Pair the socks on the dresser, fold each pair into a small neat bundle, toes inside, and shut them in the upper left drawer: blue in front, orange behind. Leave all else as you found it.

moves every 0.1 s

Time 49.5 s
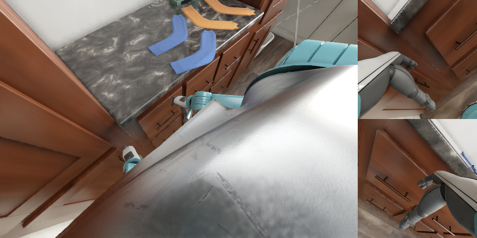C564 R502657337500600500431500573096t515488623i521606624m504606625e587589302 L454654276500600500569500427096t515512623i521394624m504394625e461607185 E457565

hold
B500498500
B499493501
B499486502
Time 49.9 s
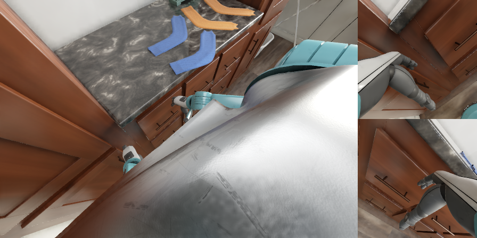C564 R502657337500600500431500573096t515488623i521606624m504606625e587589302 L454654276500600500569500427096t515512623i521394624m504394625e461607185 E457565

B498478502
B497471503
B497465504
B497460505
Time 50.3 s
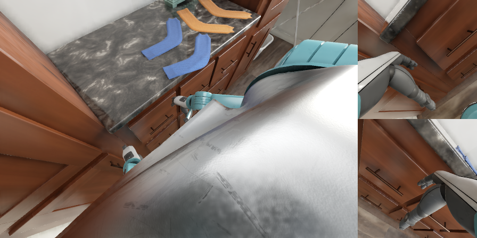C564 R502657337500600500431500573096t515488623i521606624m504606625e586589301 L454654276500600500569500427096t515512623i521394624m504394625e459607184 E457565

B496454505
B495449506
B495444506
B495440507
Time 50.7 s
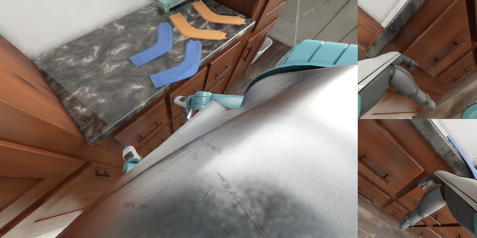C564 R502657337500600500431500573096t515488623i521606624m504606625e587589302 L454654276500600500569500427096t515512623i521394624m504394625e461607185 E457565

B495436507
B494433507
B494432508
B494430508
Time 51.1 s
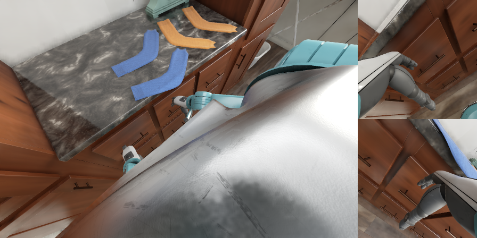C564 R502657337500600500431500573096t515488623i521606624m504606625e584589300 L454654276500600500569500427096t515512623i521394624m504394625e458607183 E457565

B494429508
B494429508
B494431508
B494432508
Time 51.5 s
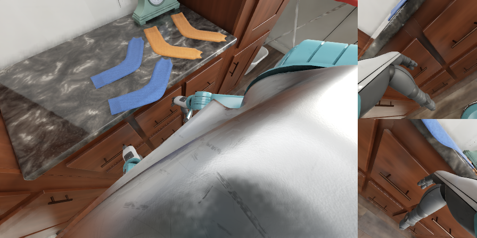C564 R502657337500600500431500573096t515488623i521606624m504606625e584589300 L454654276500600500569500427096t515512623i521394624m504394625e458607182 E457565

B494434507
B494436507
B495440507
B495444506
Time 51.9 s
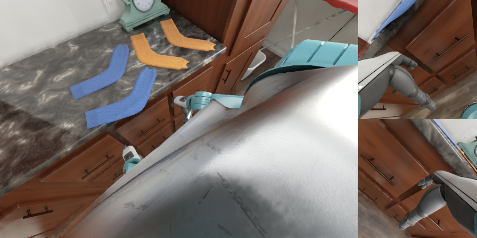C564 R502657337500600500431500573096t515488623i521606624m504606625e585589300 L453654276500600500569500427096t515512623i521394624m504394625e458607183 E457565

B496449506
B496454505
B496459505
B497465504
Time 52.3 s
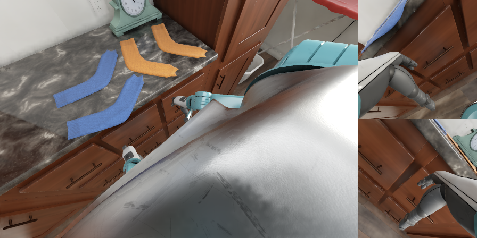C564 R502657337500600500431500573096t515488623i521606624m504606625e586589301 L454654276500600500569500427096t515512623i521394624m504394625e459607183 E457565

B498472503
B498479502
B498485502
B499492501
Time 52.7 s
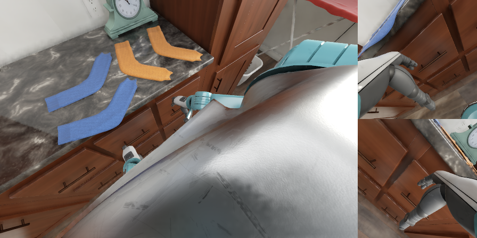C564 R502657337500600500431500573096t515488623i521606624m504606625e587589302 L454654276500600500569500427096t515512623i521394624m504394625e461607184 E457565

hold
hold
hold
hold
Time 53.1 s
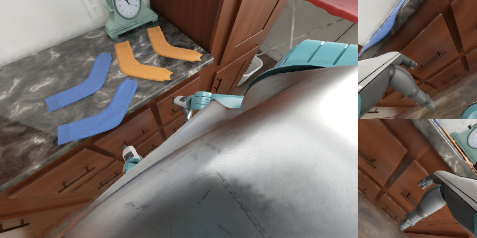C564 R502657337500600500431500573096t515488623i521606624m504606625e587589302 L454654276500600500569500427096t515512623i521394624m504394625e461607185 E457565

hold
E508496
E532484
E564468
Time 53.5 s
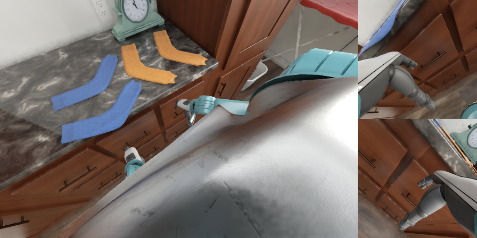C563 R506657337500600500434500575096t515488623i521606624m504606625e590589298 L455655277500600500566500425096t515512623i521394624m504394625e459608186 E459564

E594453
E610444
E608446
E586456
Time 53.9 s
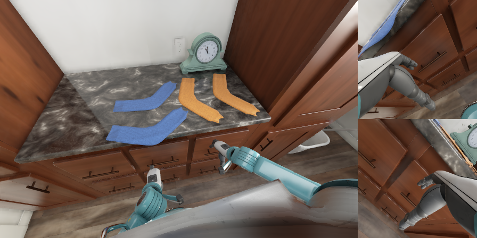C549 R553661318500600500477500597096t515488623i521606624m504606625e609593245 L480659289500600500523500403096t515512623i521394624m504394625e441612207 E487550

E552473
hold
hold
hold
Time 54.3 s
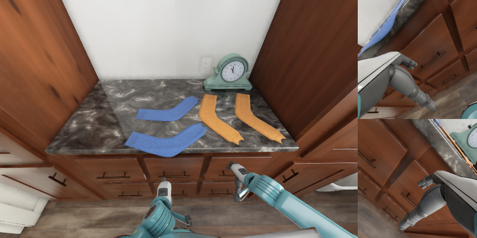C545 R563662310500600500489500599096t515488623i521606624m504606625e610594230 L488660290500600500511500401096t515512623i521394624m504394625e438613213 E494546

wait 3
R500501500 L500501500
R500506500e493511494 L500506500e500506500
R500515500e488523489 L500515500e500514500
R500522499e485530488 L500522500e500520500
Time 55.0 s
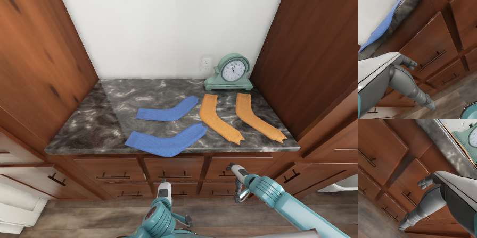C545 R563663309500600500489500599096t515488623i521606624m504606625e607596227 L488661290500600500510500401096t515512623i521394624m504394625e438613213 E494546

R500522500e486530489 L500523500e499521501
R500519500e487527490 L500519500e499521501
R500511501e488520491 L500510500e500514500
Re490510494
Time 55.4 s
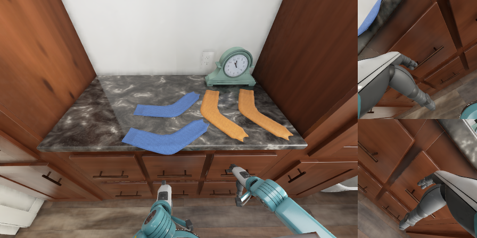C545 R564662307500600500489500599096t515488623i521606624m504606625e602599221 L488660287500600500510500401096t515512623i521394624m504394625e438613211 E494546

hold
hold
hold
R500500500
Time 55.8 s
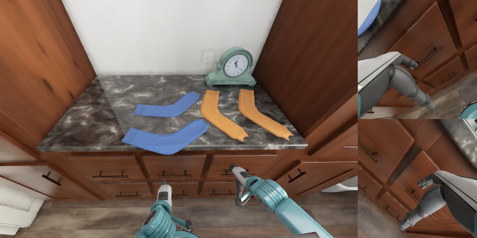C545 R564662307500600500489500599096t515488623i521606624m504606625e601600220 L488660287500600500510500401096t515512623i521394624m504394625e438613211 E494546

R501493500500498500500t500505501i500495501m500494500 L493501502501500500500t500495501i500505501m500506500
R502480500499494500500t500511501i500489501m500489500 L480501505504501500500t500489501i500511501m500511500
R504465501499490499500t500511501i500487501m500488500 L466502508507501500500t500489501i500513501m500512500
R506453502498487499500t500512500i500489500m500488500 L455503511510501501500t500488500i500511500m500512500
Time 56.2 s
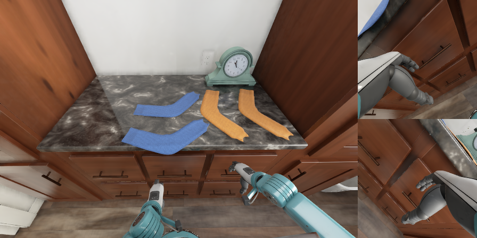C545 R564654307501600499482501598083t515498624i521594626m504596625e607595222 L480660289500600505510505401082t515502624i521406626m504404625e431612209 E494546

R507446502497486499500t500512500i500489500m500488500 L449503513511502501500t500488500i500511500m500512500e454489493
R506445502497485500500t500512500i500489500m500488500 L447502513512502500500t500488500i500511500m500512500e453486494
R504446502498485500500t500512500i500489500m500488500 L446503513512502500500t500488500i500511500m500512500e457484493
R503447504498486499500t500504500i500498500m500499500 L446503513512501501500t500489500i500511500m500512500e463483492
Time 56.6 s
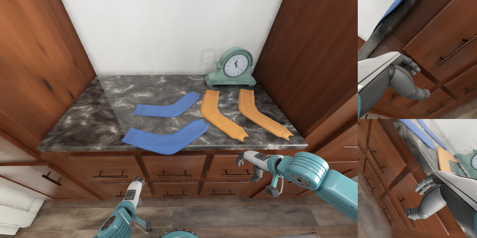C545 R567628308502600496459504591051t515514625i521579626m504580625e623579232 L455662296499597524506524403050t515486625i521421626m504421625e413606206 E494546

R498449508498488499500t501517498i500490499m500495499 L446504512511501501500t500490500i500510500m500511500
R491454514498491500500t500501500i500496500m500496500 L447505513511502501500t500492500i500506500m500505500
R484461520500495501500t500501500e497499536 L449506513511502501500t500497500i500503500m500503500
R478469525501499501500t500510499i500493499m500496500e485518540 L452506512511501501500t500501500i500502500
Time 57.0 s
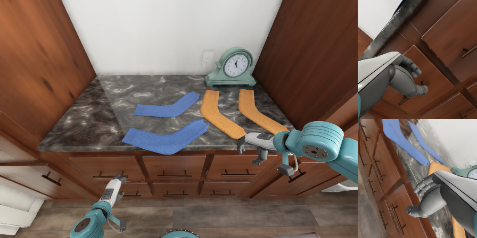C545 R564612313503600495449506586042t515519624i521575626m504576625e628570246 L436663302499593538504538408034t515478625i521429626m504429625e402600203 E494546

R472476529501502501500t500499500i500501500m500499500e475527545 L456506510510501501500t500496499i500505499m500503499
R467480533502505501500t500497500i500502500e467528549 L459505510510501500500t500498500i500501500m500501500
R465483534502506502500e462525549 L462504512509501500500t500499500i500499500
R468486531502506501500e464518542 L467508508506501501500m500499500
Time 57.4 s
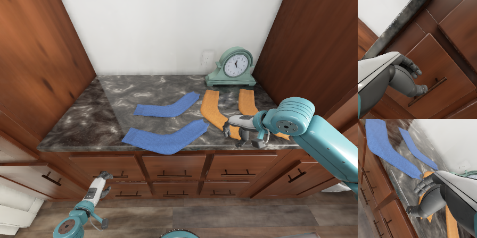C545 R549602328501600497455503589042t515519624i521575625m504575625e615581266 L416665308500586552502552414031t515476624i521430625m504430625e411603198 E494546

R472488527502505501500e468511535 L471509505505501501500
R476489523502505501500 L475511504505501501500
R481492517502504501500 L479515512505500501500
R487494512 L486521518503500500500
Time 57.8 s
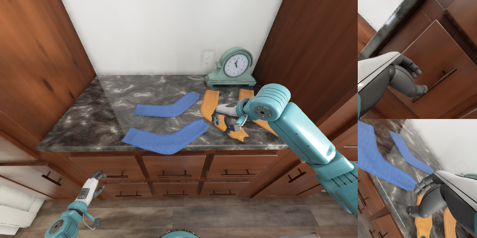C545 R540598336500600499461501592042t515518624i521575625m504575625e603585278 L406671311500582557501557418032t515477624i521430625m504430625e431611206 E494546

R494498507501501501500 L494522519
L498519515
L500511508
hold
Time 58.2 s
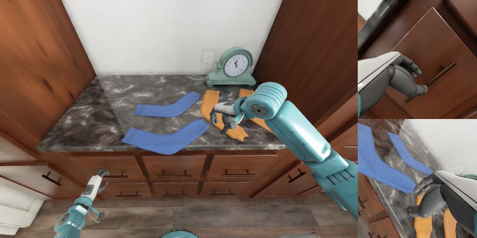C545 R539598338500600500461500592042t515518624i521575625m504575625e601585280 L405677316500582558501558418032t515477624i521430625m504430625e432613218 E494546

L499501500
hold
hold
hold
L500500501
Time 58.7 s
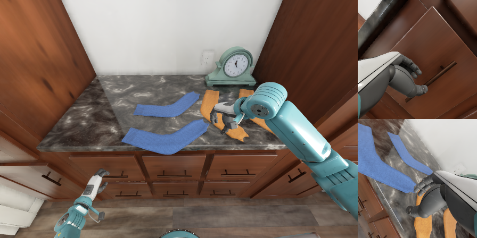C545 R539598338500600500461500592042t515518624i521575625m504575625e601585280 L405678317500582557501557418032t515477624i521430625m504430625e432613218 E494546

L500505503
L500509507
L500511509
L500512509
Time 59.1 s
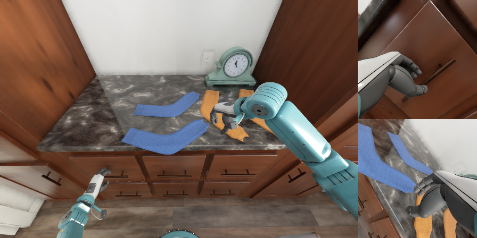C545 R539598338500600500461500592042t515518624i521575625m504575625e601585280 L405681319500582557501557418032t515477624i521430625m504430625e432613223 E494546

L500513508
L500513508
L499512508
L500510508
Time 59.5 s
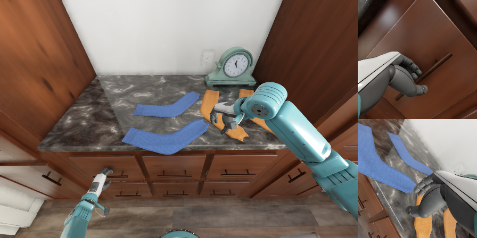C545 R539598338500600500461500592042t515518624i521575625m504575625e601585280 L405687322500582558501558418030t515477624i521430625m504434624e431613232 E494546

L500506507m500496502
L500503506t500495500i500505500m500501502
Lm500501502
Lt500495500i500505500m500501502
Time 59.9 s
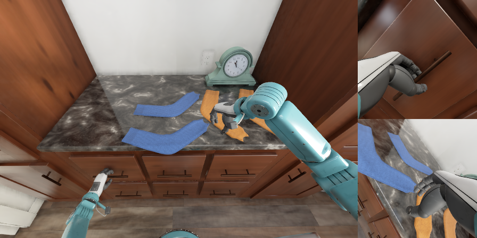C545 R539598338500600500461500592042t515518624i521575625m504575625e601585280 L405688323499581558501558419020t515473624i521434626m505440624e430612235 E494546

Lt500495500i500506500m500502502
Lt500496500i500505500m500502501
Lt500496500i500506500m500503501
L500500501500500500500t500495500i500506500m500504501
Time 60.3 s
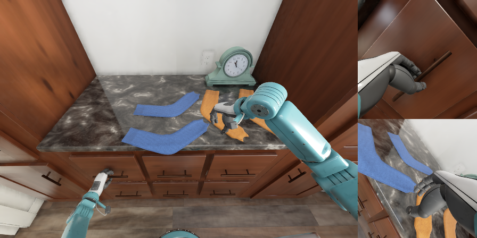C545 R539598338500600500461500592042t515518624i521575625m504575625e601585280 L405688324500582558501558418010t516468624i521441626m505444625e430612235 E494546

L500500500t500495500i500506500m500504501
Lt500495500i500506500m500505500
Lt499495500i500506500
Lt499495500
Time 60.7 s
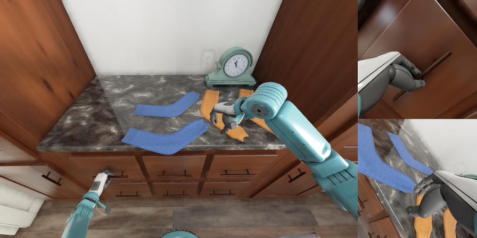C545 R539598338500600500461500592042t515518624i521575625m504575625e601585280 L405688324500582558501558418000t515462625i521447626m505449626e430612235 E494546

Lt500499500i500503499
Lt502484494i499512495m500505497
Lt504469484i498522489m500510494
Lt506460476i497527484m501513492
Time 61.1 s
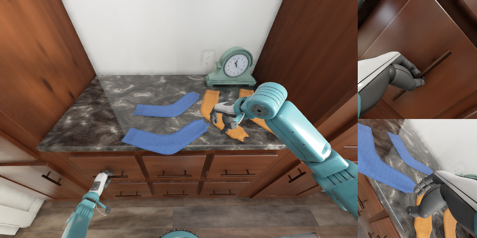C545 R539598338500600500461500592042t515518624i521575625m504575625e601585280 L405688324500582558501558418000t515459623i521450625m504454623e430612235 E494546

Lt506463477m501510494
Lt506463478i497527485m502509495
L500498495
L500498487m501509495
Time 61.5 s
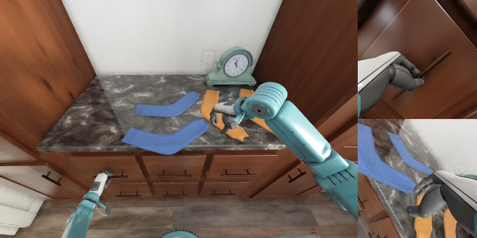C545 R539598338500600500461500592042t515518624i521575625m504575625e601585279 L405688323500582558501558419000t515458623i521450625m504455623e430612235 E494546

L500498474i497528484
L501498460t506463477
L501498451
L501498449
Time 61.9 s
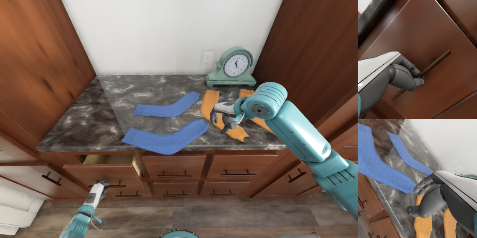C545 R539598338500600500461500592042t515518624i521575625m504575625e601585280 L405688309500582558501558418000t515458623i521449625m504455623e433613223 E494546

L500498449e512498460
L500498447e512496462
L500498446
L500498446
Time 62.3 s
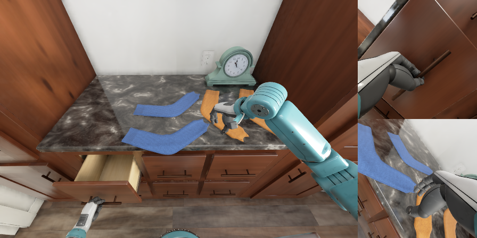C545 R539598338500600500461500592042t515518624i521575625m504575625e601585279 L406688289500582558501558418000t515457623i521449625m504455623e437612209 E494546

L500498447
L500498447
L500498447
L500498446
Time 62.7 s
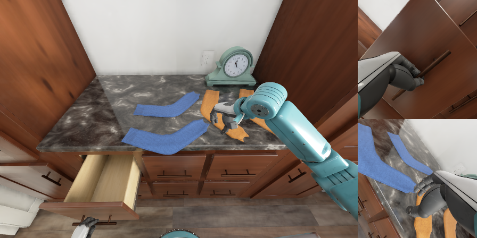C545 R539598338500600500461500592042t515518624i521575625m504575625e601585279 L406688272500581558501558419000t515457623i521449625m504455623e439609198 E494546

L500498446
L500498446
L500498446e504490480
L500498446e502491482
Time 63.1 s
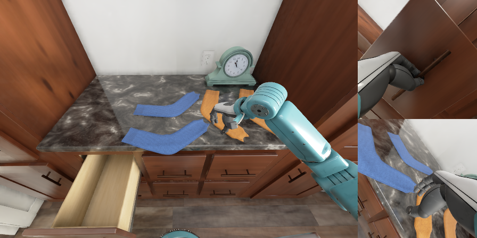C545 R539598338500600500461500592042t515518624i521575625m504575625e601585279 L406688250500581558501558419000t515457623i521449625m504455623e440606190 E494546

L500498446e499490483
L500498446e495490485
L500498449
L500498455
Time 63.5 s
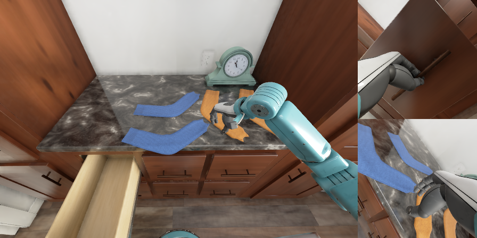C545 R539598338500600500461500592042t515518624i521575625m504575625e601585280 L407688231500581558501558419000t515457623i521449625m504455623e438603185 E494546

L500497468t502480491i498515493m500505497
L500497482t499500500i500501500m500500501
L500498491t500501500i498499500m500499500
Li495498500m501498500
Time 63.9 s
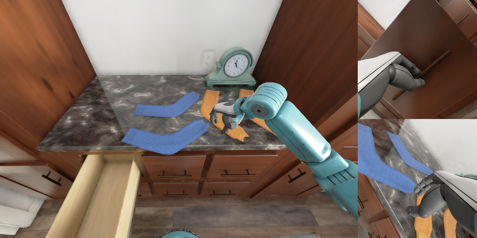C545 R539598338500600500461500592042t515518624i521575625m504575625e601585280 L406688226500581558501558419000t516460624i523446627m504453625e436602184 E494546

Lt499501499i498500499m500498499
Lt499502499i499499499m500499498
Lt499510500i500492499m500487500
Lt500515501i500484498m500482500
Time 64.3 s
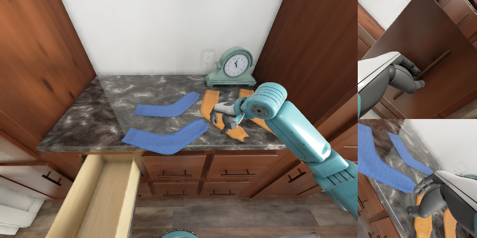C545 R539598338500600500461500592042t515518624i521575625m504575625e601585280 L406688225500582558501558418009t515466623i521441625m504443624e436602184 E494546

Lt500517501i499481499m501477499
Lt500511501i500489500m501486500
Lt500504500i500497501m500492501
Lm500494503
Lm500493502
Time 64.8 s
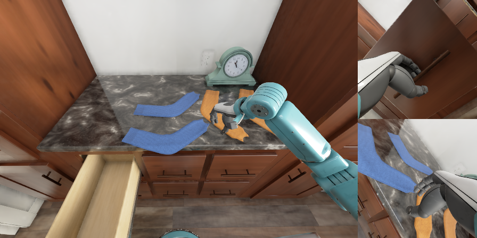C545 R539598338500600500461500592042t515518624i521575625m504575625e601585280 L406688224499582558501558418034t515478624i521428625m504431624e436602184 E494546

Lm500493502
Lm500492502
hold
Lm500491502
L500494499m500491502
L500485493
L499476487501501500500m500492502
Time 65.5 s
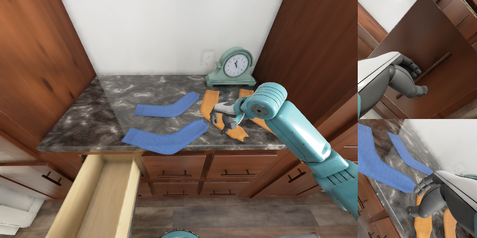C545 R539598338500600500461500592042t515518624i521575625m504575625e601585280 L406685223500582558501558418037t515478624i521428625m504424626e438600181 E494546

L497470484503502500500m500498500
L491462486507503500500m500504499
L485455490513505499500m500506499
L480450494516507498500m500505499
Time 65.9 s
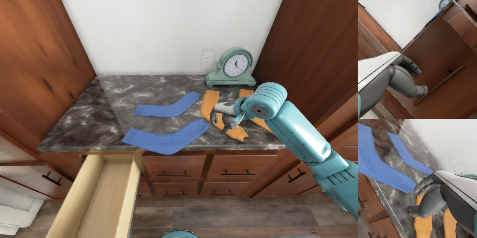C545 R539598338500600500461500592042t515518624i521575625m504575625e601585280 L403669218503575566498566425037t515478624i521428625m504425626e438593172 E494546

L478449495518508498500e480494496
L479448497518508498500
R499500499 L480448500517508498500
R497500497 L484450511514506498500
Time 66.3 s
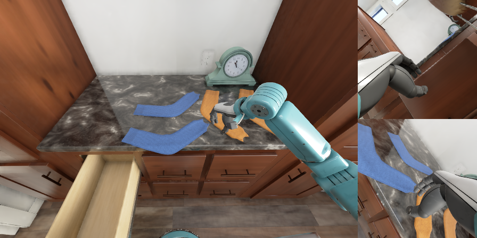C545 R538598338500600500461500592042t515518624i521575625m504575625e601585280 L395647217513557581492582443035t515478624i521428625m504428625e431590170 E494546

R493500494 L490456525509502499500
R491501492 L497464540504499499500
R489501491 L503473549499496499500e523497495
R488502490 L507479554496494500500e524499497
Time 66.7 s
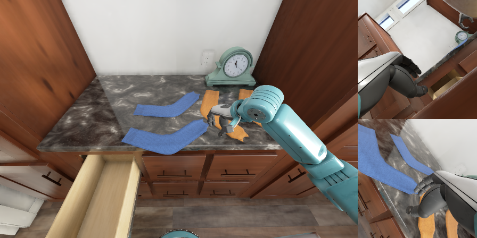C545 R535598335500600500461500592042t515518624i521575625m504575625e599586280 L393631232514552584493585448035t515478624i521428625m504428625e436587166 E494546

R488502490 L508481555494494500500e520500499
R488501489 L508482555494494500500
R488501489 L507482556494494500500
R488501489 L508483556494494500500
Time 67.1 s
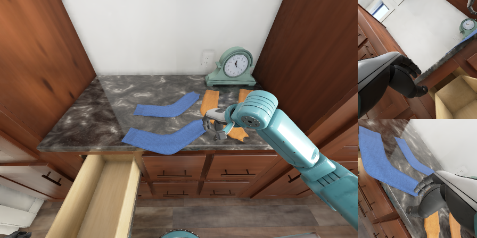C545 R530599330500600500461500592042t515518624i521575625m504575625e596588281 L396623255507559580498580441035t515478624i521428625m504428625e441586166 E494546

R488502490 L508483556493494501500
R488502490 L508482556493493501500
R488501490 L507482556494493500500
R488501490 L506483552495494500500
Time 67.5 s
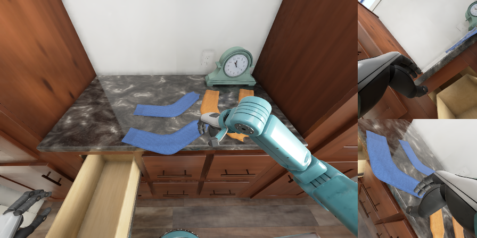C545 R525599326500600500461500592042t515518624i521575625m504575625e592590281 L399616278501567574503574433035t515478624i521428625m504428625e431586167 E494546

R490501492 L505486544495495501500
R492501493 L505487538496496501500
R492501493 L506487538497496500500
R491501492 L507486544496495500500e422476553
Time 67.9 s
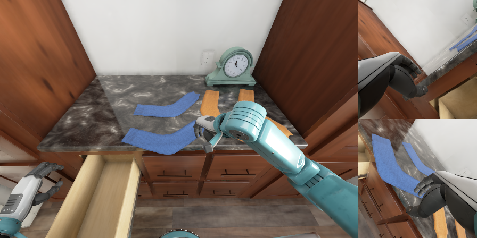C545 R521600323500600500461500592042t515518624i521575625m504575625e589591282 L401611294497571570507570429035t515478624i521428625m504428625e397577175 E494546

R489501492 L507486548494495501500e436484566
R490501492 L507486547493495501500e451488569
R490501492 L506486544494495500500e466491566
R492501492 L504487539495496500500
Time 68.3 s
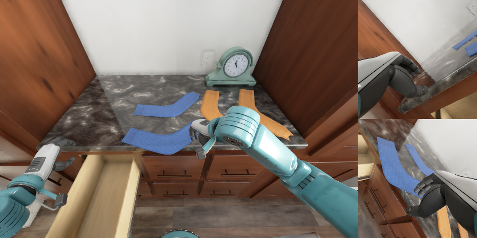C545 R517600319500600500461500592042t515518624i521575625m504575625e585593282 L404604315491577563513564424035t515478624i521428625m504428625e376571203 E494546

R493501493 L503488534496497501500
R495501495 L503491523497498501500
L502495510499499500500
L501499502
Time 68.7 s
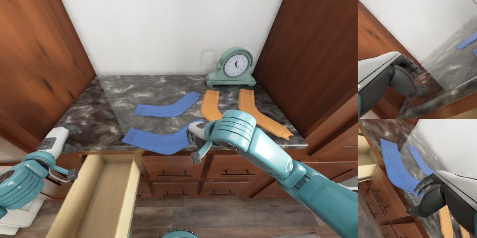C545 R514601317500600500461500592042t515518624i521575625m504575625e583594282 L405601325488580559515560421035t515478624i521428625m504428625e373572216 E494546

hold
hold
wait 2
L499500500
hold
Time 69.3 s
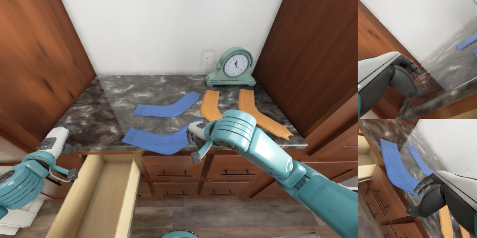C545 R514601317500600500461500592042t515518624i521575625m504575625e583594283 L405601325489580559515560422035t515478624i521428625m504428625e373573216 E494546

hold
hold
B501500497
B504499490
B508496479
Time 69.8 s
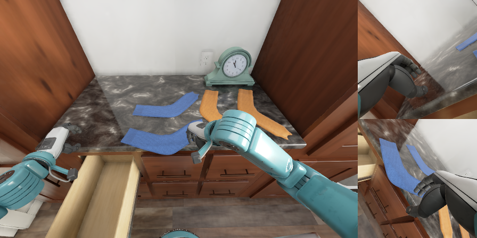C545 R515601317500600500461500592042t515518624i521575625m504575625e584594283 L405601325489580559515560422035t515478624i521428625m504428625e374573216 E494546

B511494468
B515492459
B518491451
L500500501 B520489443
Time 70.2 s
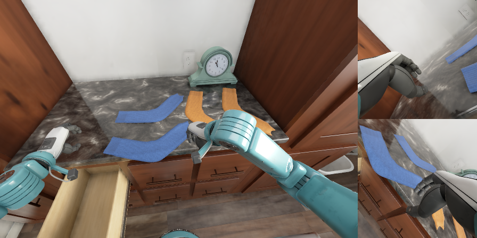C545 R515601317500600500461500592042t515518624i521575625m504575625e585594282 L405601325489580559515560422035t515478624i521428625m504428625e374573220 E494546

B523488436
B525486430
B526485426
R500500500 B527485423
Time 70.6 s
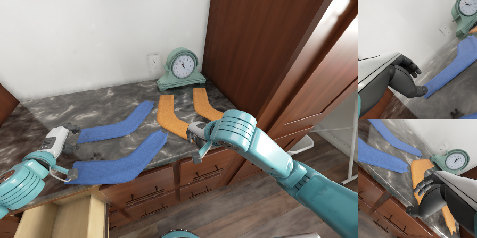C545 R515601317500600500461500592042t515518624i521575625m504575625e584594282 L405601325489580559515560422035t515478624i521428625m504428625e374573216 E494546

B527485422
B527484422
B527484423
B526485426
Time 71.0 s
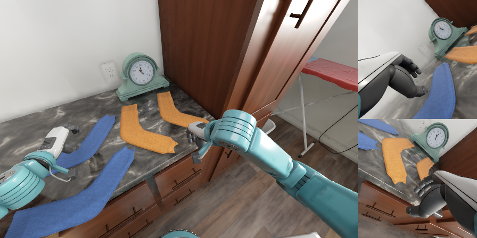C545 R514601317499600500461500592042t515518624i521575625m504575625e583594282 L405601325489580559515560422035t515478624i521428625m504428625e374573216 E494546

B524487430
B522488436
B521489443
B518491450
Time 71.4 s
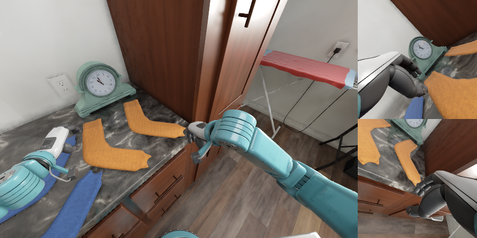C545 R514601317499600500461500592042t515518624i521575625m504575625e583594283 L405601325489580559515560422035t515478624i521428625m504428625e374573216 E494546

B515492459
B511494468
B508496478
B504498489
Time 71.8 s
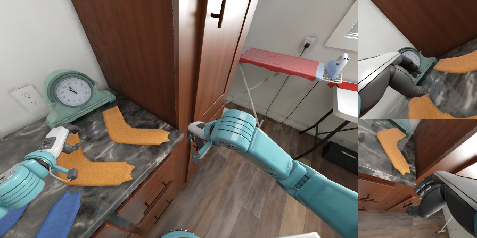C545 R514601317499600500461500592042t515518624i521575625m504575625e583594282 L405601325488580559515560422035t515478624i521428625m504428625e373573216 E494546

hold
hold
B500500500 E503500
E519498
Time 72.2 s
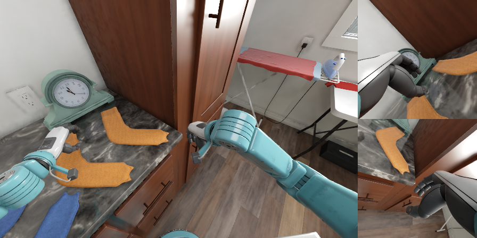C545 R515601317500600500461500592042t515518624i521575625m504575625e584594283 L405601325489580559515560422035t515478624i521428625m504428625e374573216 E494546

E548495
E577491
E594489
E591489
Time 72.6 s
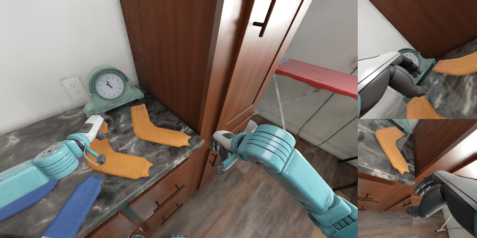C544 R537601309500600500487500599042t515518624i521575625m504575625e594594258 L434602347505580560493560421035t515478624i521428625m504428625e374573250 E510544

E567492
hold
hold
hold
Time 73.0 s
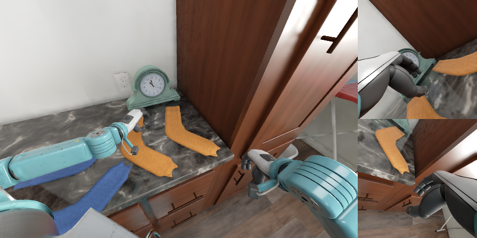C542 R554602298500600500510500599042t515518624i521575625m504575625e598595235 L462602359519580557475560424035t515478624i521428625m504428625e382574278 E523542

hold
hold
hold
R499500502i500501500m500501500 L501500502t500502501i500499500m500499500
R496501510t500498500i500502500m500502500 L509501512496502502500t500505501i500495500m500495500
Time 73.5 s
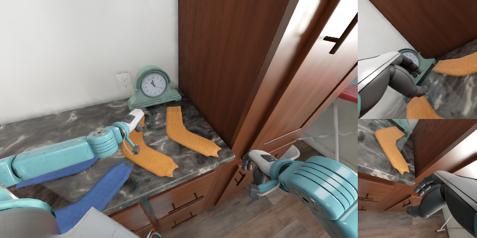C542 R554602299500600500511500599043t515518624i521576625m504576625e598595235 L463603360519580557475560424037t515480624i521427625m504427625e383574279 E523542

R491502521 L517501524492504505500t500505500
R487503533500499500500 L525501537489505508500e529512538
R484503540 L531502544487507509500e543520542
R483503542500499500500 L536501546485509509500e550513547
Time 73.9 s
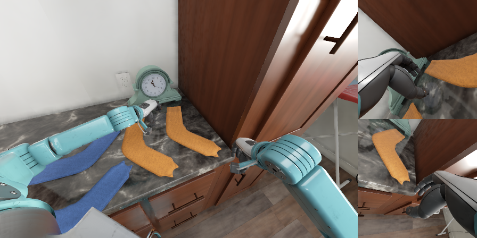C542 R549603313500600499510501600046t515517624i521577625m504577625e592593244 L474604375513590541462542418046t515484624i521423625m504423625e394579293 E523542

R482503543 L537500547485509509500
R482503543500499500500e488480531 L536500547485508509500
R482503542500499500500e496472532 L535501546486508509500
R485503538e493476527 L533501543487507508500
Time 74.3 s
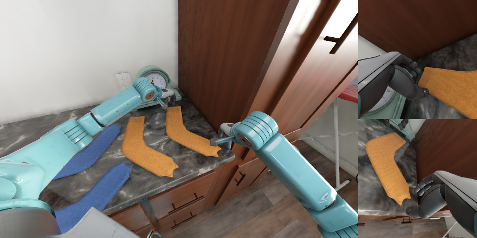C542 R541604331500600498509502600046t515517624i521577625m504577625e587586257 L489605393504598519448518417046t515484624i521423625m504423625e418576314 E523542

R486502534 L530501539488506507500
R487502530 L526501533490506506500
R490501525500499500500 L521502527492505506500
R493501519 L516502521494503505500
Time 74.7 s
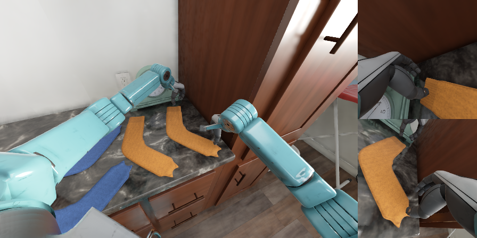C542 R536605342500600498508502600046t515517624i521577625m504577625e580580265 L499605406496600504440501420046t515484624i521423625m504423625e444565325 E523542

R496501510 L509502511
R498501503
hold
L499501501500500500500
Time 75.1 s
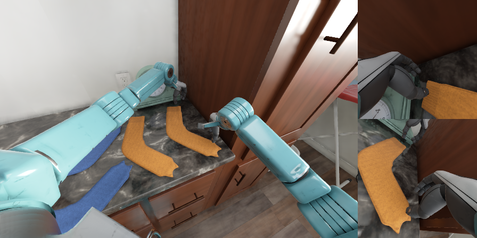C542 R535605344500600498508502600046t515516624i521577625m504577625e578579267 L500605408495600503440499420046t515484624i521423625m504423625e452560326 E523542

hold
L500500500
hold
hold
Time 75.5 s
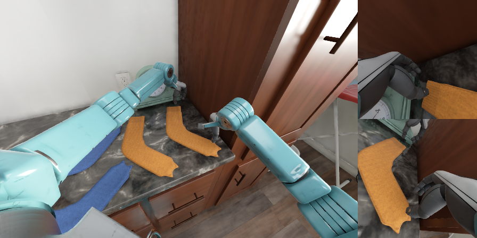C542 R535605344500600498508502600046t515516624i521577625m504577625e578579267 L500605408495600503440499420046t515484624i521423625m504423625e452560326 E523542

hold
hold
L501500500
L501500499
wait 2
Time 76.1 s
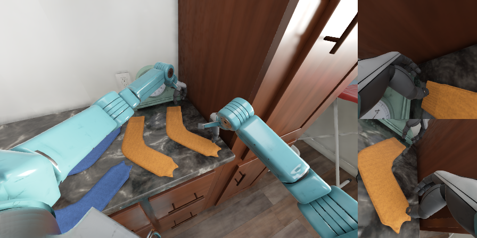C542 R535605344500600498508502600046t515516624i521577625m504577625e578579267 L500605408495600503440499420046t515484624i521423625m504423625e452560326 E523542

R500501500 L500502500
R500508500 L500509500
R500516501 L500516500
R500521501 L500520500500499500500
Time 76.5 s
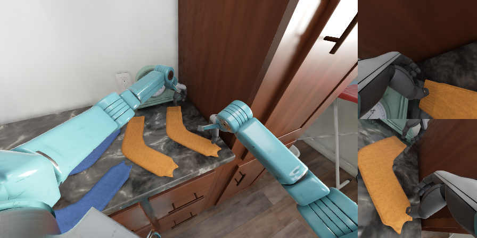C542 R535609344500600498508502600046t515516624i521577625m504577625e578580266 L500609408495600503440499420046t515484624i521423625m504423625e452561325 E523542

R500521501 L500521500
R501520500 L500520500
R501518500501499500500t500503500i500497500m500497500 L500518499500499500500t500496500i500503500m500503500
R500511498t500505500i500495500m500495500 L499511498t500494500i500505500m500505500
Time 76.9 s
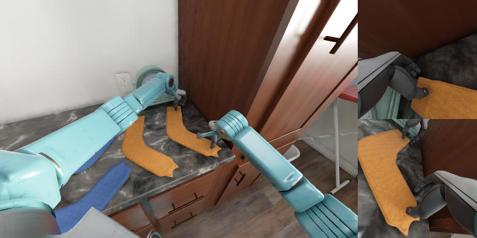C542 R536616344500600498508502600046t515517624i521577625m504577625e577584263 L500616408495600502441499420046t515484624i521423625m504423625e454564324 E523542

R499504495t500505500i500495500m500495500 L497504496i500505500m500505500
R500502495i500495500m500495500 L496503496t500496500i500505500m500505500
R500502496t500503500i500495500m500495500 L497503497t500497500i500505500m500505500
R500502496t500502501i500495500m500495500 L497503497500500500500t500497500i500505500m500505500
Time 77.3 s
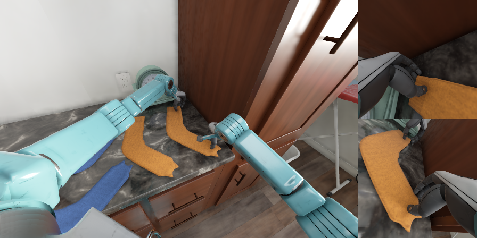C542 R536618343500600499507501600033t515523624i521571625m504571625e578585263 L499618406495600503441499419033t515477624i521428626m504429625e451566324 E523542

R500502496t500502501i500495500m500495500 L497503497t500497500i500506500m500505500
R500502497t500502501i500495500m500495500 L497502497t500497501i500506500m500505500
R500502497t500503500i500495500m500495500 L497502497t500498501i500506500m500505500
R500502497t500504500i500495500m500495500 L497502497t500497501i500506500m500505500
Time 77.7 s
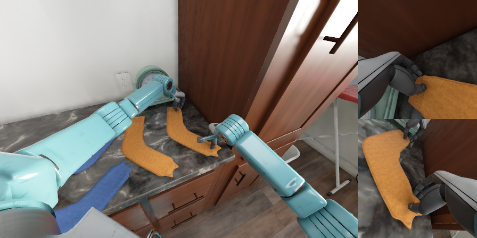C542 R535617342500600499507501600022t515528624i521564625m504564625e578585262 L499617405495600503441500419021t515472624i521435626m504436626e449568324 E523542

R500502496t500504500i500495500m500495500 L497503497t500496500i500506500m500505500
R500502496i500494500m500495500 L497503498t500496500i500506500m500506500
R500502497t500503500i500494500m500495500 L497502498t500496500i500506500m500506500
R500502497t500503501i500494500m500495500 L497502498t500496500i500507499m500506499
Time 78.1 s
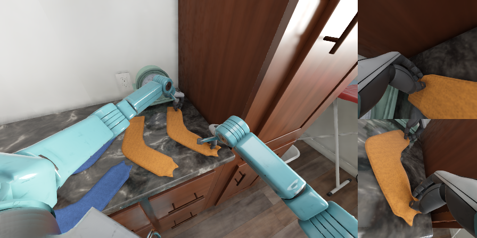C542 R535618340500600499507501600009t515534624i521557626m504557625e579586261 L498617404495600503441500419007t515466624i521443626m504443626e447569323 E523542

R500502497i500494500m500495500 L498502497t500496500i500507499m500506499
R500502497t500503500i500493499m500495499 L498502497t500496500i500506499m500505500
R500502497500500500500t500505500i500493498m500494500 L497502498t500496500i500505499m500505500
Ri500494498m500495500 Lt500495500i500506499m500506500
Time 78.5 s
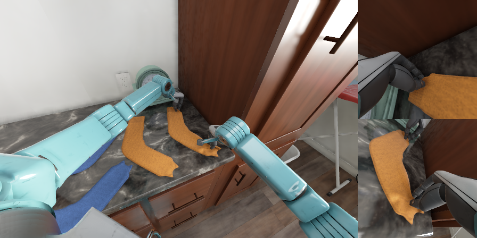C542 R535617339500600499507501600000t515537625i522552626m504552626e579586261 L497617403495600503441500419000t515463625i522448626m504448626e445570323 E523542

Ri500498499m500495500 Lt500496499i499503499m500502499
R500503499t501506498i499494498m500497498 Lt500491498i499507498m500504498
Rt501510497i498491497m500495497 Lt501486496i499510497m500506497
Rt501513496i498488496 Lt501485495i499511496
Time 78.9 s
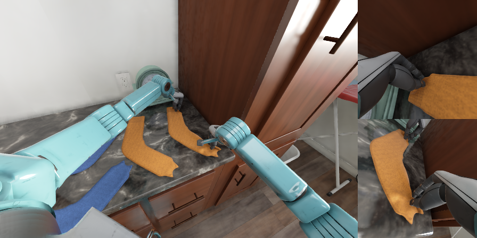C542 R535617339500600500507500600000t515538625i522552626m504551626e579587260 L497617403495600503441500419000t515463625i522448626m504449626e445570323 E523542

hold
Lm501506497
Rm501494497
R499496498 L498497499
R496487497 L495487497
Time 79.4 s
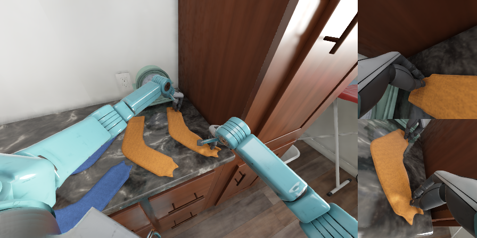C542 R535617339500600499507501600000t514537625i521551626m504550626e579586260 L497617403495600503441499419000t516463625i522449626m504450626e444570323 E523542

R494478497 L494478497
R493476497e500490508 L493476497
R495483498 L495483497
R498492499 L498492499
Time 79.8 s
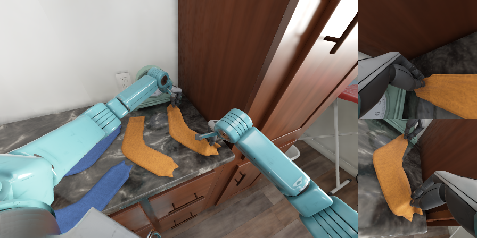C542 R533609338500600499507500600000t514537625i521551626m504550626e579583263 L494609402495600503441500419000t516463625i522449626m504450626e440568323 E523542

L500498500500500500500
hold
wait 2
R499499500 L499499500
R495493498498500504500 L495493497499500502500
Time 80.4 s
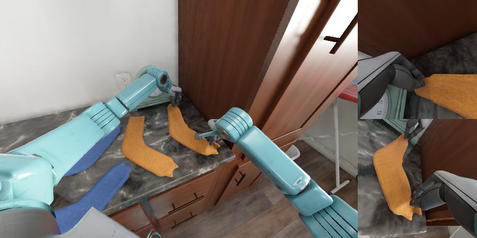C542 R532608337500600499507501600000t514537625i521551626m504550626e579583263 L494608401495600503441500419000t516463625i522449626m504450626e439568323 E523542

R490485495495500508500 L490485495497500505500
R485477493492500512500e496491508 L484477492495500507500
R481473491490499515500e501483511 L480472490494499508500
R479472490489499516500e505479512 L478471489494499509500
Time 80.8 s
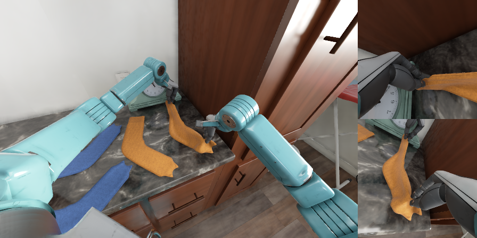C542 R526599334484598489505512599000t514537625i521551626m504550626e578579266 L487599398486599497442490419000t516463625i522449626m504450626e437563325 E523542

R477472489489500516500e505478511 L475473488494500509500
R472478486490500516500t502514495e502484508 L471478485494500509500
R467484484491500515500e500488506 L465483482494499508500
R464491482492500513500e493497504 L462491480495499507500
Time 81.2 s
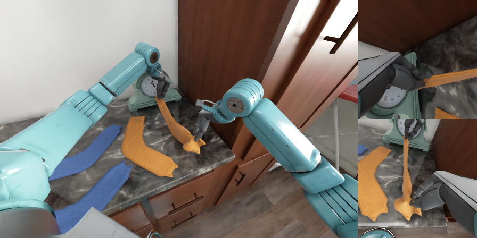C542 R513589328463589475501527596000t514537625i521551626m504550626e579572270 L475589391474596489445476420000t516463625i522449626m504450626e430558325 E523542

R463496481493500511500e487506502 L460496480496500506500
R462501481493499510500e485509500 L460500480496500506500e467498490
R462501481494499510500e490503501 L460500480496500505500
R462501481494500510500e495497503 L460500480496499505500
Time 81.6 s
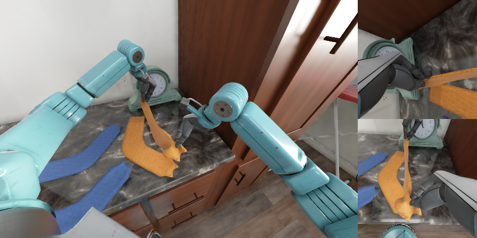C542 R497588319450580466495536593000t514537625i521550626m504549626e574574271 L458588383466593484447467422000t516463625i522449626m504450626e416558321 E523542

R462501481494500510500e497494504 L460501480496499505500
R463501481494500510500e496494504 L461501480496500505500
R464502482494500510500e495494504 L462501481496500505500
R468505485495500509500e495497503 L466504483496500505500
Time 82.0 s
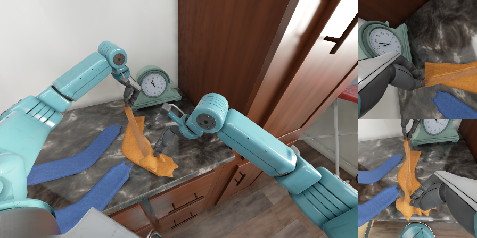C542 R481588311439568460490543590000t514537625i521550626m504549626e572571273 L441589374460589479450460423000t516463625i522449626m504450626e403557314 E523542

R477509490496500507500e497499501 L475508488497499504500
R494514499e505497500 L493513498
R509517507501500499500e512494500 L509517508
R517520511505500494500e512493500 L518521512500500499500
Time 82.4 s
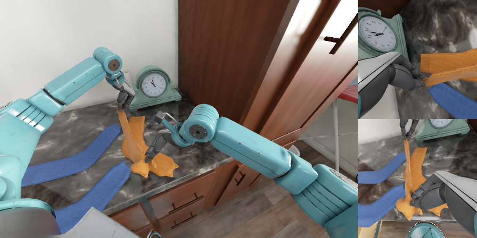C542 R476593309436564458487546588000t514537625i521550626m504549626e573569274 L435592372457587477452456424000t516463625i522449626m504450626e401558312 E523542

R518522511509501489500 L518524512502500497500
R516525510510500486500 L516527511503500496500
R514528509510500486500 L515530510502500497500
R513528509510500486500 L515530509502500497500
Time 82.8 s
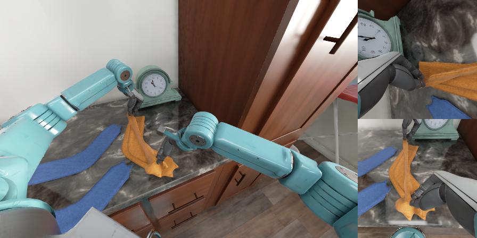C542 R484605315449579468495535594000t514537625i521550626m504549626e575568274 L443605377461589479451460423000t516463625i522449626m504450626e406563314 E523542

R511527508509500487500 L513528509
R508521505507500489500 L509522506502499498500
R505516503506500491500m501496498 L506516504502500498500
R503508502504500495500t502509497i500496498m500500498 L503509502t500491497i499504498m500500498
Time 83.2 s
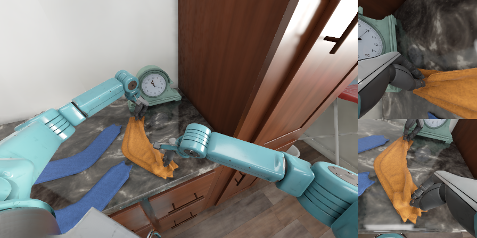C542 R488614317462590477499524597000t514537625i521550626m504549626e574568274 L448614380463591481450463422000t516463625i522449626m504450626e409567314 E523542

Rt501499499i500507501m500509500 L501503501501500499500t500501498i499492500m500491499
Rt501493499i500515501m500515500 Lt500508499i499487500m500485500
Rt501492499i500512499m500514500 Lt499510500i499486500m500486500
Ri500513498m500508500 Li500492499m500492500
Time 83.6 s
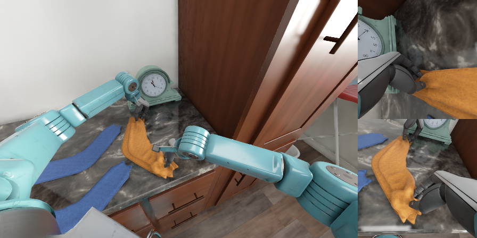C542 R488615318464591478500523597015t515532624i521560626m504563625e573568274 L448615380464591481450464421016t515469624i521437626m504437625e409567314 E523542

Ri500506499 Lt500503500
hold
hold
Rt500500501
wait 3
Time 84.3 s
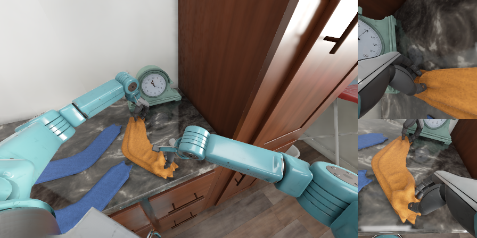C542 R488615318464591478500523597023t515528625i521566625m504565625e573568274 L448615380464591481450464421022t515471624i521434625m504434625e409567314 E523542

R503498508 L507498509
R506494515t500497500i500502500m500503500 L513495518t500504500i500497500m500497500
R507486518t500492500i500508500m500508500 L516488521t500509500i500491500m500491500
R508480516t500492500i500508500m500508500e502484506 L515481517500499500500t500503500i500497500m500497500
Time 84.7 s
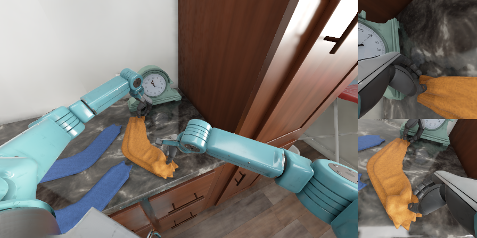C542 R490612322464591478500523597029t515525625i521569625m504569625e573566275 L452613386464591481450464421029t515475624i521431625m504431625e416566318 E523542

R513475507501499498500 L513475501502496499500t500506500i500495500m500495500
R521475497502497497500 L513474484504491499500t500509500i500491500m500492500
R528483489504496496500 L514483470506487498500t500515500i500486500m500486500
R532494485504495495500 L516494463507485497500t500512500i500489500m500488500
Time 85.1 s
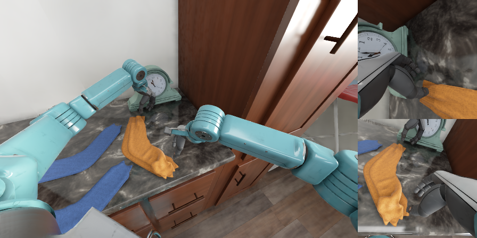C542 R497603323467592479498521598039t515520625i521574625m504574625e581560275 L457604383467593482457468416045t515483624i521423625m504423625e415565318 E523542

R534499484504495495500 L516501460507484496500
R534500484504494495500 L516502460506483496500e488508489
R534500484504494495500 L517501460506483496500e493508492
R534500484504495495500 L517501459506483497500e498510494
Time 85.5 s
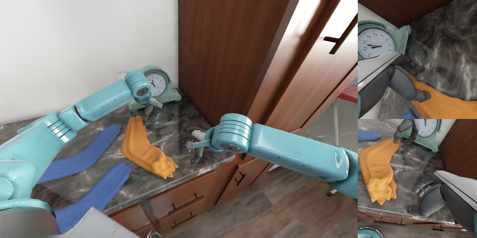C542 R513603316476596484490514599039t515520625i521574625m504574625e594559268 L466604365477596486479481404063t515492624i521414625m504414625e410569313 E523542

R534500484503495495500 L517502459506483497500
R533499484503495495500e528492480 L517501460507483497500
R533499484504495495500e528491478 L518501460507483496500e513513499
R533499485504495495500 L518501460506484496500e512497508
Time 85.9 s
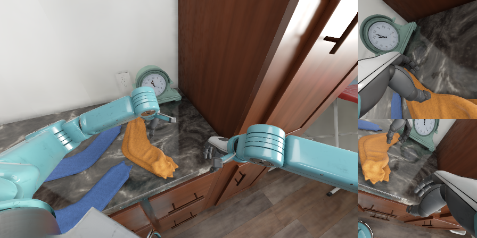C542 R528603309484598489484509598039t515520625i521574625m504574625e607556260 L473605348485599492503492400063t515492624i521414625m504414625e412575312 E523542

R531500486503495495500 L518501462505485497500e510472521
R529500486503495496500 L515501466505486497500e514453528
R528500487503495496500 L514502467505486497500e523446529
R529500486503495496500 L514502465505485497500e537444528
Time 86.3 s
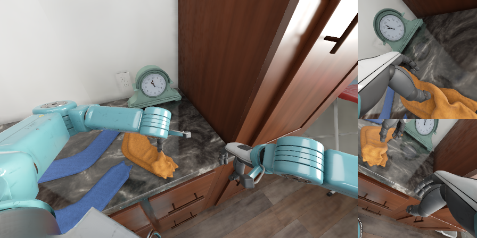C542 R541603304491599493478505597039t515520625i521574625m504574625e616554249 L480605332491600498523500403063t515492624i521414625m504414625e419559321 E523542

R531500485504495495500 L515501463505484497500e551447524
R533500484504495495500 L515501462505483497500e563455516
R531499486504496496500 L514500464505484498500e563466509
R524499489503497497500 L512500471504487498500e553479502
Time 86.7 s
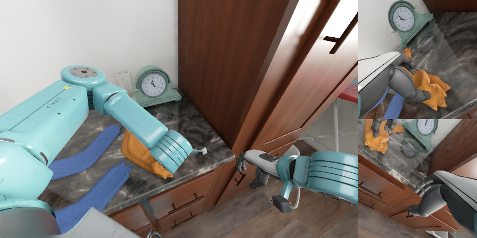C542 R553603298497600498472501596039t515520625i521574625m504574625e624551235 L486606319495600505542506409063t515492624i521414625m504414625e442541329 E523542

R516500492502497497500 L509501480503491499500e538489499
R508500496 L504501491e518495499
L501500498
hold
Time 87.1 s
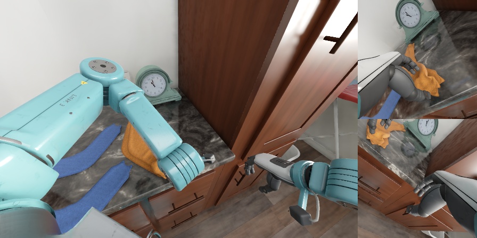C542 R559602295500600500468500595039t515520625i521574625m504574625e627550230 L489606312495600508551509415063t515492624i521414625m504414625e452538329 E523542

hold
L497509497500501500500e503497500
L494517495500502500500e505498500
L494520496e506504499
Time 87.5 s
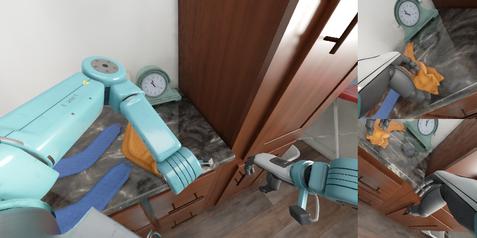C542 R559602296500600500469500595039t515520625i521574625m504574625e627550230 L488609311496600508550509414063t515492624i521414625m504414625e453538329 E523542

L497519498500501500500
L499519500
L500517500t500495500i500504500m500503500
L499510502t500493500i500506500m500505500
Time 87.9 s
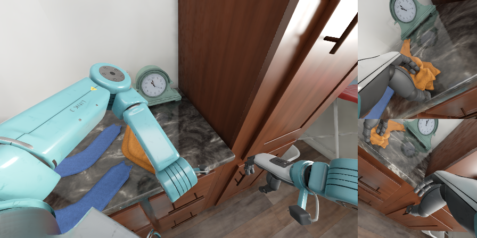C542 R559602296500600500469500595039t515520625i521574625m504574625e627550230 L487616311496600508549509414063t515492624i521415625m504414625e455542328 E523542

L498504504
L496503505i500505500m500505500
L496503505i500505500m500505500
L497503504i500505500m500505500
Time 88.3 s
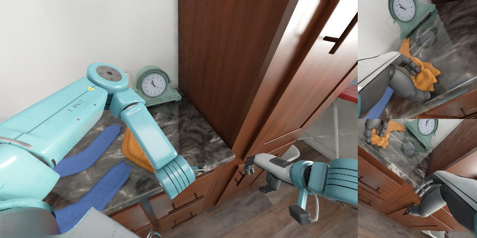C542 R559603296500600500469500595039t515520625i521574625m504574625e627550230 L486617312497600507549508413054t515491624i521422625m504421625e452542329 E523542

L498503503i500504500m500505500
L497503504i500504500m500505500
L497503504t500494500i500504500m500505500
L497503504i500504500m500505500
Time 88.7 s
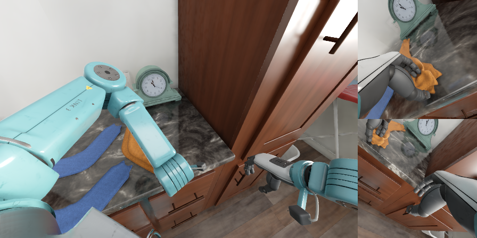C542 R559602296500600500469500595039t515520625i521574625m504574625e627550230 L486617313497600507549508413049t515490624i521427625m504426625e451541329 E523542

Li500504500m500505500
L497503503t501493500i500504500m500505500
L497503504i500504500m500505500
L497503504t500493500i500504500m500505500
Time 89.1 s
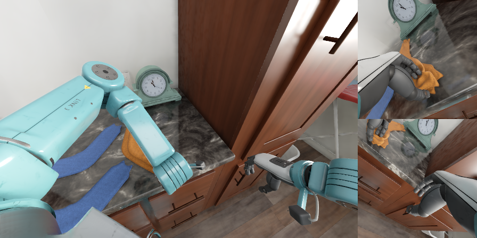C542 R559602296500600500469500595039t515520625i521574625m504574625e627550230 L485617314496600507549508413041t515489624i521432625m504432625e450541329 E523542

L498503504i500504500m500505500
L498503504t500493500i500504500m500505500
L497503504t501493500i500504500m500505500
L497503503t501492500i500504500m500505500
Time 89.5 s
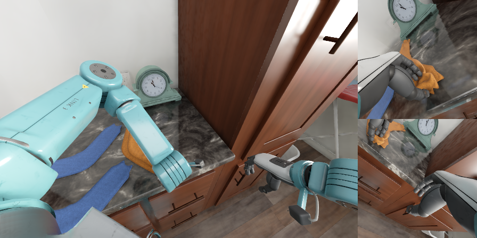C542 R559602296500600500469500595039t515520625i521574625m504574625e627550230 L485617315496600507549508413034t514487624i521437625m504438625e449541329 E523542

L497503503i500504500m500505500
L497503504501500501500t500492500i500504500m500506500
Lt500492500i500504500m500506500
L498503503501500501500t500492500i500504500m500506500
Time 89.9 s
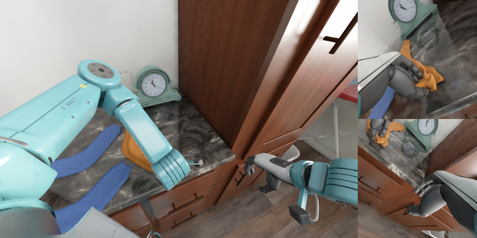C542 R559602296500600500469500595039t515520625i521574625m504574625e627550230 L484617316496600508549509413025t515483625i521442625m504444626e448540329 E523542

L497503503t500492500i500504501m500506500
L497503503t500491499i500504500m500506499
L498503503t500491500i500505500m500506500
Lt500492500i500505500m500504500
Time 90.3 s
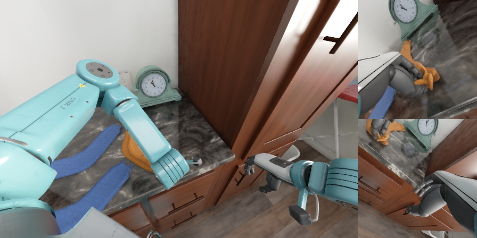C542 R559602296500600500469500595039t515520625i521574625m504574625e627550230 L483617317496600509549510413010t515475625i521448625m504451625e447540329 E523542

Lt501492500i500505499m500501500
Lt501491500
Lt501490499
Lt501491498i500503499m501503499
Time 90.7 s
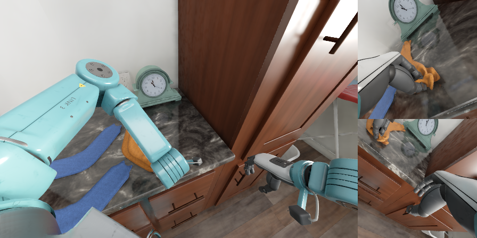C542 R559602296500600500469500595039t515520625i521574625m504574625e627550230 L483617317496600509549510413004t515471626i521452625m504451626e447540329 E523542

Lt501487496i499506497m501505498
L498501501t502483495i499508496m501506497
L497490503i499508497
L494477506e489479499
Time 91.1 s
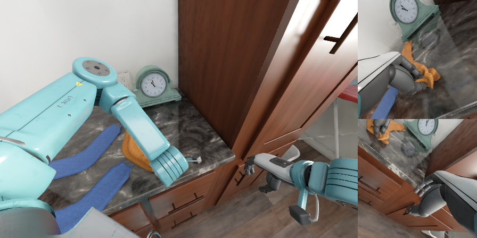C542 R559602296500600500469500595039t515520625i521574625m504574625e627550230 L482614318496600508549510413002t515469625i522452625m505452626e446539329 E523542

L492465509t501485496
L490459511500501500500
L487460514497506500500
L485464517495511499500
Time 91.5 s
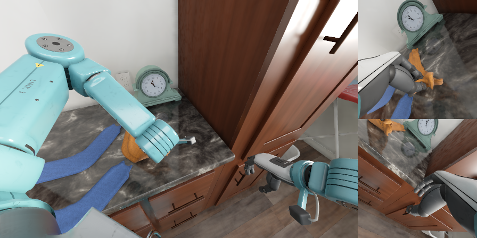C542 R559602296500600500469500595039t515520625i521574625m504574625e626550230 L478600322496600507546508412002t515470625i522453625m505452626e434526327 E523542

L485472518494515498500
L485480518493517498500
L485485518492517498500
L485486519492518498500
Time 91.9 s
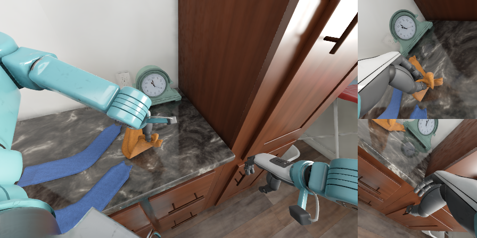C542 R559602296500600500469500595039t515520625i521574625m504574625e627550230 L472590330500600497525497403002t515470625i522453625m505452625e409522318 E523542

L484490520492518499500
L482496520493518499500
L481506522493518500500e471513478
L480515524494518500500
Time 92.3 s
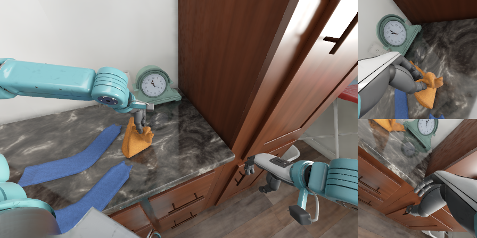C542 R559603296500600500469500595039t515520625i521574625m504574625e627550230 L464589339499599485496485401002t516470625i522453625m505452625e393527307 E523542

L481522524495516501500
L481526523496515501500
L481526522496514501500
L481526522496514501500
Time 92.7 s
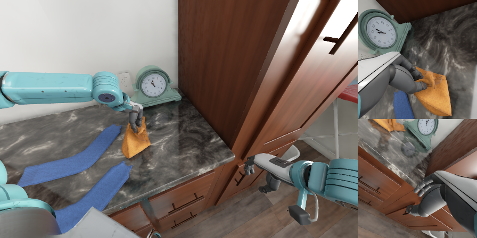C542 R559603296500600500469500595039t515520625i521574625m504574625e627550230 L456600349494597479475478406002t516470625i522453625m505452625e388533303 E523542

L482526522496514502500
L482526522496514502500
L484523519497512501500
L487518515498510501500m500504498e504507504
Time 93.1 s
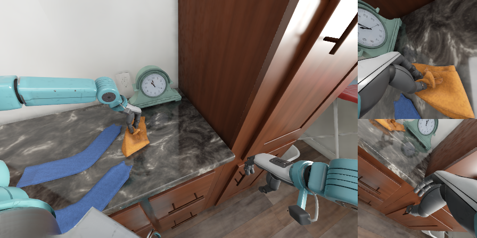C542 R559603296500600500469500595039t515520625i521574625m504574625e627550230 L448610357488596475459472413002t516470625i522453625m505452625e389535304 E523542

L493510509499506501500t500489497i499501499m499499499e502505503
L497504503499502500500t499497498i499489501m499488500e501503501
R500500500 L500500501t499503499i500486500m500482500
Lt499506500i499482500m500483500
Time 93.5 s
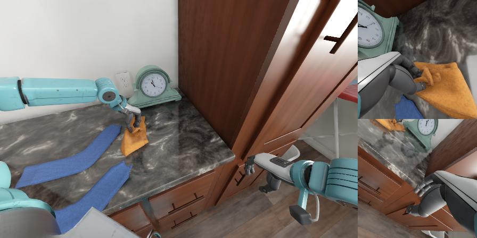C542 R559602296500600500469500595039t515520625i521574625m504574625e627550230 L447612359487596474456471415015t515470624i522442625m504438625e390536305 E523542

Li499486500m500490500
Lt500502500i500493500m500497500
Li500499500
hold
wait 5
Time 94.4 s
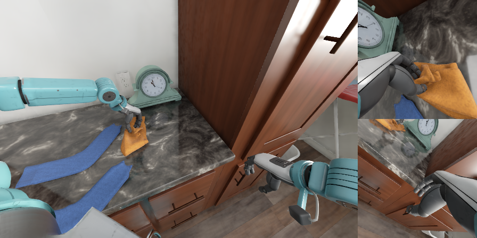C542 R559602296500600500469500595039t515520625i521574625m504574625e627550230 L447612359487596474456471415026t515473624i521433625m504433625e390536305 E523542

L499499507504500498500
L498498515508500496500
L497497520511500495500
L497494522511500494500t500503500i500497500m500497500
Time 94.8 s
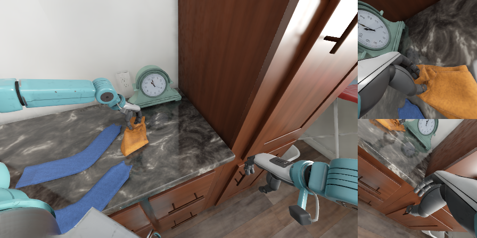C542 R559602296500600500469500595039t515520625i521574625m504574625e627550230 L446611364491598484455481413026t515473624i521433625m504433625e389537304 E523542

L498482518508498496500t500509500i500491500m500491500
L499471511505495498500t500513500i500488500m500488500
L502478499503490500500t500510500
L504492488503485501500m500495500
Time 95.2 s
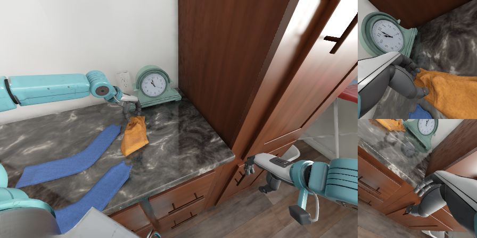C542 R559602296500600500469500595039t515520625i521574625m504574625e627550230 L446602369496600492461491408048t515485624i521421625m504421625e387536302 E523542

L504501483504481501500
L504502482504481501500
L505502482504481500500
L506502482504481500500
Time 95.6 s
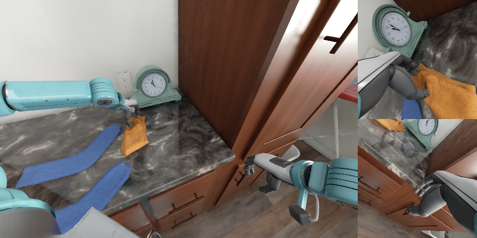C542 R559602296500600500469500595039t515520625i521574625m504574625e627550230 L448603362496600497487496401051t515487624i521420625m504420625e386537301 E523542

L505502482504481501500
L505502482503481501500e509495511
L505502482503481500500
L505502483503481500500
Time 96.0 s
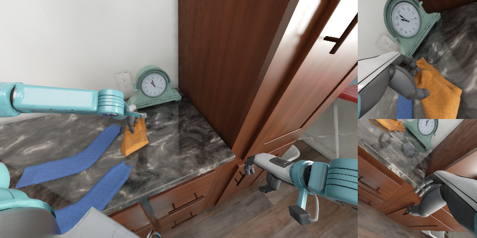C542 R559602296500600500469500595039t515520625i521574625m504574625e627550230 L450604354496600501515502401051t515487624i521420625m504420625e389536305 E523542

L505503482503481501500
L505502482504481501500
L505502482504481501500
L505502482503481501500
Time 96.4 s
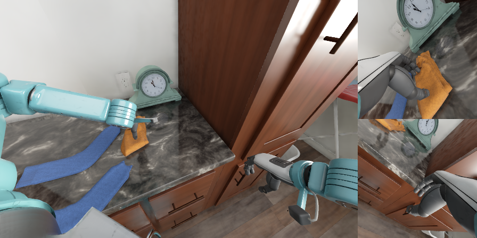C542 R559603296500600500469500595039t515520625i521574625m504574625e627550230 L452604347494600506542508409051t515487624i521420625m504420625e396536311 E523542

L505502483503481501500
L505502483503481501500
L506502482503481501500e526502517
L505502483503482501500e526502515
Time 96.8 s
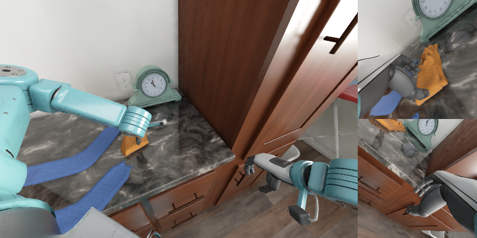C542 R559602296500600500469500595039t515520625i521574625m504574625e627550230 L454605339491599508565512425051t515487624i521420625m504420625e407538319 E523542

L504502486503485500500
L503501490502489500500
L501501495501494500500
L500501498
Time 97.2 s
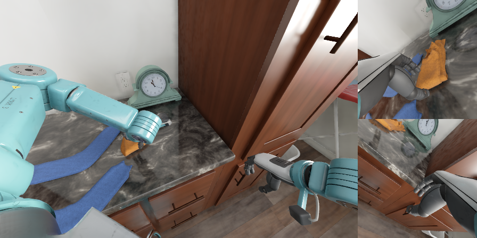C542 R559602296500600500469500595039t515520625i521574625m504574625e627550230 L455605335489599510576515437051t515487624i521420625m504420625e413539322 E523542

L500500500
hold
L500501501
L500508505500498500500
L499516508500496500500
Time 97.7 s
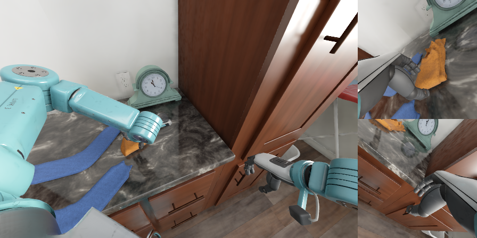C542 R559602296500600500469500595039t515520625i521574625m504574625e627550230 L455608336489599510578515439051t515487624i521420625m504420625e413540322 E523542

L499519508500497500500
L500519505500498500500
L500518502
L500516501t500496500i500502500m500503500
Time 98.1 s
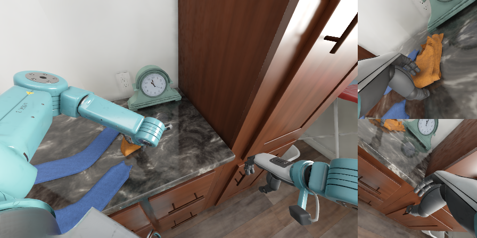C542 R559602295500600500469500595039t515520625i521574625m504574625e627550230 L455616338488599509579515441051t515486624i521420625m504420625e415544323 E523542

L498510501t500493500i500505500m500505500
L496504502m500505500
L495504503500500501500t501495500i500505500m500505500
L495504503t501495500i500504500m500505500
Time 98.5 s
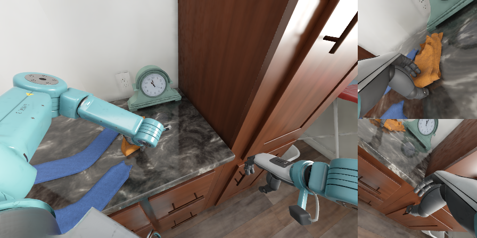C542 R559602296500600500469500595039t515520625i521574625m504574625e626550230 L454616339489599509579515441042t514484624i521426625m504426625e414544323 E523542

L495504503i500504500m500505500
Li500504500m500505500
L496504502t501495500i500504500m500505500
L496504503t500495500i500504500m500505500
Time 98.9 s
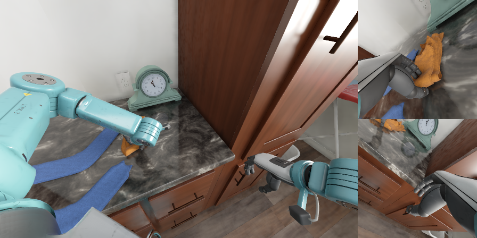C542 R559602296500600500469500595039t515520625i521574625m504574625e626550230 L453616340489599509579515441036t515482625i521431625m504432625e413544322 E523542

L495504503t500494500i500504500m500505500
L495504502i500504500m500505500
L496504502t500494500i500504500m500505500
L496504502t500493500i500504500m500505500
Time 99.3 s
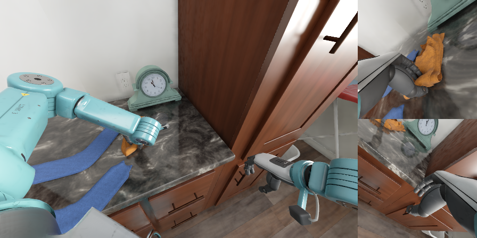C542 R559602296500600500469500595039t515520625i521574625m504574625e626550230 L452616341489599509579515441028t515479625i521436625m504436625e412544322 E523542

L496504502t500493500i500504501m500505500
L496504502501500501500t500493500i500504501m500505500
L496504502t500493499i500505500m500505500e501499500
L496503502500500501500t500493500i500506500m500505500e501498500
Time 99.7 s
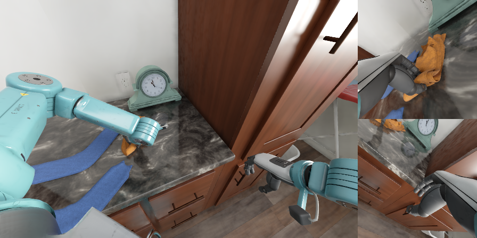C542 R559602296500600500469500595039t515520625i521574625m504574625e626550230 L451617342488599511579516441013t515471625i521443625m504443625e412544322 E523542

L497503502t500494500i500505500m500505500
L497504501t500494500i500505500m500504500
Lt500492499i500506499m500505500
Lt500496499i500506499m500505500
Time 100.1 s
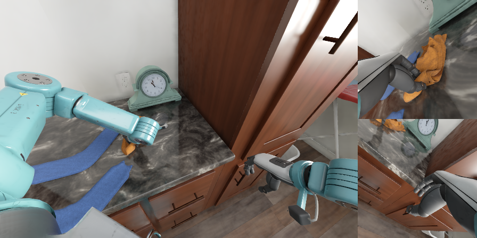C542 R559603296500600500469500595039t515520625i521574625m504574625e626550230 L450617342487599511579517441007t515469626i521448626m504447625e412544321 E523542

L499504500t500494499i500502500m501500500
Lt500489497i500504498m500502499
Lt501484496i500506497m500503498
Lt501483495i499508497m500504498
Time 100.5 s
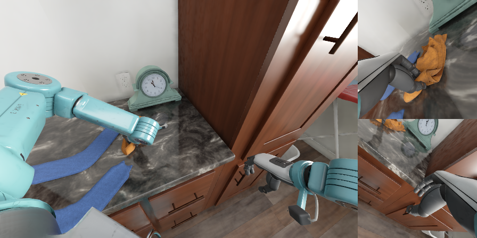C542 R559603296500600500469500595039t515520625i521574625m504574625e626550230 L450617342487599511579517441004t516468625i521449625m504447625e412544321 E523542

hold
hold
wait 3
L499502500
L499491503
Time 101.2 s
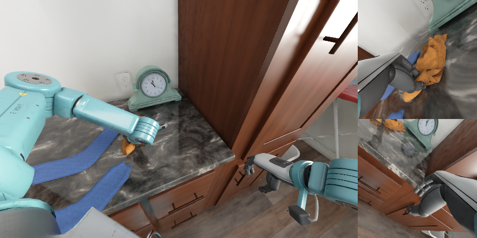C542 R559603296500600500469500595039t515520625i521574625m504574625e626550230 L450617342487599511579517441004t515467625i521449626m504447625e411543321 E523542

L498477508
L496464514498502498500
L495460518497504495500
L494466521495507491500
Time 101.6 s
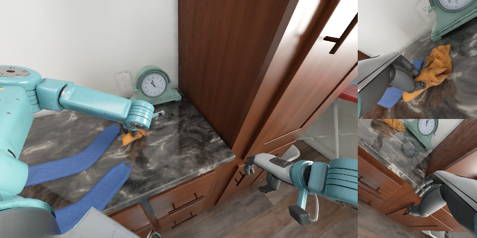C542 R559603296500600500469500595039t515520625i521574625m504574625e626550230 L449606346489599509578514439004t515467625i521449626m504448625e405537318 E523542

L494475523493509487500
L493482524492511485500
L493487524492511485500
L493495527492512486500
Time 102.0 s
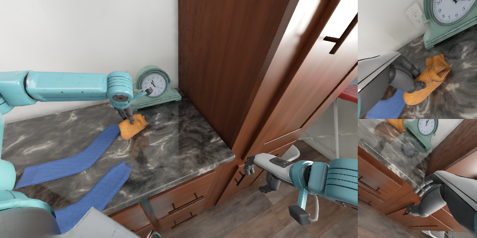C542 R559603296500600500469500595039t515520625i521574625m504574625e627550230 L447595357511599497568490428004t515467625i521449626m504448625e393535309 E523542

L493504530492512487500
L493513533493512488500e497500498
L492520534494511490500
L493523534495511491500
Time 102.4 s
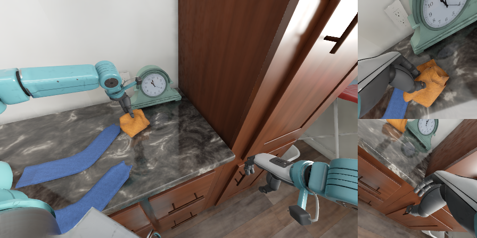C542 R559602295500600500469500595039t515520625i521574625m504574625e627550230 L444599370527595483552471420004t515467625i521449626m504448625e392535307 E523542

L493526531495511492500
L494523528496509493500
L495519523497507494500
L498511513498504496500t501490497i500502499m500499500
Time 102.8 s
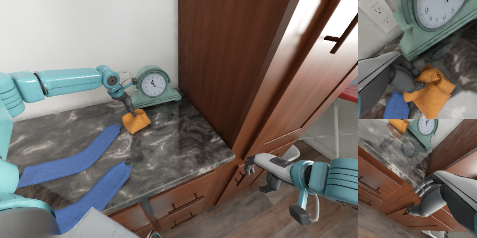C542 R559602295500600500469500595039t515520625i521574625m504574625e627550230 L442607380533590473538461416004t515467625i521449626m504448625e398538312 E523542

L499505504t500499499i501490501m500491501
L500501500t500506499i501483500m500486500
Lt500508500i500486499m500488500
Lt500507500
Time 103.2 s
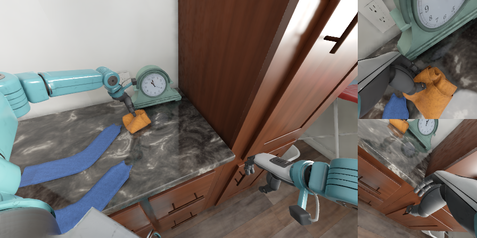C542 R559602296500600500469500595039t515520625i521574625m504574625e627550230 L442609382535589471535459416021t515471624i521434626m504435625e398539313 E523542

Lt500503500i500498499
hold
hold
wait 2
L500498501504500503500
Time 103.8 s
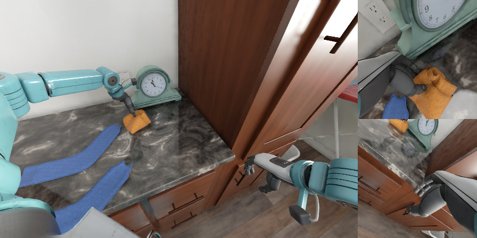C542 R559602295500600500469500595039t515520625i521574625m504574625e627550230 L442609382535589472536459416026t515474624i521433625m504432625e398539313 E523542

L500496502509499505500
L500494503513497507500
L500491504515496507500t500503500i500497500m500497500
L500482507512497506500t500507500i500493500m500493500
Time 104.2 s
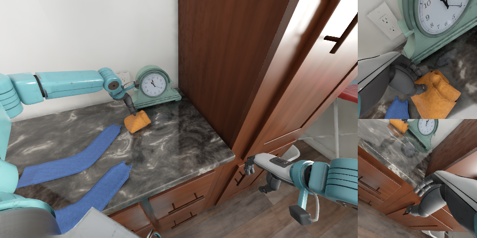C542 R559602296500600500469500595039t515520625i521574625m504574625e627550230 L441607384527596488542478412027t515474624i521432625m504431625e396538311 E523542

R497500502 L500475507508498505500t500503500i500498500m500498500
R482500508500502500500 L503475498505495507500t500506500i500495500m500495500
R465501515500503500500 L506481486504490510500t500510500i500490500m500491500
R455501519500504500500 L509489478504487512500t500515500i500485500m500485500e508491506
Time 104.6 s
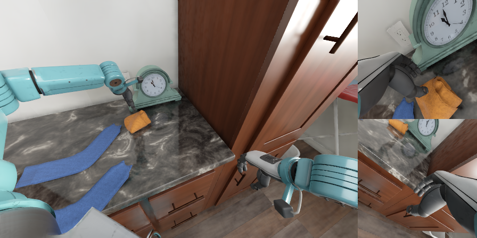C542 R552602299500600500471500596039t515520625i521574625m504574625e623552239 L442597384517599500550491414043t515482624i521424625m504424626e396536311 E523542

R453501520500504500500 L510497474505486513500t500517500i500483500m500483500
R452501520500504500500 L511500473505486513500t500518500i500483500m500483500
R453501519500504500500e461506544 L510502474504487512500t500513500i500488500m500488500
R461500517501504500500 L508501479503489510500
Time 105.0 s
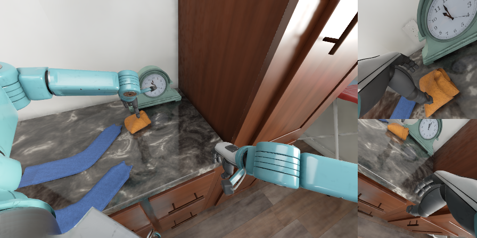C542 R532603307500600499477501597039t515520625i521574625m504574625e607556259 L446597373498600509567508426085t515503625i522403625m504403626e401534315 E523542

R472500512 L506500484502492508500
R485500506500501501500 L504499491501495504500
hold
R499500500
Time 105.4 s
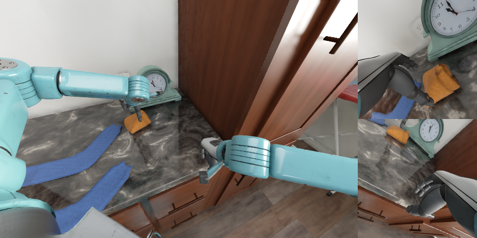C542 R524603310500600500479500598039t515520625i521574625m504574625e600557265 L447597369490599511572514432089t515506625i522401625m504401626e406534318 E523542

L500501500
hold
hold
R501500500
L500501501500501500500i500501500
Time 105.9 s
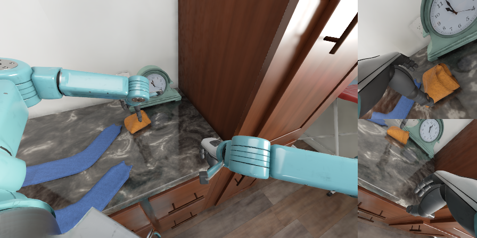C542 R524603310500600500479500598039t515520625i521574625m504574625e600557265 L447597369490599510572514432089t515506625i522401625m504401626e406534318 E523542

L503507502500505500500t500495501i499504501m500501500
L505514504500509501500t501500500i500501500m500499500
L505521504500510501500t500500499m501500500e501504501
L504525503500508500500e503505502
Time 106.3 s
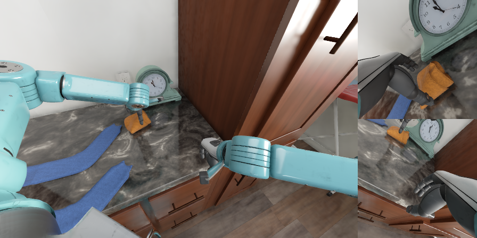C542 R524603310500600500479500598039t515520625i521574625m504574625e600557265 L449602370490599511564515425087t515504625i521403625m504401626e406536318 E523542

L502527502i500499500
L500527501
L500526500
L500522500t500494501i500504500m500503500
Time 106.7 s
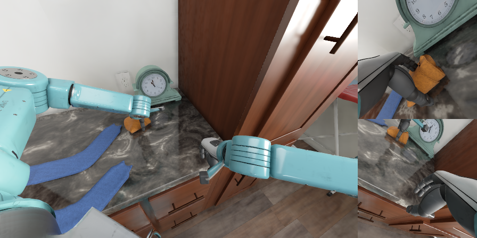C542 R524603310500600500479500598039t515520625i521574625m504574625e600557265 L449613371491599511562515423088t515505624i521402625m505401626e408540319 E523542

L499513502t500492501i500505500m500504500
L497504504501500500500i500505500m499504500
L496502503i500506500m499504500
L496503503t500495500i500506500m500505500
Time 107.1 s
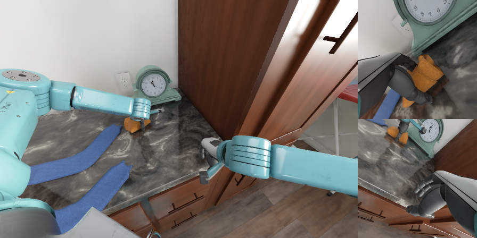C542 R524603310500600500479500598039t515520625i521574625m504574625e600557265 L449616372491599512561515423079t515500624i521407625m504406626e408541320 E523542

L497503503i500506500m500505500
L497503503t500495500i500506500m500505500
L497502502t500495500i500507500m500505500
L497502502t500494500i500506500m500505500
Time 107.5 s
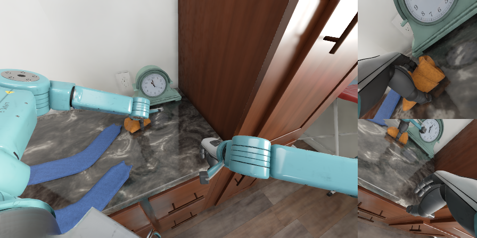C542 R524603310500600500479500598039t515520625i521574625m504574625e600557265 L448616373491599512561515423068t515496624i521413625m504412625e408541319 E523542

L497502502t500494500i500506500m500505500
L497502502t500495500i500506500m500505500
L497502502t500495500i500506500m500505500
L498502502t500495500i500506500m500505500
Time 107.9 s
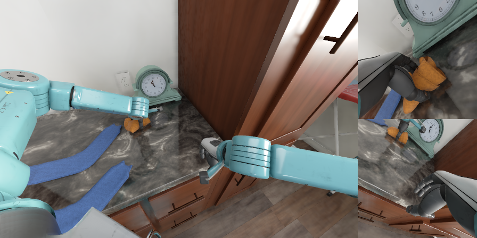C542 R524603310500600500479500598039t515520625i521574625m504574625e600557265 L447616374491599513561516423057t515490624i521418625m504418625e407541319 E523542

L498502502t500495500m500505500
L498502502t500495500i500505500m500505500
L497502502t500495500i500505500m500505500
L497502502m500505500
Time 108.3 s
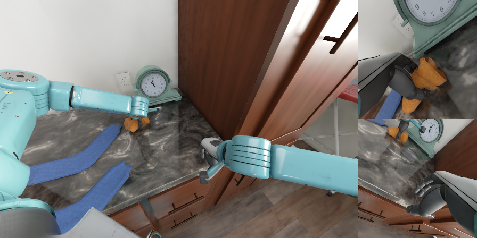C542 R524603310500600500479500598039t515520625i521574625m504574625e600557265 L446616376491599513561516423048t515486624i522423625m504423625e407541319 E523542

L498503502t500496500i499505500m500505500
L498503502t501496500m500505500
L498503502t501496500i500504500m500505500
L497503502t501496500i500504500m500505500
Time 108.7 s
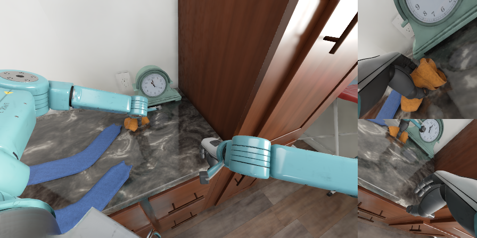C542 R524603310500600500479500598039t515520625i521574625m504574625e600557265 L445616377491599513561516423041t515483624i521426625m504427625e407541319 E523542

L497503502t500495500i500504500m500505500
Lm500505500
L498503502500500500500t500495500i500503501m500505500
L497504502t501495500i500503501m500506500
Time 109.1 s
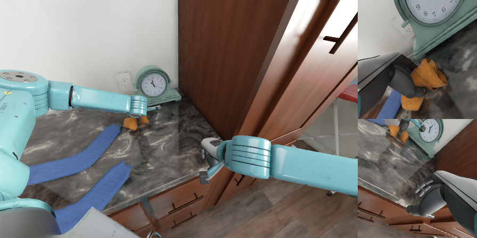C542 R524603310500600500479500598039t515520625i521574625m504574625e600557265 L445616377491599514561516423035t514480624i521430625m504431626e407541319 E523542

L497504502t501495500i500504500m500506500
L497504502t501494500i500505500m500506500
L497504502t501494500i500505500m500506500
L497504502t501493499i500505500m500506499
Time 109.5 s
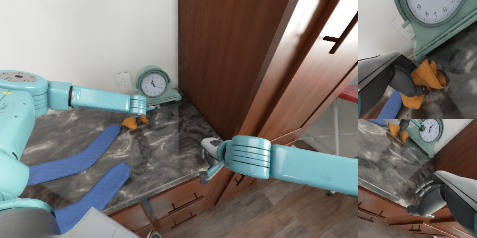C542 R524603310500600500479500598039t515520625i521574625m504574625e600557265 L444616379490599514561517423026t515477625i521436625m504437626e407541319 E523542

L497505502t500498499i500505500m500507499
L497505502i500505500m500501499
L497505502i500505500
L497505502t501497500i500506500e502498501
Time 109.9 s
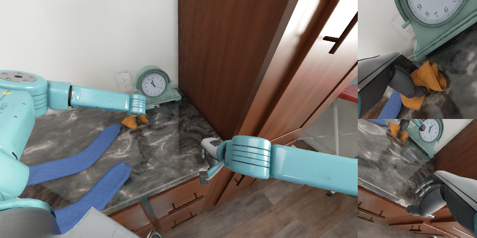C542 R524603310500600500479500598039t515520625i521574625m504574625e600557265 L443616380491599514561517423025t514480624i521441626m504439625e406541319 E523542

Lt501494499i500502499m500501500
Lt501490499i499504498m500503500
Lt502485497i499506497m500504499
hold
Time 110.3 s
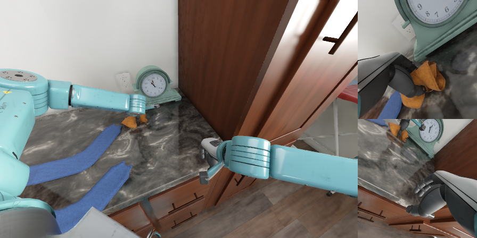C542 R524603310500600500479500598039t515520625i521574625m504574625e600557265 L443616380491599514561517423019t514476624i521442625m504441625e407541319 E523542

Lm500503499
hold
hold
hold
hold
Li500507498
Lt501490498
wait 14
L496494502
L493483504
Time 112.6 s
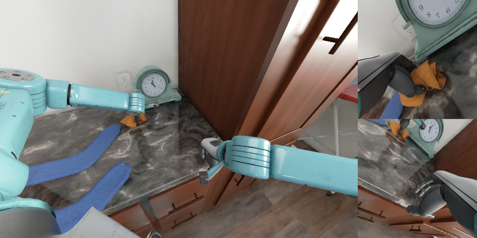C542 R524603310500600500479500598039t515520625i521574625m504574625e600557265 L442614380491599513561516423017t514474624i521442625m504441625e406540319 E523542

L493473504499499500500m500503499
L498467499
L507469485498498498500
L516475470496496497500e496488497
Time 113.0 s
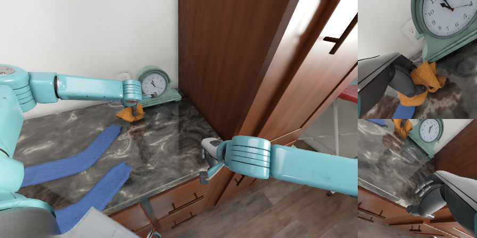C542 R524603310500600500479500598039t515520625i521574625m504574625e600557265 L442603378492599512563514423017t514474624i521442625m504441625e403536316 E523542

L522479462495495496500e501489500
L524482459495494496500t502490498e504491502
L525484458495494496500e507492504
L524485460495495497500i499507498
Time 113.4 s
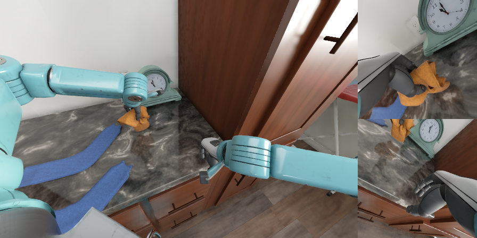C542 R524603310500600500479500598039t515520625i521574625m504574625e600557265 L453594359498600504570505428016t514473624i521442625m504442625e404532316 E523542

L519487467495496497500m500503499
L514490476497497498500
L508495486498498499500
Lt502490498
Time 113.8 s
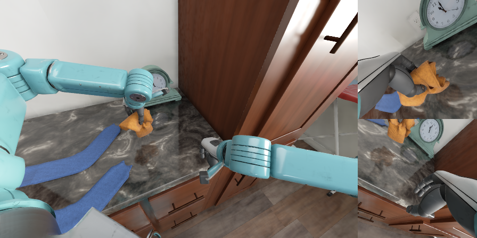C542 R524603310500600500479500598039t515520625i521574625m504574625e600557265 L458590350500600501572501431016t514473624i521442625m504442625e406530318 E523542

hold
hold
Li500508497m501503499
hold
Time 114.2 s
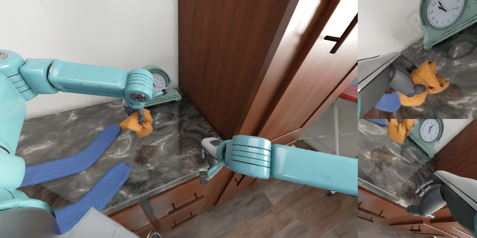C542 R524603310500600500479500598039t515520625i521574625m504574625e600557265 L458590350500600500572500431016t514473624i521443625m504442625e406530318 E523542

Li500508498
hold
Lt502489498
Lm500504499
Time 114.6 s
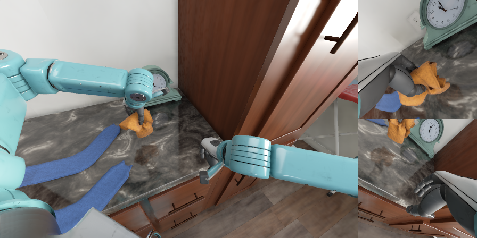C542 R524603310500600500479500598039t515520625i521574625m504574625e600557265 L458590350500600500572500431016t514473624i522443626m505442625e406530318 E523542

Li499508497
Lt502488498m500505499
hold
Li499509497
Lt502487497m500505498
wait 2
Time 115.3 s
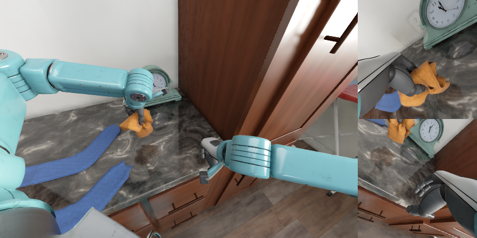C542 R524603310500600500479500598039t515520625i521574625m504574625e600557265 L458590350500600500572500431015t514473625i521444626m505443625e406530318 E523542

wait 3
B500500501
B500501507
B499503515
B499506524
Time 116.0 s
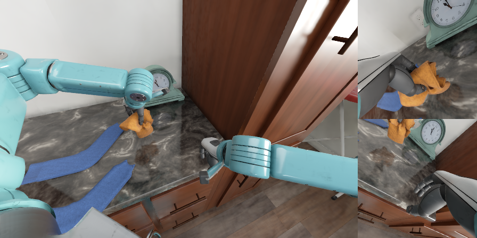C542 R524603310500600500479500598039t515520625i521574625m504574625e600557264 L458590350500600500572500431015t514473625i521444626m505443625e407530319 E523542

B498508532
B497509540
B497510548
B497511554
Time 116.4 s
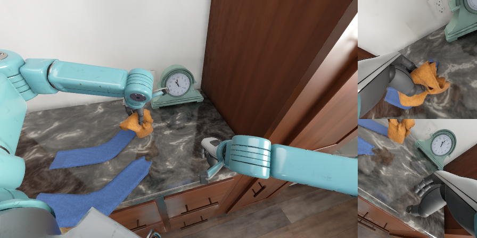C542 R524603310500600500479500598039t515520625i521574625m504574625e601557263 L458590350500600500572500431015t513473624i521444626m505443625e409530320 E523542

B496513560
B496514566
B496515570
B495516574
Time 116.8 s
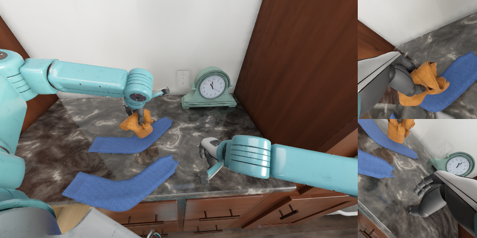C542 R524603310500600500479500598039t515520625i521574625m504574625e600557265 L458590350500600500572500431015t512473624i521444626m505443625e406530318 E523542

B494517577
B494517579
B495517581
B495517581
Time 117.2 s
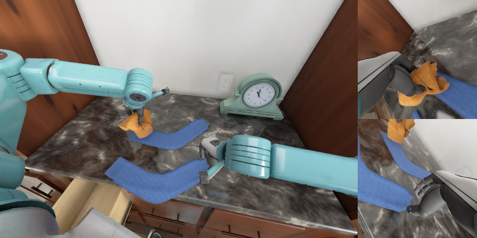C542 R524603310500600500479500598039t515520625i521574625m504574625e602557261 L458590350500600500572500431014t512473624i521444626m505443625e410530320 E523542

B495517580
B495517579
B495516577
B495515573
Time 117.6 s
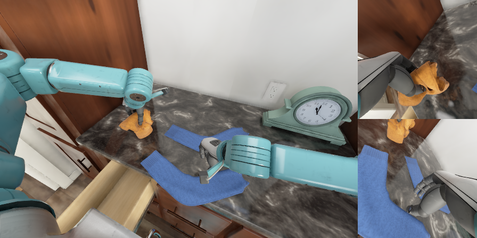C542 R524603310500600500479500598039t515520625i521574625m504574625e602557262 L458590350500600500572500431014t511473624i521444626m505443625e410530320 E523542

B495515569
B496514564
B496512558
B497511552
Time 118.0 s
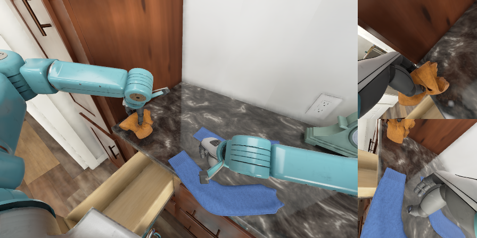C542 R524603310500600500479500598039t515520625i521574625m504574625e602557263 L458590350500600500572500431014t511473624i521444625m505443625e409530319 E523542

B497510546
B498508538
B498506530
B499505522
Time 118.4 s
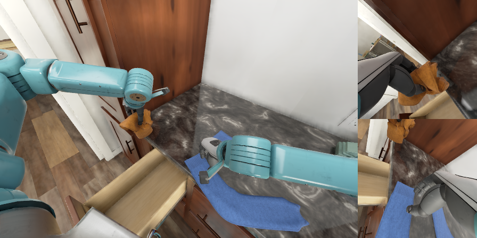C542 R524603310500600500479500598039t515520625i521574625m504574625e600557265 L458590350500600500572500431014t511473624i521444625m505443625e407530318 E523542

B499503514
hold
hold
hold
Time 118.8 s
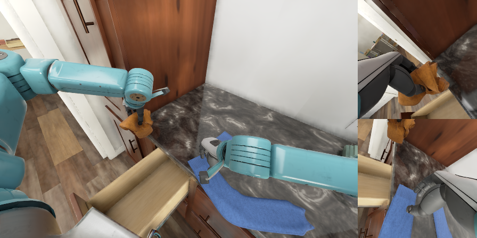C542 R524603310500600500479500598039t515520625i521574625m504574625e600557265 L458590350500600500572500431014t511473624i521444625m505443625e406530318 E523542

B500500501
hold
E499501
E488513
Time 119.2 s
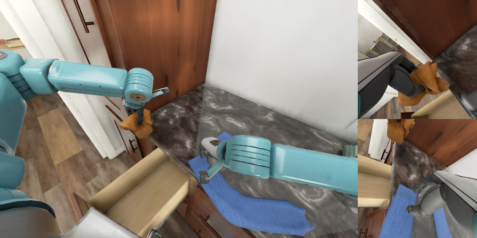C542 R523603310500600500478500598039t515520625i521574625m504574625e600557265 L458590350500600500572500431014t511473624i521444625m505443625e406530318 E523543

E468534
E450554
E448556
E464539
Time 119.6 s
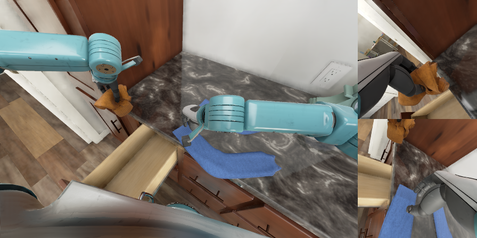C552 R510599316500600500463500593039t515520625i521574625m504574625e593553284 L438587344500600500583500444014t511473624i521444625m505443625e393527303 E514553

hold
hold
hold
hold
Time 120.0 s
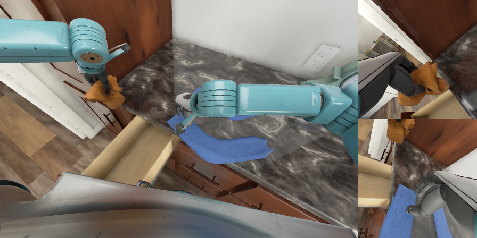C556 R504598317500600500457500590039t515520625i521574625m504574625e589552291 L431586341500600500586500449014t511473624i521444625m505443625e388525297 E510557

hold
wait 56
L505507489500502500500
L510514477500504500500
L512523467500506498500
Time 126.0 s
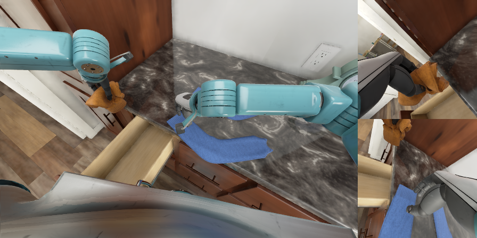C556 R504598317500600500457500590039t515520625i521574625m504574625e589552291 L433588336500600500585500447014t511473624i521444625m505443625e388527297 E510557

L513531463499506496500
L511539464499506493500
L508544469499506489500e487519488
L501547477498505484500e479517476
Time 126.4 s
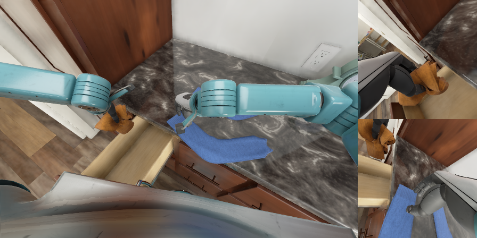C556 R504598317500600500457500590039t515520625i521574625m504574625e589552291 L439606321513599499578489438014t511473624i521445625m505443625e385534295 E510557

L497548485498503482500
L495550491498502482500
L495553496498502482500
L496554501498502485500
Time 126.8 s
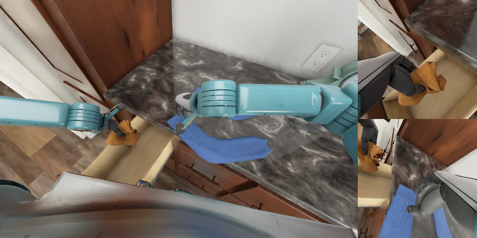C556 R504598317500600500457500590039t515520625i521574625m504574625e589552291 L438628317537593495570468437014t512473624i521445625m505444625e377542284 E510557

L497555504499501490500
L501555508500501494500
L504555511
L505554513e521533515
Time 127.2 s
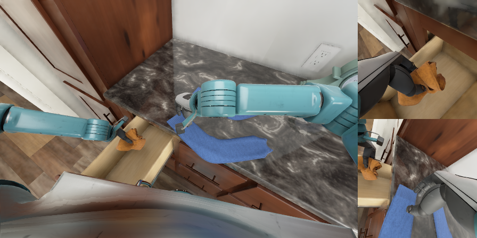C556 R504598317500600500457500590039t515520625i521574625m504574625e589552291 L439649320544589493567462436014t512473624i521445625m505444625e381551287 E510557

L505553513
L504553512
L504553512
L505553512
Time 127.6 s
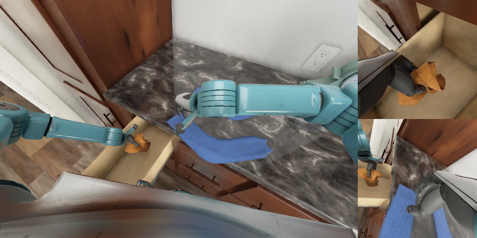C556 R504598317500600500457500590039t515520625i521574625m504574625e589552291 L441675326544589493567462436014t512473624i521445625m505444625e392566292 E510557

L505552511
L506547507
L508540502
L510533497
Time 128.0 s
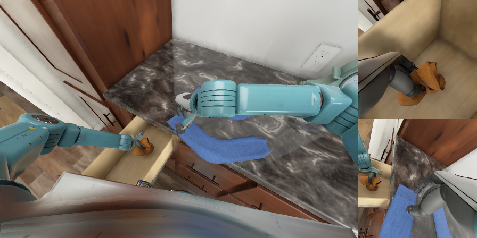C556 R504598317500600500457500590039t515520625i521574625m504574625e589552291 L444694328544589493567462436014t512473624i521445625m505444625e405580292 E510557

L512528494
L513523492e518522488
L514518492
L513514492
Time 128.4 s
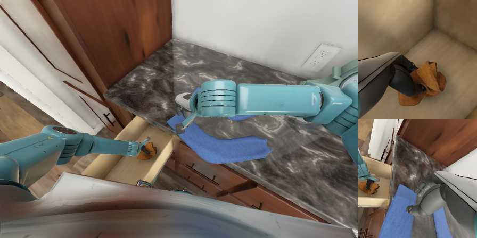C556 R504598317500600500457500590039t515520625i521574625m504574625e589552291 L450703324544589494567462436014t512473624i521445625m505444625e414589288 E510557

L513511493
L510506494t503493498i500501499m500498500
L507500496t503502500i500488501m499487501
L505498497t503509500i500480500m500483500
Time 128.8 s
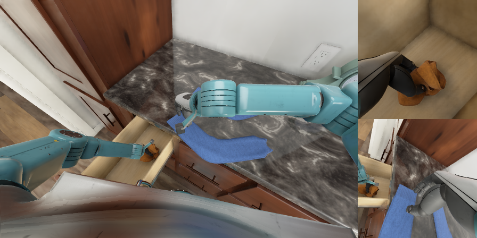C556 R504598317500600500457500590039t515520625i521574625m504574625e589552291 L454704322544590494567463436023t514475624i522437626m504437625e417592287 E510557

L504498498t502510500i499481499m500482500
L503497498t501509500m500485500
L503497498t500504500i500496500m500488500
Lt500501500
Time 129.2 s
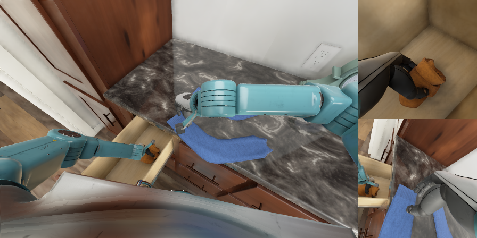C556 R504598317500600500457500590039t515520625i521574625m504574625e589552291 L455703321544590494567463436048t515484624i521422625m504420625e416592287 E510557

Lt500499500
hold
Lt500495500i500502500
Lt500492499i500504499m500501500
Lt501489498i500507499m500503500
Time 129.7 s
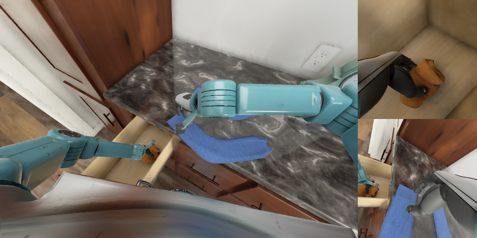C556 R504598317500600500457500590039t515520625i521574625m504574625e589552291 L455703321544590494567463436043t515480624i521424625m504419624e416592287 E510557

Lm500503500
Lt500496500i500503500
Lt500500501m500501501
Lt500501501m500501501
Lt500501500
Lm500501500
L501500499t500501500i500500501
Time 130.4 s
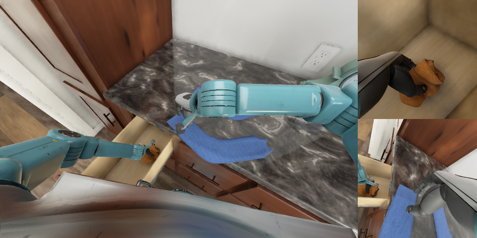C556 R504598317500600500457500590039t515520625i521574625m504574625e589552291 L455703321544590494567463436033t515475624i521429625m504423625e416592287 E510557

L504498498t500508501i500494501m500496500
L507497496t500517501i500485501m500489501
L508497496t500521500i500482499m500486500
L508497495i500486499m500488500
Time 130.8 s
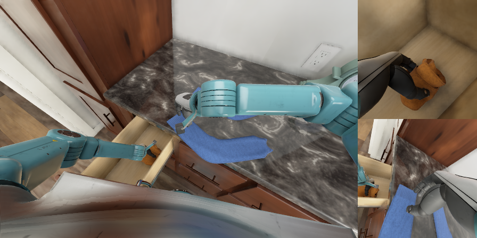C556 R504598317500600500457500590039t515520625i521574625m504574625e589552291 L457702320544590494567463436054t515486625i521418626m504416625e416592287 E510557

L508497495m500491500
L507496496i500498500m500494500
L506492497
L505485497
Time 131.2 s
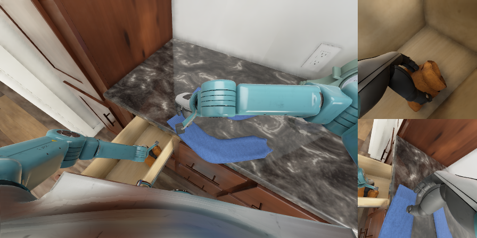C556 R504598317500600500457500590039t515520625i521574625m504574625e589552291 L460701318544590494567463436076t515498624i521408625m504405625e415591287 E510557

L505474497m500502500
L503465498t500494500i500505500m500504500
L496459498t500489500i500510500m500509500
L488456498t500494500i500511500m500512500e468473505
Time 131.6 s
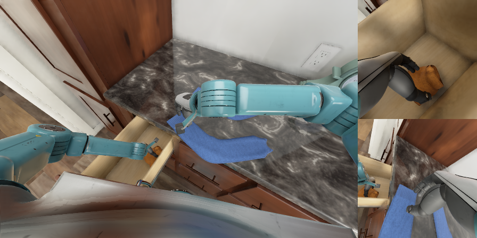C556 R504598317500600500457500590039t515520625i521574625m504574625e589552291 L461686317544590494567463436066t515493624i521414625m504409625e406585288 E510557

L482452499t500495500i500505500m500511500e465468503
L479450499t500496500i500503500m500505500e464466499
L477449499t500499500m500499500e465465495
L477449499t500495500i500505500m500501500e466464491
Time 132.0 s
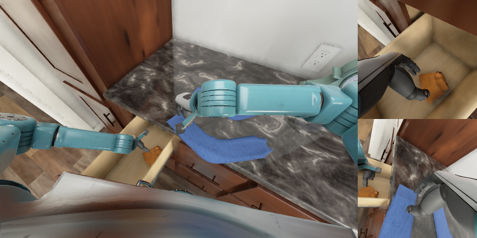C556 R504598317500600500457500590039t515520625i521574625m504574625e589552291 L453665317544590494567463436053t515488624i521420625m504418625e392571288 E510557

L477449499t500498500i500501500m500502500e468464488
L477449499t500496500i500502500e470464485
R501500500 L477449499t500501500i500498500e472463482
R504500500 L481448500500503501500t500501500
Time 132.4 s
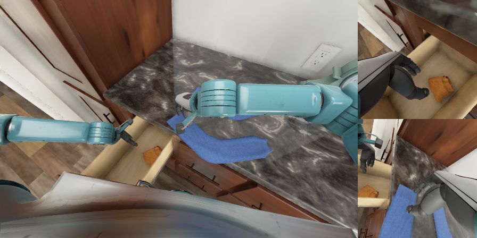C556 R505598317500600500457500590039t515520625i521574625m504574625e589552291 L443644316544590494567463436048t515485624i521422625m504420625e379556282 E510557

R512500500500501500500 L489449501500508502500
R519501500 L497453502501513504500
R523501500500502500500 L506463503502516505500
R525501500500502500500 L513472503502518506500
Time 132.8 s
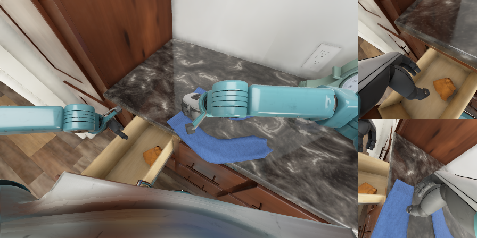C556 R511598317500600500458500591039t515520625i521574625m504574625e595552288 L441624317538592489557467425050t515486624i521421625m504420625e374547277 E510557

R526501500500502500500 L516476503502519506500
R527501500499502500500 L517477503502518506500
R527501500499502499500 L516477503502518506500
R526501500500502499500e521494485 L516477503502518506500
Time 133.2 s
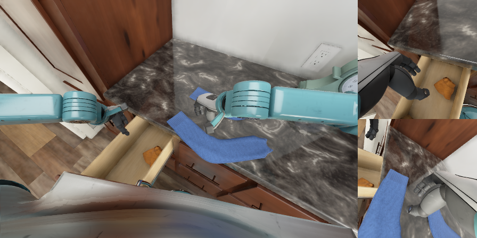C556 R523599317500600499461501592039t515520625i521574625m504574625e605552281 L447614318526595483538474411050t515486624i521421625m504420625e376546281 E510557

R526501500500502500500e520494484 L516477503502518506500
R526501500500502500500e520495483 L517478502501518506500
R526501501500502500500 L517478502501518506500
R526501500500502500500 L517478503502519505500
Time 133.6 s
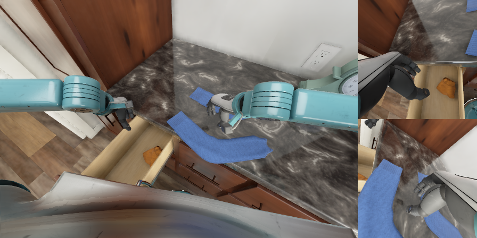C556 R534599317500600500464500593039t515520625i521574625m504574625e614549274 L454605318512597481515479403050t515486624i521420625m504420625e380544288 E510557

R527501499499502500500 L519479503503519505500e512491517
R528501497499502500500t500497500i500502500m500502500 L523482504503518505500t500497500i500503500m500504500e516492521
R528501496500503500500 L528487506503518504500t500496500i500502500m500501500e520495523
R528501493 L534492508503518502500t500499500i500501500e524498524
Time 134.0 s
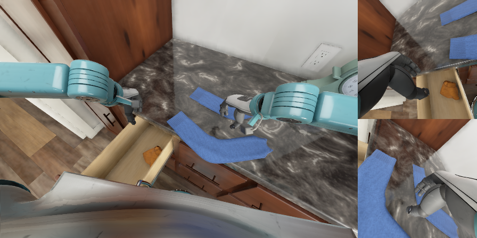C556 R544599317500600499466501594042t515519625i521575625m504575625e621548265 L461598320501598483492483402047t515485624i521422625m504422625e387541296 E510557

R529501490500502499500 L540497509504519501500t500499500i500501500m500501500
R530502488499503499500 L545502511505519500500t500495500i500504500m500503500
R530502487499503500500 L549505512506518498500t500501500i500501500m499500500
R530501486500503500500 L550507513506518498500t499500500m500501500
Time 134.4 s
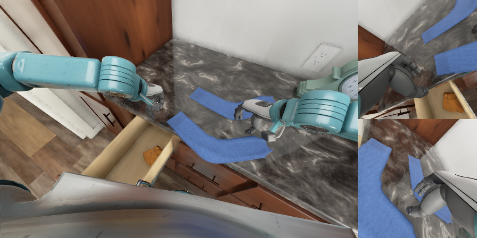C556 R556600312500600499470502595044t515517625i521576625m504576626e629546252 L479597325496599489466488407042t516481624i521425625m504424625e400543307 E510557

R530501485500503500500 L550507512505518498500i500499500e536505519
R528501486500503500500 L548507512505517498500e534503516
R523501489500502500500 L539505510505514498500
R516501493499502500500 L527504507503510498500
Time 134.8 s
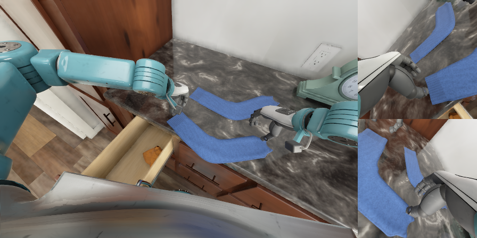C556 R570601306500600499474501597044t515517625i521576625m504576626e633543238 L501600331496600499441497419043t515482624i521424625m504424625e414545314 E510557

R507501496 L513502504
hold
R500500500 L499500500501500500500
hold
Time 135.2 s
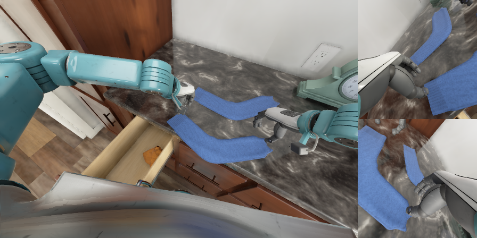C556 R572601305500600498475502597044t515517625i521576625m504576626e634542236 L504601332497600500438498422043t515482624i521424625m504424625e417546315 E510557

L500500500500500500500
hold
hold
R500508501 L499508500
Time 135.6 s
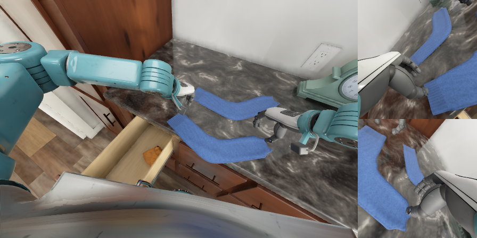C556 R572601305500600498475502597044t515517625i521576625m504576626e634542236 L504601332497600500438498422043t515482624i521424625m504424625e417546315 E510557

R500517501 L499517499500499500500
R500521501500499500500 L499521499
R501521501 L500521499500499500500
R501520501 L500520499
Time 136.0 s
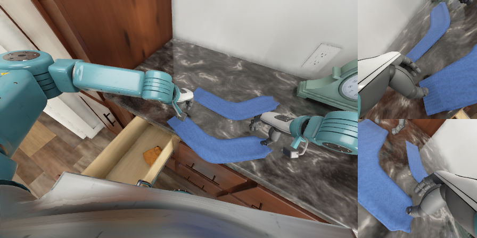C556 R572609305500600498474502597044t515517625i521576625m504576626e633545237 L504609331497600500439498421043t515482624i521424625m504424625e417550314 E510557

R501518500t500504500i500498500m500497500 L499518499500499500500t500497500i500503500m500503500
R501511498t500507500i500495500m500495500 L498511498t500495500i500505500m500505500
R501504496m500495500 L497504496i500505500m500505500
R502503495500500500500t500506500i500495500m500495500 L497503496500500500500t501496500i500505500m500505500
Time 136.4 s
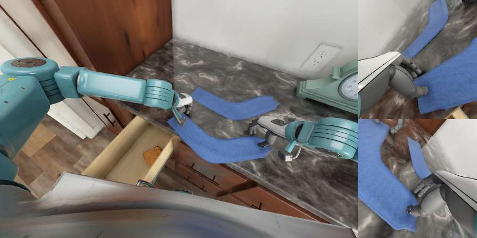C556 R572613305500600498474502597036t515521625i521572625m504572625e633546237 L504613331498600500439499420035t514478624i521427625m504428625e417553313 E510557

R502503496t500506500i500496500m500495500 L497503497t501497500i500505500m500505500
R501503497t500505500i500496500m500495500 L497503497t501497500i500505500m500505500
R501503497t500505500i500496500m500495500 L497502497i500505500m500505500e498498500
R502503497501500500500t501506500i500496500m500495500 L498502497500500500500t500498501i500505500m500505500e498498500
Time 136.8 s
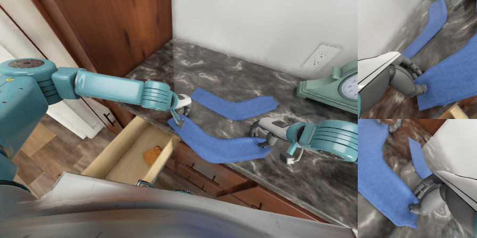C556 R572613304500600498474502597025t514526625i521567625m504566625e633546236 L503613330498600500439499420025t515474624i521432626m504434625e416553313 E510557

R502503497t501506500i500495500m500495500 L498502498t500498501i500506500m500505500
R502503497t500506500i500495500m500494500 L498502497t500497501i500506500m500505500
R501503497t500506500i500495500m500494500 L498503497t500496500i500506500m500505500
R501503498t500506500i500495500m500494500 L498503498t500496500i500506500m500505500
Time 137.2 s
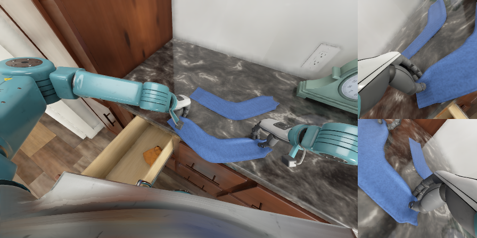C556 R573613302500600499474501597013t515532625i521561625m504559626e634546234 L502613329498600501439499420014t514469624i521439626m504441625e415553313 E510557

R501503498t500507500i500495500m500494500 L497503498t501496500i500506500m500505500
R502503498t501507499i500495500m500494500 L497502498t501496500i500506500m500505500
R502503497t501502499i500494500m500494500 L498502498t500496500i500507499m500505500
R502503497i500494500m500494499 L498502498t500496500i500507499m500505500
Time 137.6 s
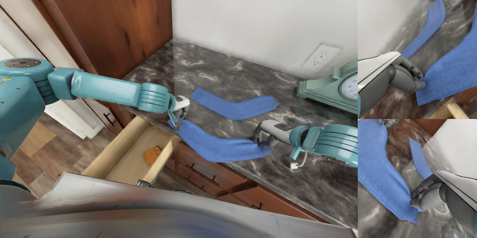C556 R573613301500600499474501597003t515537625i521556626m504552626e634545233 L501613328498600501439499420003t515464624i521445626m504446626e414553312 E510557

R501503497i500494499m500495499 L498502498i500506499m500506500
Ri500493498 Lt500495500i500506498m500506499
Rt500503500i500497499m500499499 Lt500498500i499503499m500502499
Rt501507498i499495498m501498498 L499503499500500500500t501493498i499506498m500504498
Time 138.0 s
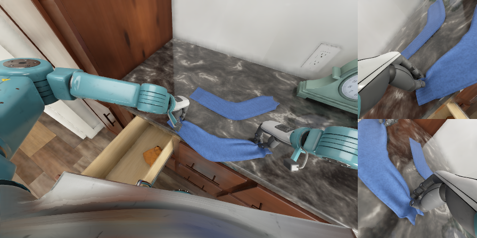C556 R573613301500600499474501597000t515536624i522552626m504549626e634545232 L501613327498600501439499420000t515464625i522449626m504449627e414553312 E510557

Rt501511497i499492497m501496498 Lt501489497i499509497m500506497
Lt501487496i499511496
Rt501511497m500495498
Lt501486495m501507496
hold
Rm500495497 Lm501507497
R501500500i498492497 L499500499t501486496
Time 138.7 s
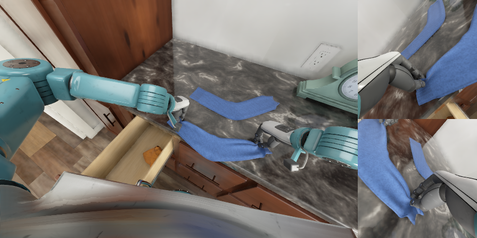C556 R573613301500600499474501597000t515538624i522551626m504549626e634545232 L501613327498600501439500420000t515463625i522450625m504450626e414553312 E510557

R501490501 L500491500
R502481502m501495498 L501481501
R502476502 L502476501
R501480501 L501479501
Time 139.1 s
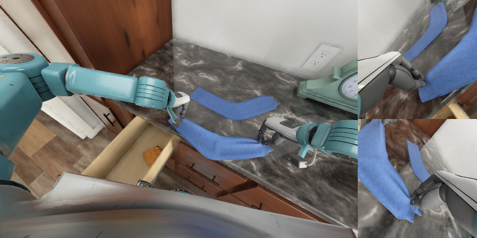C556 R574606301500600499474501597000t515538624i521551626m504549626e634543231 L501606327498600501440499420000t515463625i522451625m504452626e414550313 E510557

R500489501i500491497 L501488500
R500496500
R500499500t501512496m500495497
hold
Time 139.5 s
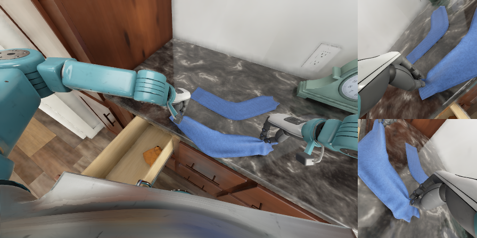C556 R574603301500600499474501597000t515537625i522550626m504548626e634542230 L501603327498600501439499420000t515463625i522451625m504452626e414548313 E510557

Rt501513496i498492497m501495498
Rm501495498
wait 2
R502489503496499501500 L502489503496498501500
R505477507492497502500 L505477506492497502500e508482506
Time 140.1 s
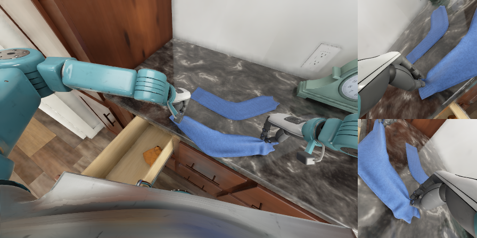C556 R574602301500600497474503596000t514537625i521550625m504548626e635541231 L501602328498600499440497420000t515463625i522451625m504452626e414547313 E510557

R509467513487496503500 L509466510488496502500e513474508
R512463518485495503500 L512463513486495503500e519474509
R516467525484494503500e495489530 L516467516486495503500e525479509
R520477530485495504500 L519477517487496502500
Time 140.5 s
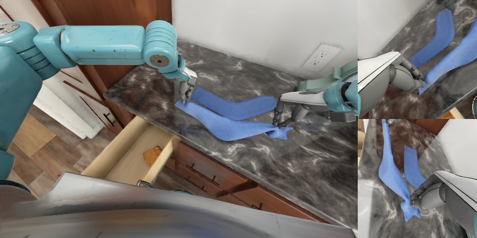C556 R579587308497597477466521592000t514537625i521550625m504548626e633537239 L506587332494598480446480418000t515463625i522451625m504452626e422537317 E510557

R523488534488496503500 L521488518488496502500
R525497536490497503500 L521496519490497502500
R526500537491498502500 L521500519492497502500
R526501537492498502500 L520501519493497501500
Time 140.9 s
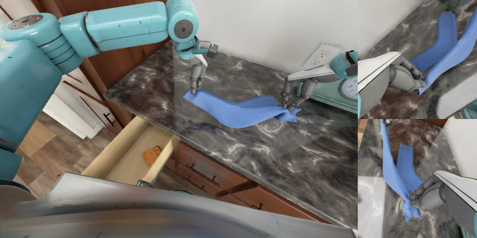C556 R589584322494592461461534586000t514537625i521550625m504548626e628537254 L515584339493593464451466420000t515463625i522451625m504452626e435535319 E510557

R524503535493498502500 L519503518493498501500
R521506532494498501500 L516505519494498501500
R515510527 L511510519
R508515523 L506515519
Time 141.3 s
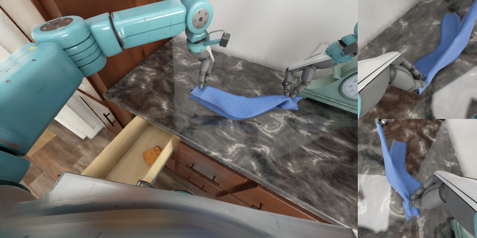C556 R597585334493588453457540581000t514537625i521550625m504548626e620538269 L521585346493590456453458422000t515463625i522451625m504452626e447537319 E510557

R505519521503500499500 L503519520502499500500
R504523521506499499500e490506511 L503522521504498500500
R504526520507498500500 L503526521505498499500
R504527518508498500500 L503528519505498499500
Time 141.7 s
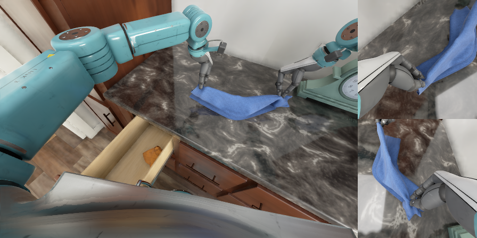C556 R599595344494591458456535583000t514537625i521550625m504548626e615541275 L523595355494591460455461420000t515463625i522451625m504452626e452541318 E510557

R502529517508498499500 L502529517505498500500
R502529515508499499500 L502529515505498500500e510510497
R502525512507499499500 L502526513505499499500
R502520509505499499500 L502520510504499499500
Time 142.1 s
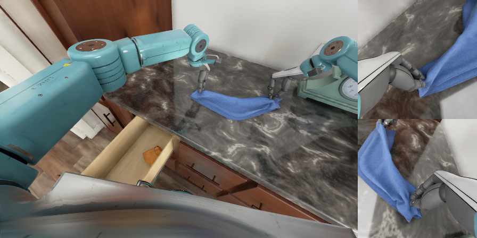C556 R600607351495595468454526585000t514537625i521550625m504548626e611547277 L524607362495594466457467416000t515463625i522451625m504452626e456546317 E510557

R501512506503499500500t502508498i500498499m500500499 L501511505t501491497i499503498m500499498
Rt501498499i500508500m500510499 L500504502t501501498i499493500m500490499
Rt501492500i500514501m500516500 Lt500508500i500486501m500483501
Rt501490500i500518501m501515500 Lt501509500i499483501m500485501
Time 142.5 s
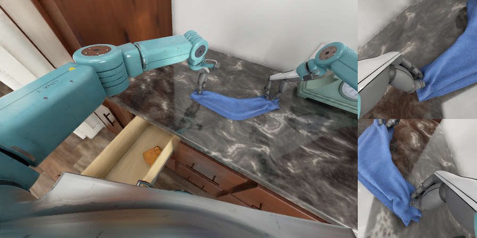C556 R600610353495595471454524585006t515535624i521556626m504557625e610549278 L524610364496594467457469415006t515465624i522445626m504443625e457548316 E510557

Ri500510499 Li499488499m500492500
Rt500497500i500503499 Lt500503500i499496499
Rm500501500
hold
hold
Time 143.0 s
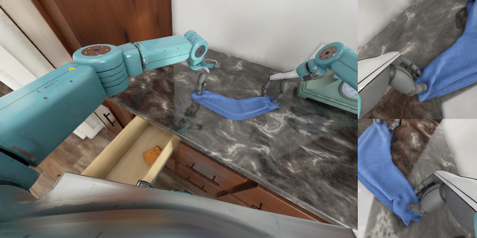C556 R600610353495595471454524585023t515528624i521565625m504566626e610549278 L524610364496594467457469415022t515472625i521434625m504435625e457548316 E510557

hold
R498494509 L503494510
R496487518t500498500i500503500m500502500 L505487519t500502500i500498500m500498500
R496475519501499500500t500492500i500508500m500508500 L504475519501501500500t500508500i500492500m500492500
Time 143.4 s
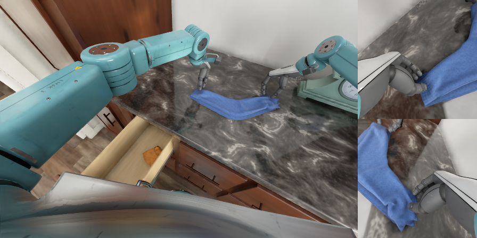C556 R599606357495595471453524585025t515527624i521567625m504567626e606548281 L526606369496594467457469415024t515473625i521433625m504433625e462546315 E510557

R498468512502497500500t500487500i500513500m500513500 L499467515502503500500t500509500i500492500m500491500
R501476502504491501500t500483500i500516500m500516500 L491472511504508499500m500494500
R503491495507486502500t500486500i500513500m500513500 L484485509505513497500
R505500492508484502500 L479494509505516496500
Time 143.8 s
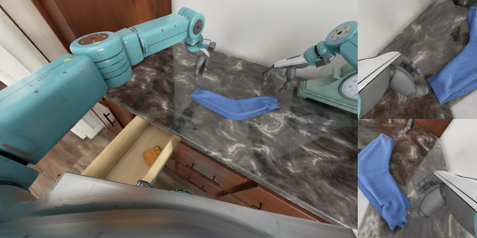C556 R600599358497597477441517579060t515509625i521585625m504584626e605544283 L521597374494596474445475420039t515481625i521426625m504426625e460542316 E510557

R505501492508483503500 L478496509506516496500
R505502491508483503500 L478496508506516497500
R504502491508483503500 L478496508506515497500
R505502491508483503500 L479496509506515496500
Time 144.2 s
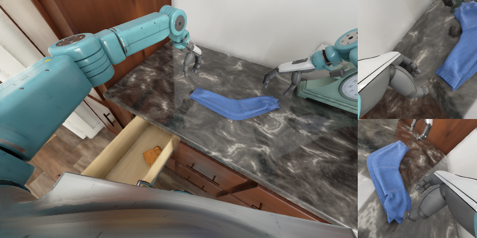C556 R602599355497599489422505563064t515507625i521586625m504586626e609547279 L512595378494599484427485434040t515481625i521426625m504426625e448544318 E510557

R505502492507484502500 L479496509506516496500
R505501492507484502500 L479496508505516497500e483500500
R505502491508483503500 L478496508505516497500
R505502491508483503500 L478495509506515496500
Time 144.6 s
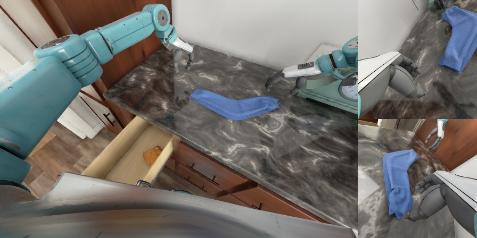C556 R604600352495600499409496542064t515507625i521586625m504586626e609548278 L503593382497600493413494452040t515481625i521426625m504426625e440544319 E510557

R505502492507484502500 L479496508506515496500
R504501494506487502500 L483497507505513498500
R503501495504490502500 L487499505503509499500
R502501497502495501500 L494499502502505499500
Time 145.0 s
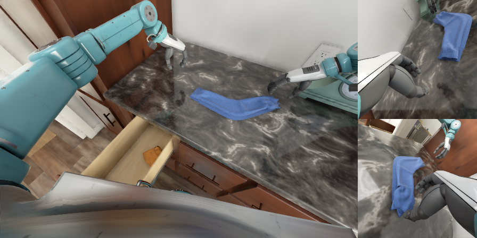C556 R606601350492599506404491526064t515507625i521586625m504586626e608549280 L497592384500600500406500466040t515481625i521426625m504426625e436546318 E510557

hold
hold
hold
R499509496498500500500
R498517493497500500500
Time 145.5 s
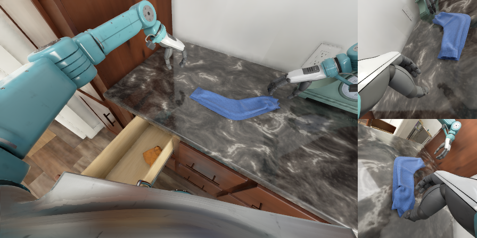C556 R605602349492599505404491525064t515507625i521586625m504586626e608549279 L496592384500600501406500467040t515481625i521426625m504426625e436546318 E510557

R498521494497500500500
R499520497
R499519498
R499516499t500503500i500497500m500497500
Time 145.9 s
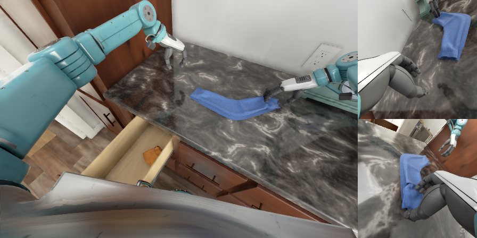C556 R605610347492600503404491525064t515507625i521586625m504586626e606553280 L496592384500600501406500467040t515481625i521426625m504426625e436546318 E510557

R498510501t500505500i500495500m500495500
R496504501499500500500i500495500m500495500
R495504501i500495500m500495500
R495504502i500495500m500495500
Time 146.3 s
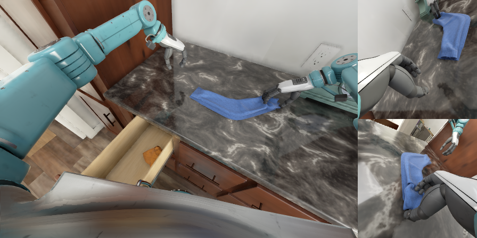C556 R604612347492600502404492526059t515507624i521580625m504581626e604553281 L496592384500600501406500467040t515481625i521426625m504426625e436546318 E510557

R495504501i500495500m500495500
Rt500501500i500495500m500495500
R497504500i500495500m500495500
R496504501i500495500m500495500
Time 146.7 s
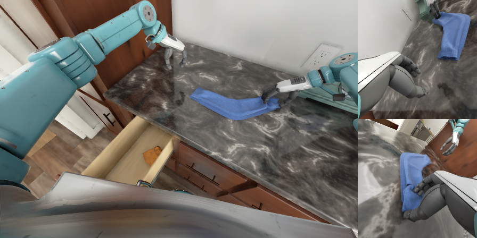C556 R603612348492600502404492525054t515506624i521574625m504575626e605554281 L496592384500600501406500467040t515481625i521426625m504426625e436546318 E510557

R496504500500500502500t500501500i500495500m500494500
R496504500i500495500m500495500
R497504500i500495500m500495500
R497504500i500495500m500494500
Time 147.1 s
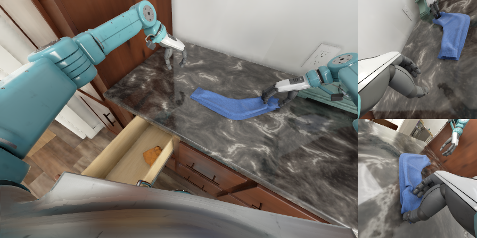C556 R602612348492600502404491525051t515503624i521569626m504569626e605554281 L496592384500600501406500467040t515481625i521426625m504426625e436546318 E510557

R496504500i500494500m500494500
R496504500i500494500m500494500
R497504500i500494500m500494500
R497504500i500494500m500495500e502499499
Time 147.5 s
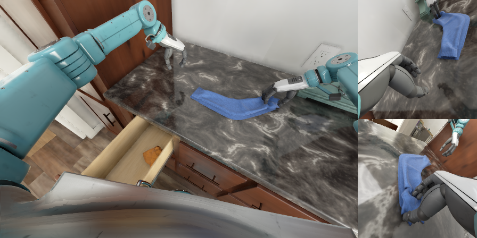C556 R600612349491600502404491525044t515503624i521561626m504562626e605554281 L496592384500600501406500467040t515481625i521426625m504426625e436546319 E510557

R496504500i500494500m500495500e502499499
R497504500i500494500m500495500
R497504500t500503500i500493499m500495500
R497504500500500501500i500493499m500495500
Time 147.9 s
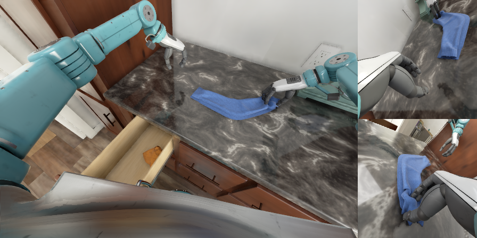C556 R599612349491600502404491525036t515503624i521554626m504556625e606554280 L496592385500600501406500467040t515481625i521426625m504426625e436546319 E510557

R498504500i500494499m500495500
R498504500i500495499m500495500
R497504500m500495500
R497504500m500496500
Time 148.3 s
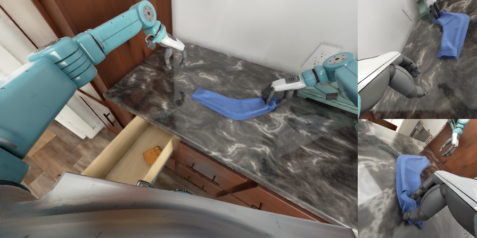C556 R598612349491600502404491525029t515504624i521547625m504549625e606554280 L496592384500600501406500467040t515481625i521426625m504426625e436546318 E510557

Rt500511500i500498499m499500500
Rt500516499i499496498m500499499
Rt501519499i499494497m500498499
Rt501515499m500496499
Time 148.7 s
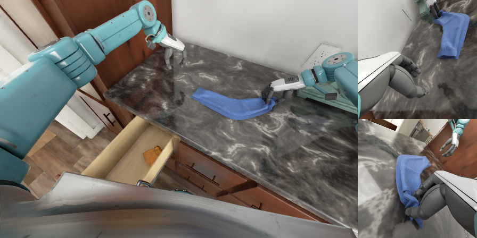C556 R597612349491600502404490525013t515517624i520543623m504547624e606554280 L496592384500600501406500467040t515481625i521426625m504426625e436546318 E510557

Rt501510499i500497499
Rt500508499m500497500
Rt500508499
Rt500508499
Rt500509499
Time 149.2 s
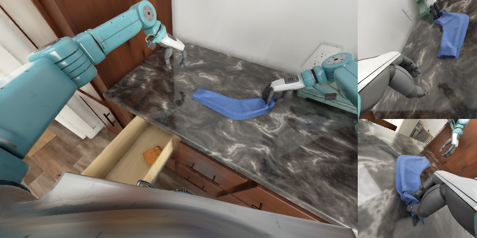C556 R597612349490599503404490525005t516523624i521542623m504544624e606554280 L496592384500600501406500467040t515481625i521426625m504426625e436546318 E510557

hold
R501502500t500509499
R501501500
Rt500509498
R501501499
hold
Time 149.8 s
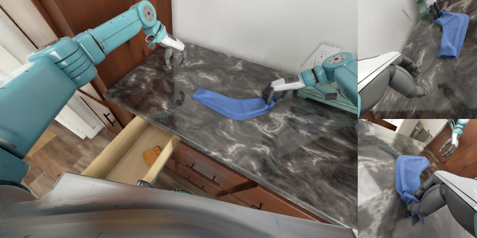C556 R597612349490600502404490525005t516525624i521543623m504545624e606554280 L496592384500600501406500467040t515481625i521426625m504426625e436546318 E510557

R500501500
hold
hold
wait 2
R496488500
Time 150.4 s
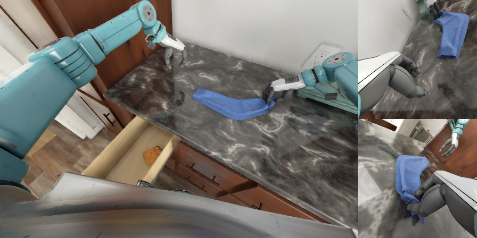C556 R597612349490600502404490525005t516525624i521543623m504545624e606554280 L496592384500600501406500467040t515481625i521426625m504426625e436546318 E510557

R492475500
R488464499
R485460499500502499500
R482461500499506498500
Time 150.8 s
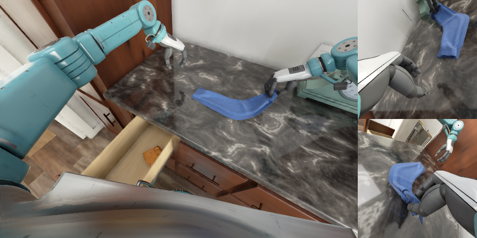C556 R593601349491600502404491526004t516525624i521543623m504545624e612550275 L496592384500600500406500467040t515481625i521426625m504426625e436546318 E510557

R478466500497511496500
R477473500496514494500e511484490
R477480500496516494500
R477484500496517494500
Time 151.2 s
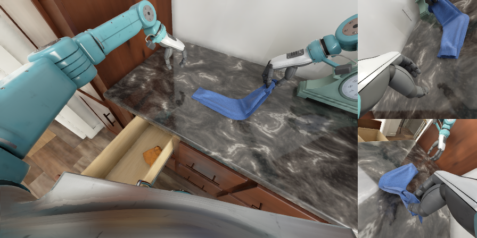C556 R584587349500600499410500544004t515525624i521543623m504545624e617544272 L496592384500600500406500467040t515481625i521426625m504426625e436546318 E510557

R477486500496518493500
R476490500496518493500
R474496500496517494500
R471506501496517495500
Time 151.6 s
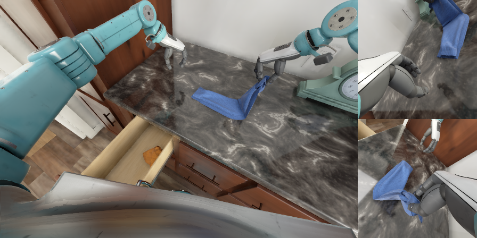C556 R574582348509599492425512565004t515525624i521543623m504545624e616539273 L496592384500600501406500467040t515481625i521426625m504426625e436546318 E510557

R470516501495517496500
R470522500495516497500
R471525500496515498500e486502514
R472526500497514498500
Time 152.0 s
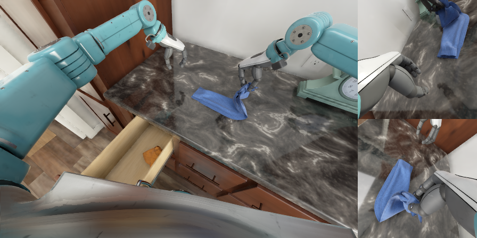C556 R561591348511598483443520579004t515525624i521543623m504545624e611540279 L496592384500600500406500467040t515481625i521426625m504426625e436546318 E510557

R473526501497513498500
R472526500496513498500
R472526500496513497500
R476523500497512498500
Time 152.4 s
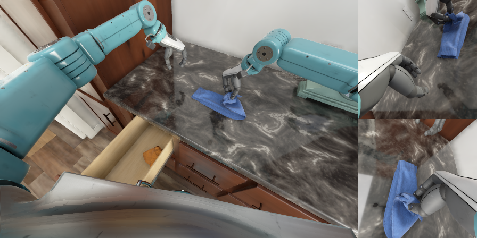C556 R551600348510597476458526587004t514526624i521543623m504545624e602543285 L496592384500600501406500467040t515481625i521426625m504426625e436546318 E510557

R481518500498510498500
R489510500499506499500t501506499i500503501m500504500
Rt501503500i500515503m500515501
Rt501500501i501521503m500516500
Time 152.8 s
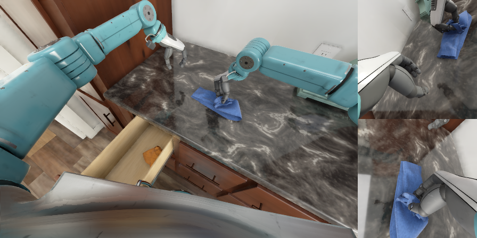C556 R544607348510596472469529590007t515528623i521548625m504550625e598545288 L496592384500600501406500467040t515481625i521426625m504426625e436546318 E510557

Ri500520501m501518501
Ri500511500
Rm500506500
hold
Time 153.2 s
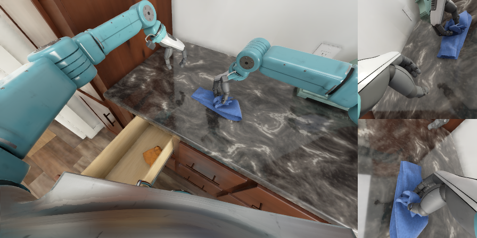C556 R544606348510596473469529590026t515526624i521567626m504567625e598545287 L496592384500600501406500467040t515481625i521426625m504426625e436546318 E510557

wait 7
R499500501
R494500504504500502500
R487499508508500503500t500498500i500502500m500502501
R483497511511500504500t500493500i500507500m500507501
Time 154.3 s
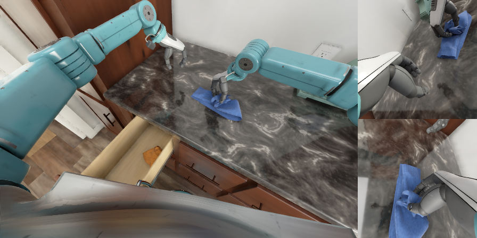C556 R542607349508597476468525591027t515526624i521567626m504567625e598546287 L496592384500600501406500467040t515481625i521426625m504426625e436546318 E510557

R481493513512499504500t500498500i500502499m500502500
R485481511509498503500t500495500i500505500m500505500
R491471507505495503500t500491500i500509500m500509500e501485502
R503478500503490503500e511488495
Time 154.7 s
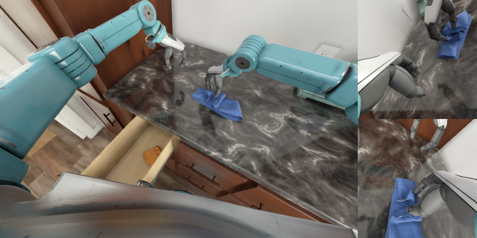C556 R535599355503600491464510593042t515519625i521575626m504575626e597544288 L496592384500600500406500467040t515481625i521426625m504426625e436546318 E510557

R514493494502484503500m500505500e519499488
R519501492502481503500t500498500
R519502491502481504500
R518502491502481504500
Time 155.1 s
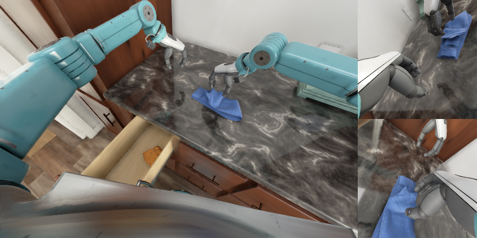C556 R541597352501600494444506583052t515513625i521580626m504580626e605545283 L496592384500600500406500467040t515481625i521426625m504426625e436546318 E510557

R518502491503481503500
R518502492503481503500
R519503492502481504500
R519503491502481504500
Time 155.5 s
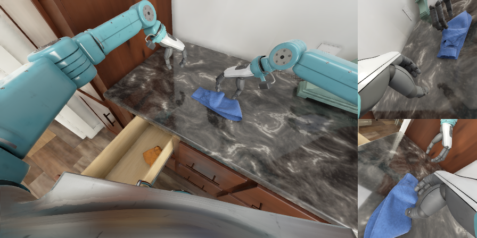C556 R549598348496600498422498562052t515513625i521580626m504580626e611548277 L496592384500600501406500467040t515481625i521426625m504426625e436546318 E510557

R519502491502481503500
R518502491503481503500
R518502492503481503500
R519503492502481503500
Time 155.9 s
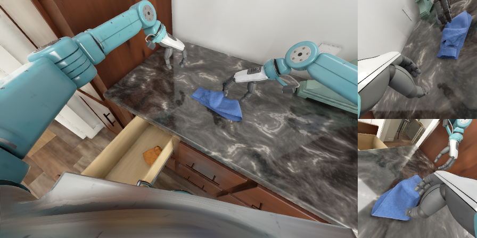C556 R556599345492600500409493541052t515513625i521580626m504580626e613552274 L496592384500600501406500467040t515481625i521426625m504426625e436546318 E510557

R518503492502481503500
R518502492503481503500
R517502492503482503500
R515502493502485502500
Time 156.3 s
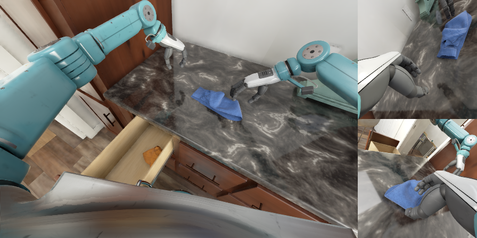C556 R564600342487599501402487515052t515513625i521580626m504580626e613554273 L496592384500600501406500467040t515481625i521426625m504426625e436546318 E510557

R511501495501489501500
R506501497500494501500
hold
hold
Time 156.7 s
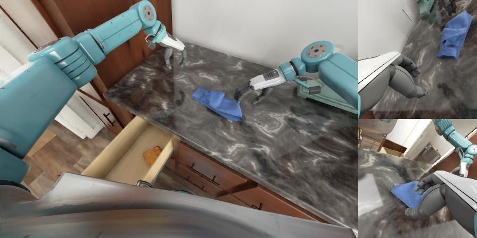C556 R567601340484599500401484501052t515513625i521580626m504580626e612554274 L496592384500600501406500467040t515481625i521426625m504426625e436546318 E510557

hold
R491506500500501499500t500499500i500502500m500502500e499499501
R483513500500502499500e498502501
R483518501500503499500
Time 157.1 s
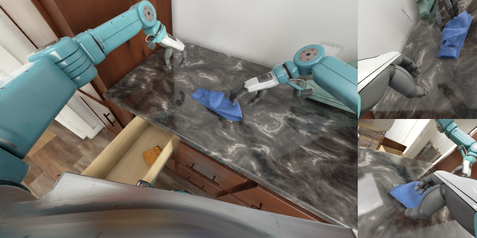C556 R563604340485599500401485503055t515512625i521582626m504582626e611554275 L496592384500600501406500467040t515481625i521426625m504426625e436546318 E510557

R488521500t500499500
R495520500
R498518500t500503500i500497500m500497500
R497511500t500505500i500495500m500495500
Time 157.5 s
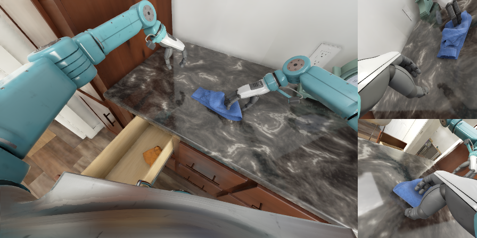C556 R561611340486599501401486504054t515512625i521580626m504581626e609558275 L496592384500600501406500467040t515481625i521426625m504426625e436546318 E510557

R495504500i500495500m500495500
R495504500500500501500i500495500m500494500
R496504501t500505500i500494500m500494500
R496504500i500494500m500494500
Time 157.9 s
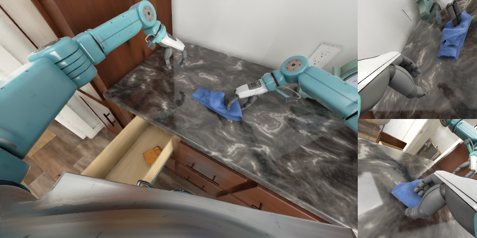C556 R559611340486599501401486504046t515513625i521573626m504574626e609559275 L496592384500600501406500467040t515481625i521426625m504426625e436546319 E510557

R496504500t500500499i500494500m500494500
R496504500i500494500m500494500
R497504500i500494500m500494500
R497504500t500501501i500494500m500494500
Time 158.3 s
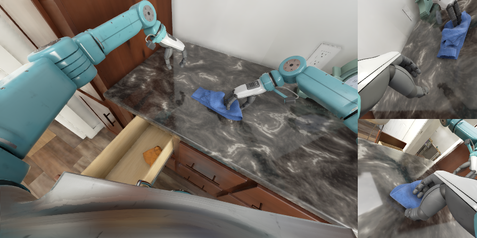C556 R558611340485599501401485504041t515511624i521567626m504567626e609559276 L496592384500600501406500467040t515481625i521426625m504426625e436546318 E510557

R497504500i500494500m500494500
R497504499i500493500m500494500
R497505499i500493500m500494500
R498505500i500493500m500494500
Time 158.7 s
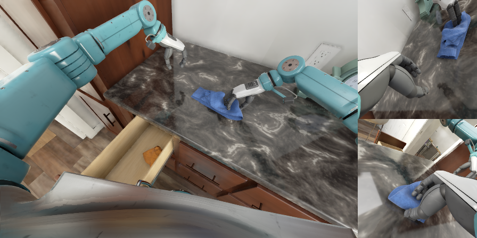C556 R556611341485599501401485504036t515509625i522559626m504560626e608559276 L496592384500600501406500467040t515481625i521426625m504426625e436546318 E510557

R497505500i500492499m500494499
Ri500492499m500493499
R498505499i500493499m500494500
R497505499i499494499m500495500
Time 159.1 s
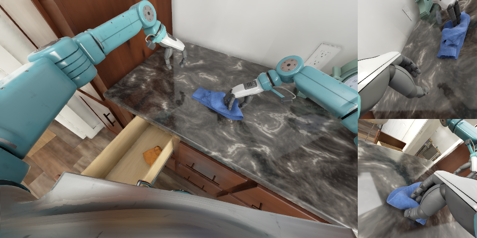C556 R555611341485599501401485504028t515510625i522551626m504553626e608559276 L496592384500600501406500467040t515481625i521426625m504426625e436546318 E510557

R497505499499500501500i499494499m500494500
R498505499m500494500
R498505499t500509499i500498499m500499499
Rt500514499i500497499m500498499
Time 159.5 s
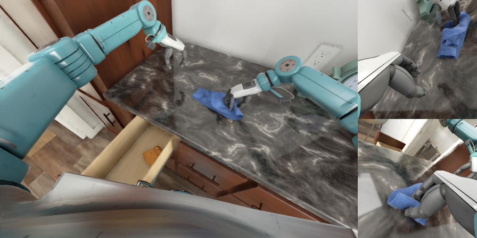C556 R554611341485599501401485504017t515514624i521544624m504548625e608559276 L496592384500600501406500467040t515481625i521426625m504426625e436546318 E510557

R500505500t501517498i500496498m500497499
Rt501515498i500496498m501496499
R501504499t501512498m501496499
hold
hold
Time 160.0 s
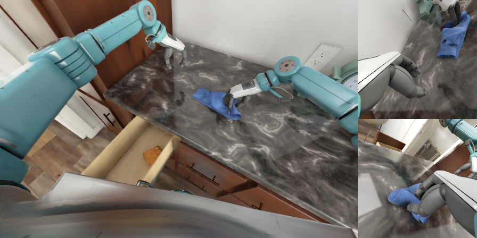C556 R554611341484599501401484504006t516524624i522544623m505546624e607560276 L496592384500600501406500467040t515481625i521426625m504426625e436546318 E510557

hold
R499492501t500510498m500497499
R495478504
R490465507500502498500e500481508
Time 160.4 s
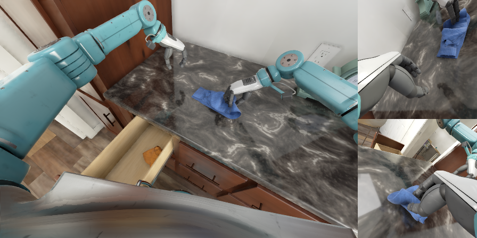C556 R552605342485599501401485505005t516525624i522544623m505545624e607558277 L496592384500600500406500467040t515481625i521426625m504426625e436546318 E510557

R486460509500504495500t500510498e499475510
R484466510500507491500
R482475511500509487500
R481481512500511485500
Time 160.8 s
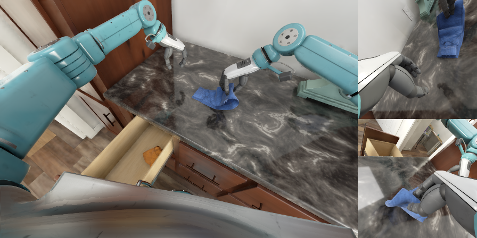C556 R546592346500600501401500516005t516525624i522544623m505545624e605548282 L496592384500600501406500467040t515481625i521426625m504426625e436546318 E510557

R481485512500511485500
R479494514500512485500
R477503516500512485500
R475513518499512487500
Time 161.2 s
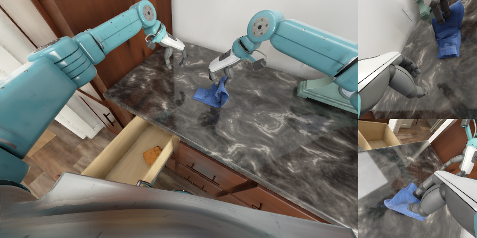C556 R539591351520598500407519530005t515525624i522544623m505545624e595540290 L496592384500600501406500467040t515481625i521426625m504426625e436546318 E510557

R474520518499512489500
R474524518499512490500
R476525517499511490500
R479523515499509492500
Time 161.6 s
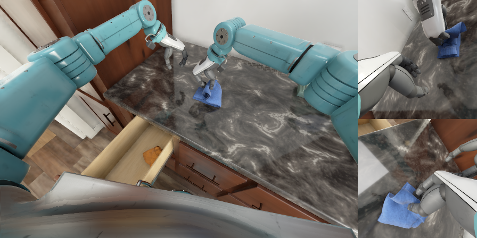C556 R528601359535593492418535546005t515525624i522544623m505545624e576541297 L496592384500600501406500467040t515481625i521426625m504426625e436546318 E510557

R483519513500507493500m500498499
R490511507500504496500t501508499i499502500m500503500
R496503502t500504500i501514502m499514501
Rt500501500i500520502m500516500
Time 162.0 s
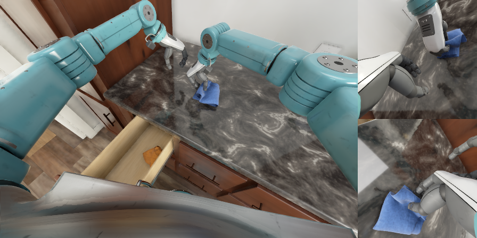C556 R524604362539591489423539550011t515528624i522553625m504554625e564543298 L496592384500600501406500467040t515481625i521426625m504426625e436546318 E510557

Rt500499501i499519501m500517500
hold
Ri499504500
hold
hold
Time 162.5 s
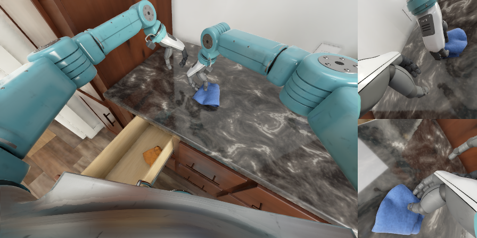C556 R524604362539591490423539550026t515526625i521567625m504568625e565543298 L496592384500600501406500467040t515481625i521426625m504426625e436546318 E510557

hold
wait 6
R499498501502500504500
R498496501505499508500e519498499
R498494502507498511500
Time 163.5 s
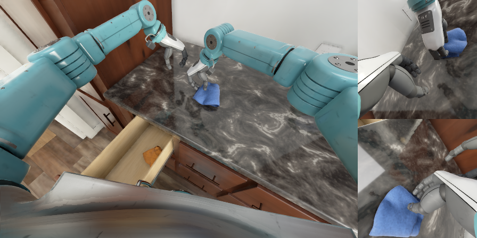C556 R523604362532594494419531551026t515526625i521567625m504568625e569543298 L496592384500600501406500467040t515481625i521426625m504426625e436546318 E510557

R497492502508498513500t500498500i500502500m500501501
R495486503507499512500t500493500i500507500m500507501
R495478502504499508500 L502500499t500502500i500497500m500498500
R505475493502501504500m500505500 L511500492500505501500t500508500i500492500m500492500
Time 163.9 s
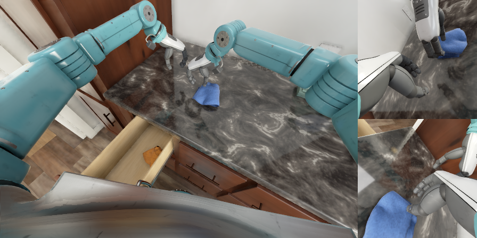C556 R521597363518598503415514551038t515521625i521574626m504574626e578542296 L497592384500600500405500467042t515482625i521424625m504425625e436546318 E510557

R518478482501503501500 L522500484500510502500t500513500i500487500m500487500
R531486473500504500500 L532499477500514503500t500516500i500484500m500484500
R538495468499505500500e547493479 L536499475501516504500t500515500i500485500m500485500
R540500466499505500500e548494474 L537500474501516504500m500491500
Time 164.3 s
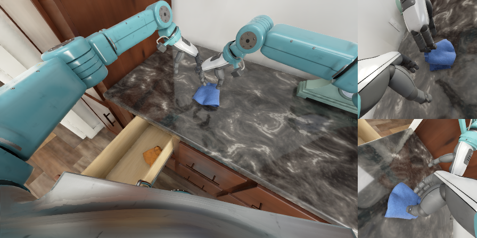C556 R534592352518598502419514557040t515520625i521574626m504575626e595539290 L510592375495600502401496488079t515500625i521405626m504406626e443546318 E510557

R539501466499505500500e545496471 L537500473500516503500
R539501466499505500500e542498468 L537500473500517503500
R540500466499505500500 L537500474501517503500
R540500466500505500500 L537500474501516504500
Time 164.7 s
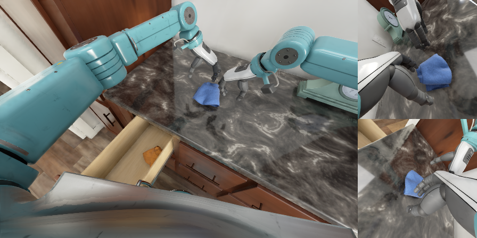C556 R551592337518598501423514563040t515520625i521574626m504575626e613537277 L526592363491600504401491512084t515503625i521403625m504404626e455544317 E510557

R537500467499505500500 L535500475500515504500e537489490
R530500473499504500500 L529499479500512503500e531488490
R522500481499503500500 L520499485501509501500e522492493
R512501490 L510500492500505500500e513497496
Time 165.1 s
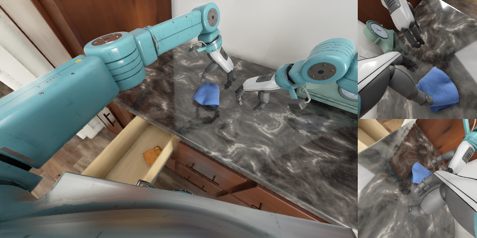C556 R563592327518598500427513567040t515520625i521574626m504575626e624537263 L537592356489599507405487528084t515503625i521403625m504404626e468541314 E510557

hold
hold
hold
hold
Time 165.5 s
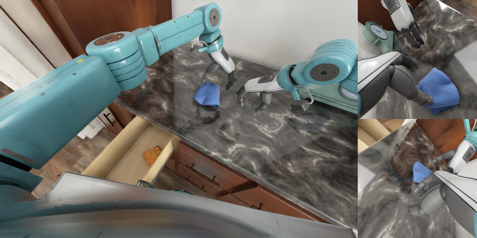C556 R563592327518598499427514567040t515520625i521574626m504575626e624537262 L537592355489599506405487528084t515503625i521403625m504404626e470540313 E510557

hold
L500510500501500500500t500501500i500499500m500499500
L500519500
L500524500501500500500
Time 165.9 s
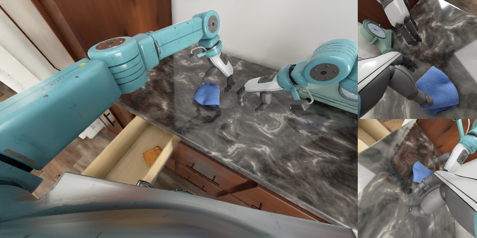C556 R563592327518598499427514567040t515520625i521574626m504575626e624537262 L537597355489599507405487528086t515504625i521402625m504403626e469543313 E510557

L500524500
L500525500501500499500
L499525500
L499524500501500500500
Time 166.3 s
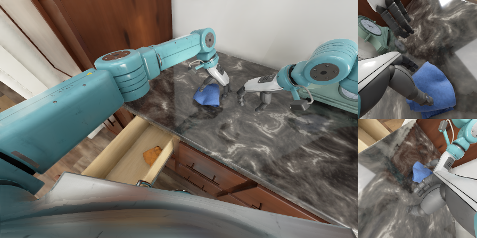C556 R563592327518598499427514567040t515520625i521574626m504575626e624537262 L537606356489599508405487528086t515504625i521402625m504403626e470548312 E510557

L500520500501500500500t500498500i500503500m500502500
L498512501t500496500i500505500m500505500
L495505501i500505500
L494502502t501496500i500505500m500505500
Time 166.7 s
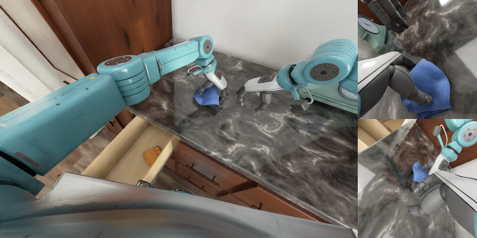C556 R563592327518598499427514567040t515520625i521574626m504575626e624537262 L536611356490599509405488528079t514501624i521406625m504408626e470551312 E510557

L495502502t501495500i500506500m500505500
R500500500 L496502501t501496500i500506500m500505500
L496502501t501496500i500506500m500505500
L496502501t501495500i500506500m500505500
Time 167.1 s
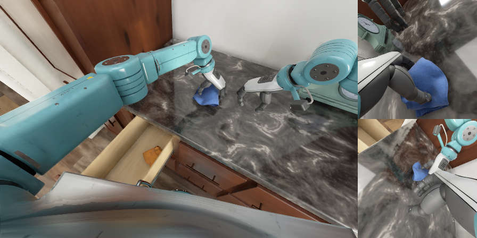C556 R563592327518598499427514567040t515520625i521574626m504575626e624537262 L535611356490599509405488528070t515497624i521411625m504413626e468551312 E510557

L496502501t501495500i501506500m500505500
L496502501t501495500i501506500m500505500
L496502501t501495500i500506500m500505500
L496502501t501495500i500506500m500505499
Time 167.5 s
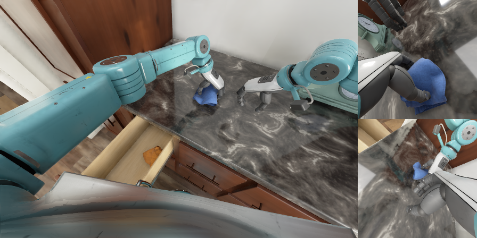C556 R563592327518598499427514567040t515520625i521574626m504575626e624537262 L533612357490599509405487528058t514492624i521418625m504419626e467552313 E510557

L496501501t501495500i500505500m500505499
L496501501t501495500i500505500m500505500
L496501501t501495500i500505500m500504500
L496502501t501495500i500505500m500504500
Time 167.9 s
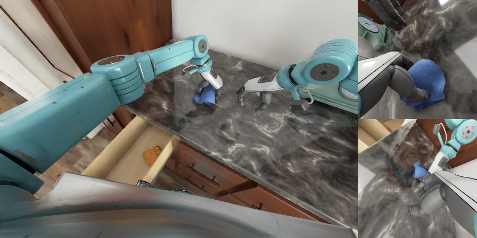C556 R563592327518598499427514567040t515520625i521574626m504575626e624537262 L532612357489599509405487528048t514487624i521424625m504425625e465552313 E510557

L497502501t501495500i500504500m500505500
L497501501t501495500i500504500
L496501501i500504500m500505500
L496502501500500500500t501495500i500504500m500505500
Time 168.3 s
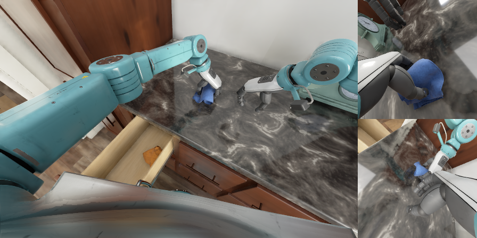C556 R563592327518598499427514567040t515520625i521574626m504575626e624537262 L531612358489599510405487528039t514483624i521429625m504430625e464552314 E510557

L496502501i500504500m500505500
L496502501t501496500i500504500m500505500
L496502501t501496500i500504500m500505500
L496502501t501496500i500504500m500505499
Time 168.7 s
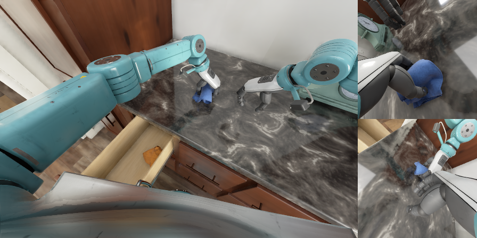C556 R563592327518598499427514567040t515520625i521574626m504575626e624537262 L530612358489599510405487528031t514480624i521433625m505434626e463552314 E510557

L496502501t501496500i500504500m500506499
L496502501t501496501i500505500
L496502501500500501500t501496500i500505500m500505500
L496502501t501495500i500505500m500505500
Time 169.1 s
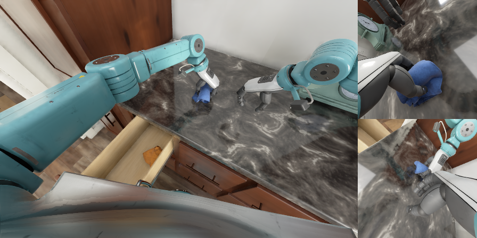C556 R563592327518598499427514567040t515520625i521574626m504575626e624537262 L528612358489599510405486528025t514478624i521437626m505438626e462552314 E510557

L495502501t501494500i500506500m500505500
L495502501t501499500i500507499m500506499
L495503501i500508499m500507499
L496503502i500508499m500507499
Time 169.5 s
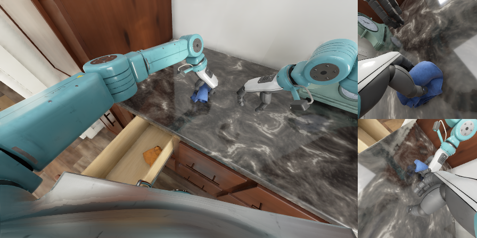C556 R563592327518598499427514567040t515520625i521574626m504575626e624537262 L527612358489599510405486528022t514480625i521442626m504443626e461552315 E510557

L496502502i500507499m500507499
Lm500507499
Li499502499m500507499
Lt501493500i499504499m500503499
Lt501488499i499507498m500503498
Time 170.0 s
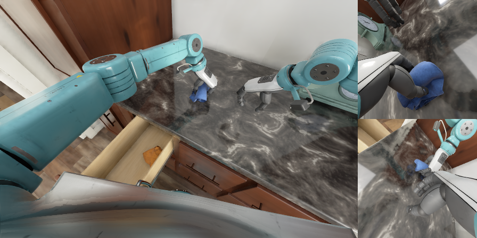C556 R563592327518598499427514567040t515520625i521574626m504575626e624537262 L527611359488599510405486528021t515482625i521444626m504446627e460552315 E510557

Lt501484498i499510497m500505497
Lt501483497i499511497m500506497
Lt501483497m500506497
Lm500507497
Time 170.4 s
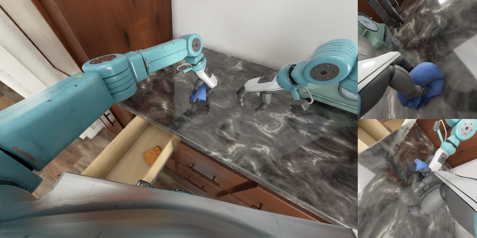C556 R563592327518598499427514567040t515520625i521574626m504575626e624537262 L527611359488599510405486528018t514479625i521447626m504446626e461552315 E510557

L499503500i500510496
hold
Lt502483497
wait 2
L495490501
L490478502e485487507
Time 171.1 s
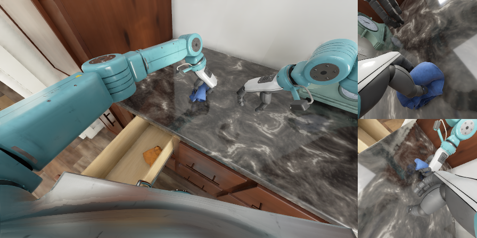C556 R563592327518598499427514567040t515520625i521574626m504575626e624537262 L526610359488599510405486528016t514479625i522448626m503447626e459552315 E510557

L486469502499498499500t502483497m501507498
L482467498499496498500
L475468490498491496500m501507497
L467471483497486495500t502482497i498510497
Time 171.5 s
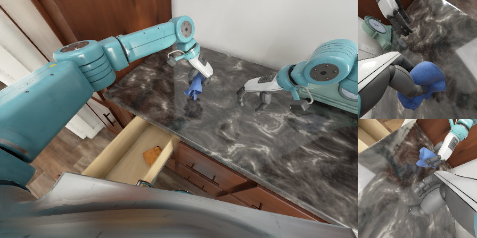C556 R563592327518598499427514567040t515520625i521574626m504575626e624537262 L520599358490599509404488524016t514479625i522448626m503448627e444546318 E510557

L463474478495484494500
L464477476495484493500t502482496i498511496m501507497e438494492
L471482480496486494500i499511496m501508497
L479488485497489496500t503481496i499511496
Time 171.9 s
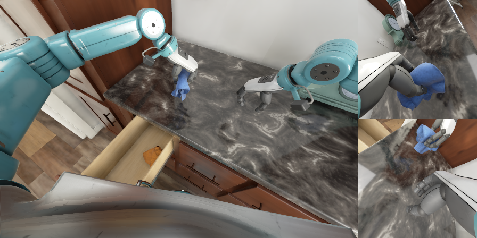C556 R563592327518598499427514567040t515520625i521574626m504575626e625537262 L505588349497600502400497502015t513478625i521448626m504448627e419544316 E510557

L489493492498494498500
hold
hold
hold
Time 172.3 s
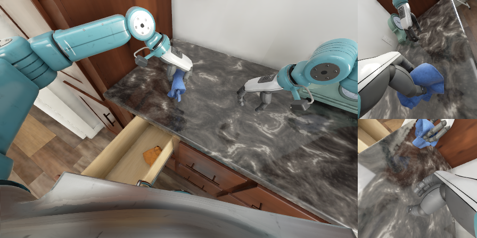C556 R563592327518598499427514567040t515520625i521574626m504575626e624537262 L501585346500600500400500494015t512478625i521449626m504448627e414543314 E510557

hold
hold
hold
hold
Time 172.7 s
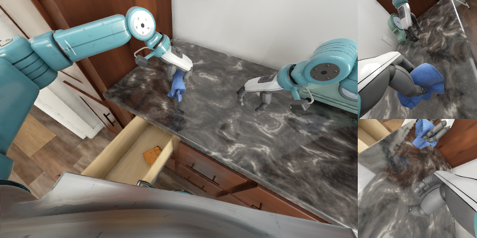C556 R563592327518598499427514567040t515520625i521574626m504575626e624537262 L501586346500600500400500495015t512478625i521449626m504448627e415544314 E510557

hold
hold
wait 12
L487501495500498500500
L473501490500497500500
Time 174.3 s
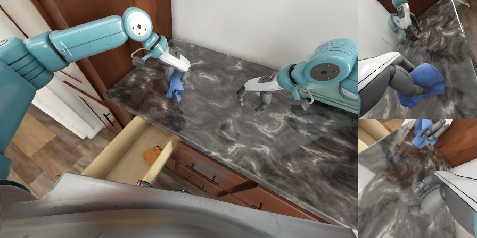C556 R563592327518598499427514567040t515520625i521574626m504575626e624537262 L499586345500600500400500494015t512478625i521449626m504448627e412544313 E510557

L460502485500496499500
L453502482500495499500
L449503481500495500500
L449503480499494501500
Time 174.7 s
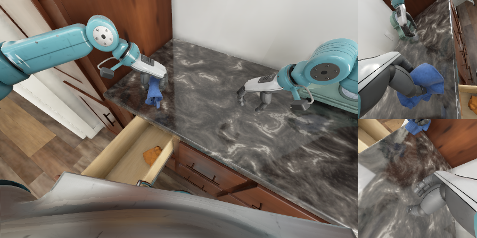C556 R563592327518598499427514567040t515520625i521574626m504575626e624537262 L478587337500600501401500486015t511478625i521449626m504448628e394544303 E510557

L449503480499494501500e459492462
L450505479499494501500
L452510477498492502500
L456515474497490503500
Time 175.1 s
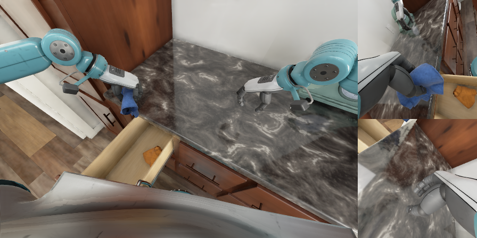C556 R563592327518598499427514567040t515520625i521574626m504575626e624537262 L457590328498600499403498475014t510478625i521449626m504448628e378541285 E510557

L461521472496489504500
L465526470495488506500
L470532469494486507500
L475535469493485507500
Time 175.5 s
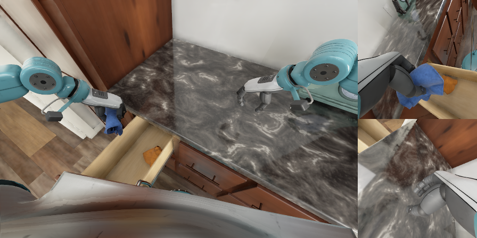C556 R563592327518598499427514567040t515520625i521574626m504575626e624537262 L443602315491599491410488458014t510478625i521450626m504448627e370538269 E510557

L478536468493485508500
L478537468493485508500
L478537468493484508500
L479537468493484508500m500509496
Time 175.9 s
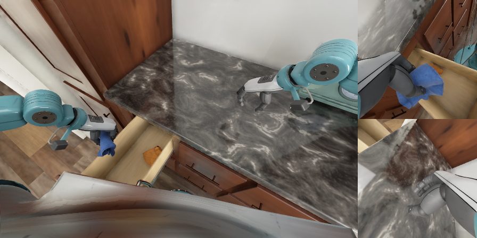C556 R563592327518598499427514567040t515520625i521574626m504575626e624537262 L434616302484597479422475443014t509478625i521450625m504448627e367537261 E510557

L479539470493486508500
L481542472494488506500
L484545476496490505500
L486548480497493504500
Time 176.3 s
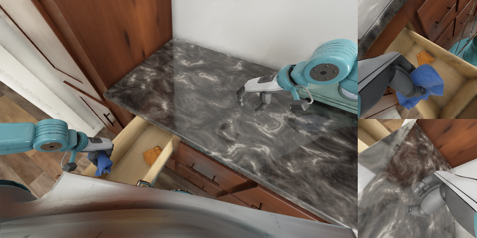C556 R563592327518598499427514567040t515520625i521574626m504575626e624537262 L426636289480592467437463432014t509479625i521451625m503449627e367539260 E510557

L489551484
L492552487500499501500
L493552488
L493552489e511528516
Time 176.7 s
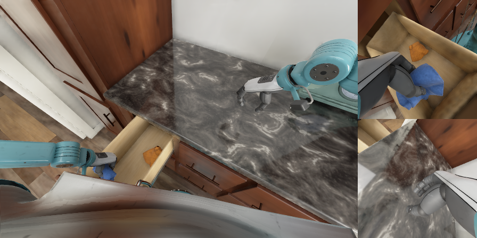C556 R563592327518598499427514567040t515520625i521574626m504575626e624537262 L422655283480592466438461431014t509479625i521451625m503449627e370549266 E510557

L493553489
L493552491
L493552489
L494551491
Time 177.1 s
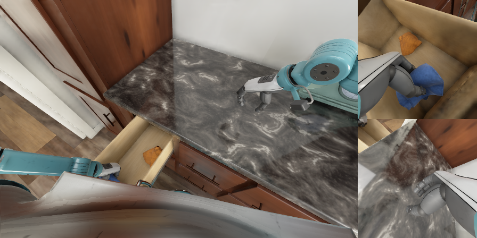C556 R563592327518598499427514567040t515520625i521574626m504575626e624537262 L419681278480592466438461432014t509479625i521451625m503449627e376563270 E510557

L498546496
L502539501
L506532507
L508528511
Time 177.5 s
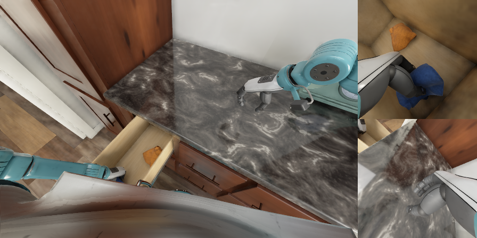C556 R563592327518598499427514567040t515520625i521574626m504575626e624537262 L420697279480592466438461431014t509479625i521451625m503449627e384577271 E510557

L510522513
L511517513
L511513513
L509511512
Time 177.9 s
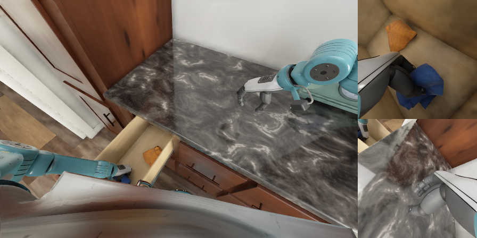C556 R563592327518598499427514567040t515520625i521574626m504575626e624537262 L425704285480592466438461431014t509479625i521451625m503449627e392584274 E510557

L507506509t507486498i500501499m501499498
L505500505t506496499i501485501m501486499
L503497504t506503499i500474500m501473500
L502496504t505505499i499477499m501480498
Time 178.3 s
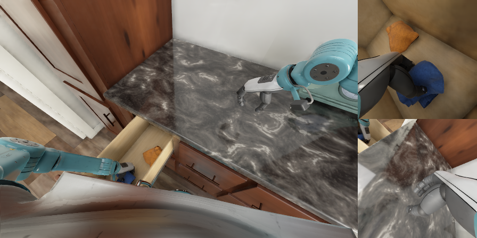C556 R563592327518598499427514567040t515520625i521574626m504575626e624537262 L427704287480592466439461431034t514480624i521432626m504429627e395585277 E510557

L503497503t503506500i499481497m501485498
L503497503t501503500i500493498m500496498
Li500499500m500499500
Li500503501m500502500
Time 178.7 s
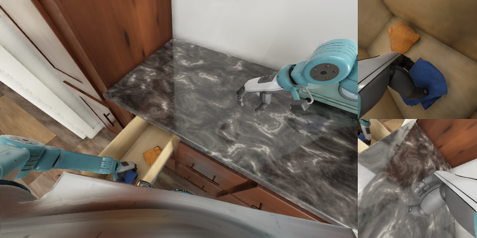C556 R563592327518598499427514567040t515520625i521574626m504575626e624537262 L427703288479592466439461431047t515484624i521421625m504422625e395584278 E510557

Lt500499500
Lt500495500i500501500m499500500
Lt500491500i500502500m500501500
Lt500489499i500505500m500502500
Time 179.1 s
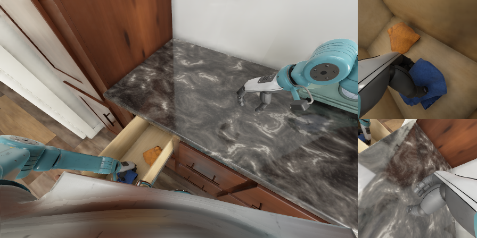C556 R563592327518598499427514567040t515520625i521574626m504575626e624537262 L427703288479592466439461431042t515480624i521423625m504423625e395584278 E510557

Lt500493499i500504500m500503500
Lm500503500
Li500501500m500503500
Lt500501501
hold
hold
Lm500501500
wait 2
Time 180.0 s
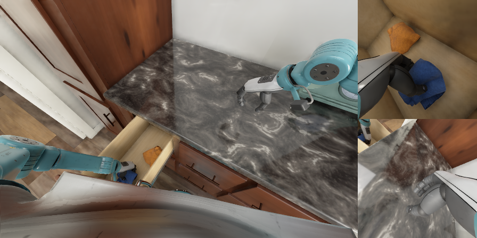C556 R563592327518598499427514567040t515520625i521574626m504575626e624537262 L427703288479592466439461431032t515475624i521427625m504427625e395584278 E510557

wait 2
L503498503
L505497506t500506500i500496500m500496500
L506497507t500516501i500488501m500487501
L506497507t500521500i500483500m500482500
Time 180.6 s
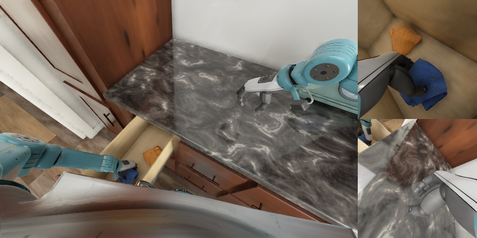C556 R563592327518598499427514567040t515520625i521574626m504575626e624537262 L429703290479592466439461431038t515478625i521425625m504425625e395583279 E510557

L506496506t500517500i500486500m500486500
L506495507
L505492506
L504487505
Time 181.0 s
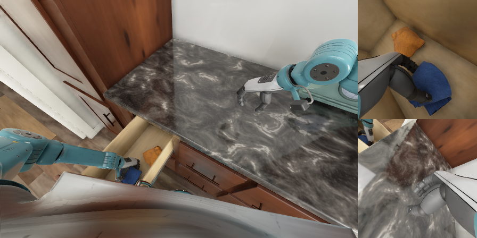C556 R563592327518598499427514567040t515520625i521574626m504575626e624537262 L431700293480592466439461431074t515498625i521408626m504409625e396582282 E510557

L504477504e490482508
L503467503501500499500t500499500i500501500m500503500e483476506
L501462500505499497500t500494500i500506500m500508500
L498460497509499494500t500490500i500510500m500512500
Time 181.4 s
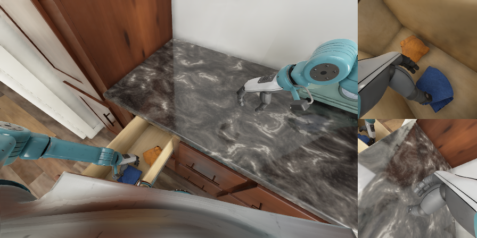C556 R563592327518598499427514567040t515520625i521574626m504575626e624537262 L433688294481593469438465430070t515496625i521410626m504412625e388573282 E510557

L496459494513500492500t500491500i500510500m500512500
L495459493516500490500t500491500i500510500m500505500
L494459493517499490500t500491500i500504500m500505500
L493459493517499490500t500498500i500505500
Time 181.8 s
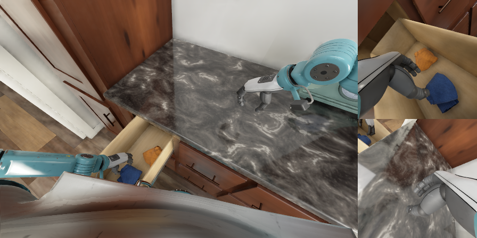C556 R563592327518598499427514567040t515520625i521574626m504575626e624537262 L431670292494599490436488424047t515485625i521422626m504422626e374563266 E510557

L493460493516500490500t500497500m500503500
L494461492516500490500t500499499i500503499
L495461492517500489500t500493499i500505499m500503499
L495460492517500489500t500499500i500501500m500501500
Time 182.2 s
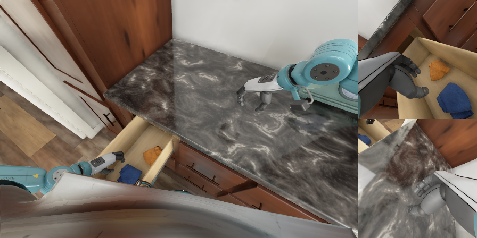C556 R563592327518598499427514567040t515520625i521574626m504575626e624537262 L429653290508599514437516424040t515481624i521426625m504426625e368551257 E510557

L495460492517500489500t500499500
L494462489516500489500t500499500i500502500m500502500
L491463481516501490500t500495500i500505500m500505500
L486466472516501491500i500505500m500505500
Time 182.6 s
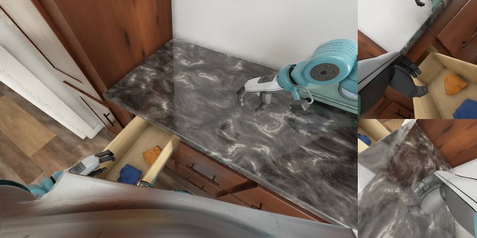C556 R563592327518598499427514567040t515520625i521574626m504575626e624537262 L427636286522590537441543432034t515479624i521429625m504429625e367541257 E510557

L481473461514502493500t500496500i500505500m500505500
L478481453511503495500t500496500i500505500m500505500
L476487450508503497500t500496500i500505500m500505500
L475491448507503498500t500496500i500505500m500505500
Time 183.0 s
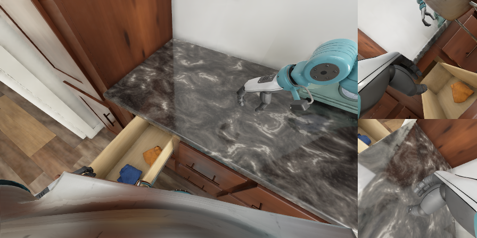C556 R563592327518598499427514567040t515520625i521574626m504575626e624537262 L419626269530581551443558442023t515473624i521435625m504435625e366539255 E510557

L475492448507503499500t500496500i500505500m500505500
L477492450507503499500t500496500i501505500m500505500
L481493458505502499500t500495500i501505500m500505500
L486495469503501499500t499495500i500504500m500504500
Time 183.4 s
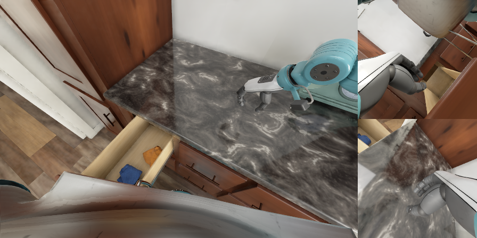C556 R563592327518598499427514567040t515520625i521574626m504575626e624537262 L411623251534575556442564449013t516469624i521441626m504441625e366545250 E510557

L492498484502501499500t499495500
L497500495t500499499i500502499
Lt501495498i500504498m500502499
Lt500498500i500499500m500500499
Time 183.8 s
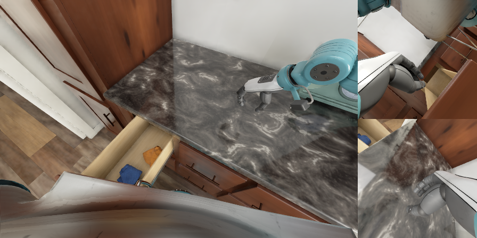C556 R563592327518598499427514567040t515520625i521574626m504575626e624537262 L408622245535574558442566452004t515464624i521445625m504444625e366546248 E510557

L500502500i500498501m500499500
L499514498m500499501
L498527497
L497538496e507531489
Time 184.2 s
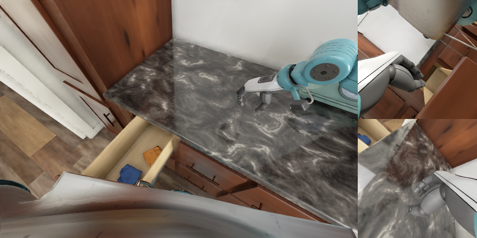C556 R563592327518598499427514567040t515520625i521574626m504575626e624537262 L407627244535574558442566452004t515463624i521443626m504443626e367551246 E510557

L497543496
L498545496
L499542498
L504529506
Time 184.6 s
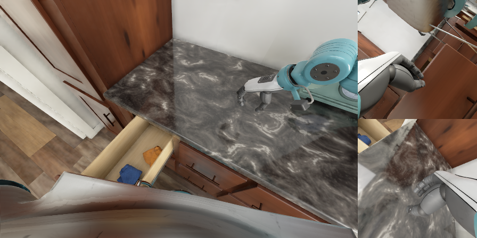C556 R563592327518598499427514567040t515520625i521574626m504575626e624537262 L407645243536573558442566452004t515463624i521443626m504443626e372566240 E510557

L508515514
L511506519
L514502523500499500500
L519500531500498498500
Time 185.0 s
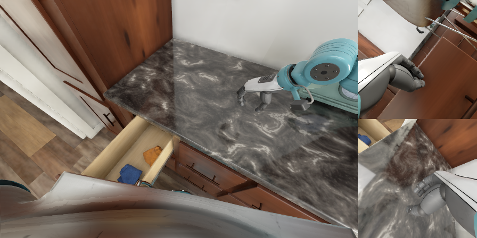C556 R563592327518598499427514567040t515520625i521574626m504575626e625537262 L410649249535573558443566452000t515463624i521443626m505451622e373567242 E510557

L524501541500498497500m499492503
L526502545501498497500m499490504
L526501546501497497500m499489505
L525501546501497496500m499487506
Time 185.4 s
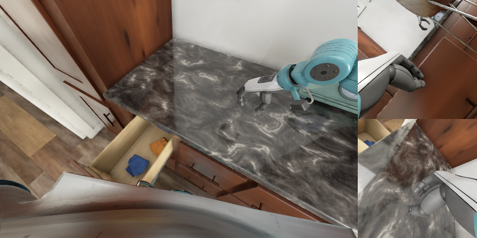C556 R563592327518598499427514567040t515520625i521574626m504575626e624537262 L420650265536571560447569450001t515463624i521443626m504451622e373567247 E510557

L525500546501497496500m499485506
L525500546501497496500m499484506
L525500546501497496500m499484506
L525499546501497496500m499484505
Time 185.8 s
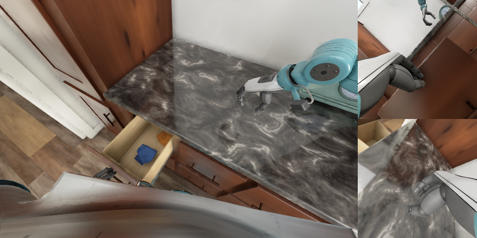C556 R563592327518598499427514567040t515520625i521574626m504575626e625537262 L430650281538569562453572449002t515463624i521443626m504447624e374570250 E510557

L525498546501498496500m499484505
L525498546501498496500
L525498546501497496500m498485505
L525498546501497496500m498485504
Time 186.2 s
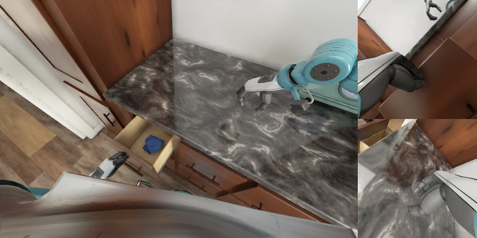C556 R563592327518598499427514567040t515520625i521574626m504575626e625537262 L440650298539566564459575448003t515463624i521443626m504445625e377574254 E510557

L525498546501497496500m498485504
L525499546501497496500e515515516
L525499545501497496500e516515517
L524498544501498497500m499487504
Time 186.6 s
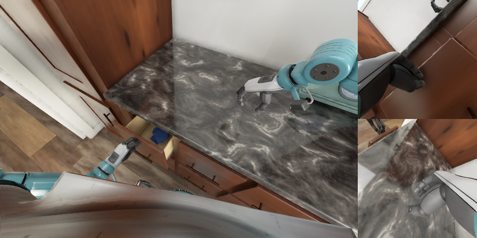C556 R563592327518598500427514567040t515520625i521574626m504575626e625537262 L450650315540563567465578448005t515463624i521443626m504442626e383581260 E510557

L522498540501498497500
L517498532501498498500m499488504
L512498523m499489503
L508498516m499490503
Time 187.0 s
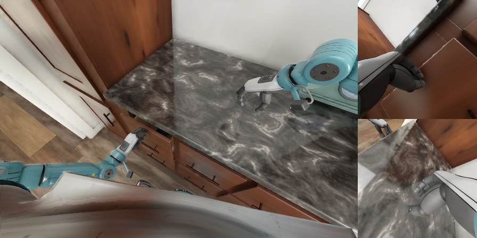C556 R563592327518598499427514567040t515520625i521574626m504575626e624537262 L457650327541561568468579448005t515463624i521443626m504441626e388585264 E510557

L507498515m499491502
L507498515
L506498513m500492502
L504499508
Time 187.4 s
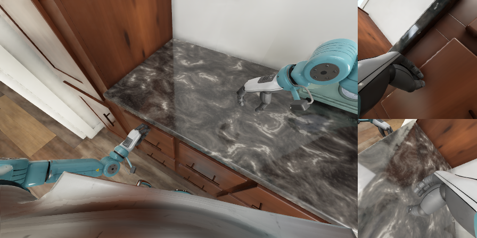C556 R563592327518598499427514567040t515520625i521574626m504575626e624537262 L459650331540561568469579448005t515463624i521443626m504441626e390586266 E510557

Lm500493503
Lm500493503
hold
hold
Lm500493503
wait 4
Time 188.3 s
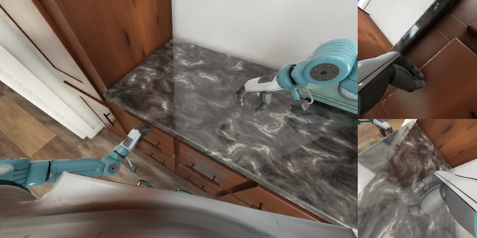C556 R563592327518598499427514567040t515520625i521574626m504575626e625537262 L459650332540560569469580449004t515463624i521443626m504444626e390586266 E510557

L496497494t500505500i500496500m499488502
L489492481t500510500i500490500m499481501
L480488466t500512500i500488500m500483499
L475486458m501496498
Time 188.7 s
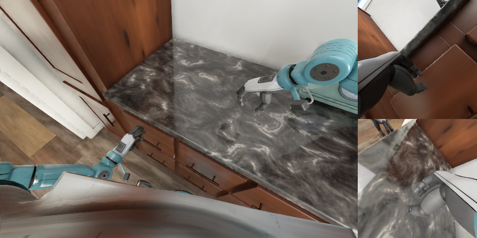C556 R563592327518598499427514567040t515520625i521574626m504575626e624537262 L453646321540561568469579448029t515473624i521433625m504425626e385582262 E510557

L477487462m501504499
L483490473
L491494485
hold
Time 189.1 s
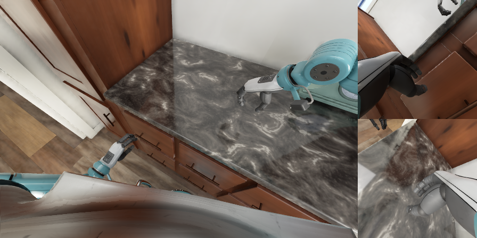C556 R563592327518598499427514567040t515520625i521574626m504575626e624537262 L447642312540561568468579448030t515475624i521431626m504430626e378575258 E510557

hold
hold
hold
hold
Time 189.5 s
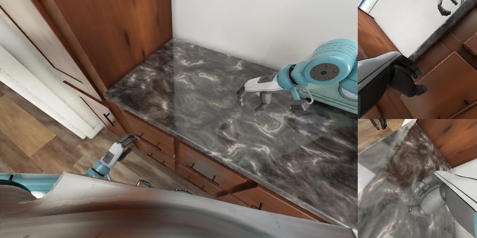C556 R563592327518598499427514567040t515520625i521574626m504575626e624537262 L447642311541561568469579448030t515475624i521431626m504430626e378575258 E510557

hold
hold
hold
hold
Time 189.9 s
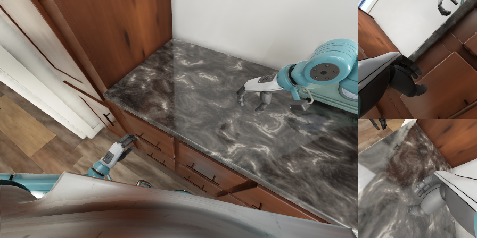C556 R563592327518598499427514567040t515520625i521574626m504575626e624537262 L447642311541561568468579448030t515475624i521431626m504430626e378575258 E510557

done
